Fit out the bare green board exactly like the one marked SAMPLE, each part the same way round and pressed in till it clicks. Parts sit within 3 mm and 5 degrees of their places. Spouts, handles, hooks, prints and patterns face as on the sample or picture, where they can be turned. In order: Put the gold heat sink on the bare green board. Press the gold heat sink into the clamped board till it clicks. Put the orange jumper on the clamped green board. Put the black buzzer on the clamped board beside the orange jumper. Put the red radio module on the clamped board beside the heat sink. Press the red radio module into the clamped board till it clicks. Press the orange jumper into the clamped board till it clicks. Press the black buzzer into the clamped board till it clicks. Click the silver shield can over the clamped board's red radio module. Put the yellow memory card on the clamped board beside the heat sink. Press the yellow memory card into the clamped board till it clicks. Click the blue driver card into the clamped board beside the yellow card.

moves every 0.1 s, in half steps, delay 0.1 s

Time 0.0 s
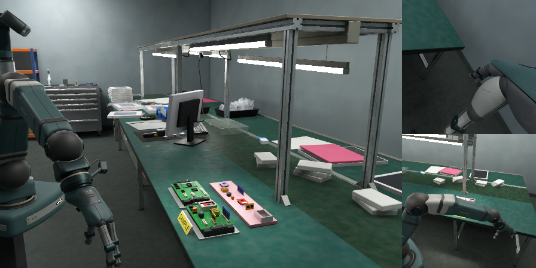C513 R450598407500600500568500427096t515488623i521606624m504606625e370520488

hold
R500498500
R500492500e500492500
R500482500e500482500
R500472500e500472500
R500466500e500464500
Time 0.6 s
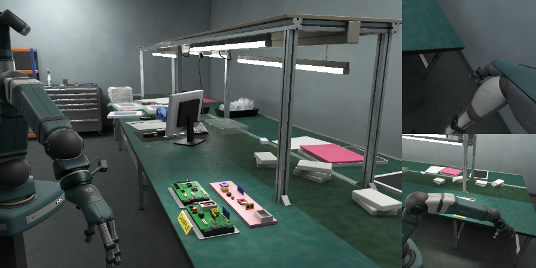C513 R450596407500600500568500427096t515488623i521606624m504606625e370517488

R500458500e500458500
R500452500e500454500
R500444500e498452502
R500446500e498454502
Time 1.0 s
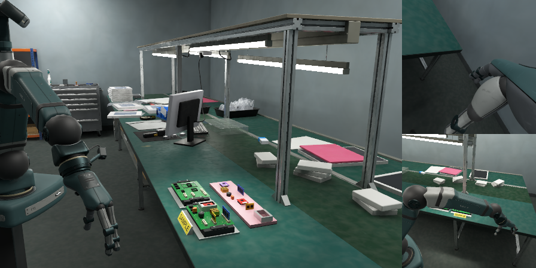C513 R450587407500600500568500427096t515488623i521606624m504606625e370508488

R500452500e500456500
R500456500e500456500
R500454500e500456500
R500456500e500456500
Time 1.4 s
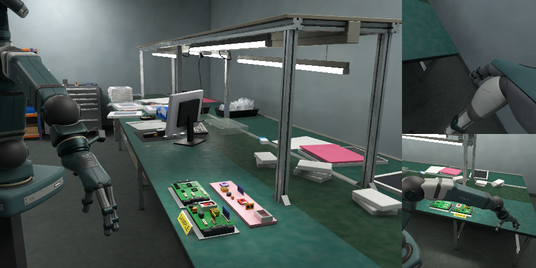C513 R450576407500600500568500427096t515488623i521606624m504606625e369499488

R500456500e500456500
R500460500e500456500
R500456500e500456500
R500456500e500456500
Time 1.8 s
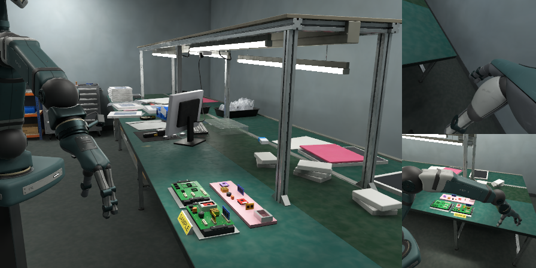C513 R450566407500600500568500427096t515488623i521606624m504606625e370490488

R500456500e500456500
R500458500e500456500
R500456500e500456500
R500458500e500456500
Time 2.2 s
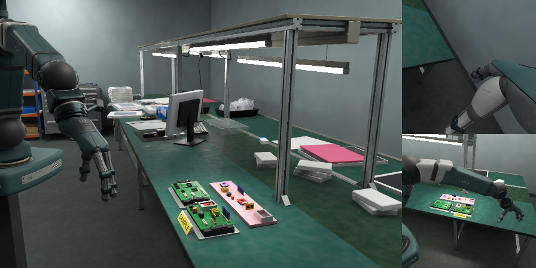C513 R450558407500600500568500427096t515488623i521606624m504606625e370481488

R500456500e500456500
R500454500e500456500
R500456500e500456500
R500456500e500456500
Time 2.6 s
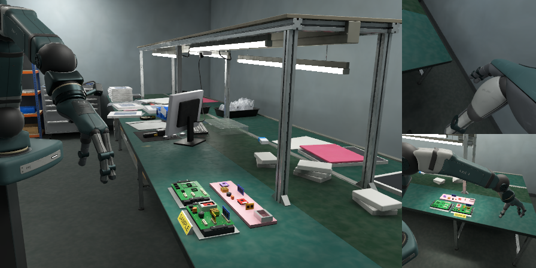C513 R450549407500600500568500427096t515488623i521606624m504606625e370472488

R500456500e500456500
R500456500e500456500
R500456500e500456500
R500458500e500456500
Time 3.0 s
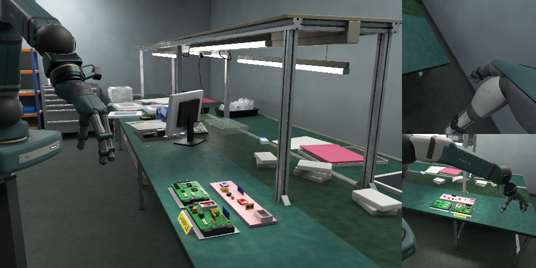C513 R450540407500600500568500427096t515488623i521606624m504606625e370463488

R500456500e500456500
R500456500e500456500
R500454500e500456500
R500458500e500456500
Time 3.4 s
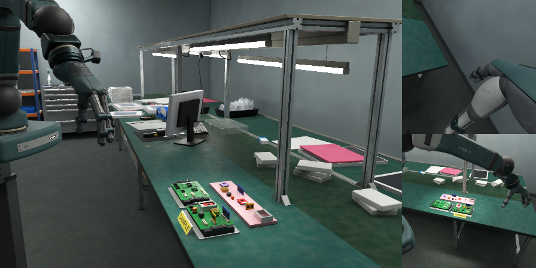C513 R450531407500600500568500427096t515488623i521606624m504606625e370454488

R500462500e500456498
R500470500e502458498
R500478500e502470498
R500486500e500484500
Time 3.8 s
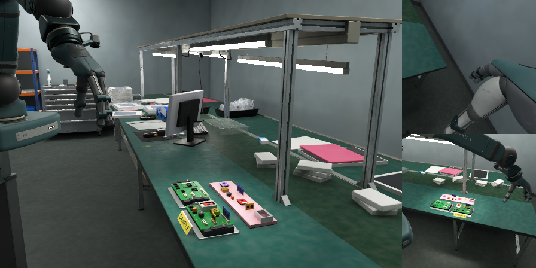C513 R450524407500600500568500427096t515488623i521606624m504606625e370446488

hold
hold
hold
hold
B500500502
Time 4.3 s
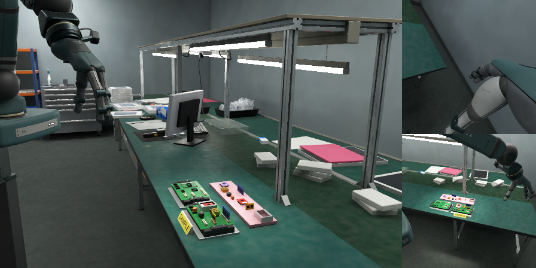C513 R450523407500600500568500427096t515488623i521606624m504606625e370445488

B500500510
B500500523
R502500502 B500500538
B500500551
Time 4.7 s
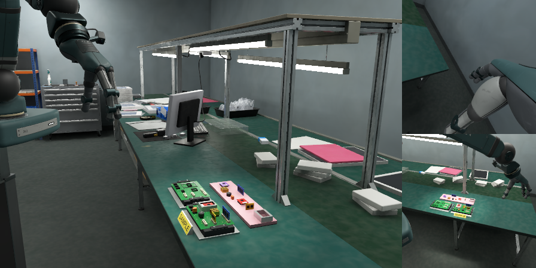C513 R456523414500600500572500431096t515488623i521606624m504606625e372445490

R502500502 B500500562
B500500571
R500498502 B500500576
B500500580
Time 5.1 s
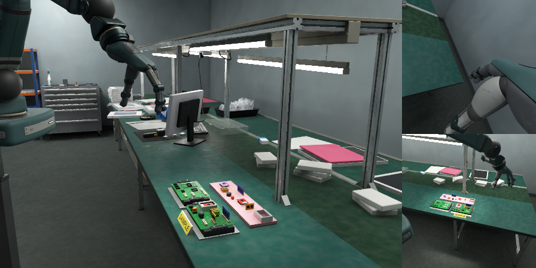C513 R475523441500600500584500446096t515488623i521606624m504606625e377445499

B500500580
B500500578
R500500500 B500500573
B500500565
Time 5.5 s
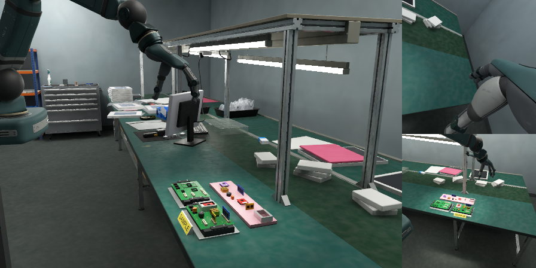C513 R489523476500600500594500466096t515488623i521606624m504606625e381445511

B500500555
B500500544
R500500498 B500500531
B500500516
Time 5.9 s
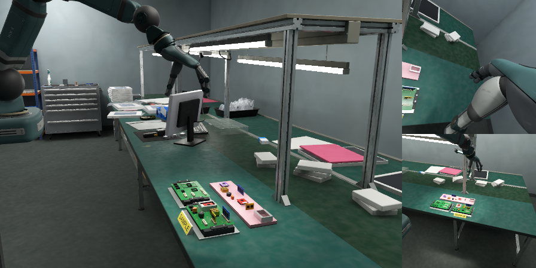C513 R493523498500600500598500479096t515488623i521606624m504606625e382445518

R500500498 B503500507
R500500498 B512500510
B525500521
R505502505 B538501533
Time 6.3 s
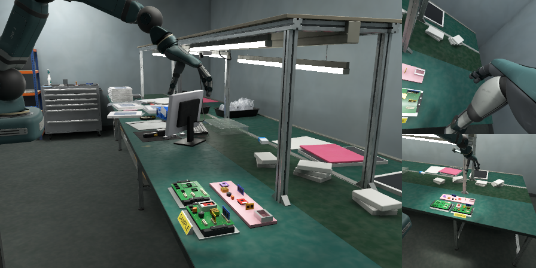C513 R500523507500600500599500483096t515488623i521606624m504606625e386445522

B549502543
B558503550
R502500502 B564503554
B567503557
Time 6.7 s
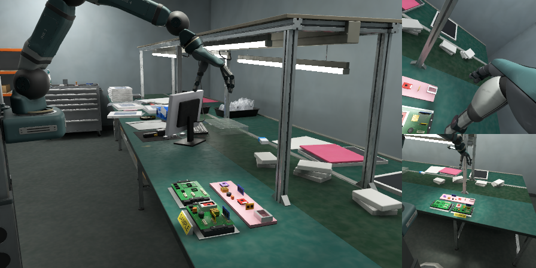C513 R519523539500600500600500496096t515488623i521606624m504606625e405445540

R500500502 B568504559
B567504559
B563503555
B557503547
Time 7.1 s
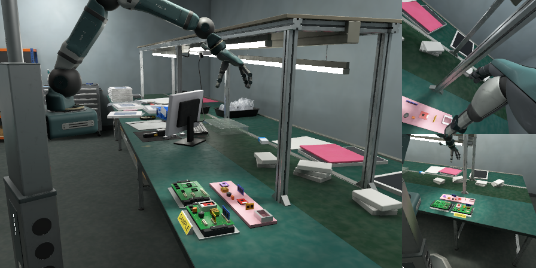C513 R538523583500600500599500513096t515488623i521606624m504606625e425445566

B548502541
B537502532
B525501521
R497498495 B512501510
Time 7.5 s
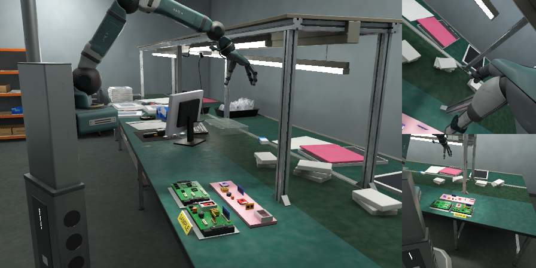C513 R545523611500600499597500522096t515488623i521606624m504606625e435445582

R499498494
hold
hold
hold
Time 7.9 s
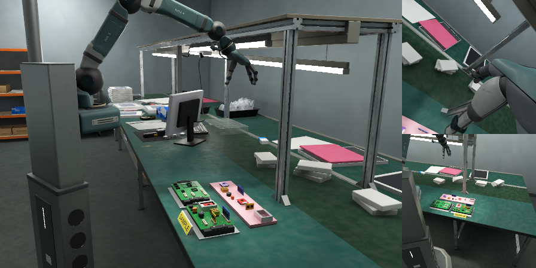C513 R546523611500600500597500522096t515488623i521606624m504606625e436445583

hold
hold
hold
hold
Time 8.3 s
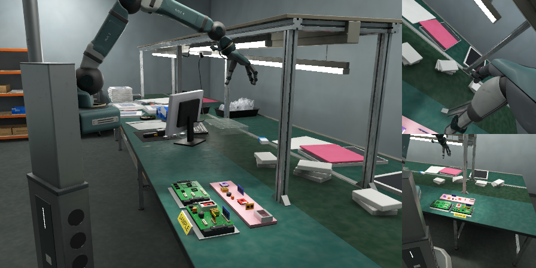C513 R546523611500600500597500522096t515488623i521606624m504606625e436445583

R498520500t500503501i500497501m500496500 B500500500
R493542495498498500500t500512501i500488501m500488500
R489572492m500488500
R486592489498498498500t500512500i500489500m500488500
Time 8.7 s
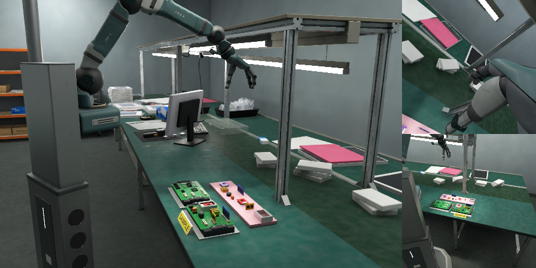C513 R544531610500600499597500523083t515498625i521595626m504596625e437446583

R484606489498498498500t500511500i500489500m500488500
R482608489496496497500t500512500i500488500m500488500
R482610489496496497500t500513500i500489500m500488500
R484612487t500511500i500490500m500489500
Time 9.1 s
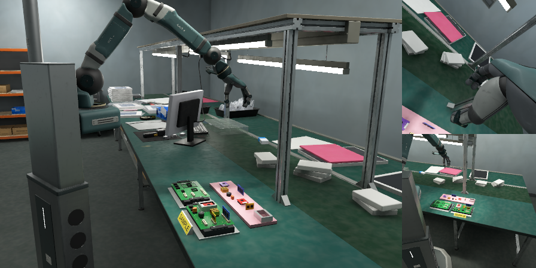C513 R541553608502600497597499525055t515512624i521581626m504582625e443450584

R484610487498498498500t500504500i500497500m500498500
R484610487496498497500t501519497i500487498m500493499
R482610489496496497500t500501500i500497500m500498500
R482612489t501518496i500486497m500491498
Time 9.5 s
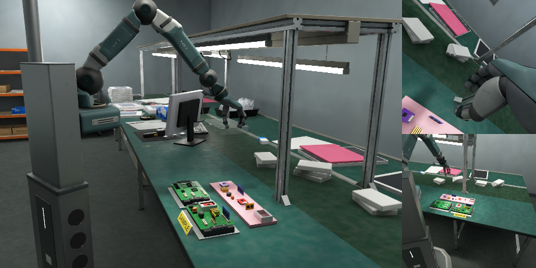C513 R538576606503600495596498527032t516525623i521570625m504574625e452457585

R482610489499498496500t499494501i500504501m500500501
R482610489499498496500m500502501
R482610489496496497500
R484610487
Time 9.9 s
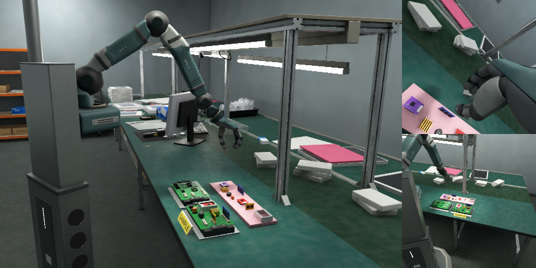C513 R534598603506600493596497529038t515521624i521574626m504574626e462470587

R484610487496498497500
R482608489499498496500
R482606489497498495500
R484600489496498497500
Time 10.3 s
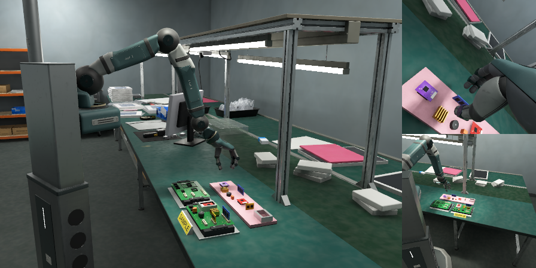C513 R531621601508599492595495531040t514520624i521574626m504575626e472486588

R489578492
R494554497
R498526500
R500510500
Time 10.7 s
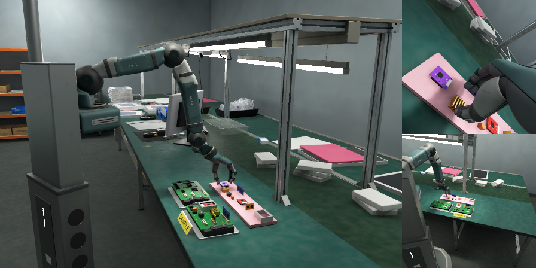C513 R529633600508599491595495531040t514520624i521574626m504575626e475497588

hold
hold
R501512496
R501526492498500500500
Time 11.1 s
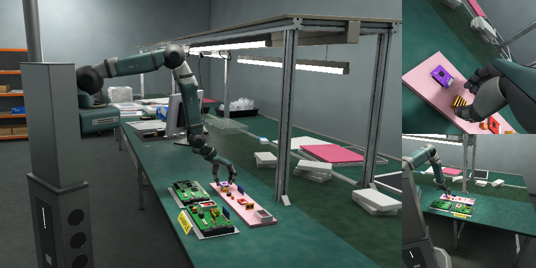C513 R529634600508599491595495531040t514520624i521574626m504575626e476498588

R502534488
R502530488498498500500
R499518494
R500506498
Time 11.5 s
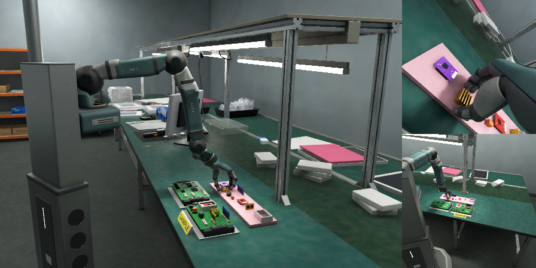C513 R530640598508599489595496532040t514520624i521574626m504575626e477503587

R500500500500500498500
hold
Rt501500500
Rt501506500i500494500m500494500
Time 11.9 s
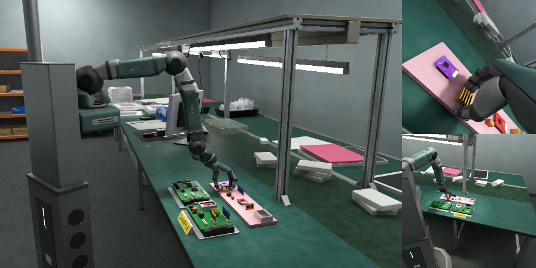C513 R530640598509599489595495532040t515519624i521574626m504575626e477503587

hold
Rt500501500i500493500m500494500
Ri500493500m500494500
Ri500493500m500494500
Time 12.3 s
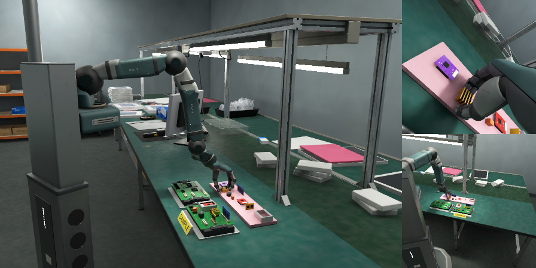C513 R530640598509599489595495532032t515520625i521567626m504567626e477503587

Ri500499499m500494499
Rt501507499i500496499m500499499
Rt501511498i500494498m500499498
Rt501514497i500492498m500498498
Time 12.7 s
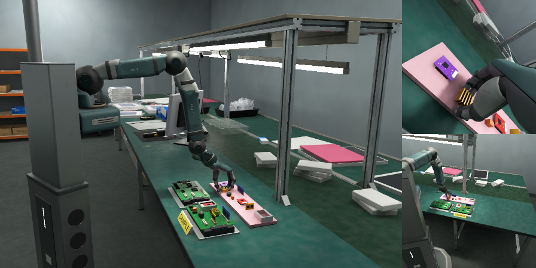C513 R530640598509599489595495532030t515520625i521565626m504566625e477503587

Rm500497499
Rt501508499i499492498m500496500
Ri499491498m500496499
hold
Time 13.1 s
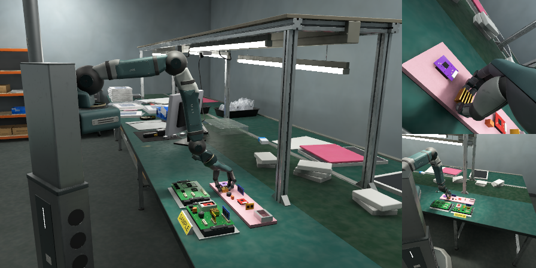C513 R530640598509599489595495532024t515526624i521564626m504565625e477503587

hold
R498500500
R498494500
R496484499
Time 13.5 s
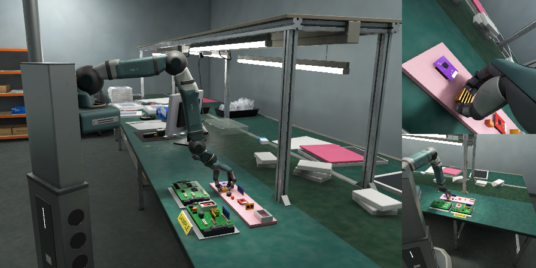C513 R530639598509599489595495532024t515525624i521564626m504564625e477503587

R488470498
R475458494t500509498
R447462487m500497500
R420476483
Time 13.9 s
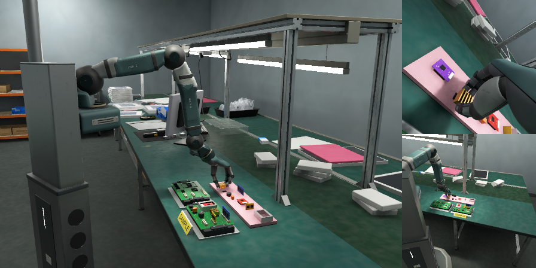C513 R524632596509599489595495532023t515525624i521562626m504563625e475495586

R412484481t500510498
R420488483498500500500t501511498i500492498
R434494485
R445498487
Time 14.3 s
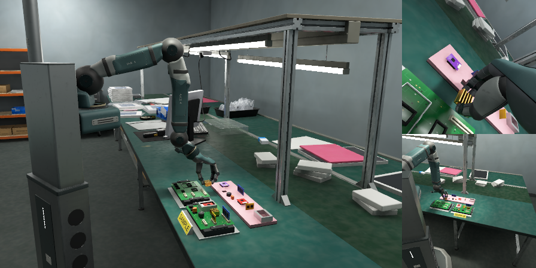C513 R508630593510599489595494532023t515524624i521562626m504563626e474491586

R449500487
R451502488
R459508491
R469514493
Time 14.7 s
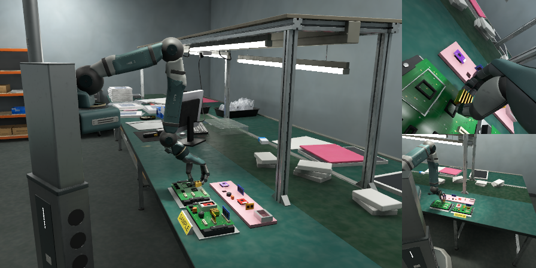C513 R498630591510599488595494532023t515524624i521562626m504563626e474491585

R483512495
hold
hold
hold
R502502502
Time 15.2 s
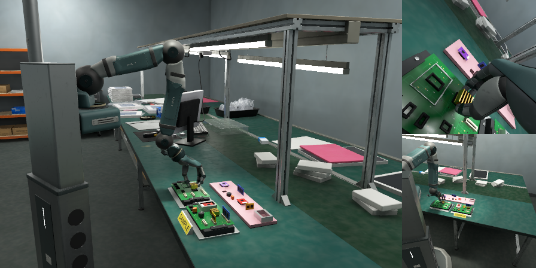C513 R496632590510599488595495532023t515524624i521562626m504563626e475493585

R504506503500500498500
R502506500
R502506500
R502504500
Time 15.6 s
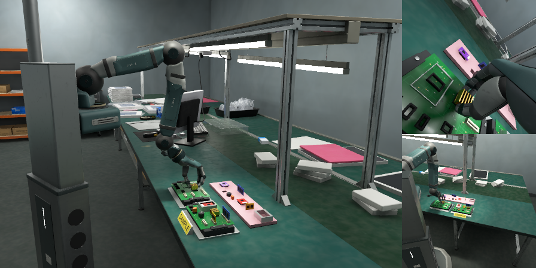C513 R496633590510599488595494532023t515524624i521562626m504563626e475495585

R500506500
hold
Rm500495498
hold
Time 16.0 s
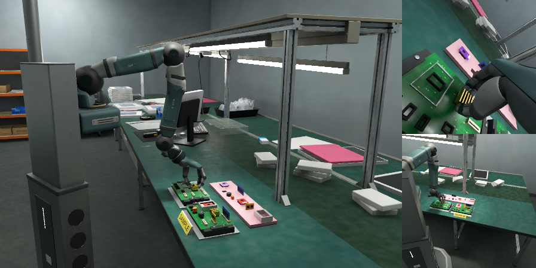C513 R497634590510599488595494532023t514525624i521562626m504564626e475495585

hold
Rt501506499i500496499m500498499
Rt500501500i500500501m500500501
Rt500498500i500502500m500502500
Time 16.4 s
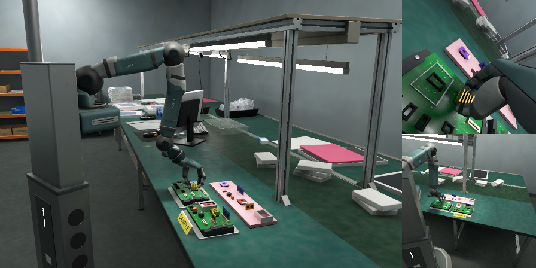C513 R497634590510599488595494532024t514524624i522563626m504564626e475495585

Rt500496500i500504500m500504500
Rt500494500i500509499m500508499
Rt501497500i500508499
Rt501501500i500504499m500503500
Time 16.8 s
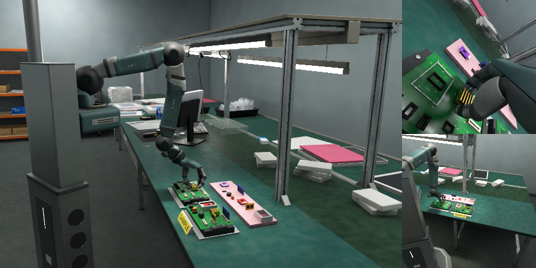C513 R496634590510599488595494532035t514520624i522570626m504570625e475495585

hold
R500496500
R500492500t500501500
R500482500i500499500
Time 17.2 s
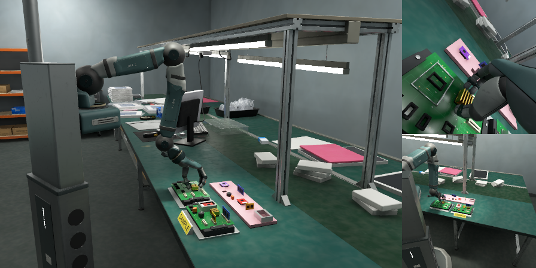C513 R496633590510599488595494532035t515522624i522572625m504572626e475495585

R500472500
R500472500
hold
hold
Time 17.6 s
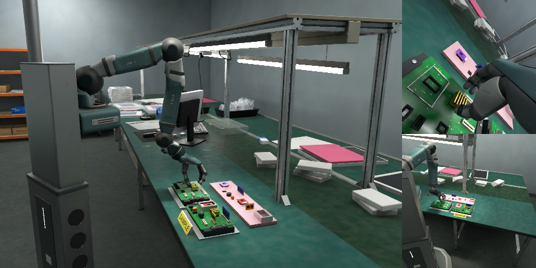C513 R496628590511599488595494532034t515522624i522571625m504571626e474490585

hold
R500502500500500502500t500512500i500489500m501487500
R500502500499500506500
R500502498499500506500t500512500i500488500m500488499
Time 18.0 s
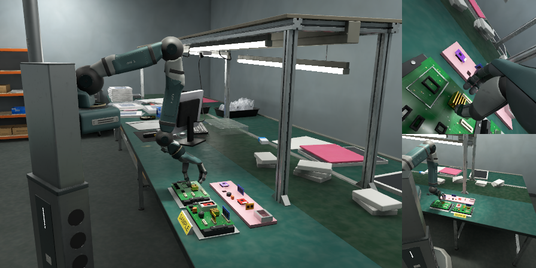C513 R496629590509599488595495532023t515527625i522566626m504565626e473490585

R502502498499500506500t500505500i500495500
Rm500499500
R500502500499500504500t501509497i499494498m500496499
Rt500501500i499499500m501500500
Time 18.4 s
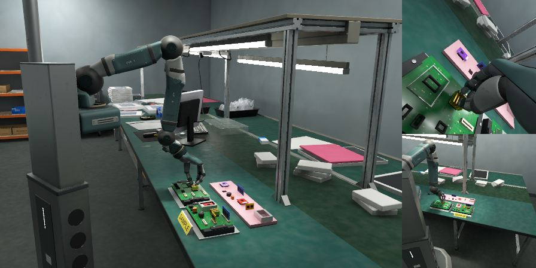C513 R496629590506599488595498532008t515535625i522558625m504557625e473489585

R500504500500500502500t501509497i499494498m500497499
R500508498t499497501i500502501m500501501
R500512500
R500516500
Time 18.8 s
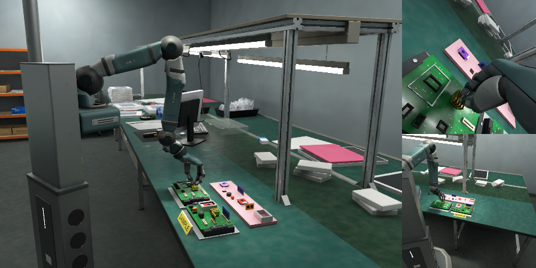C513 R496630590505599487595500532000t515540623i521554624m504556625e474490585

R498522500m500501500
R498530498500500502500i501505502
R498534498t500497501i501506502
Ri501507502
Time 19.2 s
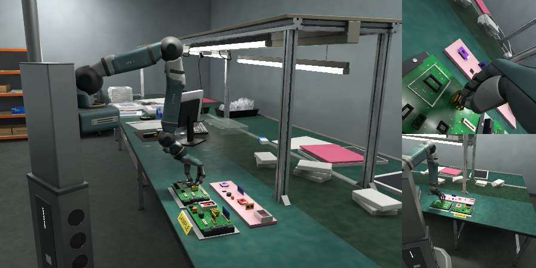C513 R497631590505599488595499531001t515538624i521553624m504557625e474490585

R498536500i501508503
Rt500496502i501509503
R504502501500500500500t500495502i502510503m500501500
Ri502511503
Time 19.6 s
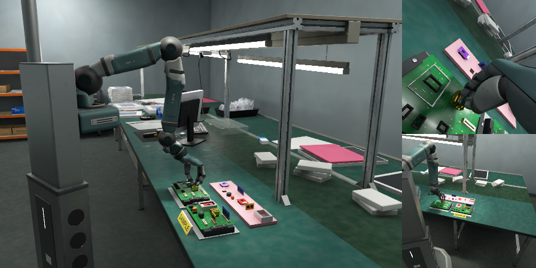C513 R496630590504599488595500531003t515538624i521555625m504557625e474490585

Rt500495501i502510503
Rt500500499i500499500
Ri499495499
Rt500493500i499500498m500505500
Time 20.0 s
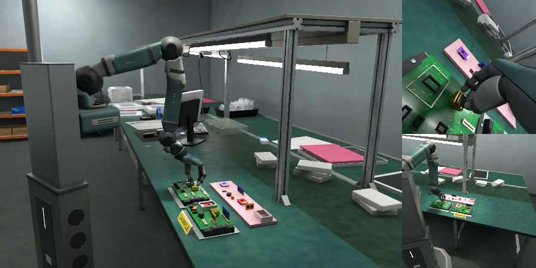C513 R497630590505599488595499531009t515536624i522561627m504558625e474490585

R498494500t500491500i499503499m500507500
R496484499500500502500t500490501
R494478497t500495500
R494478497t500501500i500501500
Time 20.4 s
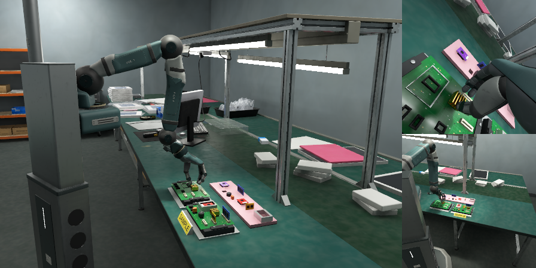C513 R496628590504599487595500531022t515527625i521564626m504564625e473487585

R498486500
hold
R500500500
hold
Rt506490500i500493500m500494500
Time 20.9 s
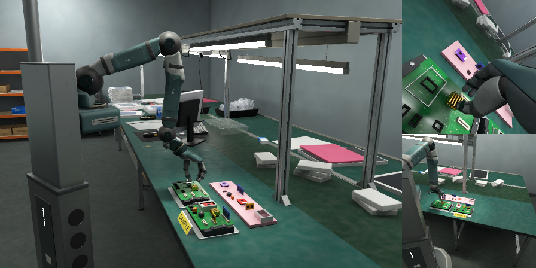C513 R496626590504599487595500531021t515529624i521564626m504565625e472485584

Rt506481500i499478490m501479488
Ri499479491m501479488
Ri499486492m500480486
Ri500494495m500483484
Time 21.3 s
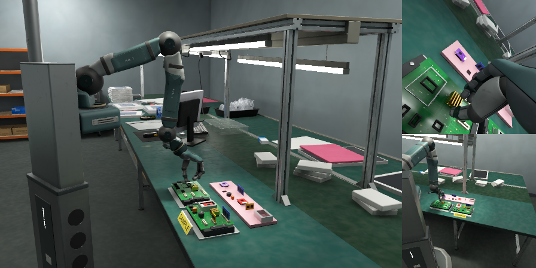C513 R496626590504599487595500531016t521511624i520543617m505542613e472485584

Ri500497497m500485483
Rm501489484
Rm500495488
Rm500498491
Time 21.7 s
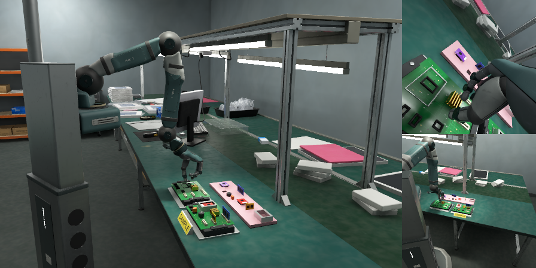C513 R496626590504599487595500531008t521510624i520540614m505526593e472485584

Rm500501492
Rm500501493
Rm500502493
Rm500502493
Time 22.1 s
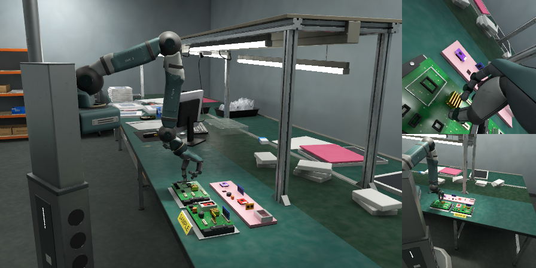C513 R496626590504599487595500531009t521510624i520540614m505527583e472485584

R502500498m500503493
R517502495499500504500m500503494
R538506490496502510500m500504494
R566510483495502517500m500504494
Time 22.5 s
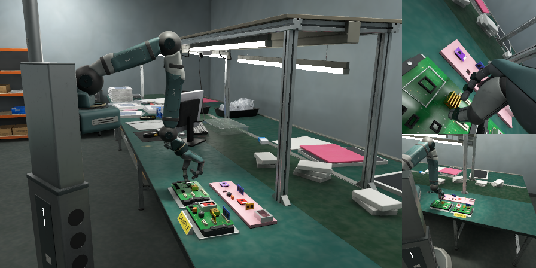C513 R500627589501599486595503531011t521510624i520540614m505531574e472485583

R587514476494504523500m500504494
R600514470493504527500m500504495
R607516469495504530500m500505495
R609516469495504530500m500505496
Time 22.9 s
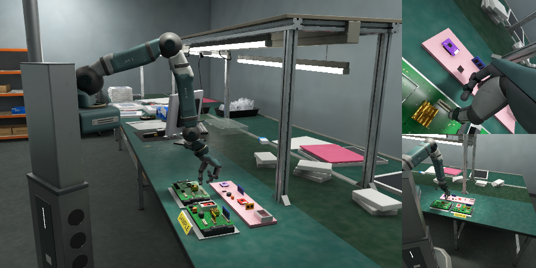C513 R518630583483597483594522528014t521510624i520540614m505537567e474488579

R607518469497502528500
R600518470498502526500m500501499
R590520472498502524500
R560526482499502516500
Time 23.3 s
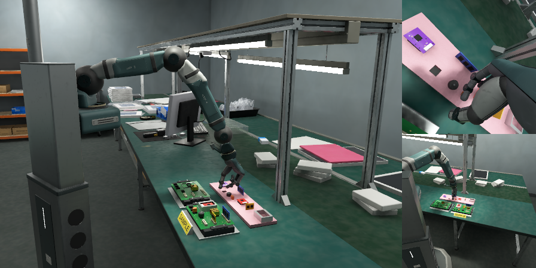C513 R538634577464591481588540526015t521510624i520540614m505540564e478504575

R530530491
R509522497
hold
hold
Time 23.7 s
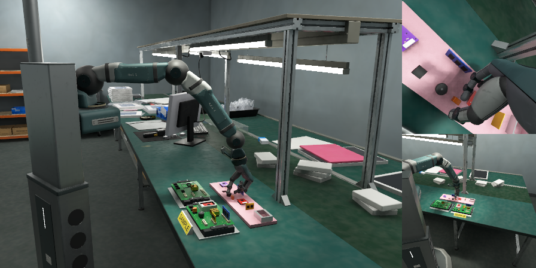C513 R541638576461590481587543525015t521510624i520540614m505540564e479512574

R502498500500500500500
hold
hold
R500512502t500501500
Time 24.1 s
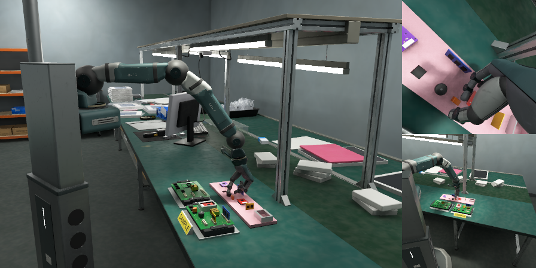C513 R541638576461590481587543525015t521510624i520540614m505540564e479512574

R500524502
R498528502
R498520500
R498510500
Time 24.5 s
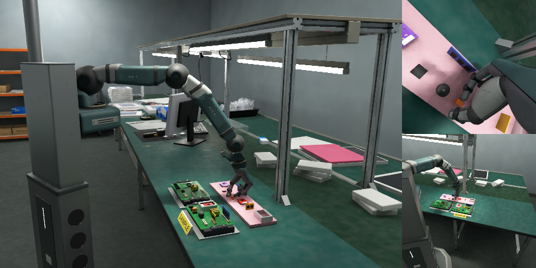C513 R541642576461590481587543525015t521510624i520540614m505540564e480516574

hold
hold
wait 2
Rt497502501
hold
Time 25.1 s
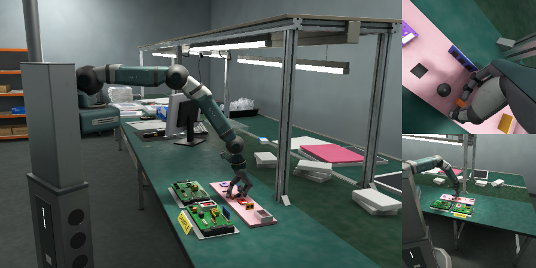C513 R541643576461590481587543525014t520511625i520540614m505540564e480516574

Rt497502501
Rt499504500
Rt500505500
Rt500505500
Rt500504500
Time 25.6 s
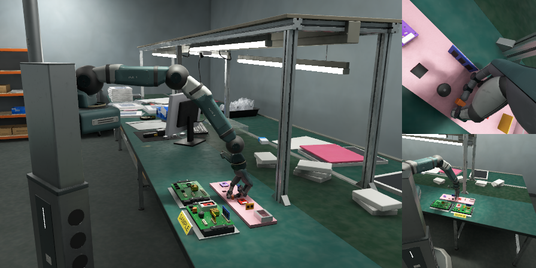C513 R541643576461590481587543525009t518516625i520540614m505540564e480516574

Rt500504500
hold
Rt501503501
Ri500499500
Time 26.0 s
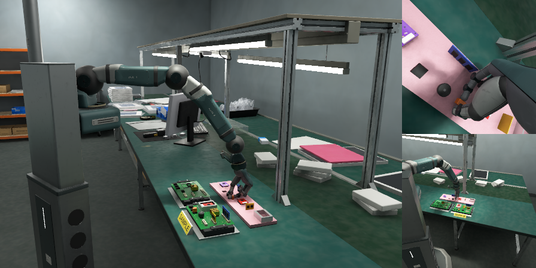C513 R541643576461590481587543525007t518518625i520540614m505540564e480516574

Rt501503500
Rt501506500i499498499
hold
hold
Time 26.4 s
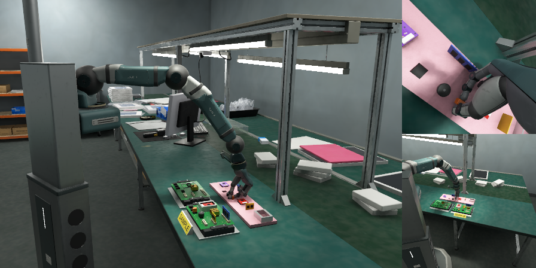C513 R541643576461590481587543525006t518519626i521540615m505540564e480516574

R500498500
R500492500
R498490500
R500486500
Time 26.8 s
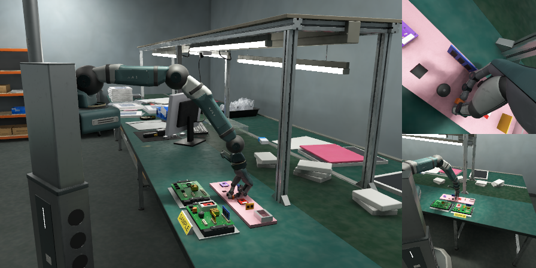C513 R541642576461590481587543525005t519520626i521541615m505540564e480515574

R500484500
R500482500
R498488500
hold
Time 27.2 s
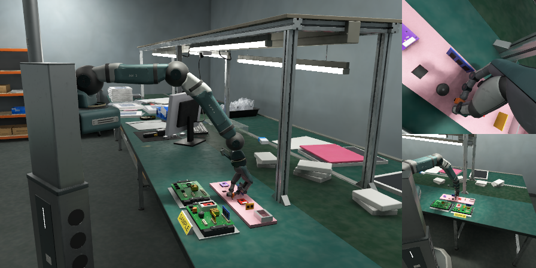C513 R541639576461590481587543525005t519521626i521541615m505540564e479512575

hold
hold
R496482501500504500500t503504500
R488466502502510502500
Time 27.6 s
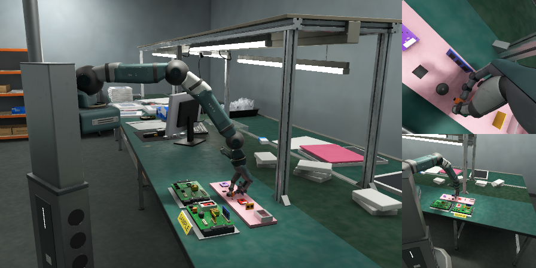C513 R541638576461590482587543525005t519521626i521541615m505540564e479511574

R473466504504520503500i499498499
R461480506505530505500
R454490507507536507500t500504500
R452494506507538507500
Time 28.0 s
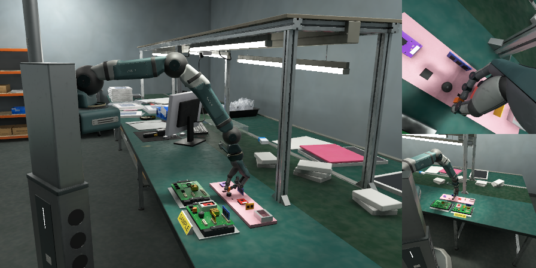C513 R535633578457590491589544512005t521521627i521541616m505540564e478502574

R450496506507538507500
R450496506505536507500
R450494506505536507500
R452494506505536507500
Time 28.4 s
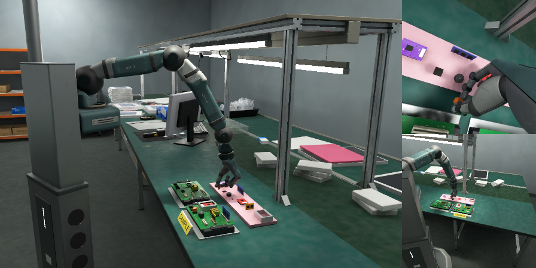C513 R524632579452588507587548491005t520521627i521541616m505540564e477496574

R452494506505538507500
R450496506505538507500
R450496506503538507500
R450496508503536507500
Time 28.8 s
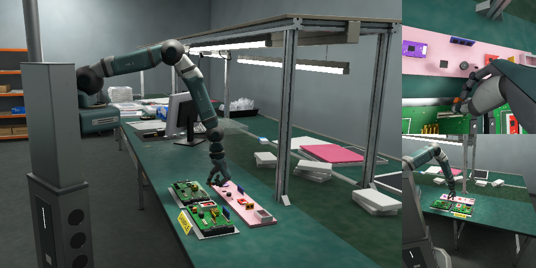C513 R514630581452585523579553470005t520521627i521541616m505540564e475491574

R450496508503536507500
R450496508503536507500
R450498506503536507500
R452500506501536506500
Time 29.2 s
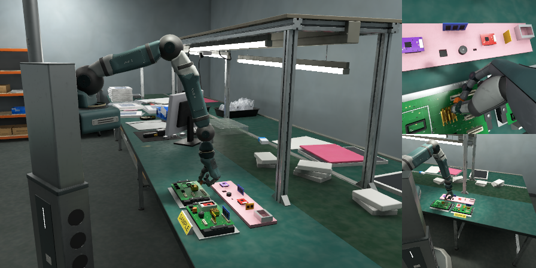C513 R504630584457582537567556452005t520521627i521541616m505540564e473487575

R452500506501534506500
R452500506501534506500
R454502507501534506500
R454504507501534506500
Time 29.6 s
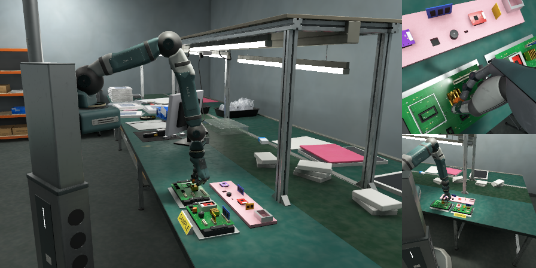C513 R495630585464581547551559437005t520521627i521541616m505540564e472485576

R454506509499532506500
R452510508499532506500
R450516508499534506500
R450520508499536506500
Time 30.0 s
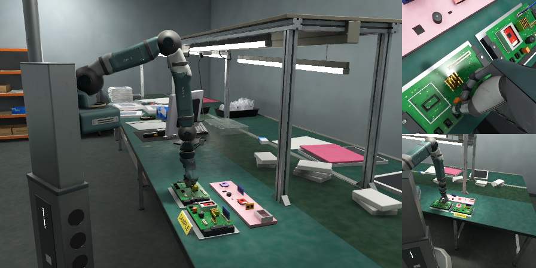C513 R486631587473579555532561427005t520521627i521541616m505540564e472485578

R456520509499534506500
R464516506497528504500
R479508505
R492502501500504502500
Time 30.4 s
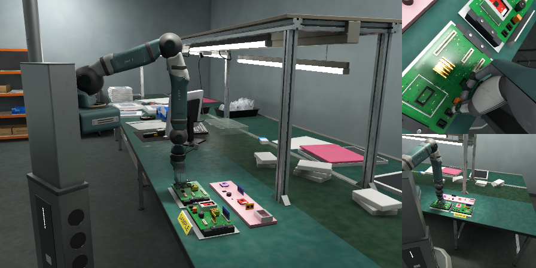C513 R478635589483579558514561422005t520521627i521541616m505540564e473488580

R498500500
hold
hold
R502502498500496500500
R503506496500494500500
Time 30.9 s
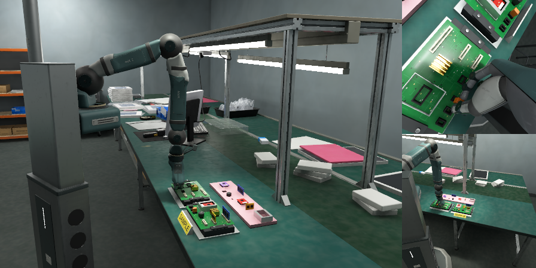C513 R477635589483579558513561422005t520521627i521541616m505540564e473488580

R503508496500494500500
R500508500
R500506502
R500506502
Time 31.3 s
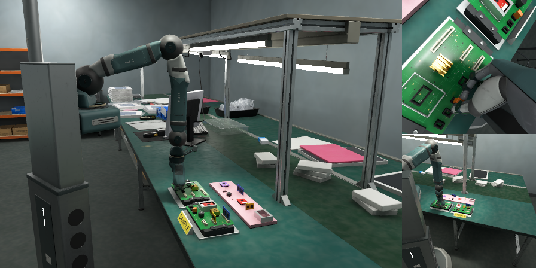C513 R478636588481579558516561422005t520520627i521541615m505540564e474489579

hold
hold
hold
Rt503499500i500499500
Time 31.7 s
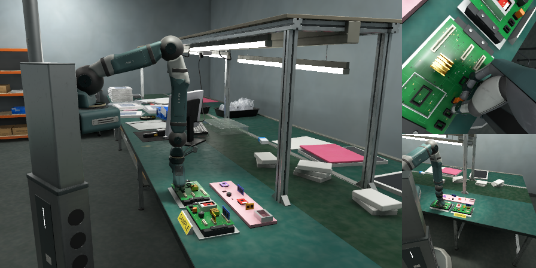C513 R478637588481579558516561422005t520520627i521541615m505540564e474490579

Rt503496500i500499500
Rt503496500i500500499
Rt503496500
Rt502496500i500501500
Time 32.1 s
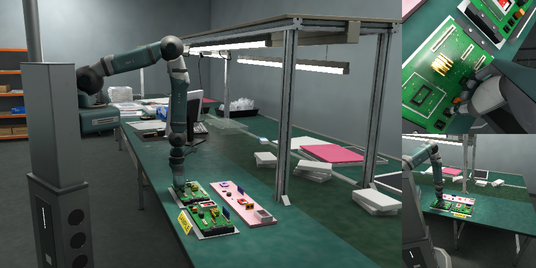C513 R478637588481579558516561422009t523517627i521540615m505540564e474490579

Rt500498500i500500501
Rt499500500
Rt499500500
Rt499500500
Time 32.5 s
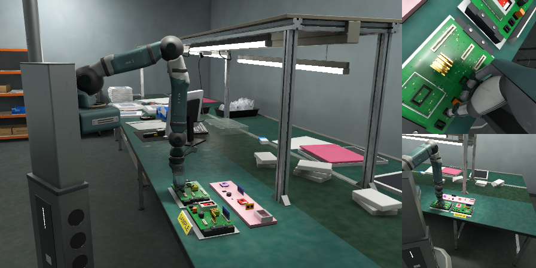C513 R478637589481579558516561422012t523513627i521541616m505540564e474490579

Rt499500500
hold
Rt499500500
R500498500t498492497
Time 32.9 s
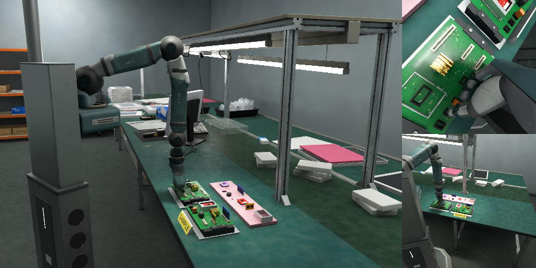C513 R478637589481579558516561422013t523512627i521540616m505540564e474490579

R500492498t498494496
R501482496t499495497
R501468496t499497499
R500458498t500499500
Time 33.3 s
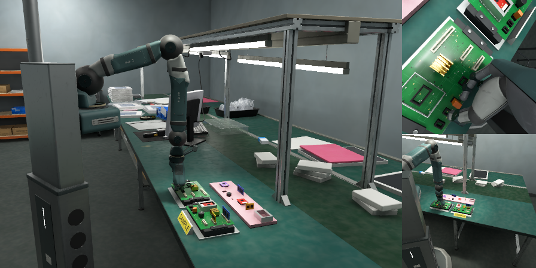C513 R478635588481579558516561422019t521507624i521540616m505540564e473486579

R500460500t500502501
R500468500t500503501
Rt500503501
R500494500t500502500
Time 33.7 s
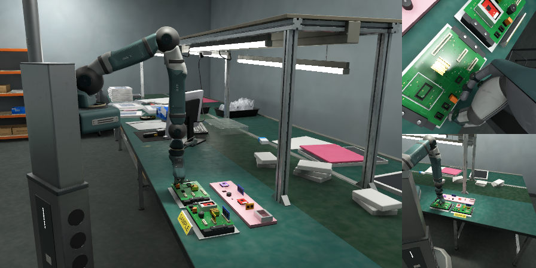C513 R478627588481579558516561422017t521508625i521540616m505540564e470480578

hold
hold
R512500498501488494500t495512500i503508504m500497515
R527500498502476490500i501526510m499514551
R537500498502470486500t496512500i499528509m499531558
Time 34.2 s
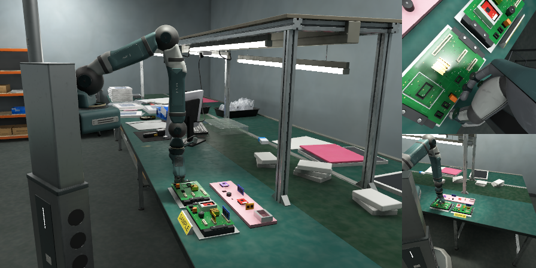C513 R479627588480579557521561423011t518515625i523545618m505537574e470480578

R540500501500468486500i498519505m499526538
R542500501500466486500i498508500m499518511
R543500499498466486500i499502500m500508503
R541502499499466484500
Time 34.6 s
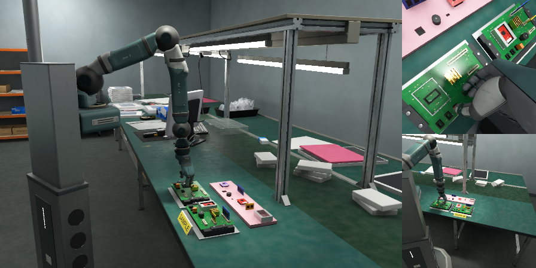C513 R487627588474581552544558431029t516523625i521569625m504565623e470481577

R541502499497466483500
R540500501496468485500
R540500501496468485500
R540502501494468485500
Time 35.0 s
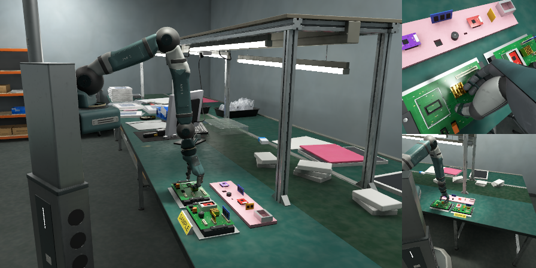C513 R496627587472585544565551443031t516524625i521570625m504570625e471482577

R540504501494468485500
R540504503492468485500
R540506503492466485500
R538506500491468482500
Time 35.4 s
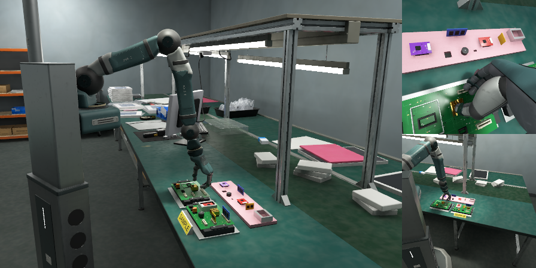C513 R504628587472590533581541458031t516524625i521570625m504570625e472485577

R538506500491468482500
R538504500490468484500
R540504503489468484500
R540504503489468484500
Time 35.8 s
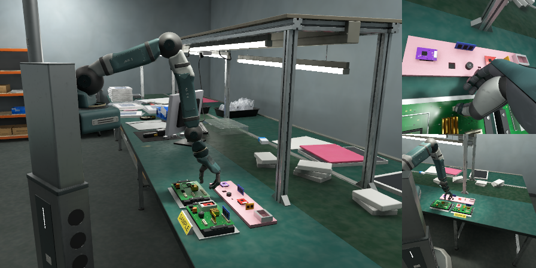C513 R512630587476595521593529476031t516524625i521570625m504570625e473488578

R538506502489470484500
R538506500487470484500
R538506500487470484500
R540506503485470483500
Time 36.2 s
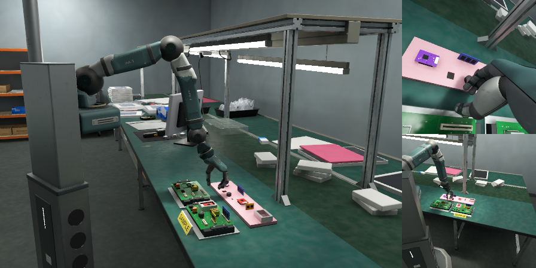C513 R520631586484598507599516495031t516524625i521570625m504570625e475491579

R538506502485470483500
R538506502485470483500
R536506502483472483500
R534506502484474485500
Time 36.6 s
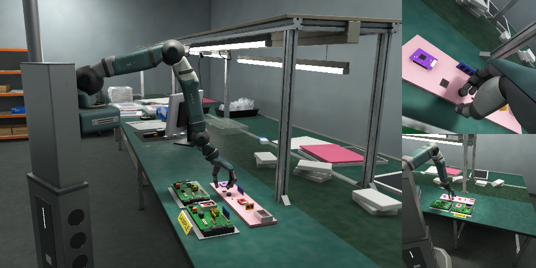C513 R529632586495600494599506515031t516524625i521570625m504570625e476495579

R528506501486480487500
R516504501491488492500
R506500501
hold
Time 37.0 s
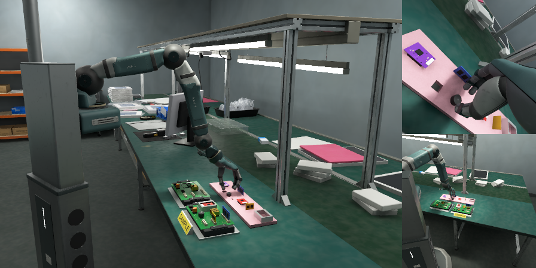C513 R534633586504599486596500527031t516524625i521570625m504570625e477497580

hold
R500514500
R500526500
R500534500
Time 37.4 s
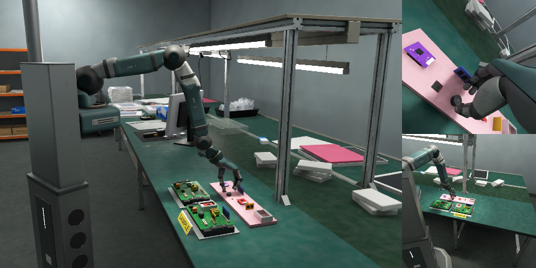C513 R534637586504599486596500527031t516524625i521570625m504570625e477500580

R500530500
R498520500
hold
R498502500500500500500
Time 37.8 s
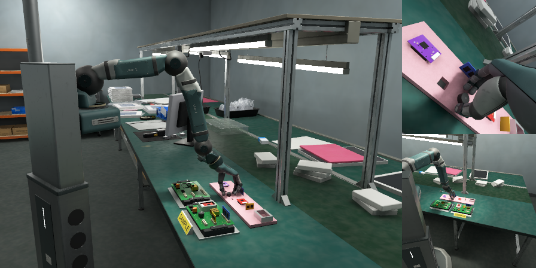C513 R534640586504599486596500527031t516524625i521570625m504570625e478503580

R500502500
Rt500507499i500495500m500496500
hold
Ri500495500m500495500
Rt500499500i500494500m500495500
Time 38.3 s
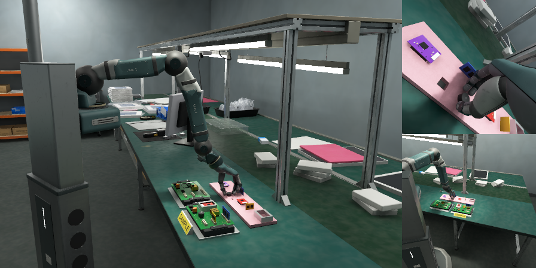C513 R534640586504599486596500527022t516529624i521566626m504566625e478503580

Ri500494500m500495500
Ri500494500m500495500
Ri500494499m500495500
R498502500i500493499m500495500
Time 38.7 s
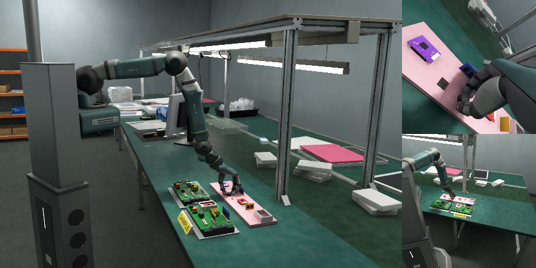C513 R534640586504599486596500527018t515527624i521560626m504560625e478503580

Ri500497500m500495500
Rt500504499i500498499m500500499
Rt500509498i500496498m500500498
Rt501512497i500494497m500498498
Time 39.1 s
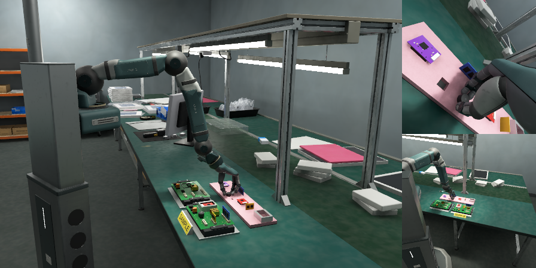C513 R534640586504599486596500527016t515528624i521559625m504559625e478503580

Ri500493498
Rm500496499
R500500500
R500492500
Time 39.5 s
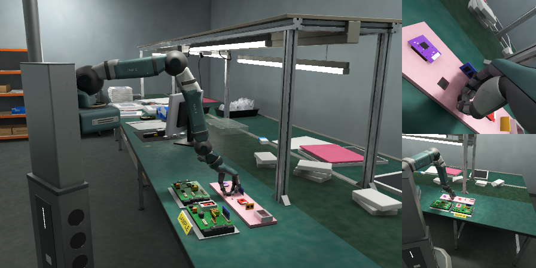C513 R534640586504599486596500527015t515529624i521558625m504559625e478503580

R496482499
R486466500
R468456499t500506499i499495498m500498499
R437458500500498500500
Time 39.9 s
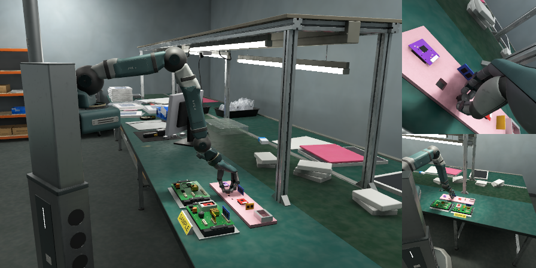C513 R531634586504599486596500527015t515529624i521558626m504558625e476497580

R409468501
R394472501500496500500t501509498i500494498
R395476499t501510498m500497499
R411484499i500493498
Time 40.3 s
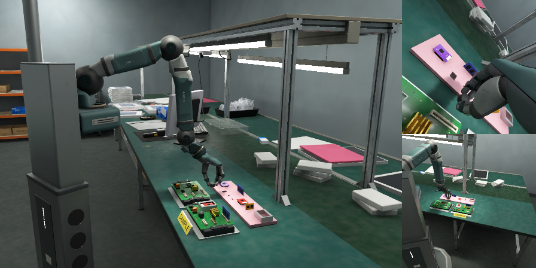C513 R511627586505599486596499529015t515528624i521558625m504558625e473487581

R427492500500498502500
R441496500m501497499
R445498501500498500500t500506498i499495498m501498499
R447500501500498500500
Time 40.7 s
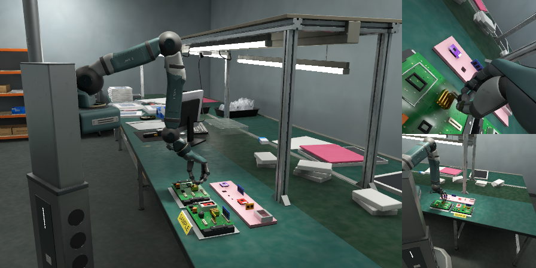C513 R498626586505599486595500530015t515528624i521558625m504558625e472486582

R447502499
R447506499t501507499i500496499
R449512500500498500500
R462524500
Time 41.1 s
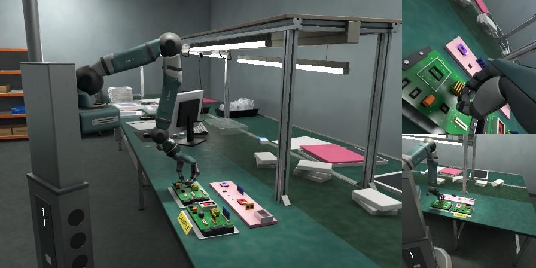C513 R487627586505599486595499531015t515528624i521558625m504558625e473488583

R478532500
R492524501
hold
hold
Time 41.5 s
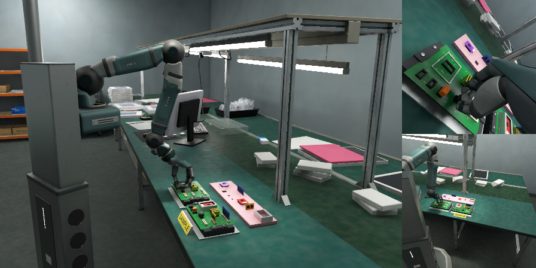C513 R484632586505599486595500532015t516528624i521558626m504558625e475493583

R500500500
hold
R502504500500500502500
R502506500499498504500
R502506500
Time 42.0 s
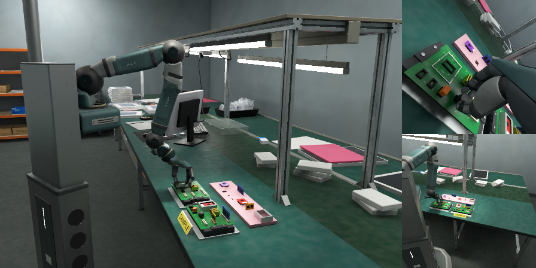C513 R484632586504599486595500532015t516528624i521558626m504558625e475493583

R502504500
R500504500
R500506500
hold
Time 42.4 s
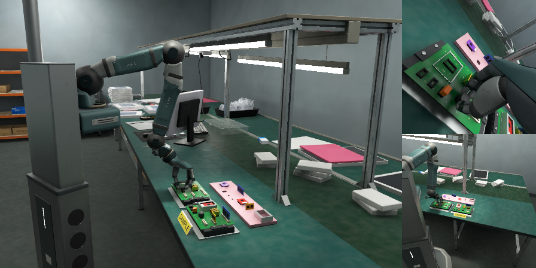C513 R484633586504599485595501532015t516528624i521558626m504558625e475494584

hold
R500500500
hold
Rt500505499i500496499m500499500
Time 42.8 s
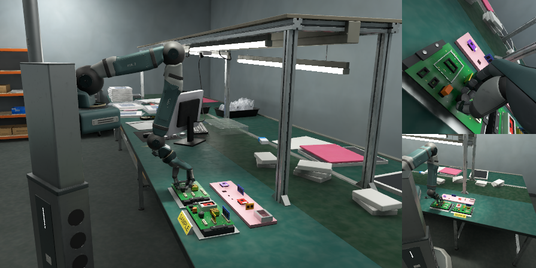C513 R484634586504599485595501532015t516528624i521558626m504558625e475494584

Rt500502500i500499500
Rt500499500i500501500m500501500
Rt500497500i500503500m500503500
Rt500495500i500505500m500505500
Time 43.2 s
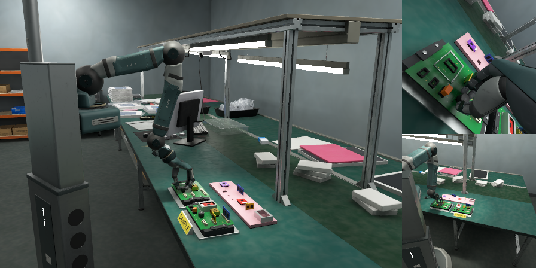C513 R484634586504599485595501532018t516527625i521559626m504559625e475494584

Rt500493500i500511500m500510500
Rt500498500i500509500
Rt500501500m500508501
Ri500501500m500508501
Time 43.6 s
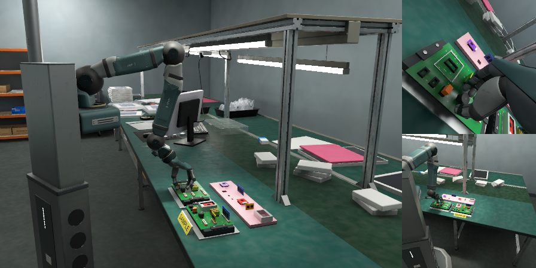C513 R484634586504599485595501532030t515522625i521570626m504565624e475494584

Rm500508501
hold
R502498500m499508502
R502494500
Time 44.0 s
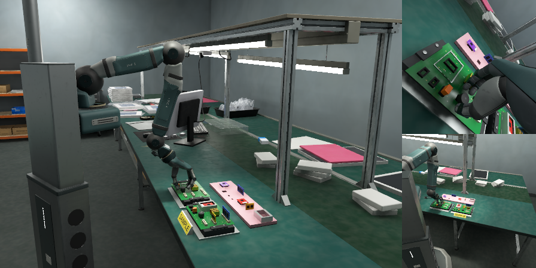C513 R484633586504599485595501532031t516524625i521570626m504569624e475494584

R502484500
R502472500m500504501
R500468500m500499500
R500470500m501496500
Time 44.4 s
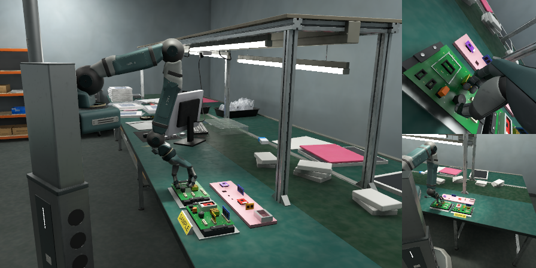C513 R485629586504599485595501532034t516524625i521570626m504575626e473489583

R500482500m500496499
R500492500
hold
Rm500499500
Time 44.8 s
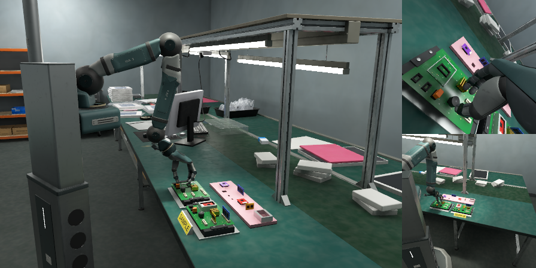C513 R484626586504599485595501532031t516524625i521570626m504571625e472486583

hold
Rt499496501i499505501m501496498
Rt499486502i498517502m501483486
Rt500474501i496528500m502474467
Rt500470498i495529497m501481462
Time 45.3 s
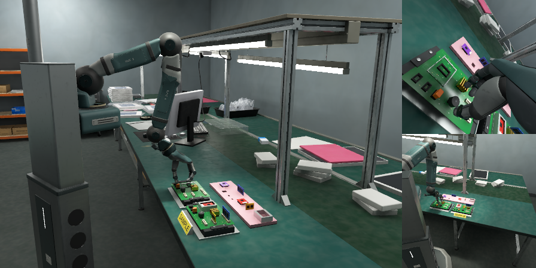C513 R484626586504599485595501532045t515510627i519587628m505552609e472486583

Rt500478496m501492470
Rm501499481
hold
hold
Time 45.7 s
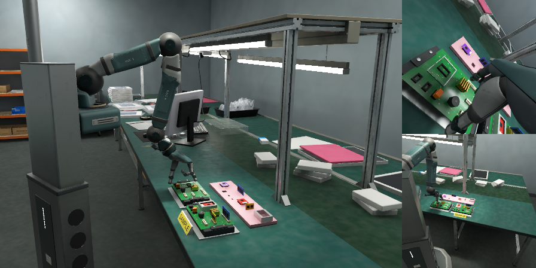C513 R484626586504599485595501532070t515488623i516603625m506544576e472486583

hold
R517502495498500500500t500508502i499495501
R537506488496500497500t501516501i500487501
R560510482494500497500t501515499i500489500
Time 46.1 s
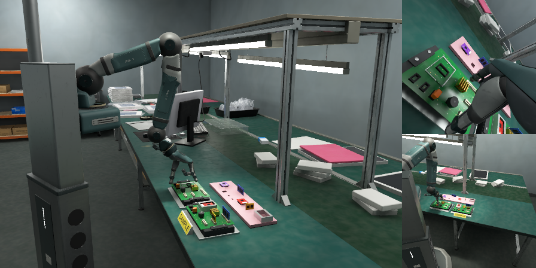C513 R488627585504599484595501532059t515496625i515596626m506544575e473487582

R577512476494500497500t500511495i500493498
R590512472494500497500t500509490i500492488
R595512467492500497500t500511484i500489482
R597514468494500497500t500506490i501490485
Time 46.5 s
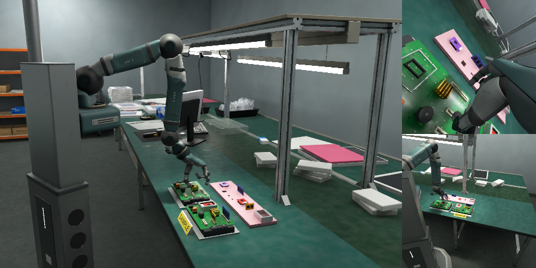C513 R505629580506598480595501532036t516512615i515581615m506544575e474489577

R597514468495502495500t500505492i500498492
R597512468495500495500t500502499i500499500m500500499
R597512468494500497500t501512496i502490497m500500497
R596514469494500497500t500503500i501495499m500500499
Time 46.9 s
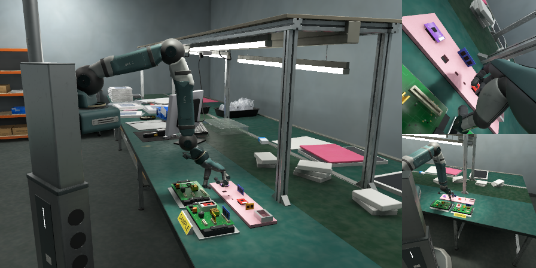C513 R525632573508597476595500532026t516518608i516575608m506544574e476494573

R596514469495500495500t501512496i502489496m500500498
R590514470t500495500i499505501m500500502
R582516473497500495500
R554524483
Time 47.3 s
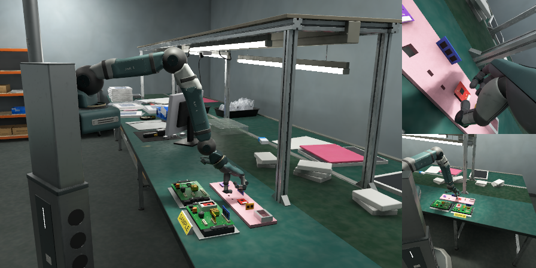C513 R544635567510596473595499531023t516520606i517573607m506544574e478503570

R526528490498500498500
R507520497i500501500
hold
hold
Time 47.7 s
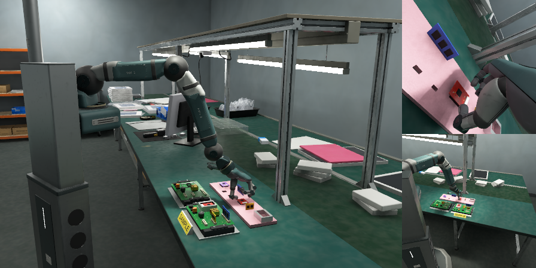C513 R547639566511596472595499531028t516517607i516576607m506544575e479508569

hold
R500512502
R500522502
R498528502
R500526500
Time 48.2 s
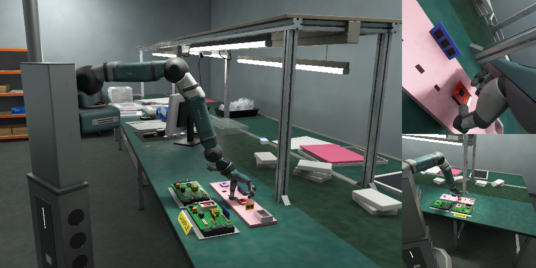C513 R547642566511596472595498532028t516517607i516576607m506544575e479511569

R498518500
hold
hold
Rt501505500i501495500
hold
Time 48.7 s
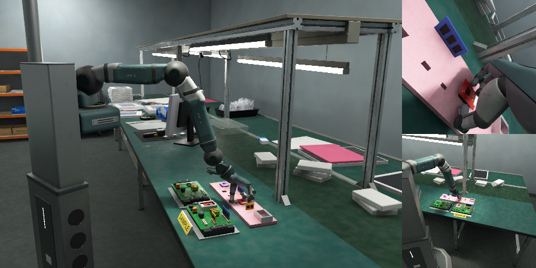C513 R547644566511596472595498532027t516518606i516576607m506544575e479513569

R500504500
Ri500496501
Ri500496501
Ri500496501
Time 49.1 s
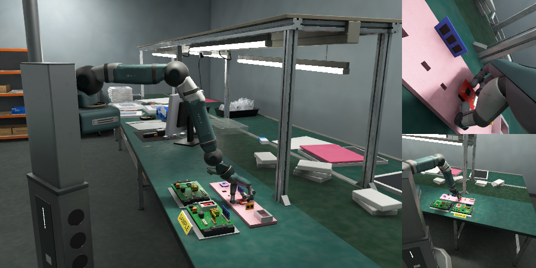C513 R547644566511595472595498531020t516522606i517571607m506544575e479513569

Rt500498500i500500501
Rt500501499i500499499m500500499
Rt500503499i500498499m500500497
R498496500
R498488500i500497500m500500497
R500474500m500500497
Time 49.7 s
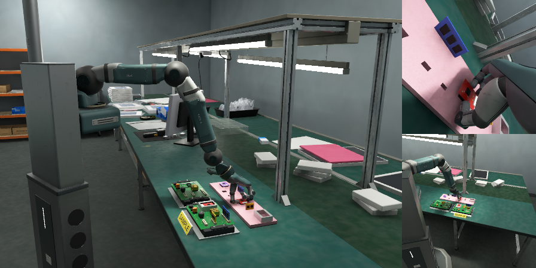C513 R547644566511596472595498532018t517524606i517569607m506544572e479512569

R500466500502502502500t500501500m500500497
R500466500509510508500m500500497
R502472502516520513500
R502482502520526515500
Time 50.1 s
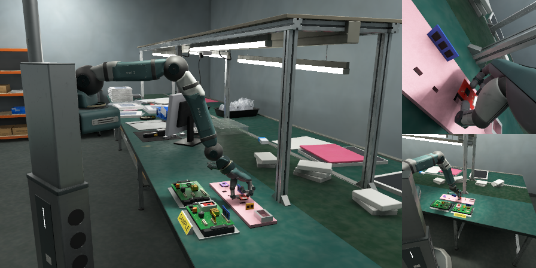C513 R547637566505597477597501525018t517524606i517569608m506544568e479506569

R501492504520528515500
R501498504520528515500
R503498505520530515500
R501500504520530515500
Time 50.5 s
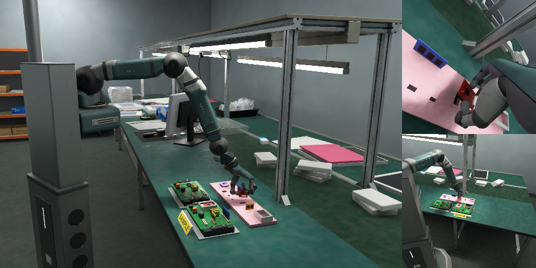C513 R547636567493599490599508509018t517524606i517569608m506544568e478505569

R501500504517530517500
R501500504517530517500
R501500504515532517500
R499500504516532515500
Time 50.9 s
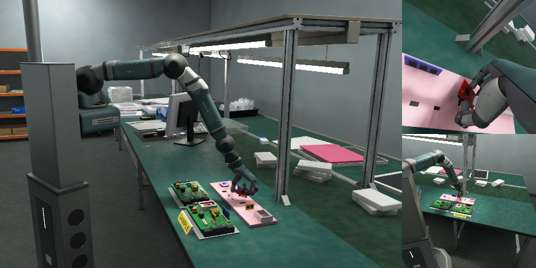C513 R546636569480598506597520488018t517524606i517569608m506544568e479507569

R499500504513532516500
R499498504513532516500
R501498504511532516500
R500500502511532516500
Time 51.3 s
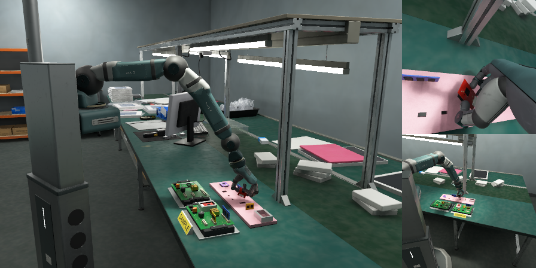C513 R546636571472594521589533469018t517524606i517569608m506544568e479509568

R499502504510534516500
R499500504510534516500
R499500504508534515500
R497500504507534517500
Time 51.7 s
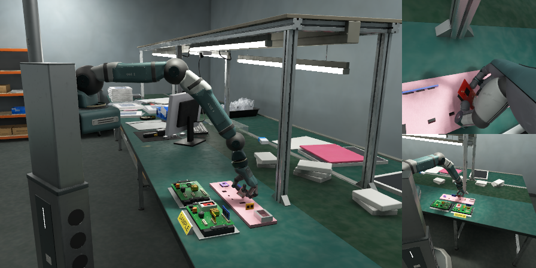C513 R546636572469589534575545452018t517524606i517569608m506544568e479512568

R497500504505534517500
R499500506505534517500
R499500506503534517500
R497502506503534517500
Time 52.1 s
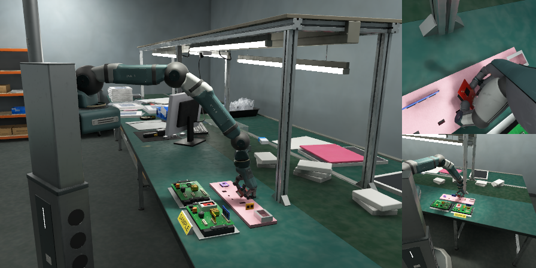C513 R545636573468583546556556438018t517524606i517569608m506544568e479516568

R497500506501534516500
R497500506501534516500
R499498506499534516500
R497500506499534518500
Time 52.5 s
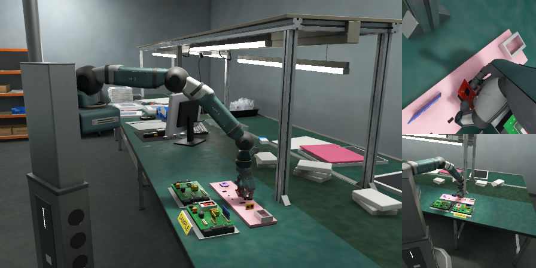C513 R545636575471579554532562428018t517524606i517569608m506544568e480520569

R497502508497534518500
R497504508497534516500
R497508506495530515500
R497516504496518510500
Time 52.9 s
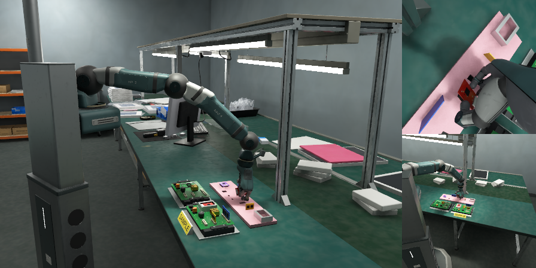C513 R545636576476577559507562422018t517524606i517569608m506544568e479527570

R500518500499508504500
R500512500
hold
R500500500
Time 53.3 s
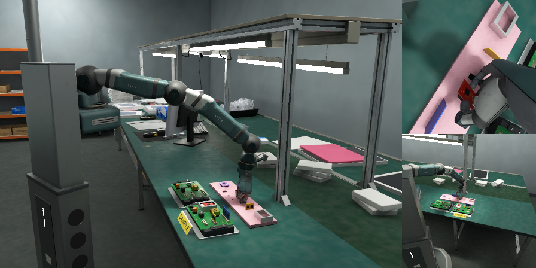C513 R544639577477576560500562421018t517524606i517569608m506544568e479532570

hold
Ri500498500
R500498500t500501500i500499500
R500496500t500499500i500501500
R500490500t500496500i500503499
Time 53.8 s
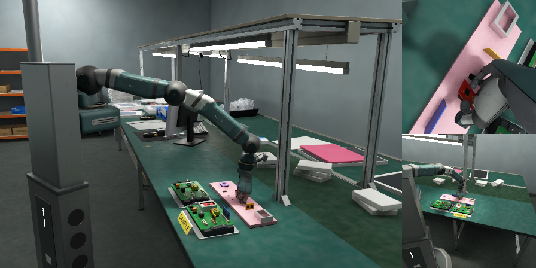C513 R544639577477576560500562421018t517524607i517569608m506544568e479531570

R500484500t499494500i499505499
R500474500t499494500i499507499m500500503
R500468500t499497500i499505500m500500505
R502476500t500499500i500502500m500500505
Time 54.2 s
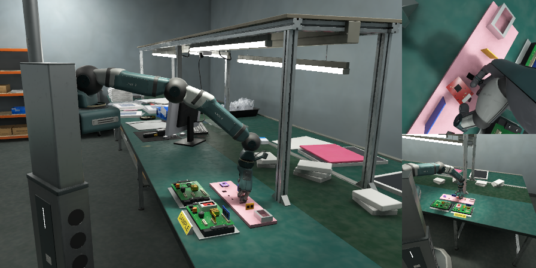C513 R544635577477577560500562421027t516518607i516576607m506544569e479526570

R500490500
Rm500500502
hold
hold
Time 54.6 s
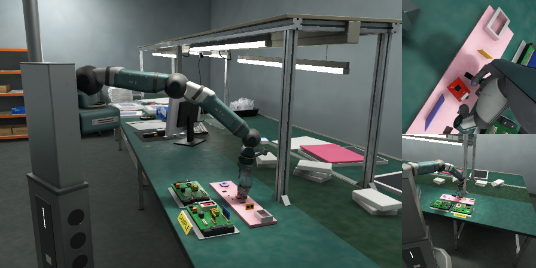C513 R545633577477576560500562421028t516517607i516577607m506544574e480524570

hold
R500498500501488492500t500496503i499504504
R502496500502476486500t499495504
R502494500503468482500
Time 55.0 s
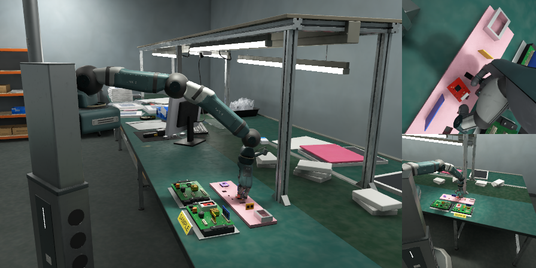C513 R545633577476577559506562422031t516515608i516579610m506544574e480521570

R502496502503468480500
R502496502501468480500
R502496500499466480500
R502498500499466480500
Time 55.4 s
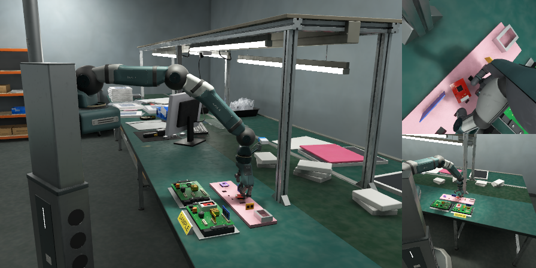C513 R545632577473579555532561427035t515512610i515581611m506544574e479514570

R502500502497466479500
R502502502497468479500
R500502502495468481500
R502502502495468481500
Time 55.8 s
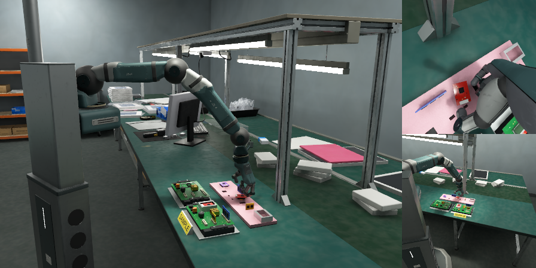C513 R545632577473584547557553437035t515512610i515581611m506544574e479509570

R502502502493468481500
R502504502493468481500
R500502502491468480500
R499504504491468480500
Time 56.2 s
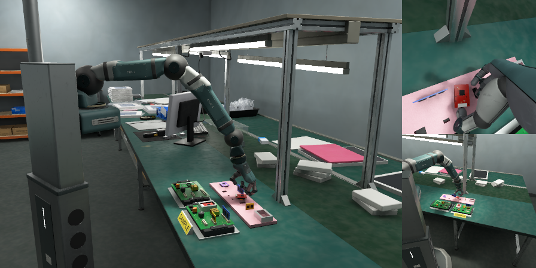C513 R546633577475590536576541450035t515512610i515581611m506544574e479506571

R499504504489468480500
R499504504489468480500
R499504504487470480500
R499504504487470482500
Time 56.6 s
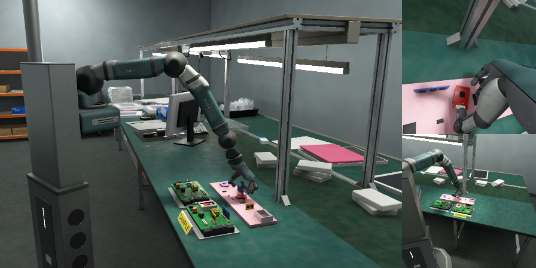C513 R546634577481595524591526467035t515512610i515581611m506544574e478504572

R499504504485470481500
R499504504485470481500
R497504504485472481500
R497504504485474481500
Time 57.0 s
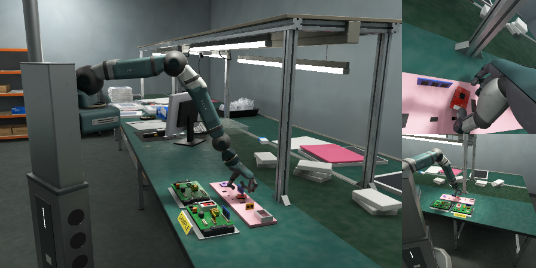C513 R546635577492599509599509487035t515512610i515581611m506544574e478504573

R498504502485476481500
R498504502490486488500
hold
R500500500500500500500
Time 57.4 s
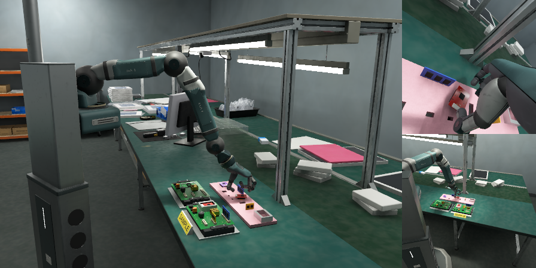C513 R546636577500600501600500498035t515512610i515581611m506544574e478504573

hold
R500502500
R500512500
R500524500
R500532500
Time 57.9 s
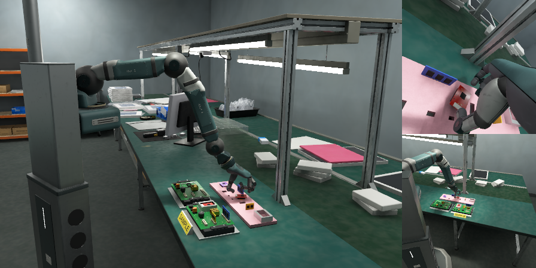C513 R546638577500600501600500498035t515512610i515581611m506544574e479506573

R500530500
R500518500
hold
hold
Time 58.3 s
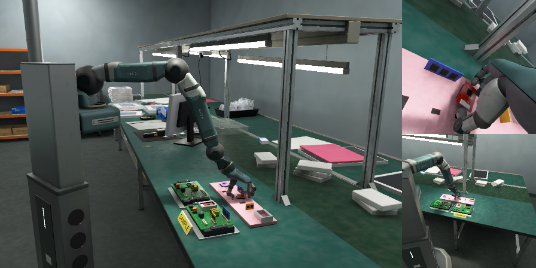C513 R546642577500600501600500498035t515512610i515581611m506544574e479510573

R500500500
Rt501505496i501495496
hold
hold
Rt501504499i501495500
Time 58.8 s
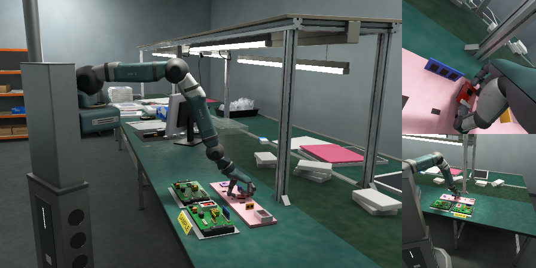C513 R546642577500600501600500498028t516517607i516576607m506544574e479510573

Rt500501500i500499500
Rt500503499i500497499m500500498
Rm500500497
R500494500t500503499i500496499m500500497
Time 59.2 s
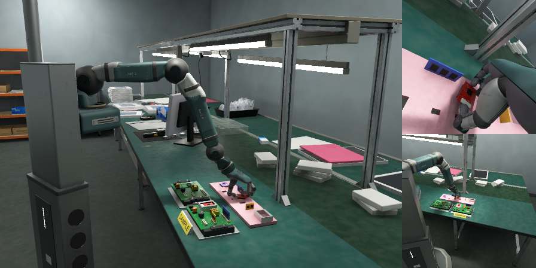C513 R546642577500600501600500498026t516518606i516576608m506544572e479510573

R500488500m500500497
R500482500t500502500m500500497
R500480500m500500497
hold
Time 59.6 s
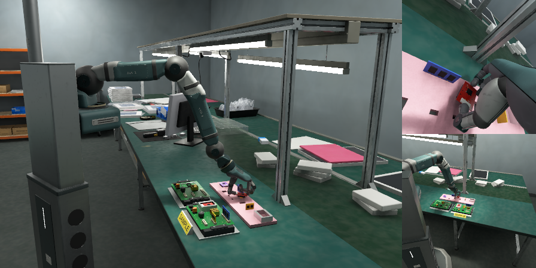C513 R546639577500600501600500498026t516518607i516576608m507544568e479507573

R500494500
Ri501496499m500500498
hold
R498498502
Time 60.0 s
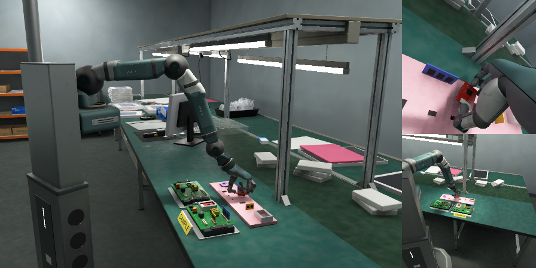C513 R546638577500600501600500498026t516518607i516576608m507544566e479507573

R489484504500498500500
R476468512498496500500
R451460524496490497500
R425466538495486495500
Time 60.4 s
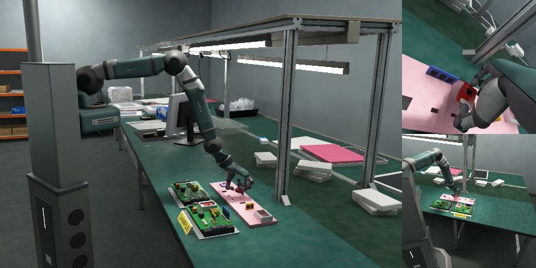C513 R541633579501600500600499501026t516518607i517576608m507544566e477500575

R405480545495482493500
R398492550495482493500
R394498551495480493500
R396498552497482493500
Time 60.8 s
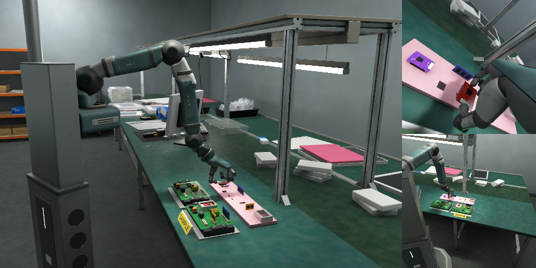C513 R519630590508600497598493516026t516518607i517576608m507544566e475493581

R403500549497482493500
R412500544499484494500
R427500536499486496500
R440500533500488498500
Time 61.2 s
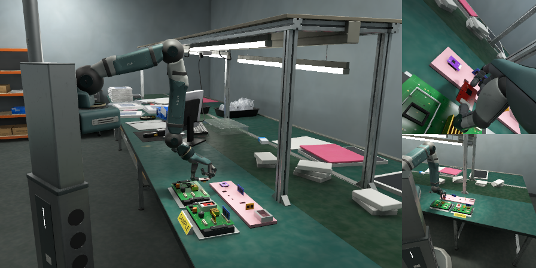C513 R503630597512599497596489526026t516518607i517576608m507544566e474492588

R440506531500488498500
R438512532501488496500
R449522524501490496500
R469526517500494498500
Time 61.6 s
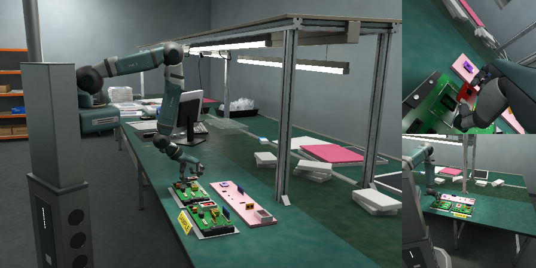C513 R492632602515599498593487533026t516518607i517576608m507544566e474497595

R487520508
R495508503
hold
hold
R502502500501502504500
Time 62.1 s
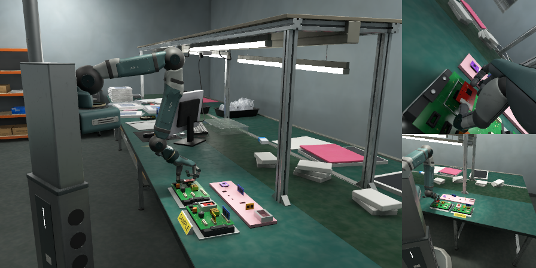C513 R490635603515599498593487534026t516518607i517576608m507544566e474500596

R502504500501502506500
R500504500501502506500
R500504500
hold
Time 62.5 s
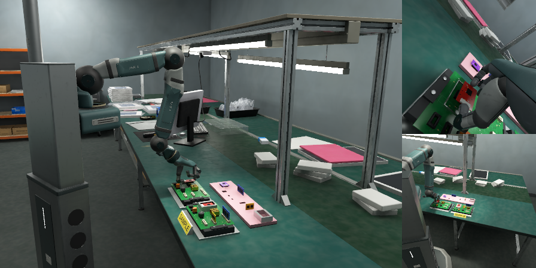C513 R490635604511599498594490533026t516518607i517576608m507544566e474499596

R500502500
hold
hold
hold
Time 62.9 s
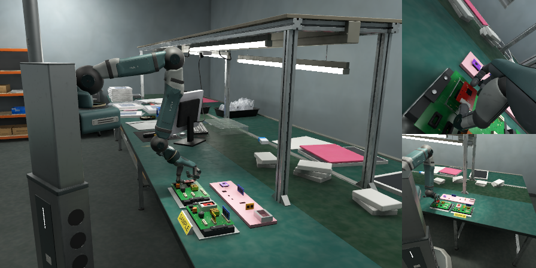C513 R490636604511599498594490533026t516518607i517575608m507544566e474499596

Rt499502500i500497499m500500501
Rt499501500
Rm500500502
Ri500498499m500500502
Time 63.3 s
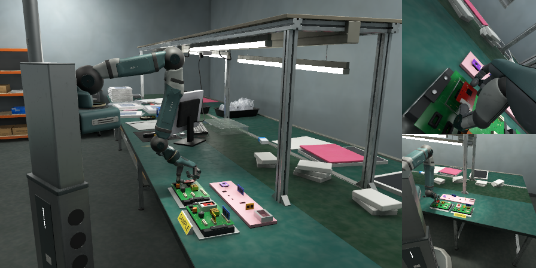C513 R490636604511599498594490533027t516518607i516575608m507544567e474499596

Rm500500502
hold
Rt500501500i500499500m500500499
Rt500499500i500501500
Rt500497501i500503500
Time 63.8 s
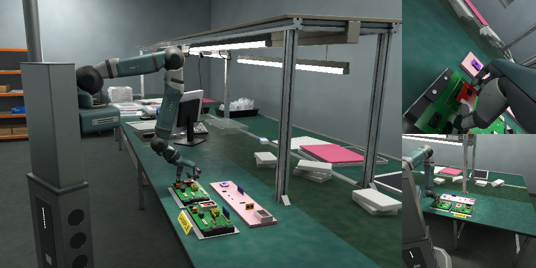C513 R490636604511599498594490533027t516518607i516576608m507544568e474499596

Rt499495503i499506504
Rm500500503
Rt499497503m500500505
Ri500500501m500500505
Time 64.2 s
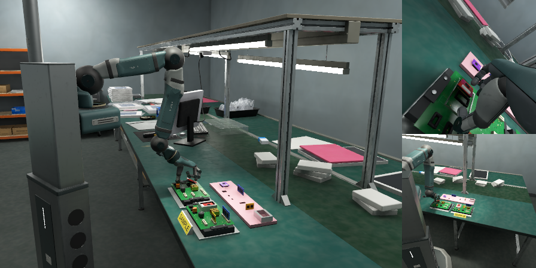C513 R490636604511599498594490533035t515513610i515581611m507544569e474499596

Rt500500501
Rm500500502
hold
hold
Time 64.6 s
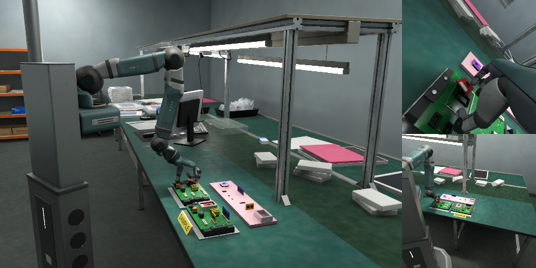C513 R490636604511599498594490533035t515512611i515581612m507544574e474499596

R500484500
R500468500
R500460500
R500464500
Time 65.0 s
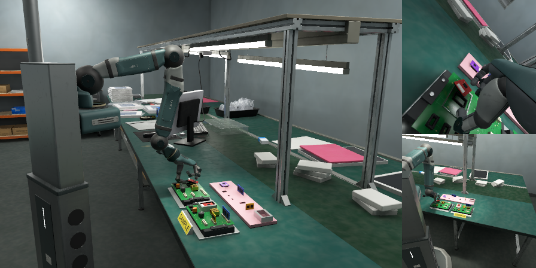C513 R490632604511599498594490533035t515513611i515581612m507544574e473494596

R500476500
hold
hold
hold
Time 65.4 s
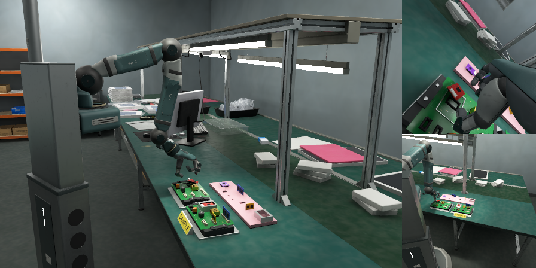C513 R490628604511599498594490533035t515513611i515581612m507544574e472491595

R506500503505508509500
R511500506509516518500
R515498509512522524500
R515498509512526526500
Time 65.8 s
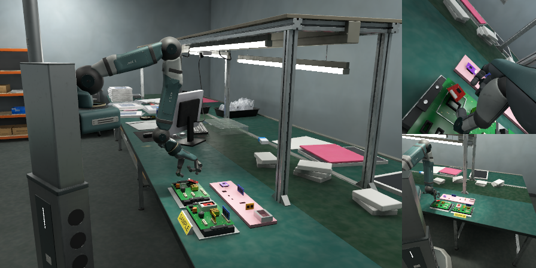C513 R491628605503600502597496526035t515513611i515581612m507544574e471488595

R515498509512526526500
R515498509510526524500
R513498508510528524500
R515500509508528524500
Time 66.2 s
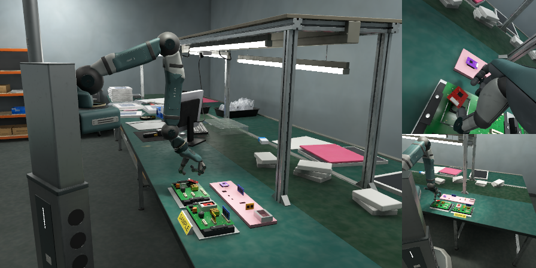C513 R493628607487598511599513508035t515513611i515581612m507544574e469484594

R513510506508526524500
R511520506505524521500
R504532503504516513500
R498538500
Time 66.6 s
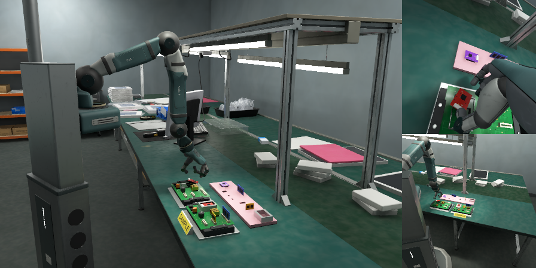C513 R496630609474595520596528491035t515513611i515581612m507544574e470486594

R494536497
R492528497
R496516499
R498506500
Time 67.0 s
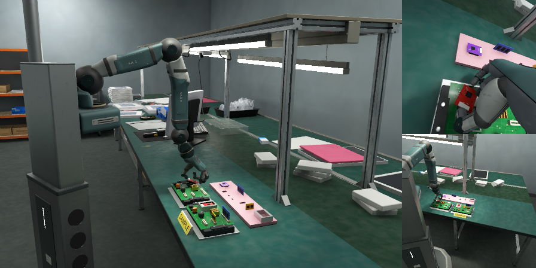C513 R494637608474594520595529490035t515513611i515581612m507544574e472492595

hold
hold
Rt501505495i501496496
hold
Ri501496497
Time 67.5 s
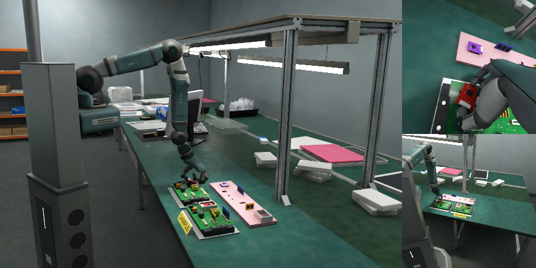C513 R494637608474594520595528490029t516516608i516577609m507544574e472492595

Rt501505499i500497499
Rt500501500i500499500
Rt500502500i500497499m500500499
Rt500502499m500500497
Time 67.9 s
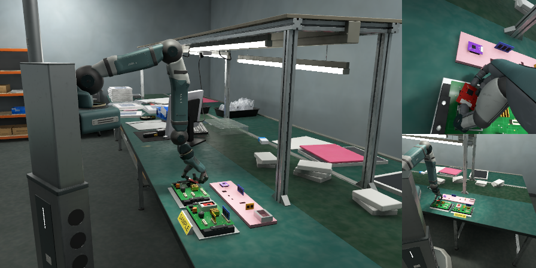C513 R494637608474594520595528490027t516518607i516576608m507544574e472492595

Rt500503499i500496499
R500498500m500500497
R500492500m500500497
R500486500m500500497
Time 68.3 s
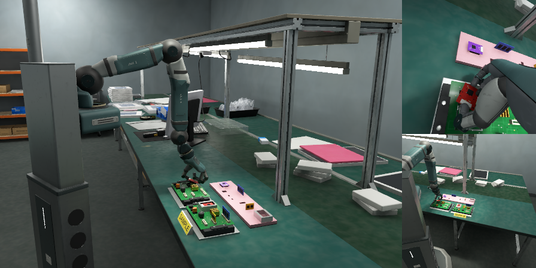C513 R494636608474594520595528490026t516519606i516576608m507544570e472491595

R500482500m500500497
R500486500
hold
R500498500
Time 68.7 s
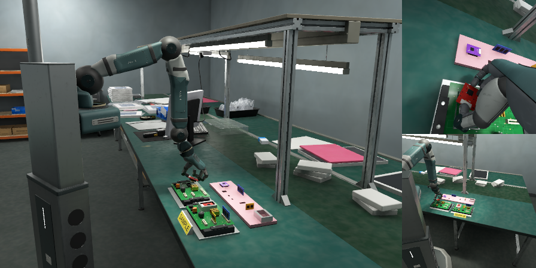C513 R494634608474594520595528490026t516519606i516576608m507544567e471489595

hold
hold
R496500497497490493500
R492500497494480485500
R487500494493474481500
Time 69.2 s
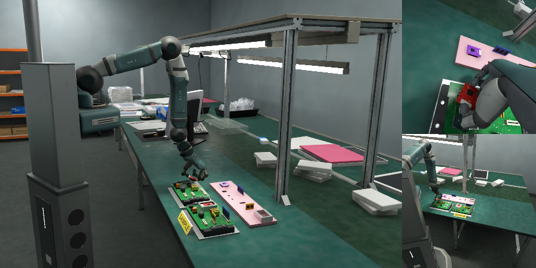C513 R494634608477596517597524496026t516519606i516576608m507544567e471489595

R487500496491472480500
R487502496491472480500
R487502496489472478500
R487502494489474478500
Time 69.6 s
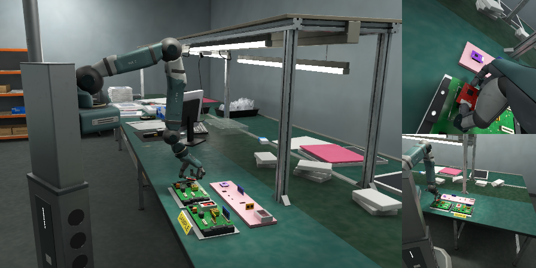C513 R491634606489599507598510514026t516519606i516576608m507544567e472491595

R487502494489476478500
R487502496489476480500
R487502496489480482500
R494500497494488489500
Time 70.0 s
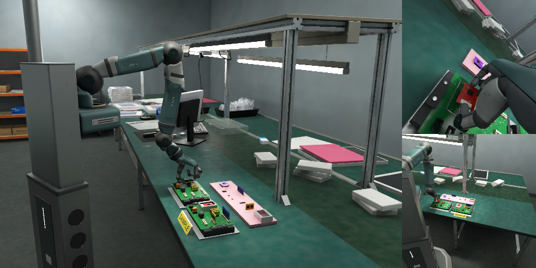C513 R489634605503600499595497530026t516519606i516576608m507544567e473495596

R498500500
hold
R500500500500500500500
hold
R500504500
R500508502
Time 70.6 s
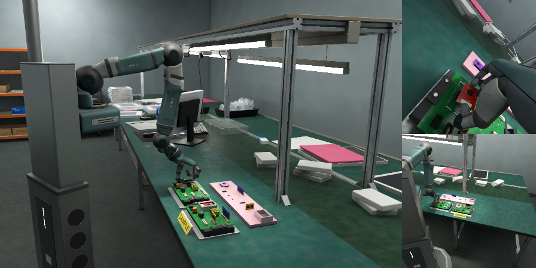C513 R489634605505600498595496532026t516519606i516576608m507544567e473496596

R500508502502500498500
R500506500
hold
R500502500500500500500
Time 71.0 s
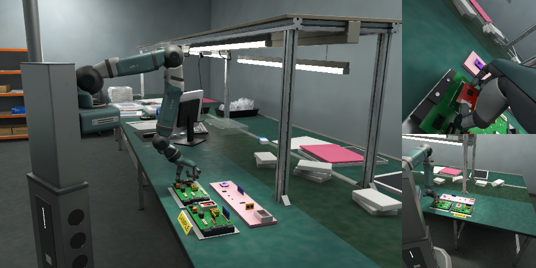C513 R489636605506600499595495532026t516519606i516576608m507544567e473498597

hold
hold
R500502498
hold
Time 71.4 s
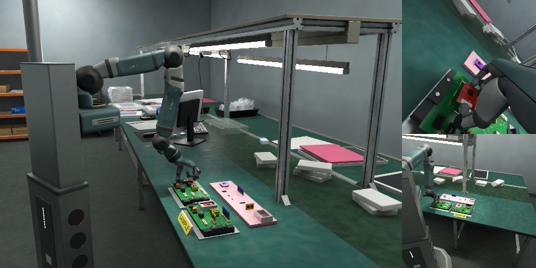C513 R489636605506600499595495532026t516519606i516576608m507544567e474498597

hold
hold
R502500500
R502498498
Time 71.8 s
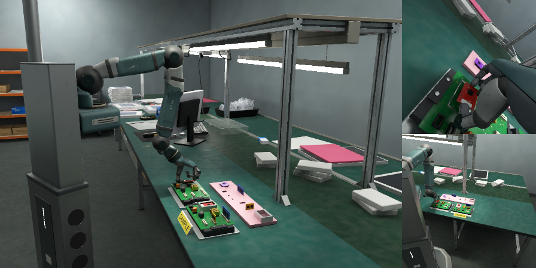C513 R489636605506600498595495532026t516519606i516576608m507544567e474498597

hold
R501500496
R500502498500500500500
hold
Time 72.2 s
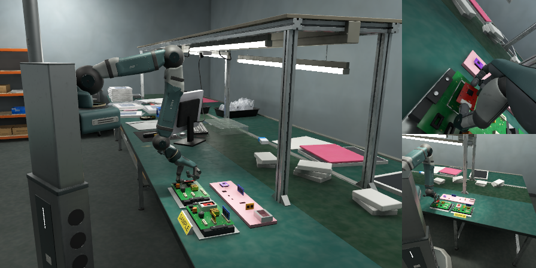C513 R490636604506600498595495532026t516519606i516576608m507544567e474498596

R500502500
hold
hold
hold
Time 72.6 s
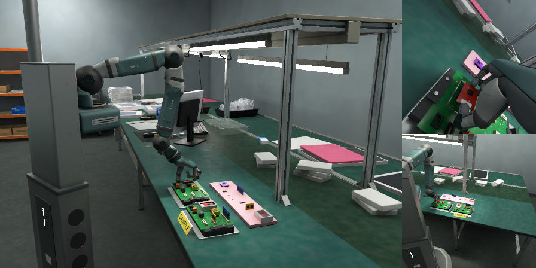C513 R490636604506600498595495532026t516519606i516576608m507544567e474498596

Rt499501500i501497499
R500500502
Rm500500501
Ri500498499m500500502
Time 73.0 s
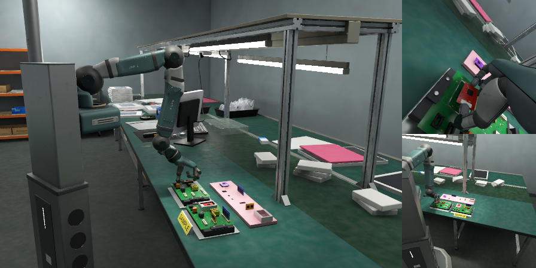C513 R490636604506600498595495532026t516519606i517576608m507544567e474498596

Rt500501500
Rm500500502
Rm500500501
Rt500501500i500499500m500500499
Rt499499500i500501500m500500499
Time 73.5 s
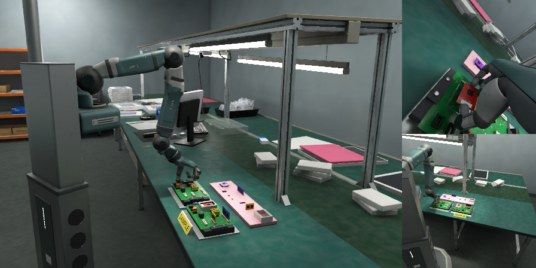C513 R490636604506600498595495532026t515518607i516576608m507544569e474498596

Rt500497501i500503501
Rt499495504i499505505
Rt499494506i499506507m500500503
Rt500496504m500500504
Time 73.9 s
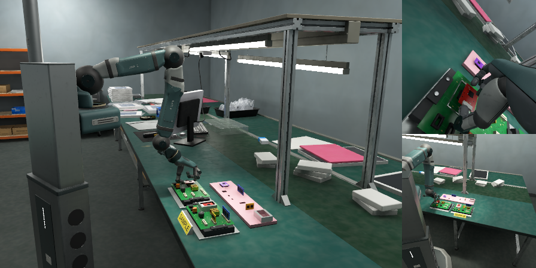C513 R490636605506600498595495532032t515515609i516580611m507544569e474498596

Rt501497503i500501502m500500504
Rt501499501m500500503
hold
hold
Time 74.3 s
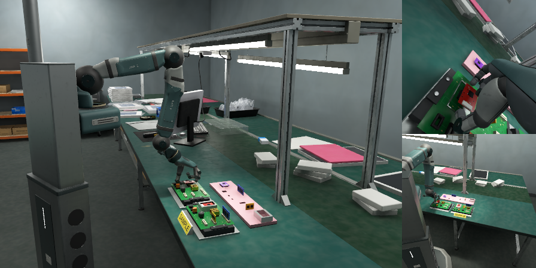C513 R490636605506600498595495532037t515511613i515583615m507543573e474498596

hold
hold
hold
hold
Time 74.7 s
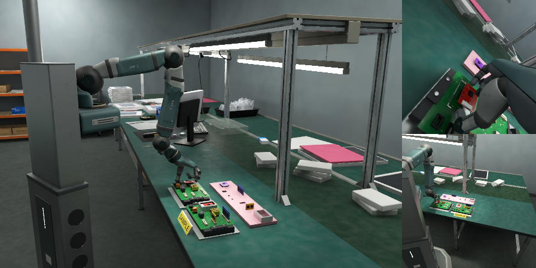C513 R490636605506600498595495532037t515511613i515583615m507544574e474498596

hold
hold
R500484500
R498468500
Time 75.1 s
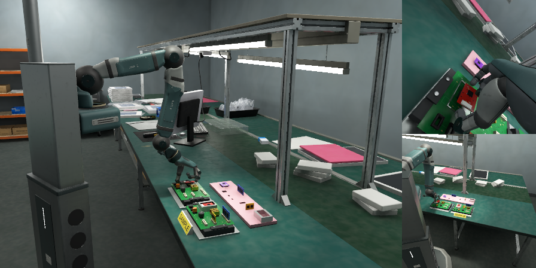C513 R490636605506600498595495532037t515511613i515583615m507544574e473497596

R498460500
R500464500
R500476500
hold
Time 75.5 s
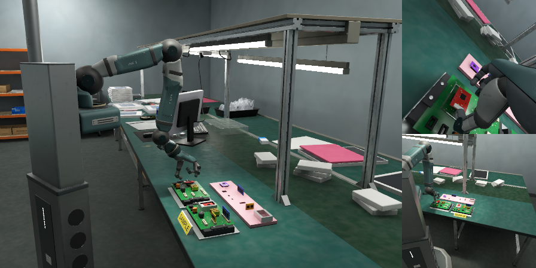C513 R490629605506600498595495532037t515511613i515583615m507544574e471490596

R500500500
hold
Rt501501503i505493504m499494503
Rt503520502i507490505m499498508
Rt504532499i505490504m499506514
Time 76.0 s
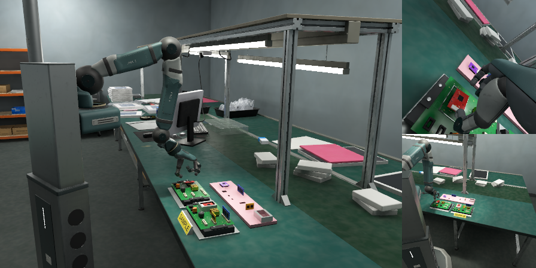C513 R490628605506600498595495532028t516515615i520577618m506540578e471490596

Rt503528499i502489503m499507514
Rt501515499i500489502m499507513
Rt499505501i500489502m500503510
Rt498499503i499490501m500502508
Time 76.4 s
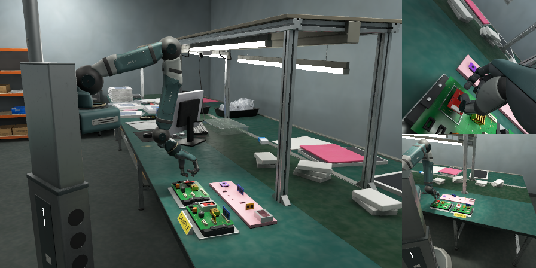C513 R490628605506600498595495532000t519543615i522566621m505547593e471490596

Rt497493507i499495502m500501508
Rt498491508i500500503m500502507
Rt498493506i500503503m500502507
Rm500502507
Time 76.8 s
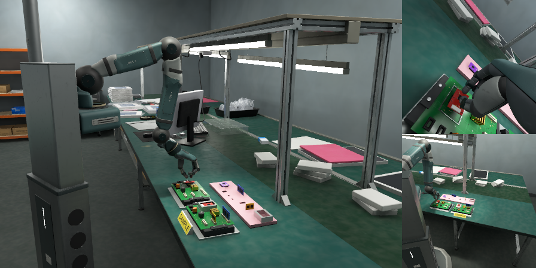C513 R490628605506600498595495532005t516535623i521560625m505550604e471490596

Rm500502507
Rm500503507
Rm500504507
Rm499504507
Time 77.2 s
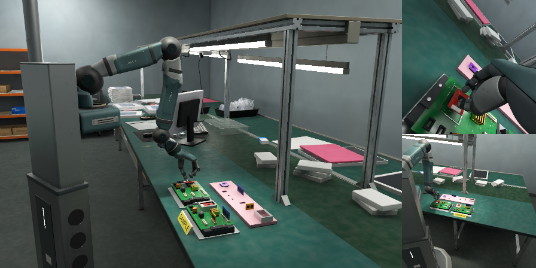C513 R490628605506600498595495532010t515533625i521562626m505553613e471490596

Rm499504506
Rm499505506
Rm500505506
Rm500504505
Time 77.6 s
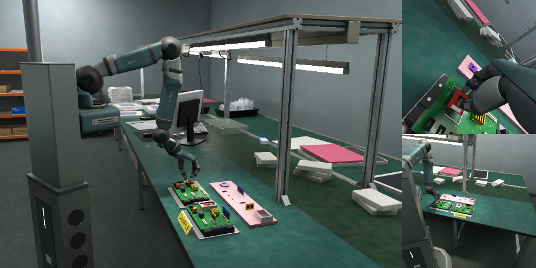C513 R490628605506600498595495532012t515533625i521562626m504559622e471490596

hold
hold
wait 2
R502502498502504502500
R507506497503508505500
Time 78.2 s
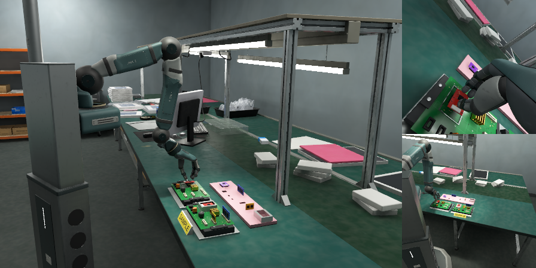C513 R490628604505600499595495531014t515533625i521562626m504562626e471490596

R507510497
R502510498502504500500
R500510498
R500510500500500500500
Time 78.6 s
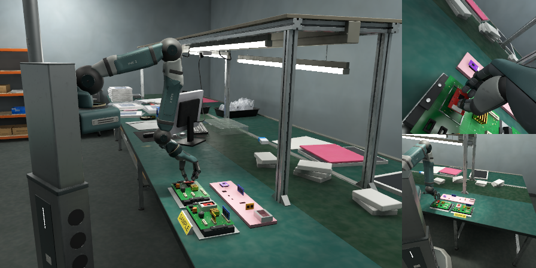C513 R490630604504600500596496528014t515533625i521562626m504562626e472491595

R500508502
R498510502t501499500
R498512502t502498500m500501499
R500516502t503497500m500503500
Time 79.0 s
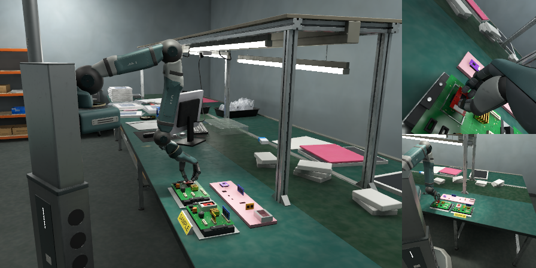C513 R490631604504600500596496528013t514533624i521562626m504561625e472492595

R500522502t503496500m501504501
R498526502t504496501i500500499m501505502
R498530502t505496502i501500499m501506504
R498534502
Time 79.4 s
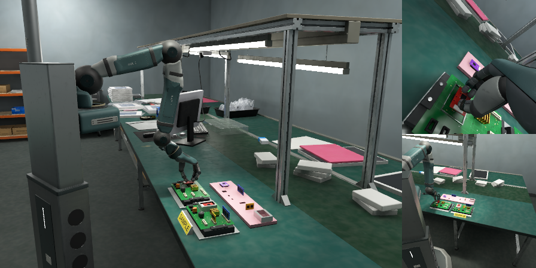C513 R490632604505600500596495529014t515533623i521562625m505561623e473493595

R500536502t500500502i500500501m499502502
Rm498502503
R504502501t499498502i499501501m497500502
Rt500496502
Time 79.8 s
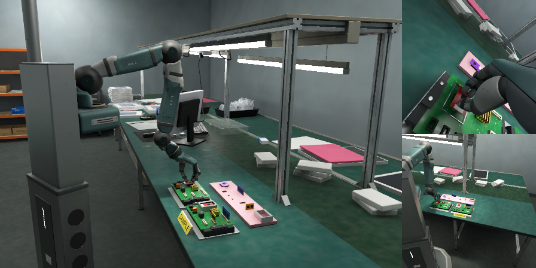C513 R490632604503600500596497528013t515534625i521562626m503562626e472493595

R504506499500500498500t501494501m499499500
Rt501497500m501500498
Rt501498498m502501497
R500504500t501498498m502501498
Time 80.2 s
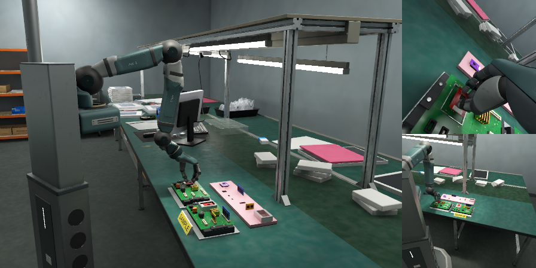C513 R491632604504600500596496528015t515532625i521562626m503562625e472493595

R500500500t501499498m501501500
R500498500t501500499i501500499m500500501
R498488498t500501501
R498478498
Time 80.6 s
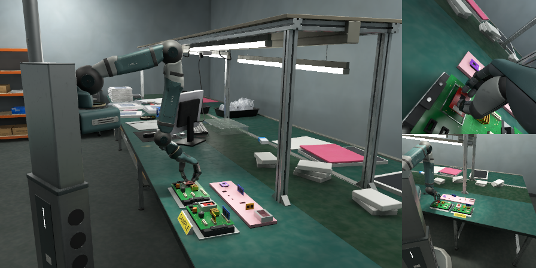C513 R491631604504600500596496528016t516531623i521562625m504562625e472492595

R498472498t499501501
R498476500
R500486500
hold
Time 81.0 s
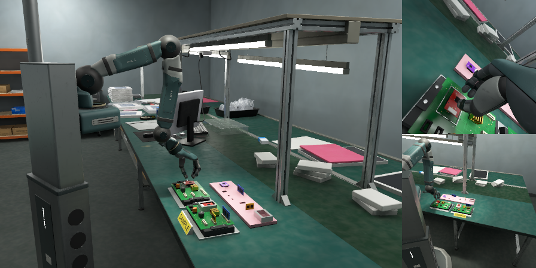C513 R490626604504600500596496528015t515532624i522562625m504562625e471487595

hold
Ri499501501
Rt514505500i500512502m500505502
Rt537522492i502542498m499529506
Rt548539477i504560487m499560499
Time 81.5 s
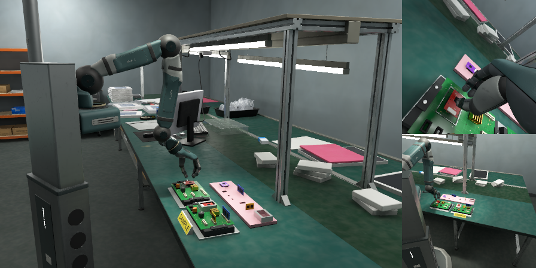C513 R490627604504600500596496528022t532538624i522578627m504571628e471487595

Rt535551462i504560475m500570485
Rt504553457i503537478m501553478
Rt492535470m501532477
Rt493515486i501507493m501511491
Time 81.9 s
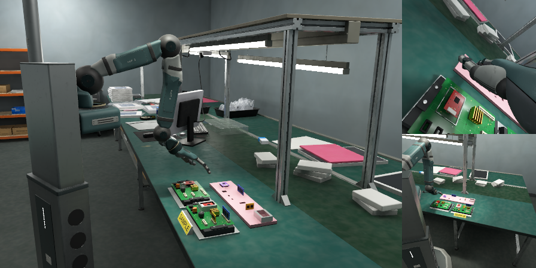C513 R490627604504600500596496528028t563598578i526638603m504645610e471487595

Rt497500500i497493507m500496503
Rt498486510i491464523m499455520
Rt488472514i491430526m500411502
Rt477460508i495424514m502410464
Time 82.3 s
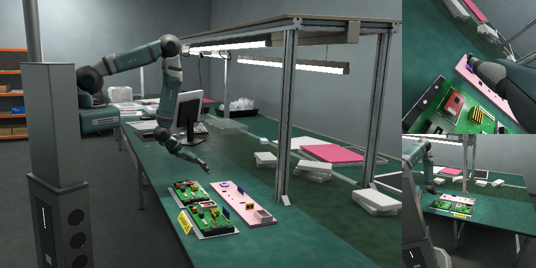C513 R490627604504600500596496528000t555589586i518604624m503599626e471487595

Rt468458496i499444500m503445453
Rt476472494i501473496
Rt485483494
Rt494495498i501495499m500499494
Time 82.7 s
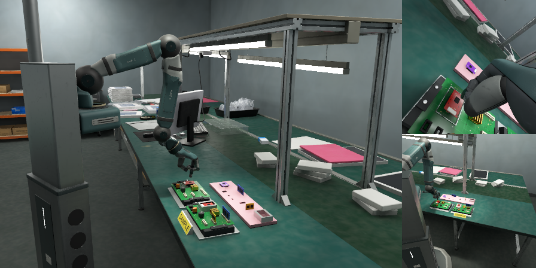C513 R490627604504600500596496528000t524547583i517552626m506544579e471487595

R496500497500500498500t498498498i500497499
R484502487501502492500t498498499i500498499
R468506474503504484500i500499500
R452508462504506476500m500500499
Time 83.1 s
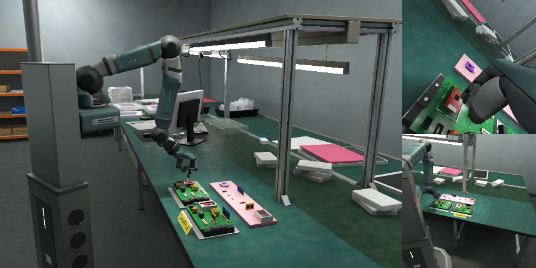C513 R487627601510600501596490527000t521545581i517548624m506543575e472491594

R442510456505506470500
R446510459503506472500
R457508466502506478500
R477504482502504486500
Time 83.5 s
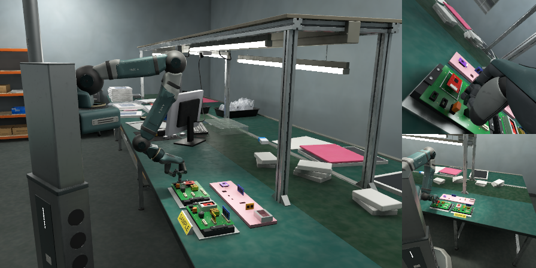C513 R478628594527596503593473523000t521544581i517548624m506544574e477507590

R491502492
hold
hold
R502506500
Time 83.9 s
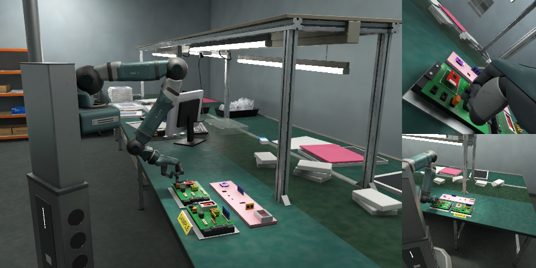C513 R477629593530595503593470522000t521544581i517548624m506544574e478509589

R502512500
R500514500
R500512500
R500510500
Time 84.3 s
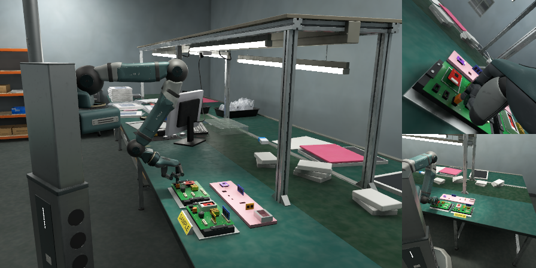C513 R477631593530595503593470522000t521544581i517548625m506544574e478512589

R500512500
R500516500
R500522500
R500526500
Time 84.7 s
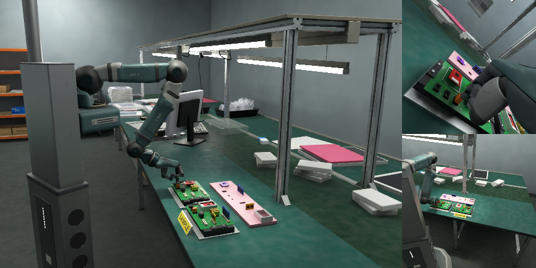C513 R477631593531595503593469522000t521544581i517548625m506544574e478513590

R502532500
hold
R502532500
hold
hold
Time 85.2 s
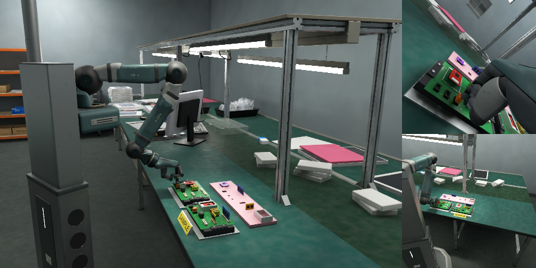C513 R477631593532595504592468521000t521544581i517549625m506544574e478514590

R502520500
R502508500i500498499
R504492499
R502474500497500504500
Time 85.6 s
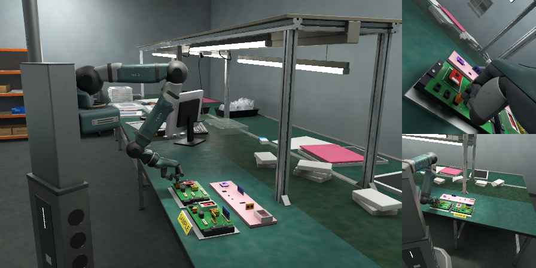C513 R477631593530595503593470522000t521544581i517548624m506544574e478512590

R500466500i500498500
R498470500i500501501
R500484500
R500494500
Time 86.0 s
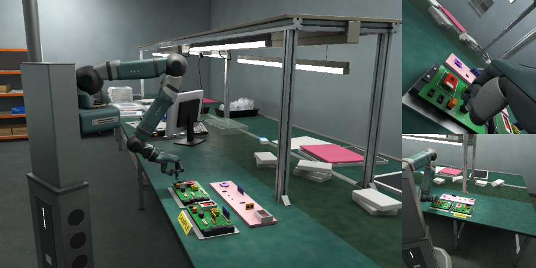C513 R477625593530595503593471522000t521544581i517547624m506544574e477505589

hold
hold
R508506491500502500500
R513510482500506500500
R521516471500510500500
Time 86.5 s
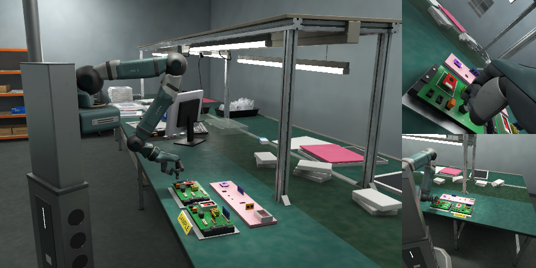C513 R478626592530595502593471521000t521544581i517548625m506544574e477506588

R522518465500512500500
R522518467500512500500
R516512474500510500500
R511506486
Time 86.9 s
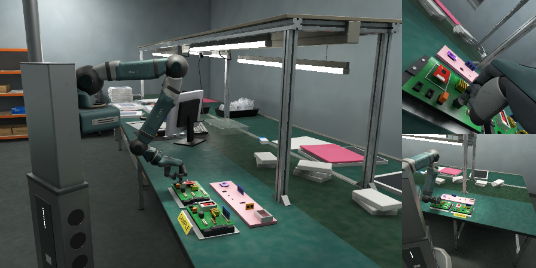C513 R482629585530596500595471514000t521544581i517548625m506544574e478507581

R503502494
hold
hold
R500506498
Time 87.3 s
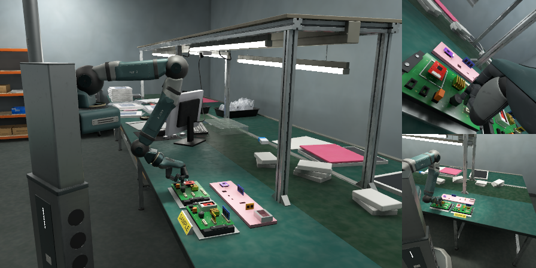C513 R483629584530595499595471512000t521544581i517548625m506544574e479508581

R500512498
R500514500
R500510500
R500508500
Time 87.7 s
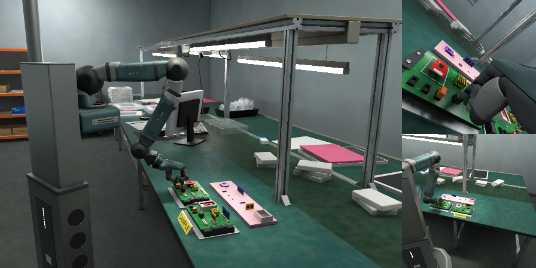C513 R483631584530595499595470512000t521544581i517548625m506544574e479510580

R500512500i500499500
R500518500
R500522500i500499500
R500526500
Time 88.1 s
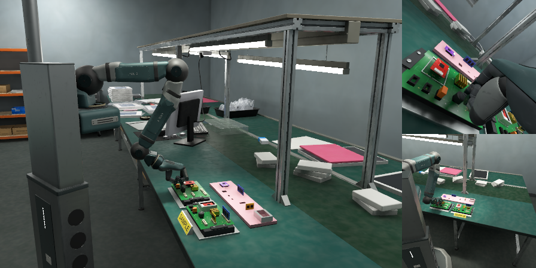C513 R483632584531595500594469512000t521544581i517547624m506544574e479511581

R500532500
hold
hold
hold
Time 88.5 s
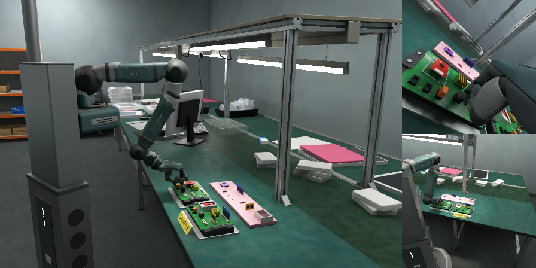C513 R482632584532595500594468512000t521544581i517548625m506544574e479512581

R502522498
R502508500
R504492501
R502474500
R500466500
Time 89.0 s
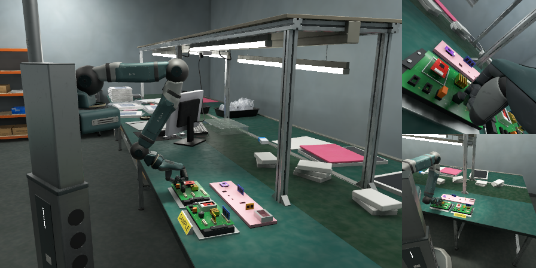C513 R483631584530595500595470512000t521544581i517548625m506544574e479508581

R498470500
R500484500
hold
R500500500
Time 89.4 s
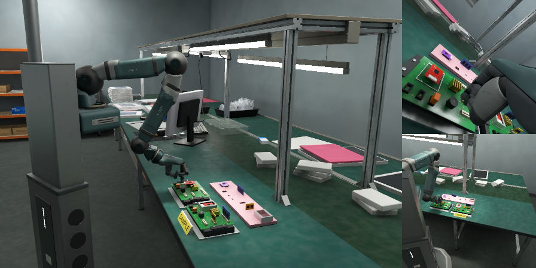C513 R483626584530595499595471512000t521544581i517548624m506544574e478504581

hold
Ri500501500
Rt500500507i499509502m500500504
Rt498492529i499528505m499502521
Rt496468542i501544503m498523542
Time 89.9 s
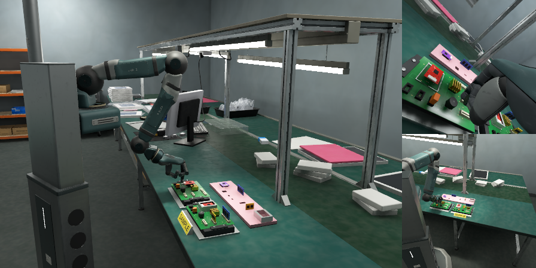C513 R483626584530595499595471512000t521544585i517553626m506543577e478504581

Rt496451534i503542499m498555544
Rt497457515i505531495m499553527
Rt499473500m500536509
Rt499487497m500518500
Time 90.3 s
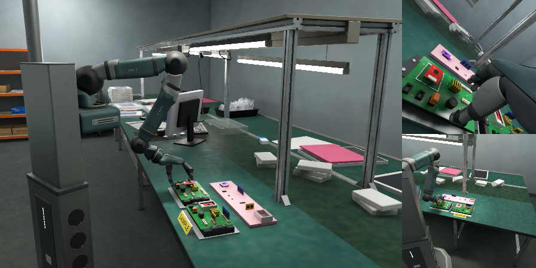C513 R483626584530595499595471512085t516497625i520600626m504594626e478504581

hold
hold
R516500490496500499500t500505501i500498501m500497500
R534500479492500501500t500517502i500489501m500488500
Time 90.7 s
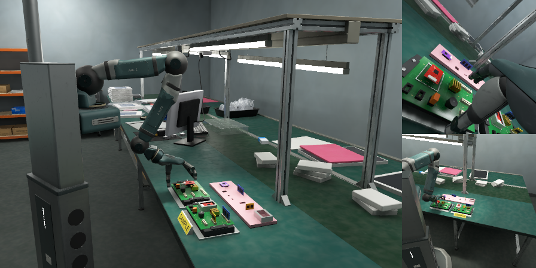C513 R484626584530595499595471513096t515489623i521603625m504605625e478503580

R559500465485500504500t500516501i500489500
R574500456483500505500t500512500i500490499m500489500
R586500447481500505500t500503500i500492500m500490500
R590500444479498505500t500503500i500495500m500495500
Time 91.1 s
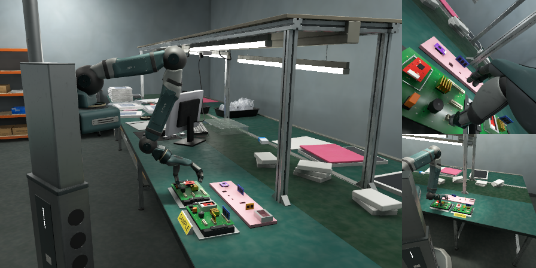C513 R495626577528596490595474515070t515506625i521590625m504592626e477496573

R595500443481496507500i500497500m500495500
R593500443481496507500t500511500i500496500m500499500
R591500442483496505500t500501500i500499500m500498500
R584500447485496506500t500511499i500492499m500495499
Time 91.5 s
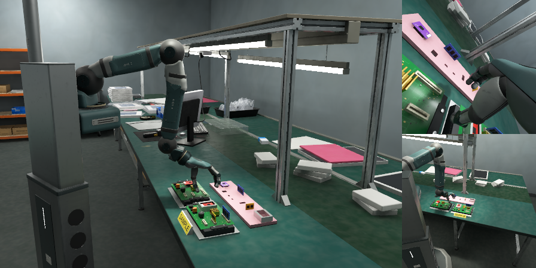C513 R514626565524594477596481521059t515512625i521585626m504587626e475493566

R570500455489498506500t500496500i500501500m500499500
R557500463491498505500
R548502469491498503500t500493500
R545504471491498503500i500502500
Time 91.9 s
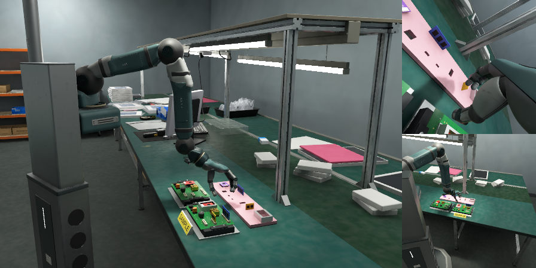C513 R528626556521593470596486524060t515510625i521585626m504585625e475493563

R557508465491496505500
R570510459491496505500
R581514451489496506500
R586516445489494506500
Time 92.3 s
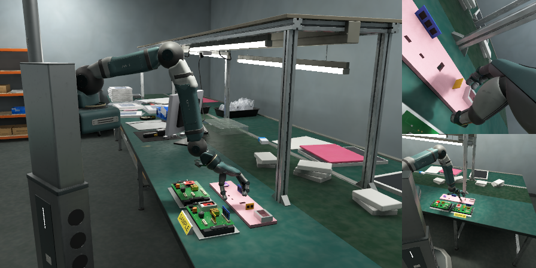C513 R540628548518592465596491527063t515508624i521586626m504586626e476499559

R586516445489494506500
R579514452489494506500
R563512462491496505500
R545508473495496503500
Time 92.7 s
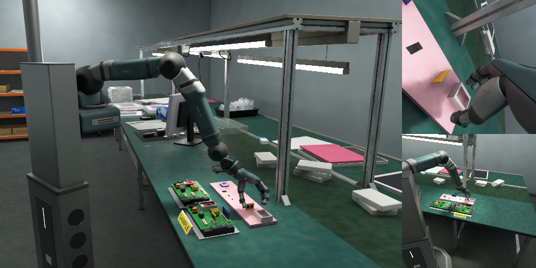C513 R557631537515590458595499531063t515508624i521586626m504586626e477509556

R522504488498498502500
hold
hold
hold
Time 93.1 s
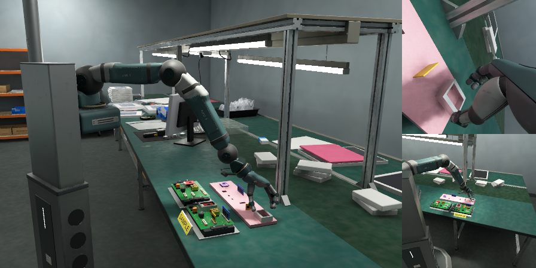C513 R561632534514589457595500532063t515508624i521586626m504586626e477512555

hold
R500512500
R500526498t500508500i500495500m500497500
R500534498502502500500t500502500i500498500m500498500
R500530498t500511499i500493499m500495499
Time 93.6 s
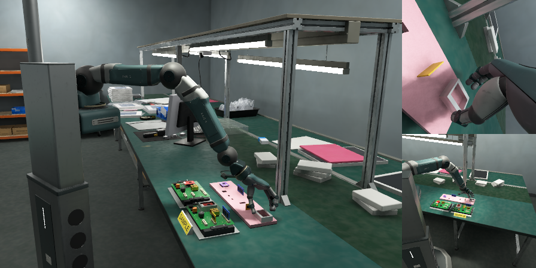C513 R561636534514589457595500532056t515512625i521583626m504584626e478516555

R500518500t500498500i500501500m500500499
Rm500501500
hold
hold
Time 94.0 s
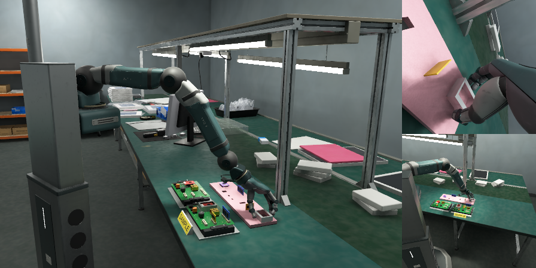C513 R561639534514589458595500531058t515510625i521584626m504584625e478518555

Rt500505500i500495500m500495500
Rt500505500i500495500
Ri500495500m500495500
Rt500504500i500495500m500495500
Rt500504500i500495500m500495500
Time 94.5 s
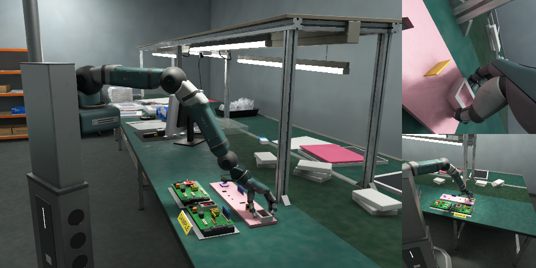C513 R561639534514589458595500531048t515515625i521578626m504578625e478518555

Rt500504500i500495500m500495500
Rt500501500i500499500m500499500
Rt500505499i500497499
R500500500498498500500t500509499i500495499m500499499
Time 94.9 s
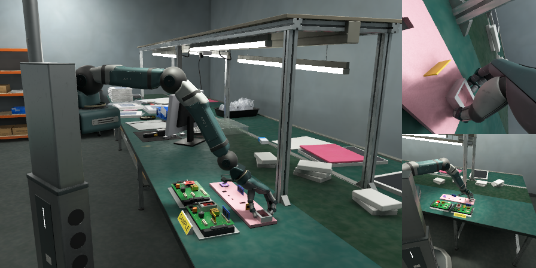C513 R561639534514589458595500531044t515516625i521575626m504576626e478518555

R497500506492492499500m500498499
R492500511486484500500i500494499m500496499
R492498513481478505500t501508499
R492498513482476513500
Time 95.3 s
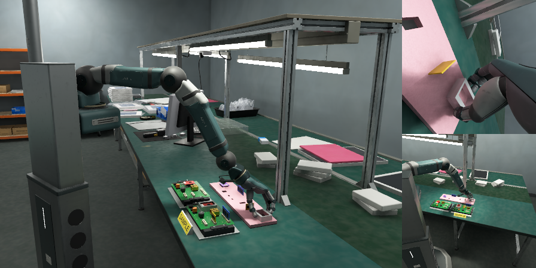C513 R560638536518585451590505542043t515517625i521575625m504575625e478517556

R492496511483476517500
R492496511485476520500
R494496511485476520500
R494496511486476522500
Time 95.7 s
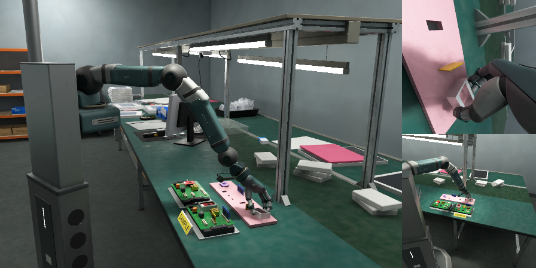C513 R559637538516581444580523556043t515517625i521575625m504575625e478515558

R497496508488476524500
R499496504490478525500
R502496502494482525500
R502496500496486524500
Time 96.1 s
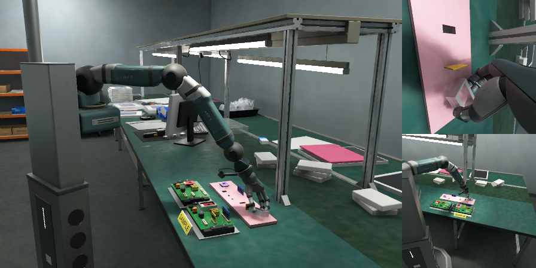C513 R558637538511580441567537564043t515517625i521575625m504575625e478516559

R502498500499492516500
R500500500
hold
hold
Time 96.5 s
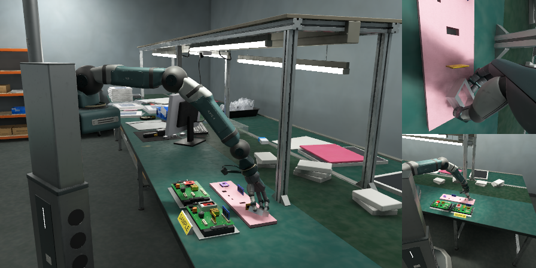C513 R558637538507581441562542566043t515517625i521575625m504575625e478518559

Rt500504500i500497500m500499500
R500498500t499500500i500499500m500499500
R500498500500500500500t500498500i500502500m500502500
Rt500496500i500504500m500504500
Rt500492500i500510500m500510500
hold
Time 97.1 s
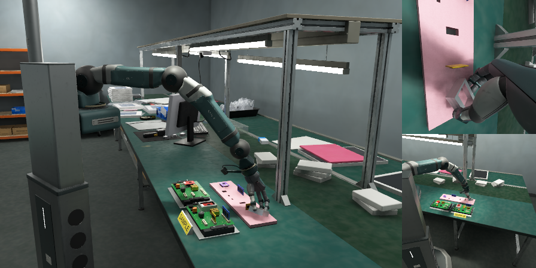C513 R558636538507581441562542566049t515513625i521577625m504578625e478517559

Rt500496500i500508500
Ri500508500
hold
Ri501508500
R498498498i501508500
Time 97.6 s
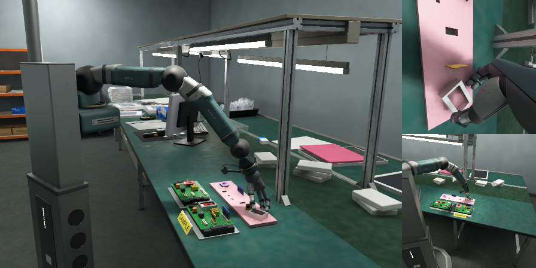C513 R558636539507581441562542566061t515508625i520583625m504585625e478517559

R498490498i501508500
R498478498
R500464500i500501500
R500466500i500496500
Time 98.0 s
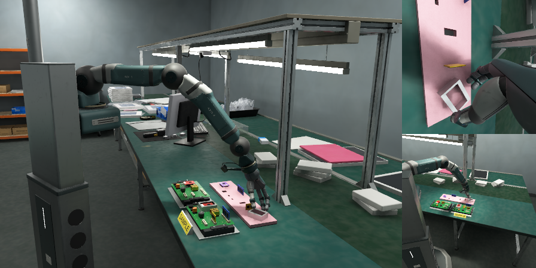C513 R558632538507580441562542566065t515508625i521590625m504585625e478513559

R500482500
Ri500496500
hold
Ri500499500
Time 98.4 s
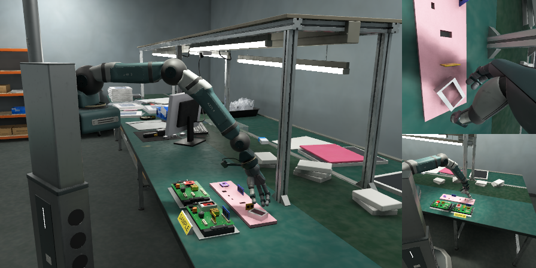C513 R558629538507581441562542566062t515508625i521585625m504585625e478511559

R500500500502506498500t500493500i500507500m500507500
R500500498507518495500
R499500496511528494500m500506500
R499500494513532492500
R501500494515532492500
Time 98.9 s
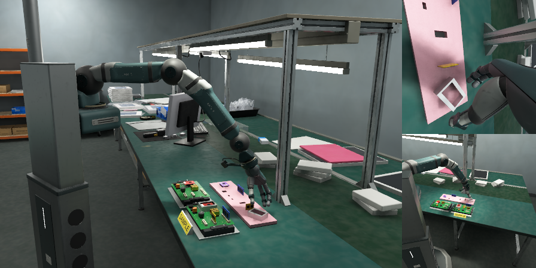C513 R558630538502584445572537559076t515501625i521592625m504592625e478510558

R499500496515532492500
R499500496515532492500
R499500494516532490500
R499500494516532490500
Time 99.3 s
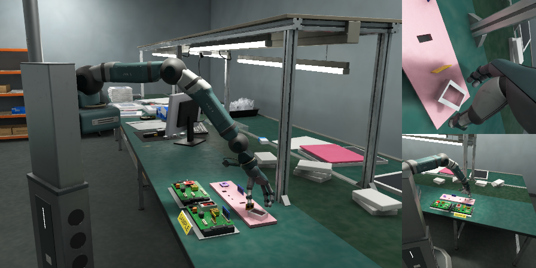C513 R557630537495589455586527544076t515501625i521592625m504593625e478510557

R499500494516532490500
R497500493515532492500
R497502493515532492500
R497502493516532490500
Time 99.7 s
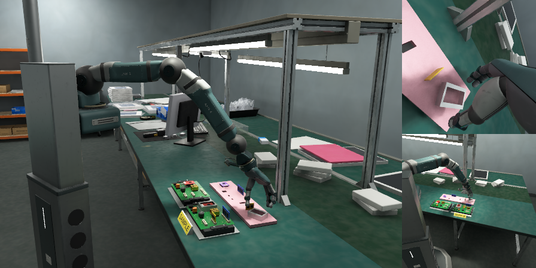C513 R557630536492594467595517526077t515501625i521592625m504593625e477509555

R497500493516532490500
R497500493516530490500
R497502493518530491500
R497502493518532491500
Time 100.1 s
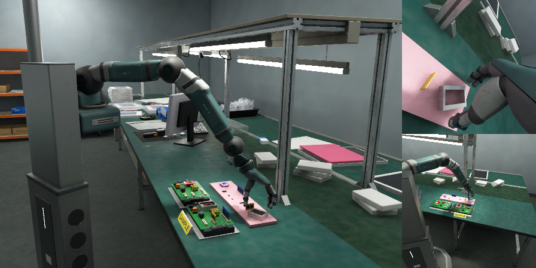C513 R556631536493598480599509506077t515501625i521592625m504593625e477508554

R497502493518532491500
R495500493518530489500
R495500493518530489500
R497500493518530489500
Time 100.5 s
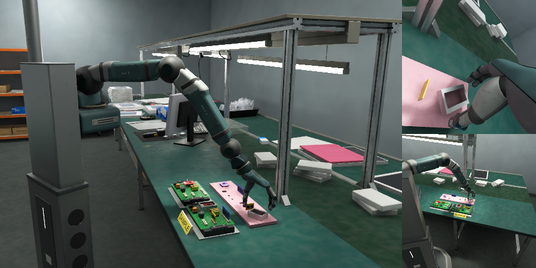C513 R556631535497600494599502484077t515501625i521592625m504593625e476508552

R497502493518528491500
R495502493518528491500
R495502493518530489500
R495502493520530489500
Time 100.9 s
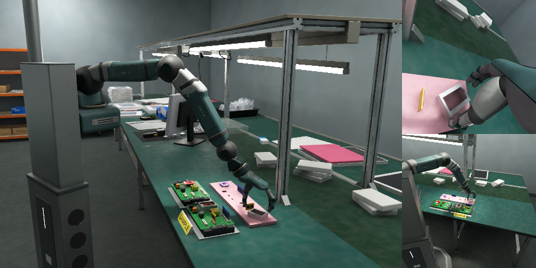C513 R555631534504600507593499464077t515501625i521592625m504593625e476508551

R495502493520530489500
R495504495520528489500
R495504495520528489500
R495502495518528489500
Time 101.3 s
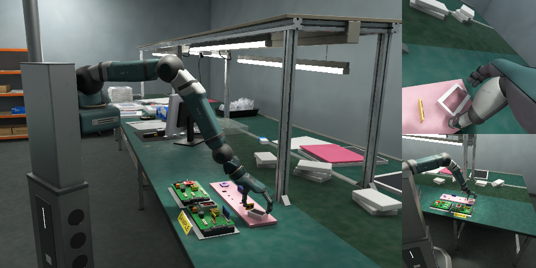C513 R555632533516597520582498443077t515501625i521592625m504593625e476508550

R493502493518526489500
R495502495513520492500
R498502498507510495500
hold
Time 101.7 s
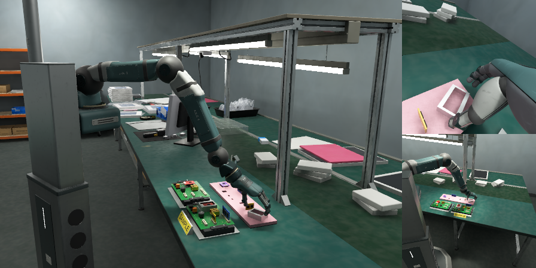C513 R554632533525593527574500432077t515501625i521592625m504593625e475508549

hold
hold
R503512505t500503500i500497500m500499500
R508526512502500500500t501516501i499489501m500494500
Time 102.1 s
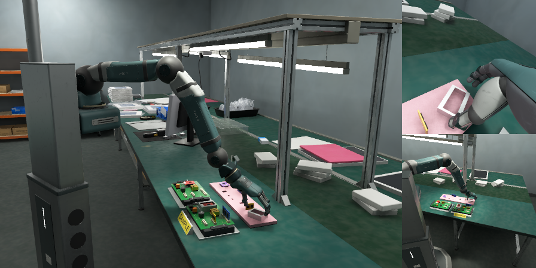C513 R555633533525593527573500432076t515501625i521592625m504593625e475509549

R512532514502500498500t500506500i500495500m500497500
R512528512t501518499i500489500m500493500
R507518507t500492499i500506500m500502500
R501508504t500490499i500507500
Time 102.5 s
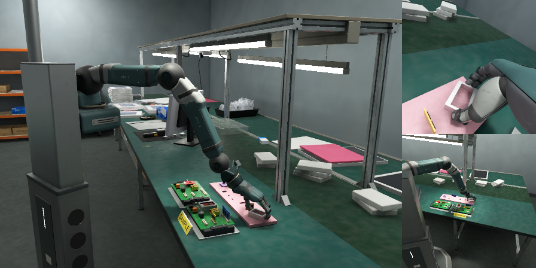C513 R557638535526592528573500432059t516512625i521585626m504587625e476515550

Rt499488499i500507499
Rt500495499i500503499
Rt500505500i500496500m500495500
Ri500494500
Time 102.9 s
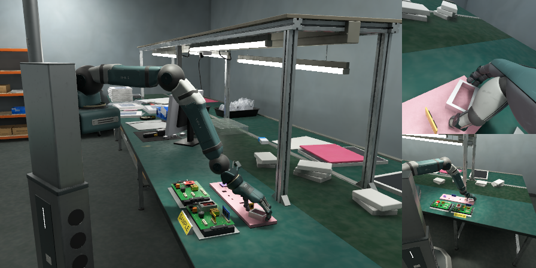C513 R557638535526592528573500432072t515503624i521591625m504590625e476516550

Rt500507500i500494500m500495500
Rt500505500i500495500m500495500
Rt500505500i500495500m500495500
Rt500505500i500495500m500495500
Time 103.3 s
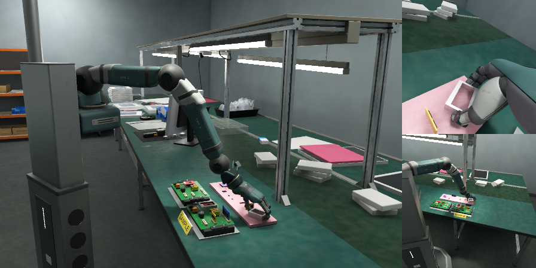C513 R557638535526592528574500432059t515509624i521583625m504583625e476515550

Rt500501500i500499500m500499500
Rt500505500i500498500
Rt500509500i500496500m500498499
Rt500512499i500494499m500496499
R500500500500498502500
R502500502493490505500t500511499i500493499m500495499
R502498502486480510500i500493500
R503498505482474513500
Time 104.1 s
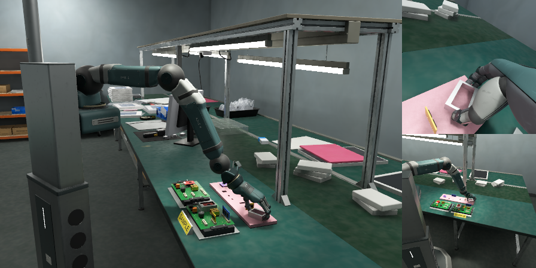C513 R557639536523594526576500435057t515511624i521582625m504583625e476515550

R503498505481472515500
R503500505480470513500
R501500504480470511500
R501502504480470511500
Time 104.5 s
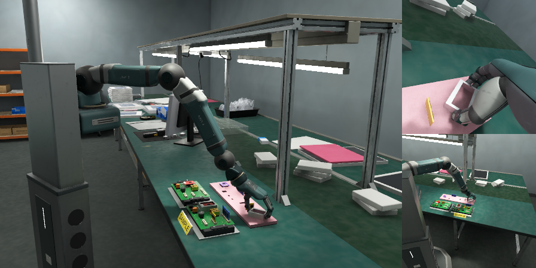C513 R557638536509598516588499452056t516511624i521582625m504583625e477515551

R501502506480470509500
R501502506478468509500
R499502506479468507500
R499502504481472505500
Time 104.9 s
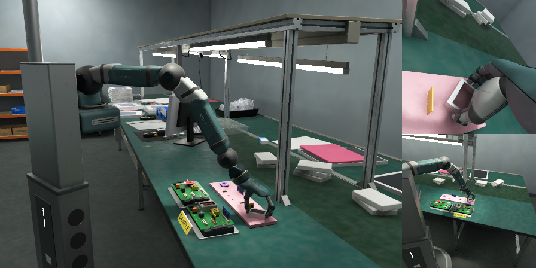C513 R557638537501600502596500472056t516511624i521583625m504583625e477515553

R499502504483476503500
R502498502
R500494502496494501500
R498482502
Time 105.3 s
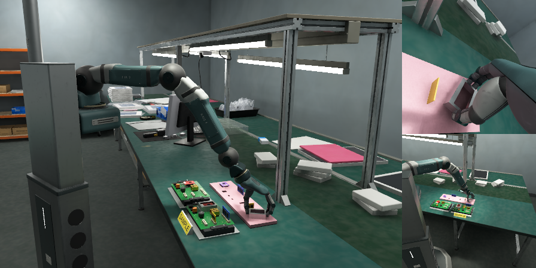C513 R557638537499600493599500486056t515511624i521582625m504583625e477515553

R495470503
R485464516500498500500
R470464532500496500500
R451470551498492500500
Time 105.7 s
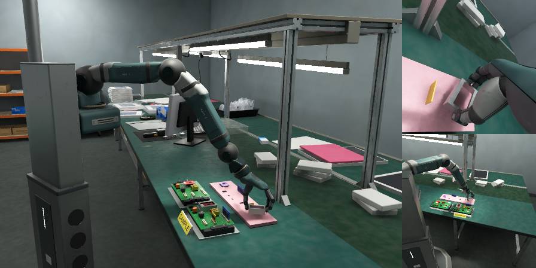C513 R554632540499600493599500488056t515511624i521582625m504583625e477506555

R437478564498488502500
R425486575498486502500
R422492578500486502500
R419494582500486502500
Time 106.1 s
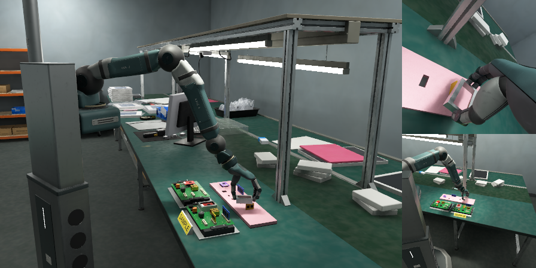C513 R541628552500600491600500496056t515511624i521582625m504583625e475495561

R419494582500484502500
R421494582500484500500
R421494582500484500500
R421496582502484502500
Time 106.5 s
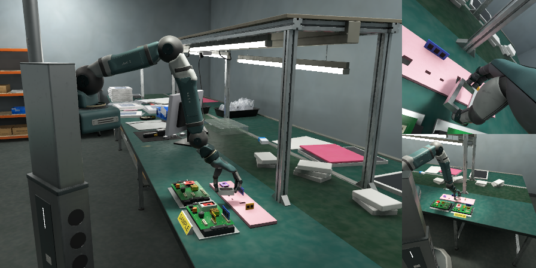C513 R525627568501600491600500507056t515511624i521582625m504583625e474489570

R422494580502484502500
R431496572504486501500
R441498561504488501500
R451500553504490501500
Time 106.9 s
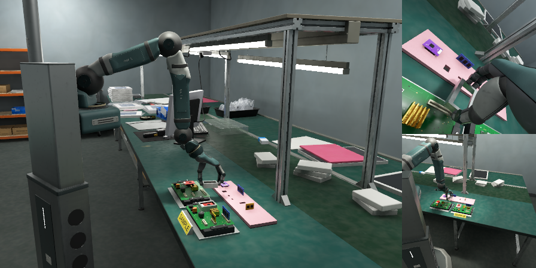C513 R509626584502600492598500518056t515511624i521582625m504583625e472485579

R456500547504490501500
R456502545502490500500
R454504547504490503500
R451504551504490503500
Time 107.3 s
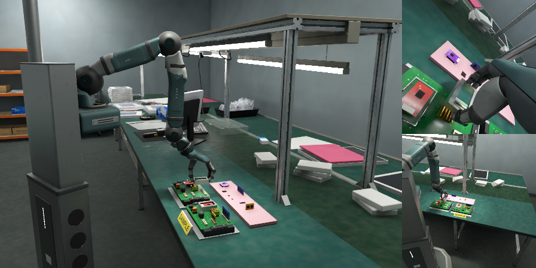C513 R501626593502600493597500524056t515511624i521582625m504583625e472485586

R451504553504490501500
R456506545504490501500
R465508537504492501500
R480506521
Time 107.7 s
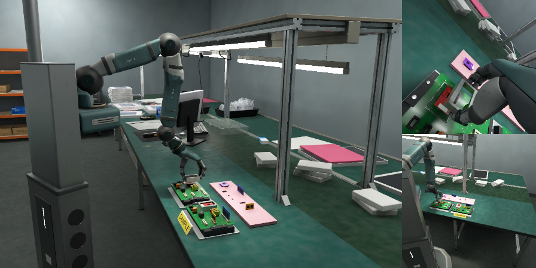C513 R492627602502600496595500531056t515511624i521582625m504583625e471487594

hold
hold
hold
R500506502498498500500
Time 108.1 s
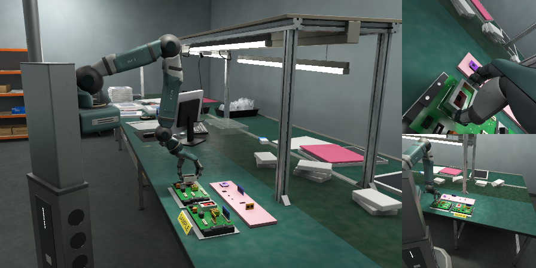C513 R490628604501600497595500531056t515511624i521582625m504583625e470487595

R500510500498496498500t501511500i499493500m501496500
R500514500
R500514500
R500516500
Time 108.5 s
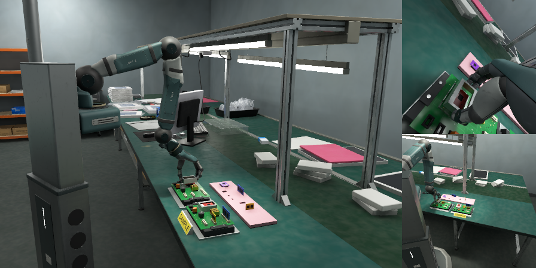C513 R490630604502600496594499533057t515511625i521582626m504583625e471490595

R500514500
hold
R500502500
hold
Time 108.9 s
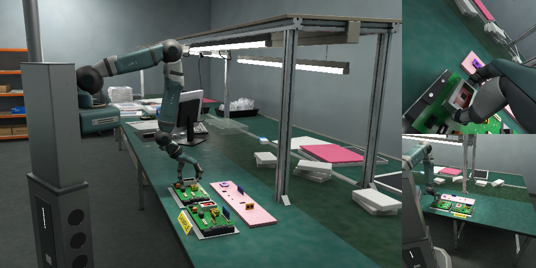C513 R490632604502600496594499533057t515511625i521582626m505583625e472492596

hold
R500502498
R503504496
R503504496
R500506498
R498506498500500500500
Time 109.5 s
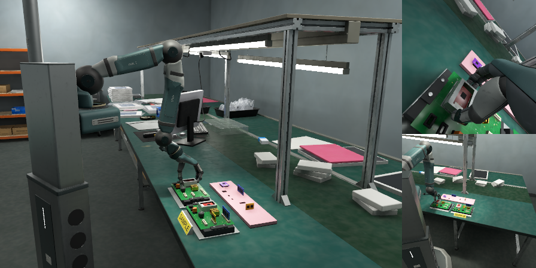C513 R490633603502600496594499533057t515511625i521582626m505583625e473493595

R500506498
hold
hold
hold
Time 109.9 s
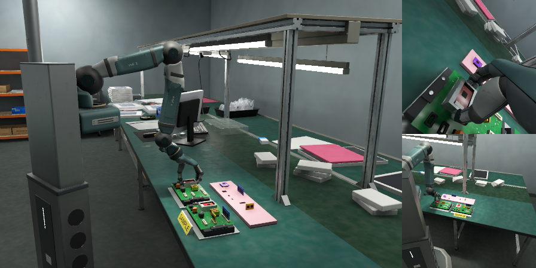C513 R490634603502600496594499533057t515511625i521582626m505583626e473494595

R500504500t501516498i500490499m500494499
R500508500t502531494i500480497m500489498
R500510500t504547485i499469493m500483496
R500514500t505549483i499468492m500482496
R500520500t505549482i499466491m500481495
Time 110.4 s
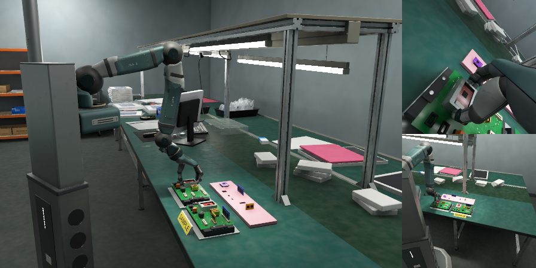C513 R490634603503600496594499533054t515512624i521582625m504582625e473494595

R500526500
R500528498
R500532498i500467492
R500532498
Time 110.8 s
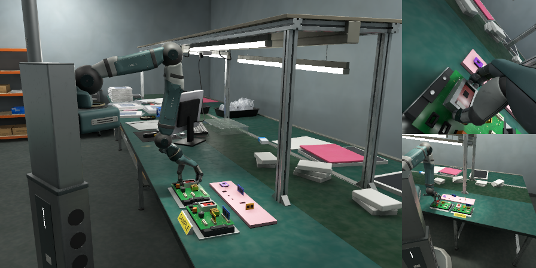C513 R490635603503600496594498533054t515512624i520581625m504581624e473495595

hold
hold
R498518498t502527496i500483498m500491499
R498506498t500501500i500500501m500500501
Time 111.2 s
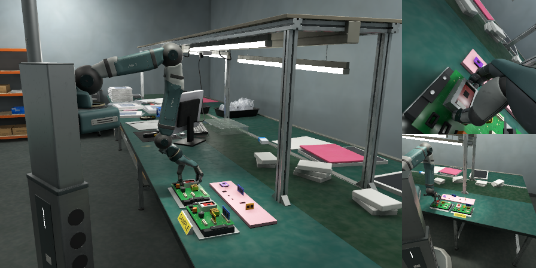C513 R490635603503600496594498533055t515511624i520581625m504581624e473495595

R500504500t500498500i500502500m500502500
R498502500t500496500i500504500m500504500
Rt500490500i500509500m500510500
Rt500492500i500510500m500510500
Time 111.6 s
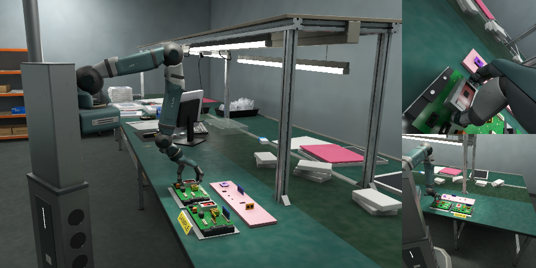C513 R490635603503600496594499533066t515506624i520586625m504586625e473495595

Rt500497500i500505500m500505500
R500500498i501499500m500499500
R500498498t500500501
R500494500
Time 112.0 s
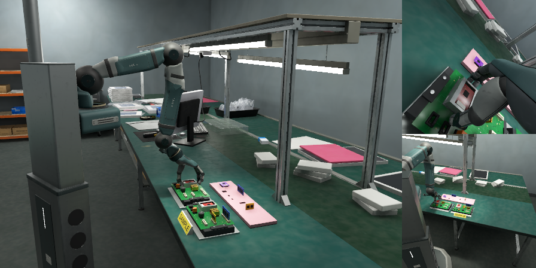C513 R490635603502600496594499533071t515504624i521590625m504590625e473495595

R500482500
R500468500t500501500
R500462500
R500464500
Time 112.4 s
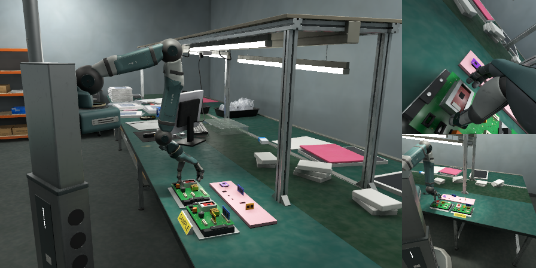C513 R490630603503600496594499533070t515504625i521589625m504590625e471489595

R500478500
R500490500
hold
hold
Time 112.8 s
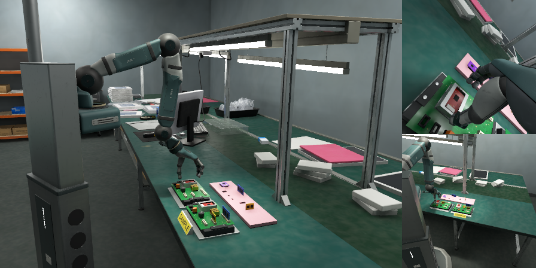C513 R490627603503600496594499533070t515505625i521589625m504590625e470486594

Rt500506500i500493500m500493501
Rt500507499i500480500m500483501
Ri502484502m500485502
Ri500476495m501477493
Rt500501500i499477493m501478491
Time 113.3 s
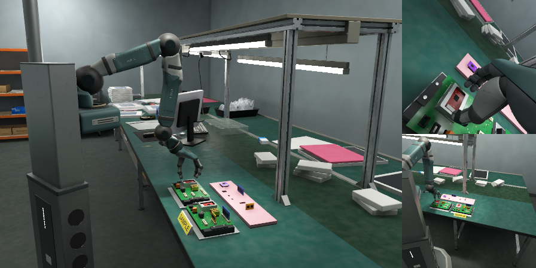C513 R490627603502600496594499533047t515511624i522572627m504574626e470486594

Ri498477492m501479491
Ri498480490m500483493
Ri499486492m500486494
hold
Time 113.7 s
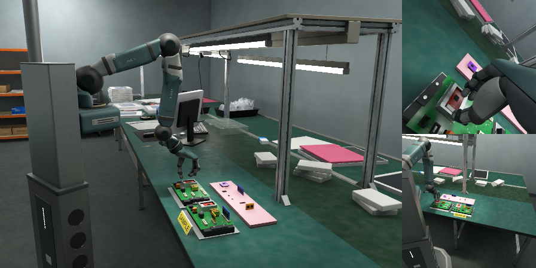C513 R490627603502600496594499533018t516512624i521542615m504547615e470486594

hold
Rm500499499
hold
R502500498498498502500
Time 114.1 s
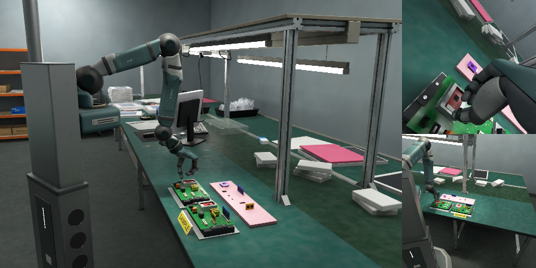C513 R490627603502600496594499533013t515512624i520538612m505541612e470486594

R513502492491494503500
R525504484485488504500
R539506474479482505500
R546506469477476506500
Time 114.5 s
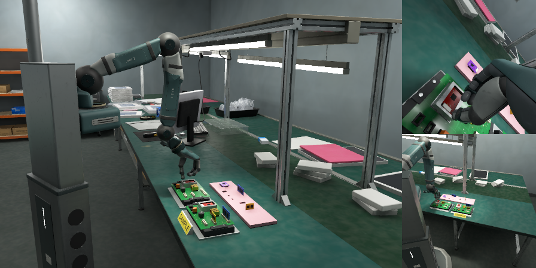C513 R494627601501599489592503538013t515512624i520538612m505541612e470485592

R548506466474474508500
R548506466476474508500
R549506464476474508500
R549506464478474509500
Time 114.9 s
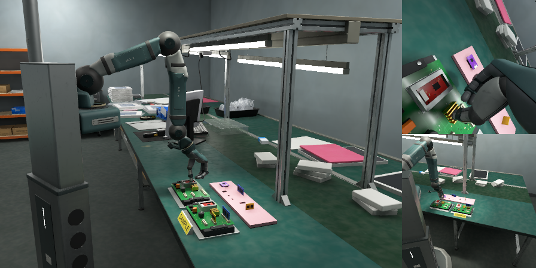C513 R503628593499596472583516553013t515512624i520538612m505541612e471485587

R551506464478472509500
R551508464480472511500
R549508462480472511500
R549506462482470511500
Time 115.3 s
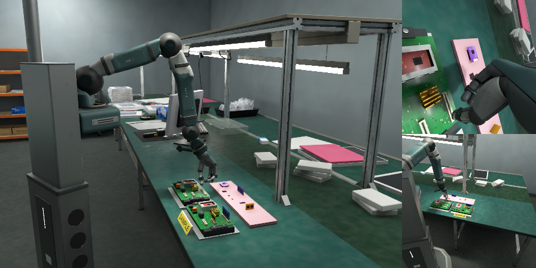C513 R513630585499591458570530565013t515512624i520538612m505541612e473488583

R549506462484470511500
R551508464484470511500
R549508464486470512500
R549508462486468512500
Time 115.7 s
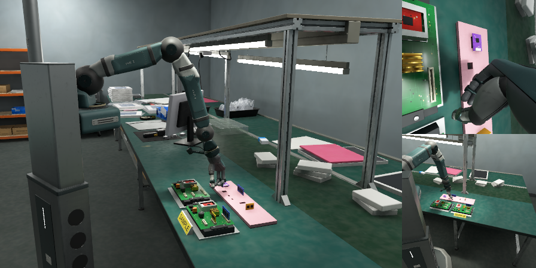C513 R524631577502585448552544573013t515512624i520538612m505541612e475493579

R549506462488468512500
R549506460488468512500
R549508460490468512500
R549508462492468513500
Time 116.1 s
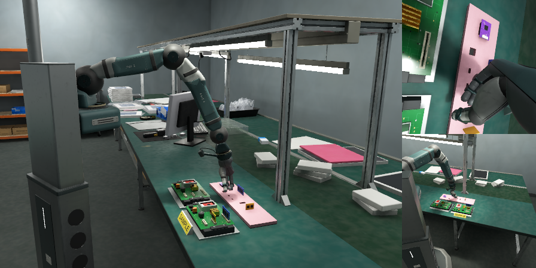C513 R534632569508581442530554579013t515512624i520538612m505541612e478500575

R549506462492468513500
R549506460494468513500
R549506460494468513500
R547508461496468513500
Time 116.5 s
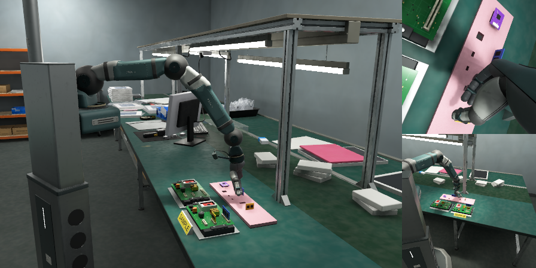C513 R544634561513579440506560580013t515512624i520538612m505541612e479511571

R537512470496474510500
R524514478499482506500
R512510490
R505504497500496500500
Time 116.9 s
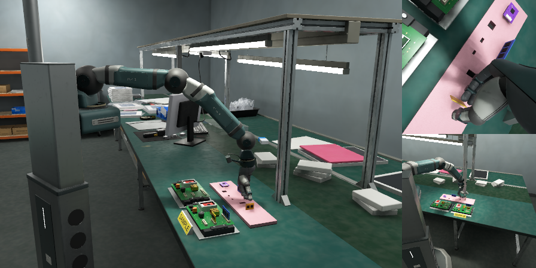C513 R551636556518578441489562578013t515512624i520538612m505541612e480522569

hold
R500500500500500500500
hold
hold
R500510500
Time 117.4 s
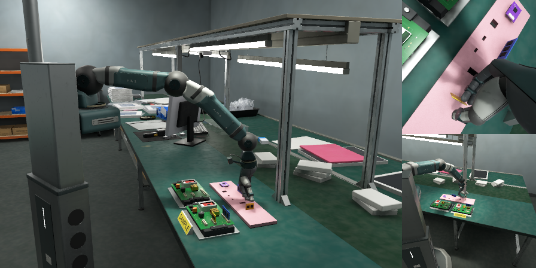C513 R552636555518578441489562578013t515512624i520538612m505541612e480522569

R500520500
R498528500
R500526500
R501518496
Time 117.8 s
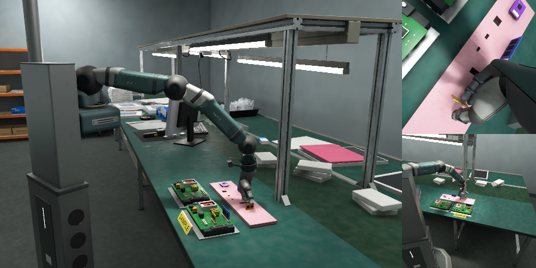C513 R551641555518578441489562578013t515512624i520538612m505541612e479527569

R501508494
R501502494
Rm500501502
Rm500502502
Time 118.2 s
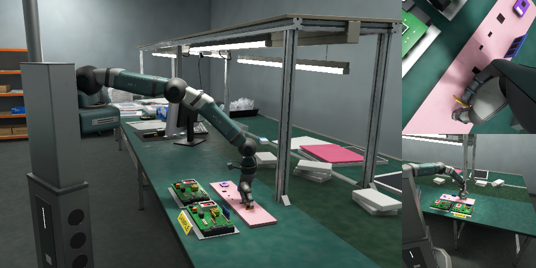C513 R552642555518578441489562578012t515512624i520538612m505540611e479529568

Rm500503503
Rm500504503
Rt499506500m500504502
Rt496503501
Rt496503501m500504501
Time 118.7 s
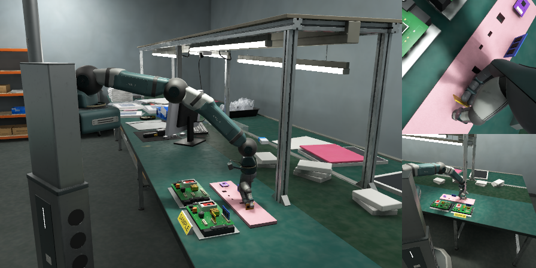C513 R552642554518578441489562578009t514515624i520538612m505541612e479529568

Rt498503501
Rt500504501
Rt500505501m500503503
Rt501506500
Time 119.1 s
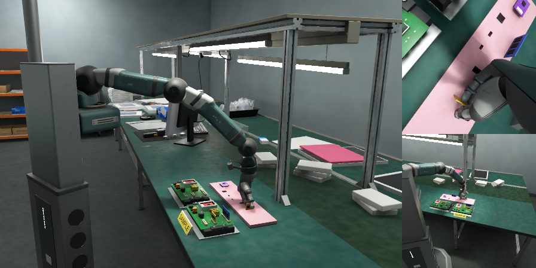C513 R552642554518578441489562578006t512518626i520538612m505541611e479529568

Rt501508500
Rt501508500
Rt501508500
Rt501510499
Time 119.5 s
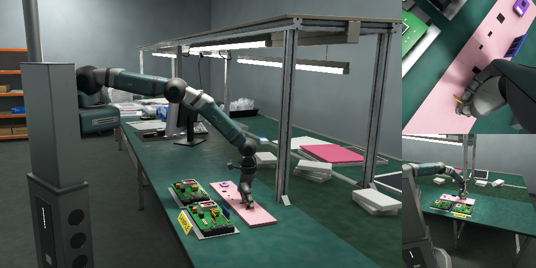C513 R552642554519578441489562578001t513524626i520538612m505541612e479529568

Rt502513498i500499499m500502502
Rt502513497
Rt502513497i500497498
R500498498t502513497i500496497m500501501
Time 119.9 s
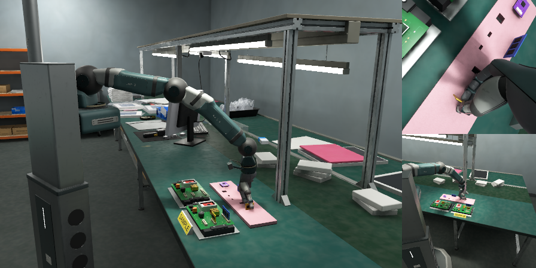C513 R552642555519578441489562578000t513526626i520539612m505542612e479528568

R500490498
R498478500500502500500
R494470501500506498500t501507499i500496497
R483472507501518496500
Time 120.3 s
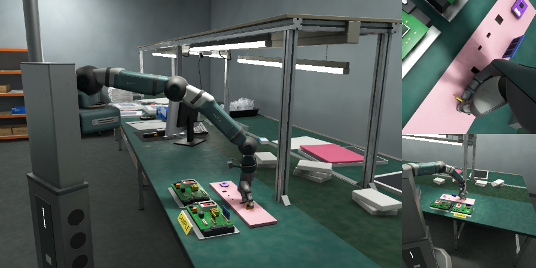C513 R551639555518578441489562578000t513528625i520540613m505544613e479523568

R467482515503528496500
R460486520503536496500t502506500
R458488519505538495500m500500501
R458490519505538495500t502508499
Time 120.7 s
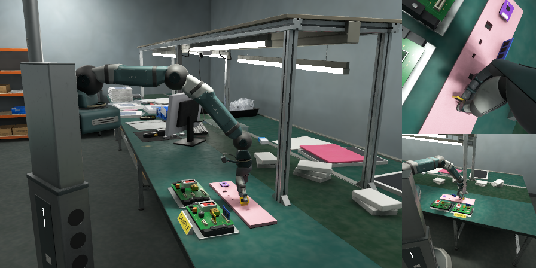C513 R545635557508579439507560580000t513528626i520540613m505544613e479512569

R456492519505536495500
R456492519505536497500
R459490517505536497500
R459490517507536495500
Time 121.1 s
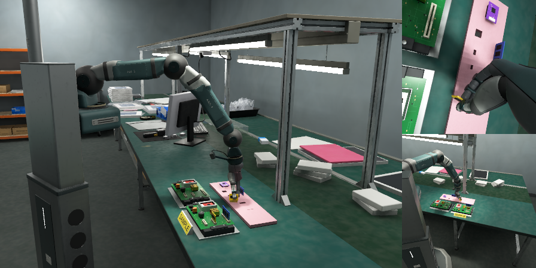C513 R535634561496581442530557577000t514528626i520540613m505544615e478503571

R459490517507536495500
R458492519507536495500
R458492519507536495500
R459492517507536495500
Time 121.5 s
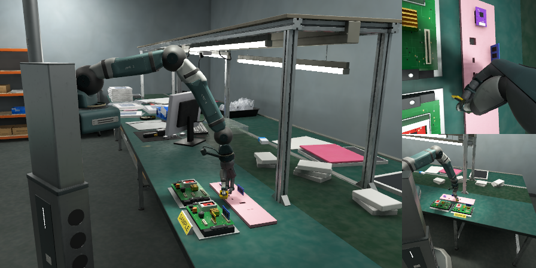C513 R526632565485584448551552569000t514528626i520540613m505544615e476496572

R459490515507534495500
R459492515507534495500
R459494515509534495500
R457496515509536495500
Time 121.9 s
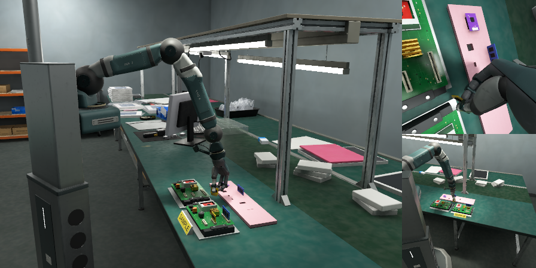C513 R518630569476587457568546556000t514528626i520540613m505544615e475490573

R457496515509536495500
R457496517509536495500
R457496517509536495500
R455498517511536496500
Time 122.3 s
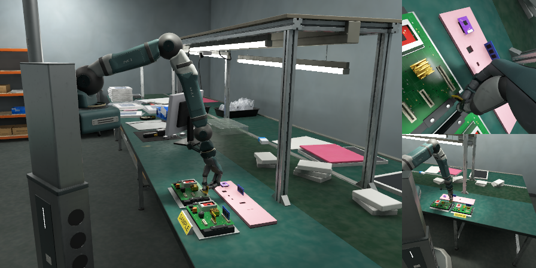C513 R508629573470591470582541540000t514528626i520540613m505544615e473486574

R457498515511534494500
R459498513509530495500
R468498511509526497500
R481498507506516499500
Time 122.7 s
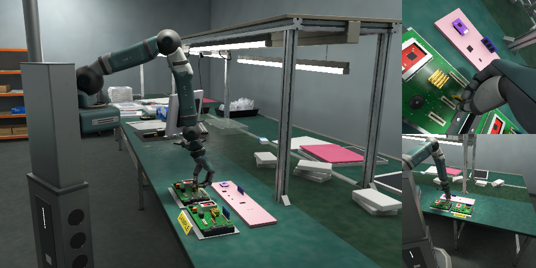C513 R500629576468593484591535522000t514528626i520540613m505544615e472483575

R491500503502506498500
hold
hold
R500504498
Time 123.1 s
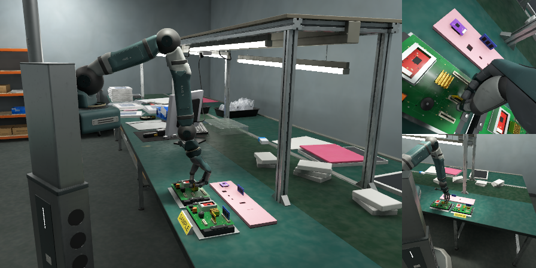C513 R498629577468594487592534518000t514528626i520540613m505544615e472483575

R500508498498498498500
R501510496499496496500
R499508496498496498500
R498506498
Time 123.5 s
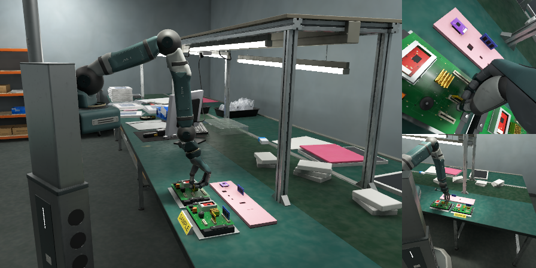C513 R498631576470594486592533520000t514528626i520540613m505544615e472485574

hold
R500500500
hold
R500500500
R500502500500498500500
R500506500
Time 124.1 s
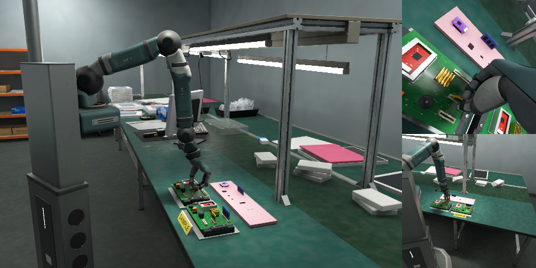C513 R498631576470594485592533520000t514528626i520540613m505544615e473485574

R500508500
R500508500
hold
hold
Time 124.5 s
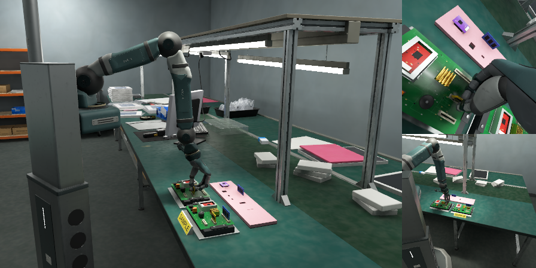C513 R498632576470594485592533521000t514528626i520540612m505544614e473486574

hold
R498504500t503519496
R496506497500500498500t504527492
R494510497t505534488
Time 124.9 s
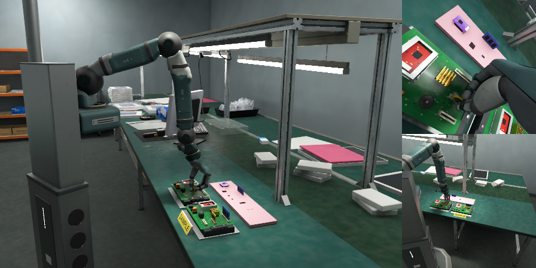C513 R498633576470594485592532521000t514530626i520541613m505544615e473486574

R494514499t507539483
R496518499t508542480i500493496
R496518501t510542479i500492495
R496518501
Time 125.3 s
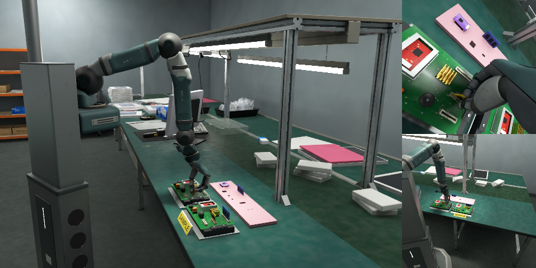C513 R498634575471594485592532521000t513533625i520543614m505547615e474488574

hold
hold
R498510502t501503500i500496498m500498500
R498502502t500499500i500499500m500499500
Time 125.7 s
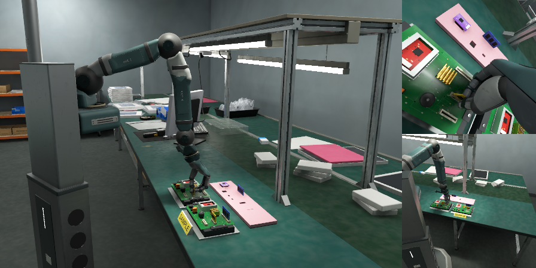C513 R498633575471594485592532521000t513533625i520544614m505547616e474487574

R498500502t500498500i500502500m500502500
Rt501498499i500505501m500505500
Rt502488498i500517506m500514504
Rt502490499i500524510m500515507
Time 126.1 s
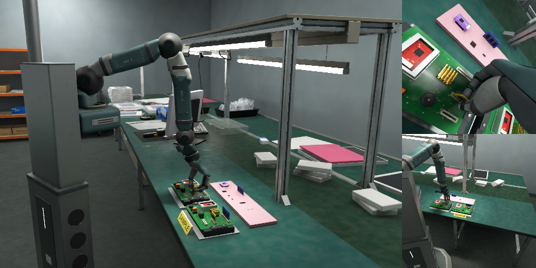C513 R497633576471594485592532521009t513528625i520550616m505552617e473487574

Rt501494499i501520508m499514507
R500498500t501500500i501510505m499510505
R500492500t501502500i501502502m499507503
R500484500i500500501
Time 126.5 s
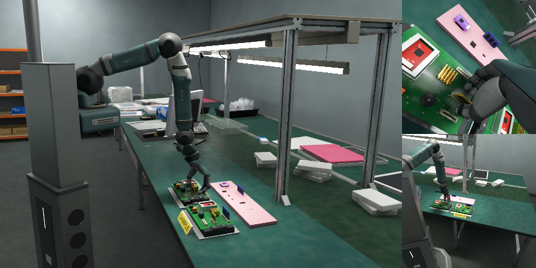C513 R497633576471594485592532521032t515522624i521570625m504568624e473487574

R500474500
R500468500i500501500
R500476500m500501500
R498492500500500500500
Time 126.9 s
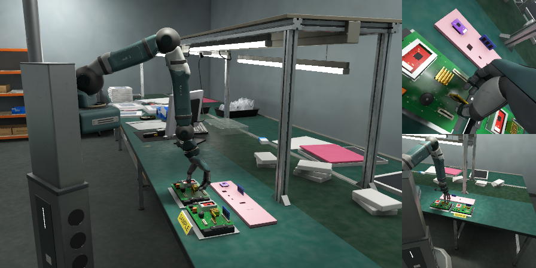C513 R497628576471594485593532521032t515523624i521570625m504570625e471482574

R500500500
hold
R500500500500500498500t500505500i500496500m500496500
R496498501498496488500
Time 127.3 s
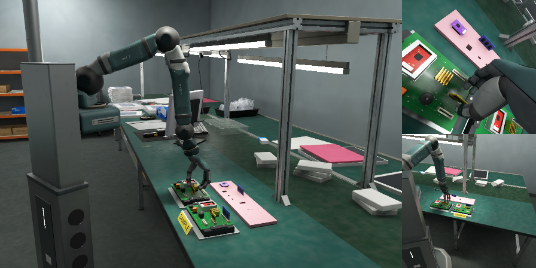C513 R497628576471595485593531521031t515524624i521569625m504570625e471482574

R491498503498490475500m500496500
R487498504495488469500t500505499i500498500m500499500
R485498504495488467500t501517495i500490497m500495498
R485502504495488467500t500505499i500498500m500498500
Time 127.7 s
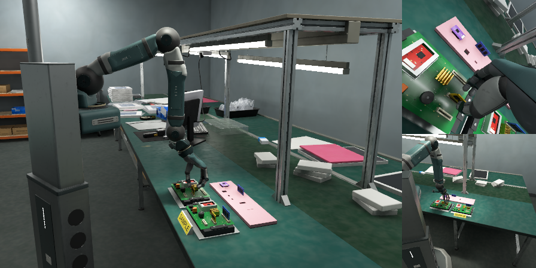C513 R496627576492598481595513527016t515533623i521563624m504565625e472483575

R487508504495490469500t501512497i500492498m500495499
R491518503495494479500t499490503i500505502m500502501
R496524501
R500518500
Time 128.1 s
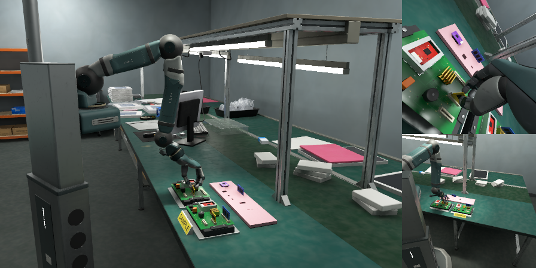C513 R495630577507597478595500532017t515532624i521563625m504564625e475490576

R500508500500500500500
hold
hold
Rt500507500i500495500m500496500
Rt500506500
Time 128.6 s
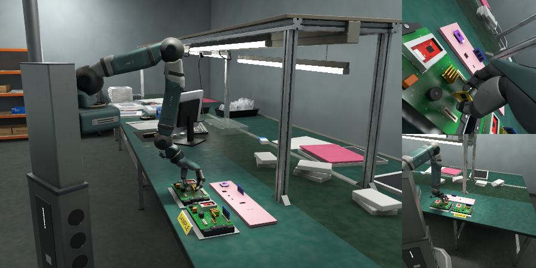C513 R495631577507597478595500532022t515528625i521565626m504565625e475491576

Rt500506500i500494500m500495500
Rt500505500i500494500m500495500
Rt500505500i500494500m500495500
Rt500505500i500494500m500495500
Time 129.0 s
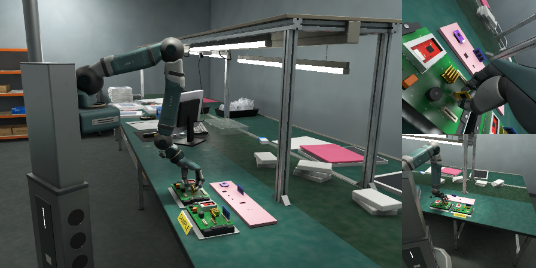C513 R495631577507597478595500532006t515537625i521557626m504558625e475491576

Rt500505499i500494499m500495500
Rt500502499i500497499m500495500
Rt500503499m501500500
Rt501511497i499493498m500499499
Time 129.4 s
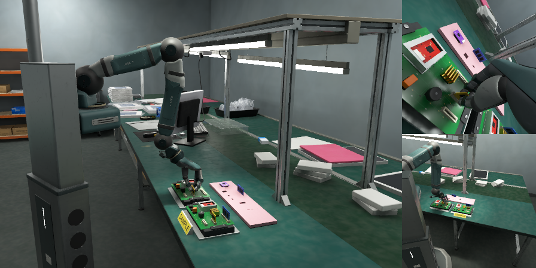C513 R495631577507597478595500532001t515538625i521554626m504554626e475491576

Rt502519494i499489496m500497498
Rt503523491i499485494m500493497
Rm501493496
R502500498i498484493m501492496
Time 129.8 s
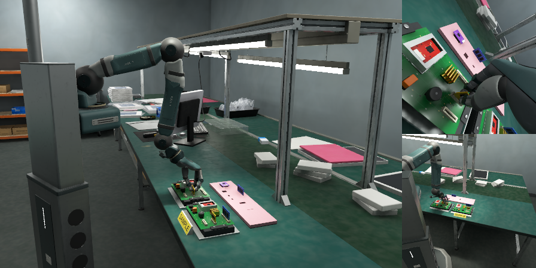C513 R495631577507597478595500532000t515540624i522554626m504555625e475491576

R503500496
Rm500493497
hold
R500500498
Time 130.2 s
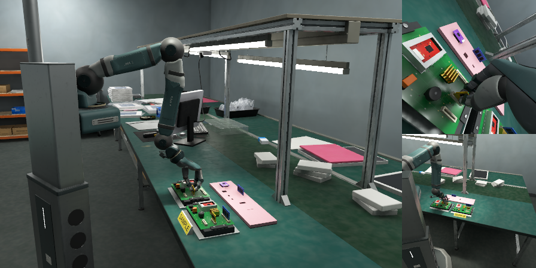C513 R495631576507597478595500532000t515540624i521553626m504555625e475491575

hold
Rt503526488i498481491m500491495
R500504498t505539478i497472485m501486493
R500508500t507544472i496469482m501484491
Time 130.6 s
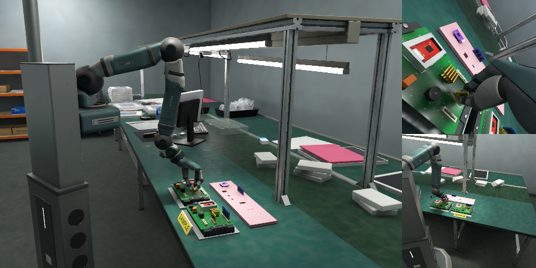C513 R495631576507597478595500531000t515541624i523553626m504554625e475491575

R500512500t507544471
R500514502i496469481
R500516502
R498520502
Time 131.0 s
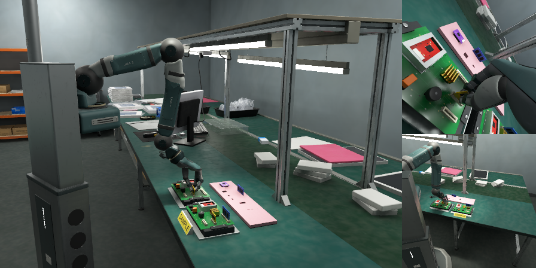C513 R495632576508597478595499532000t515541624i521553626m506554625e475492576

R497524504
R497528504
R497534504
R497536504
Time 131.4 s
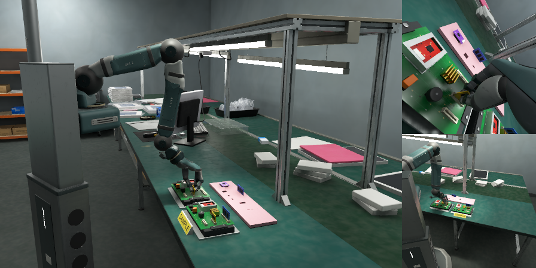C513 R495633577508597479595499532000t515541624i521552626m506553624e476494576

hold
hold
R500516502t505535481i498476488m499489495
R500506502t502513496i499492497m499496499
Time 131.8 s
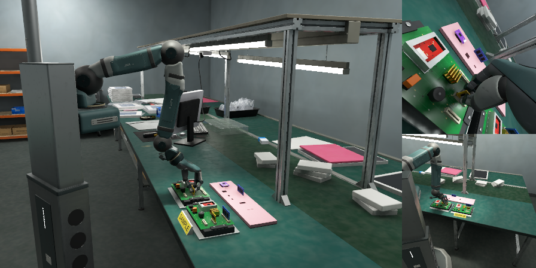C513 R495633577509597478595498532000t514541624i521552625m506553624e476494576

R500504500t500499500i500501500m500501500
R500502500t500497500i500503500m501503500
Rt500496499i500505499m501505499
Rt500492499i500509499m500510500
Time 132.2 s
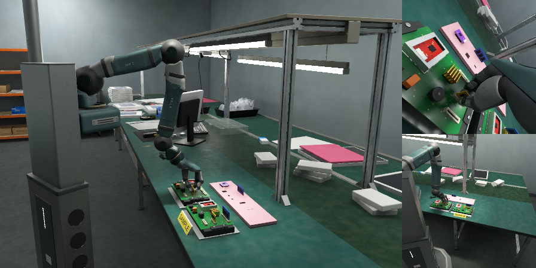C513 R495633577508597478595500532003t515538624i521555626m506556624e476493576

Ri500507500m499507501
Rt501496500m499502501
R500494502m499499501
R500486500t500501501i500499500
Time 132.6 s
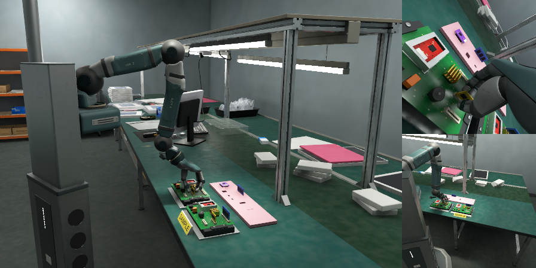C513 R495633577507597479595500532016t515531624i521562625m505562625e475493576

R500474500i500499500
R500466500
R498476500
R500490500
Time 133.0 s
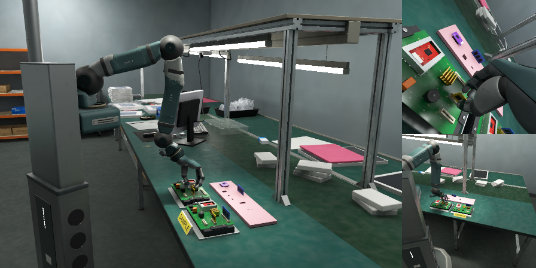C513 R495627577508597479595500532015t515532625i521562625m504562625e473487576

hold
hold
R508490503500500500500
R519482507
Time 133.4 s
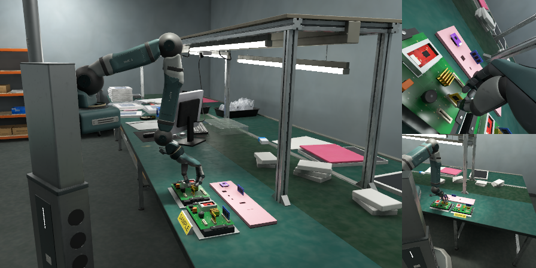C513 R495627577507597479595500532015t515532625i521562625m504562625e473486576

R542486513502498500500
R562500518
R583506524502498500500
R595508528502498500500
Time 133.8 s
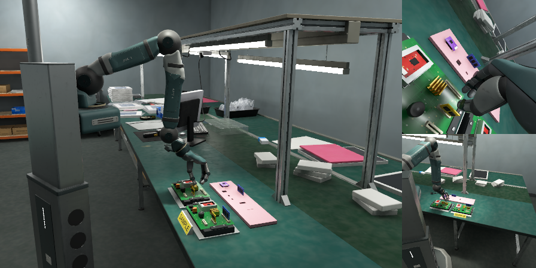C513 R504625580507598480594500533015t515532625i521562625m504562625e472485578

R600510531502498500500
R600510533502498500500
R602510533502498500500
R600510531502498500500
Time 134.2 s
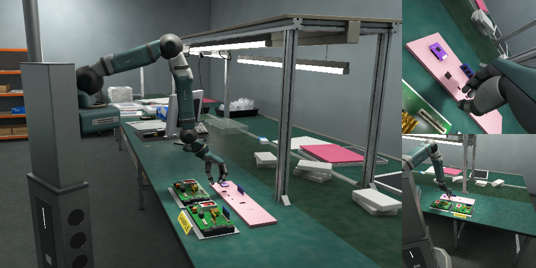C513 R528627587507598481594500534015t515532625i521562625m504562625e474490581

R596508530
R588508529500498500500
R563512521500498500500
R538516513
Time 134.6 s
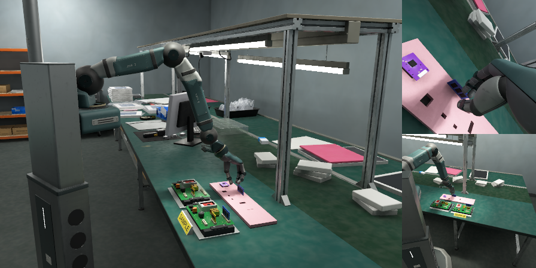C513 R544629592506598482593501536015t515532625i521562625m504562625e477498583

R515512505
R506506503500500498500
hold
hold
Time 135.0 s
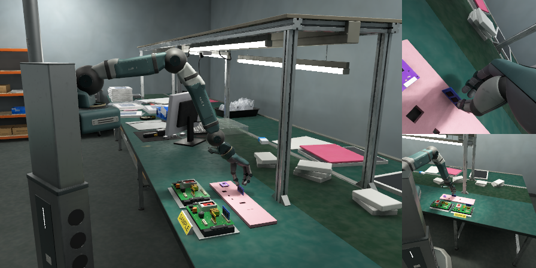C513 R547631593506598482593500536015t515532625i521562625m504562625e477501583

R498512500
R498524500
R498532500
R500530500
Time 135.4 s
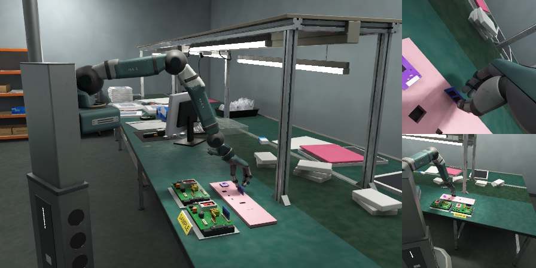C513 R547634593507598482593500536015t515532625i521562625m504562625e478505583

R498518500
hold
R500500500
hold
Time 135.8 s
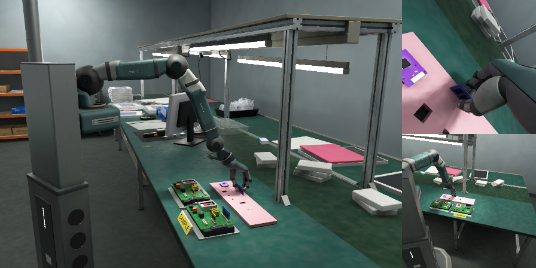C513 R547638593507598482593500536015t515532625i521562625m504562625e478507583

Rt500506500i500495500m500495500
hold
Rt500506500i500495500m500495500
Rt500506500i500494500m500495500
Rt500505500i500494500m500495500
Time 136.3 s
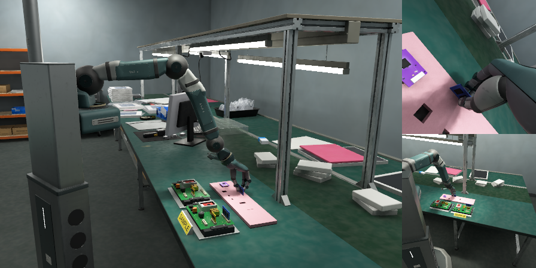C513 R547638593507598482593500536004t515538625i521556626m504557625e478507583

Rt500501500i500498500m500495500
Rt501506498i500497498m500499499
Rt501512496i500494497m500499498
Rt502517494i499491497m500498498
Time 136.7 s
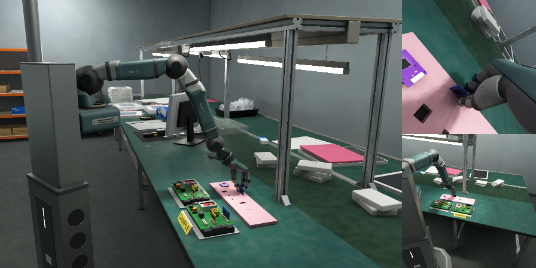C513 R547638593507598482593500536001t515539625i521554626m504554626e478507583

Ri499491497m500496498
R500498500t501514495i499490496
R500492500
R500486500
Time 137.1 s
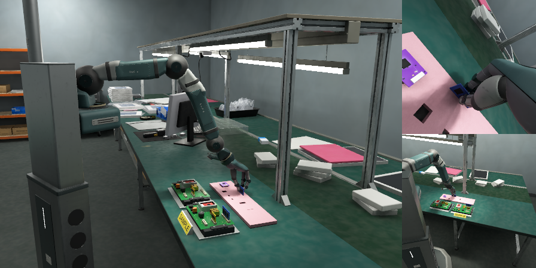C513 R547638593507598482593500536000t515540625i521554626m504555625e478506583

R500476500
R494470499
R469468493
R440472486
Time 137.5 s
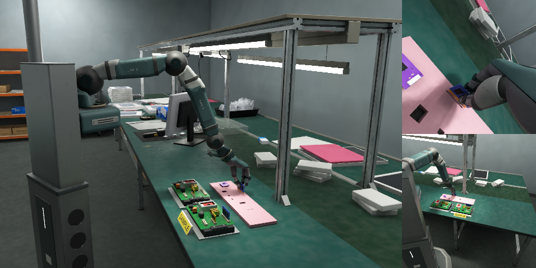C513 R546632593507598482593500536000t515540625i521554626m504555625e477500583

R416480480498500500500
R405486476
R401492475498500500500
R401492475498500500500
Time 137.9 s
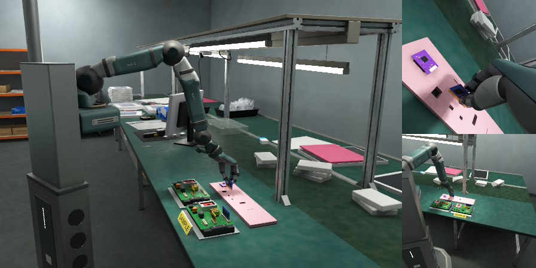C513 R529628589508598481593500536000t515540625i521554626m504555625e474491582

R403494476498500502500
R411496477498500502500
R432502483
R454506486498500502500
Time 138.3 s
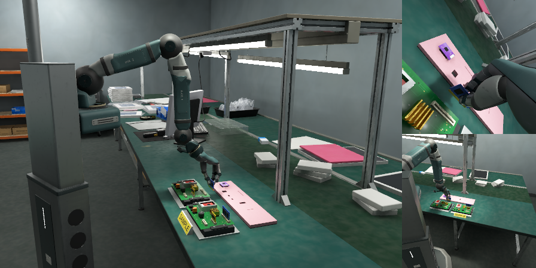C513 R510627584508598480593500536000t515540625i521554626m504555625e473487580

R477506492
hold
hold
hold
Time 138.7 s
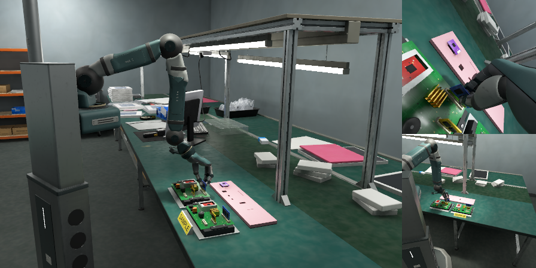C513 R505628583507598479593501536000t515540625i521554626m504555625e473488580

R500502498503502496500
R500504498503506492500
R498506498503506492500
R500506498
R500506500
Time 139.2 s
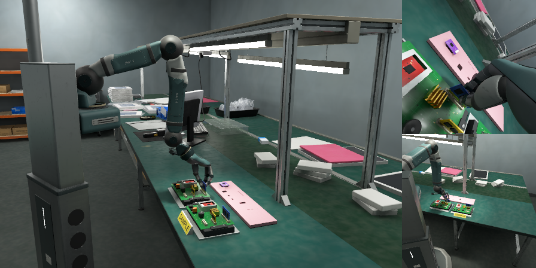C513 R505629582510598481594496533000t515540625i521554626m504555625e474490579

R500506500500500500500
R500506502
R500508502
hold
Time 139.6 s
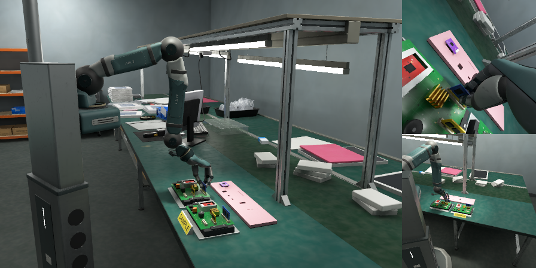C513 R506630582511598481594496533000t515540625i521554626m504555625e475491579

hold
hold
Rt503525489i499484493m500492496
Rt506539477i498474486m501486492
R497504504t507544471i497470482m501484491
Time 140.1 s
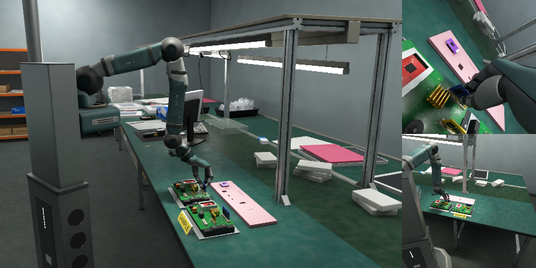C513 R506630582511598481594496533000t515541624i522554625m504554625e475491579

R495504505502500500500t507544471
R497506506
R497510504i497469482
R498516502
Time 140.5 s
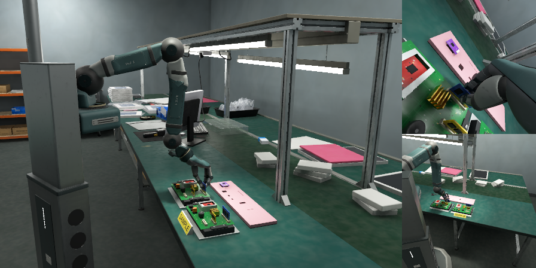C513 R505630583511598482594495533000t514542624i521554625m505554625e475492580

R498522502
R498526502
R496530501500500502500
R496532499
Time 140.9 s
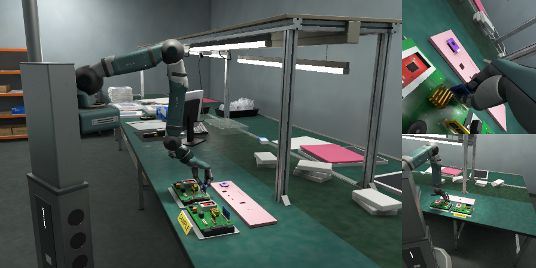C513 R506632583512598482594495533000t514542624i521554625m505554625e475493580

R498536498
R499536496
hold
hold
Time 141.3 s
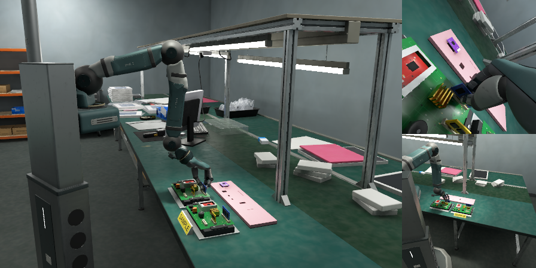C513 R506632582512597481594494533000t514542624i521553625m505554624e476494579

R498520498t506535481i498477488m500489495
R498508500t502513496i499492497m500496499
R498504500t500499500i500501500m500501500
R498504498t500497500i500503500m500503500
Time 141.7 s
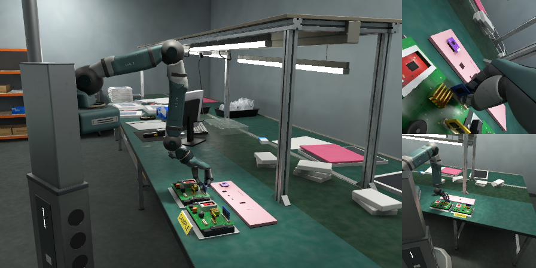C513 R506632583511598481594495533000t514540625i521554625m505555625e475493579

R498504498t500496499i500505500m500505500
Rt500492499i500507499m500508500
R500500500t501493500
R500498500t501496500i500502500m500501500
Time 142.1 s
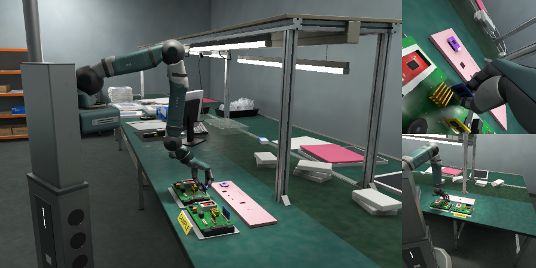C513 R505633582511598481594496533011t514535624i521560625m505562625e475493579

R500494500500500500500t501499501
R500486500
R500474500
R500466500m499500501
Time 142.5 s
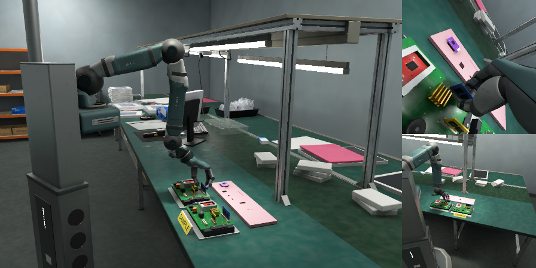C513 R505631582511598481594496533014t515532625i521561625m505561625e474490579

R500476500
R500490500
hold
hold
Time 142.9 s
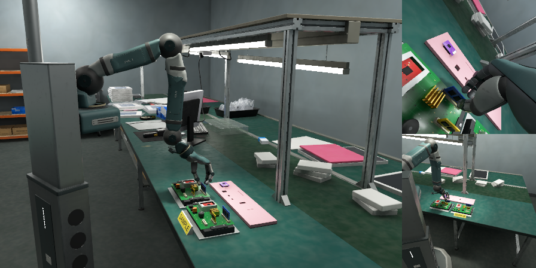C513 R505626582511598481594496533014t515532625i521561625m504561626e473487579

R500480500t500489500i500511500m500511500
R500456500
R500430500
R500418500
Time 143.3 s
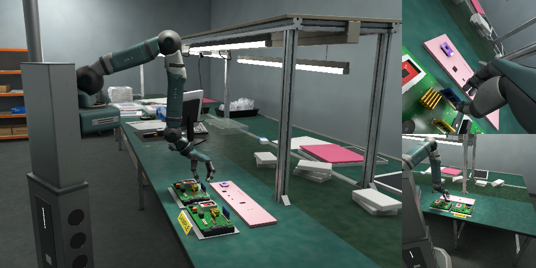C513 R505621582511598481594496533032t515523625i521570625m504571626e470479579

R500426500
R500444500
R500470500
hold
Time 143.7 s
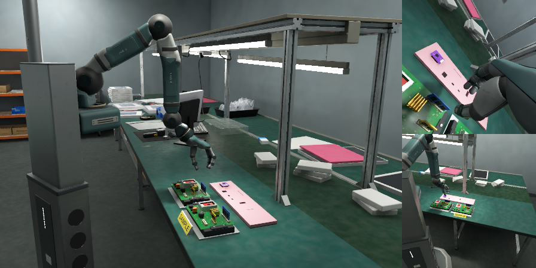C513 R505607582511598481594496533036t515522625i521572625m504572626e462468578

hold
hold
hold
hold
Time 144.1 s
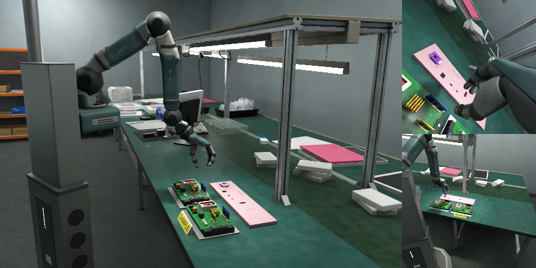C513 R505606582511598481594496533036t515522625i521572625m504572626e462468578

hold
hold
hold
hold
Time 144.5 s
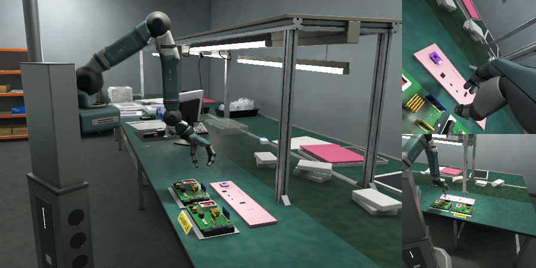C513 R505606582511598481594496533036t515522625i521572625m504572626e462468578

done
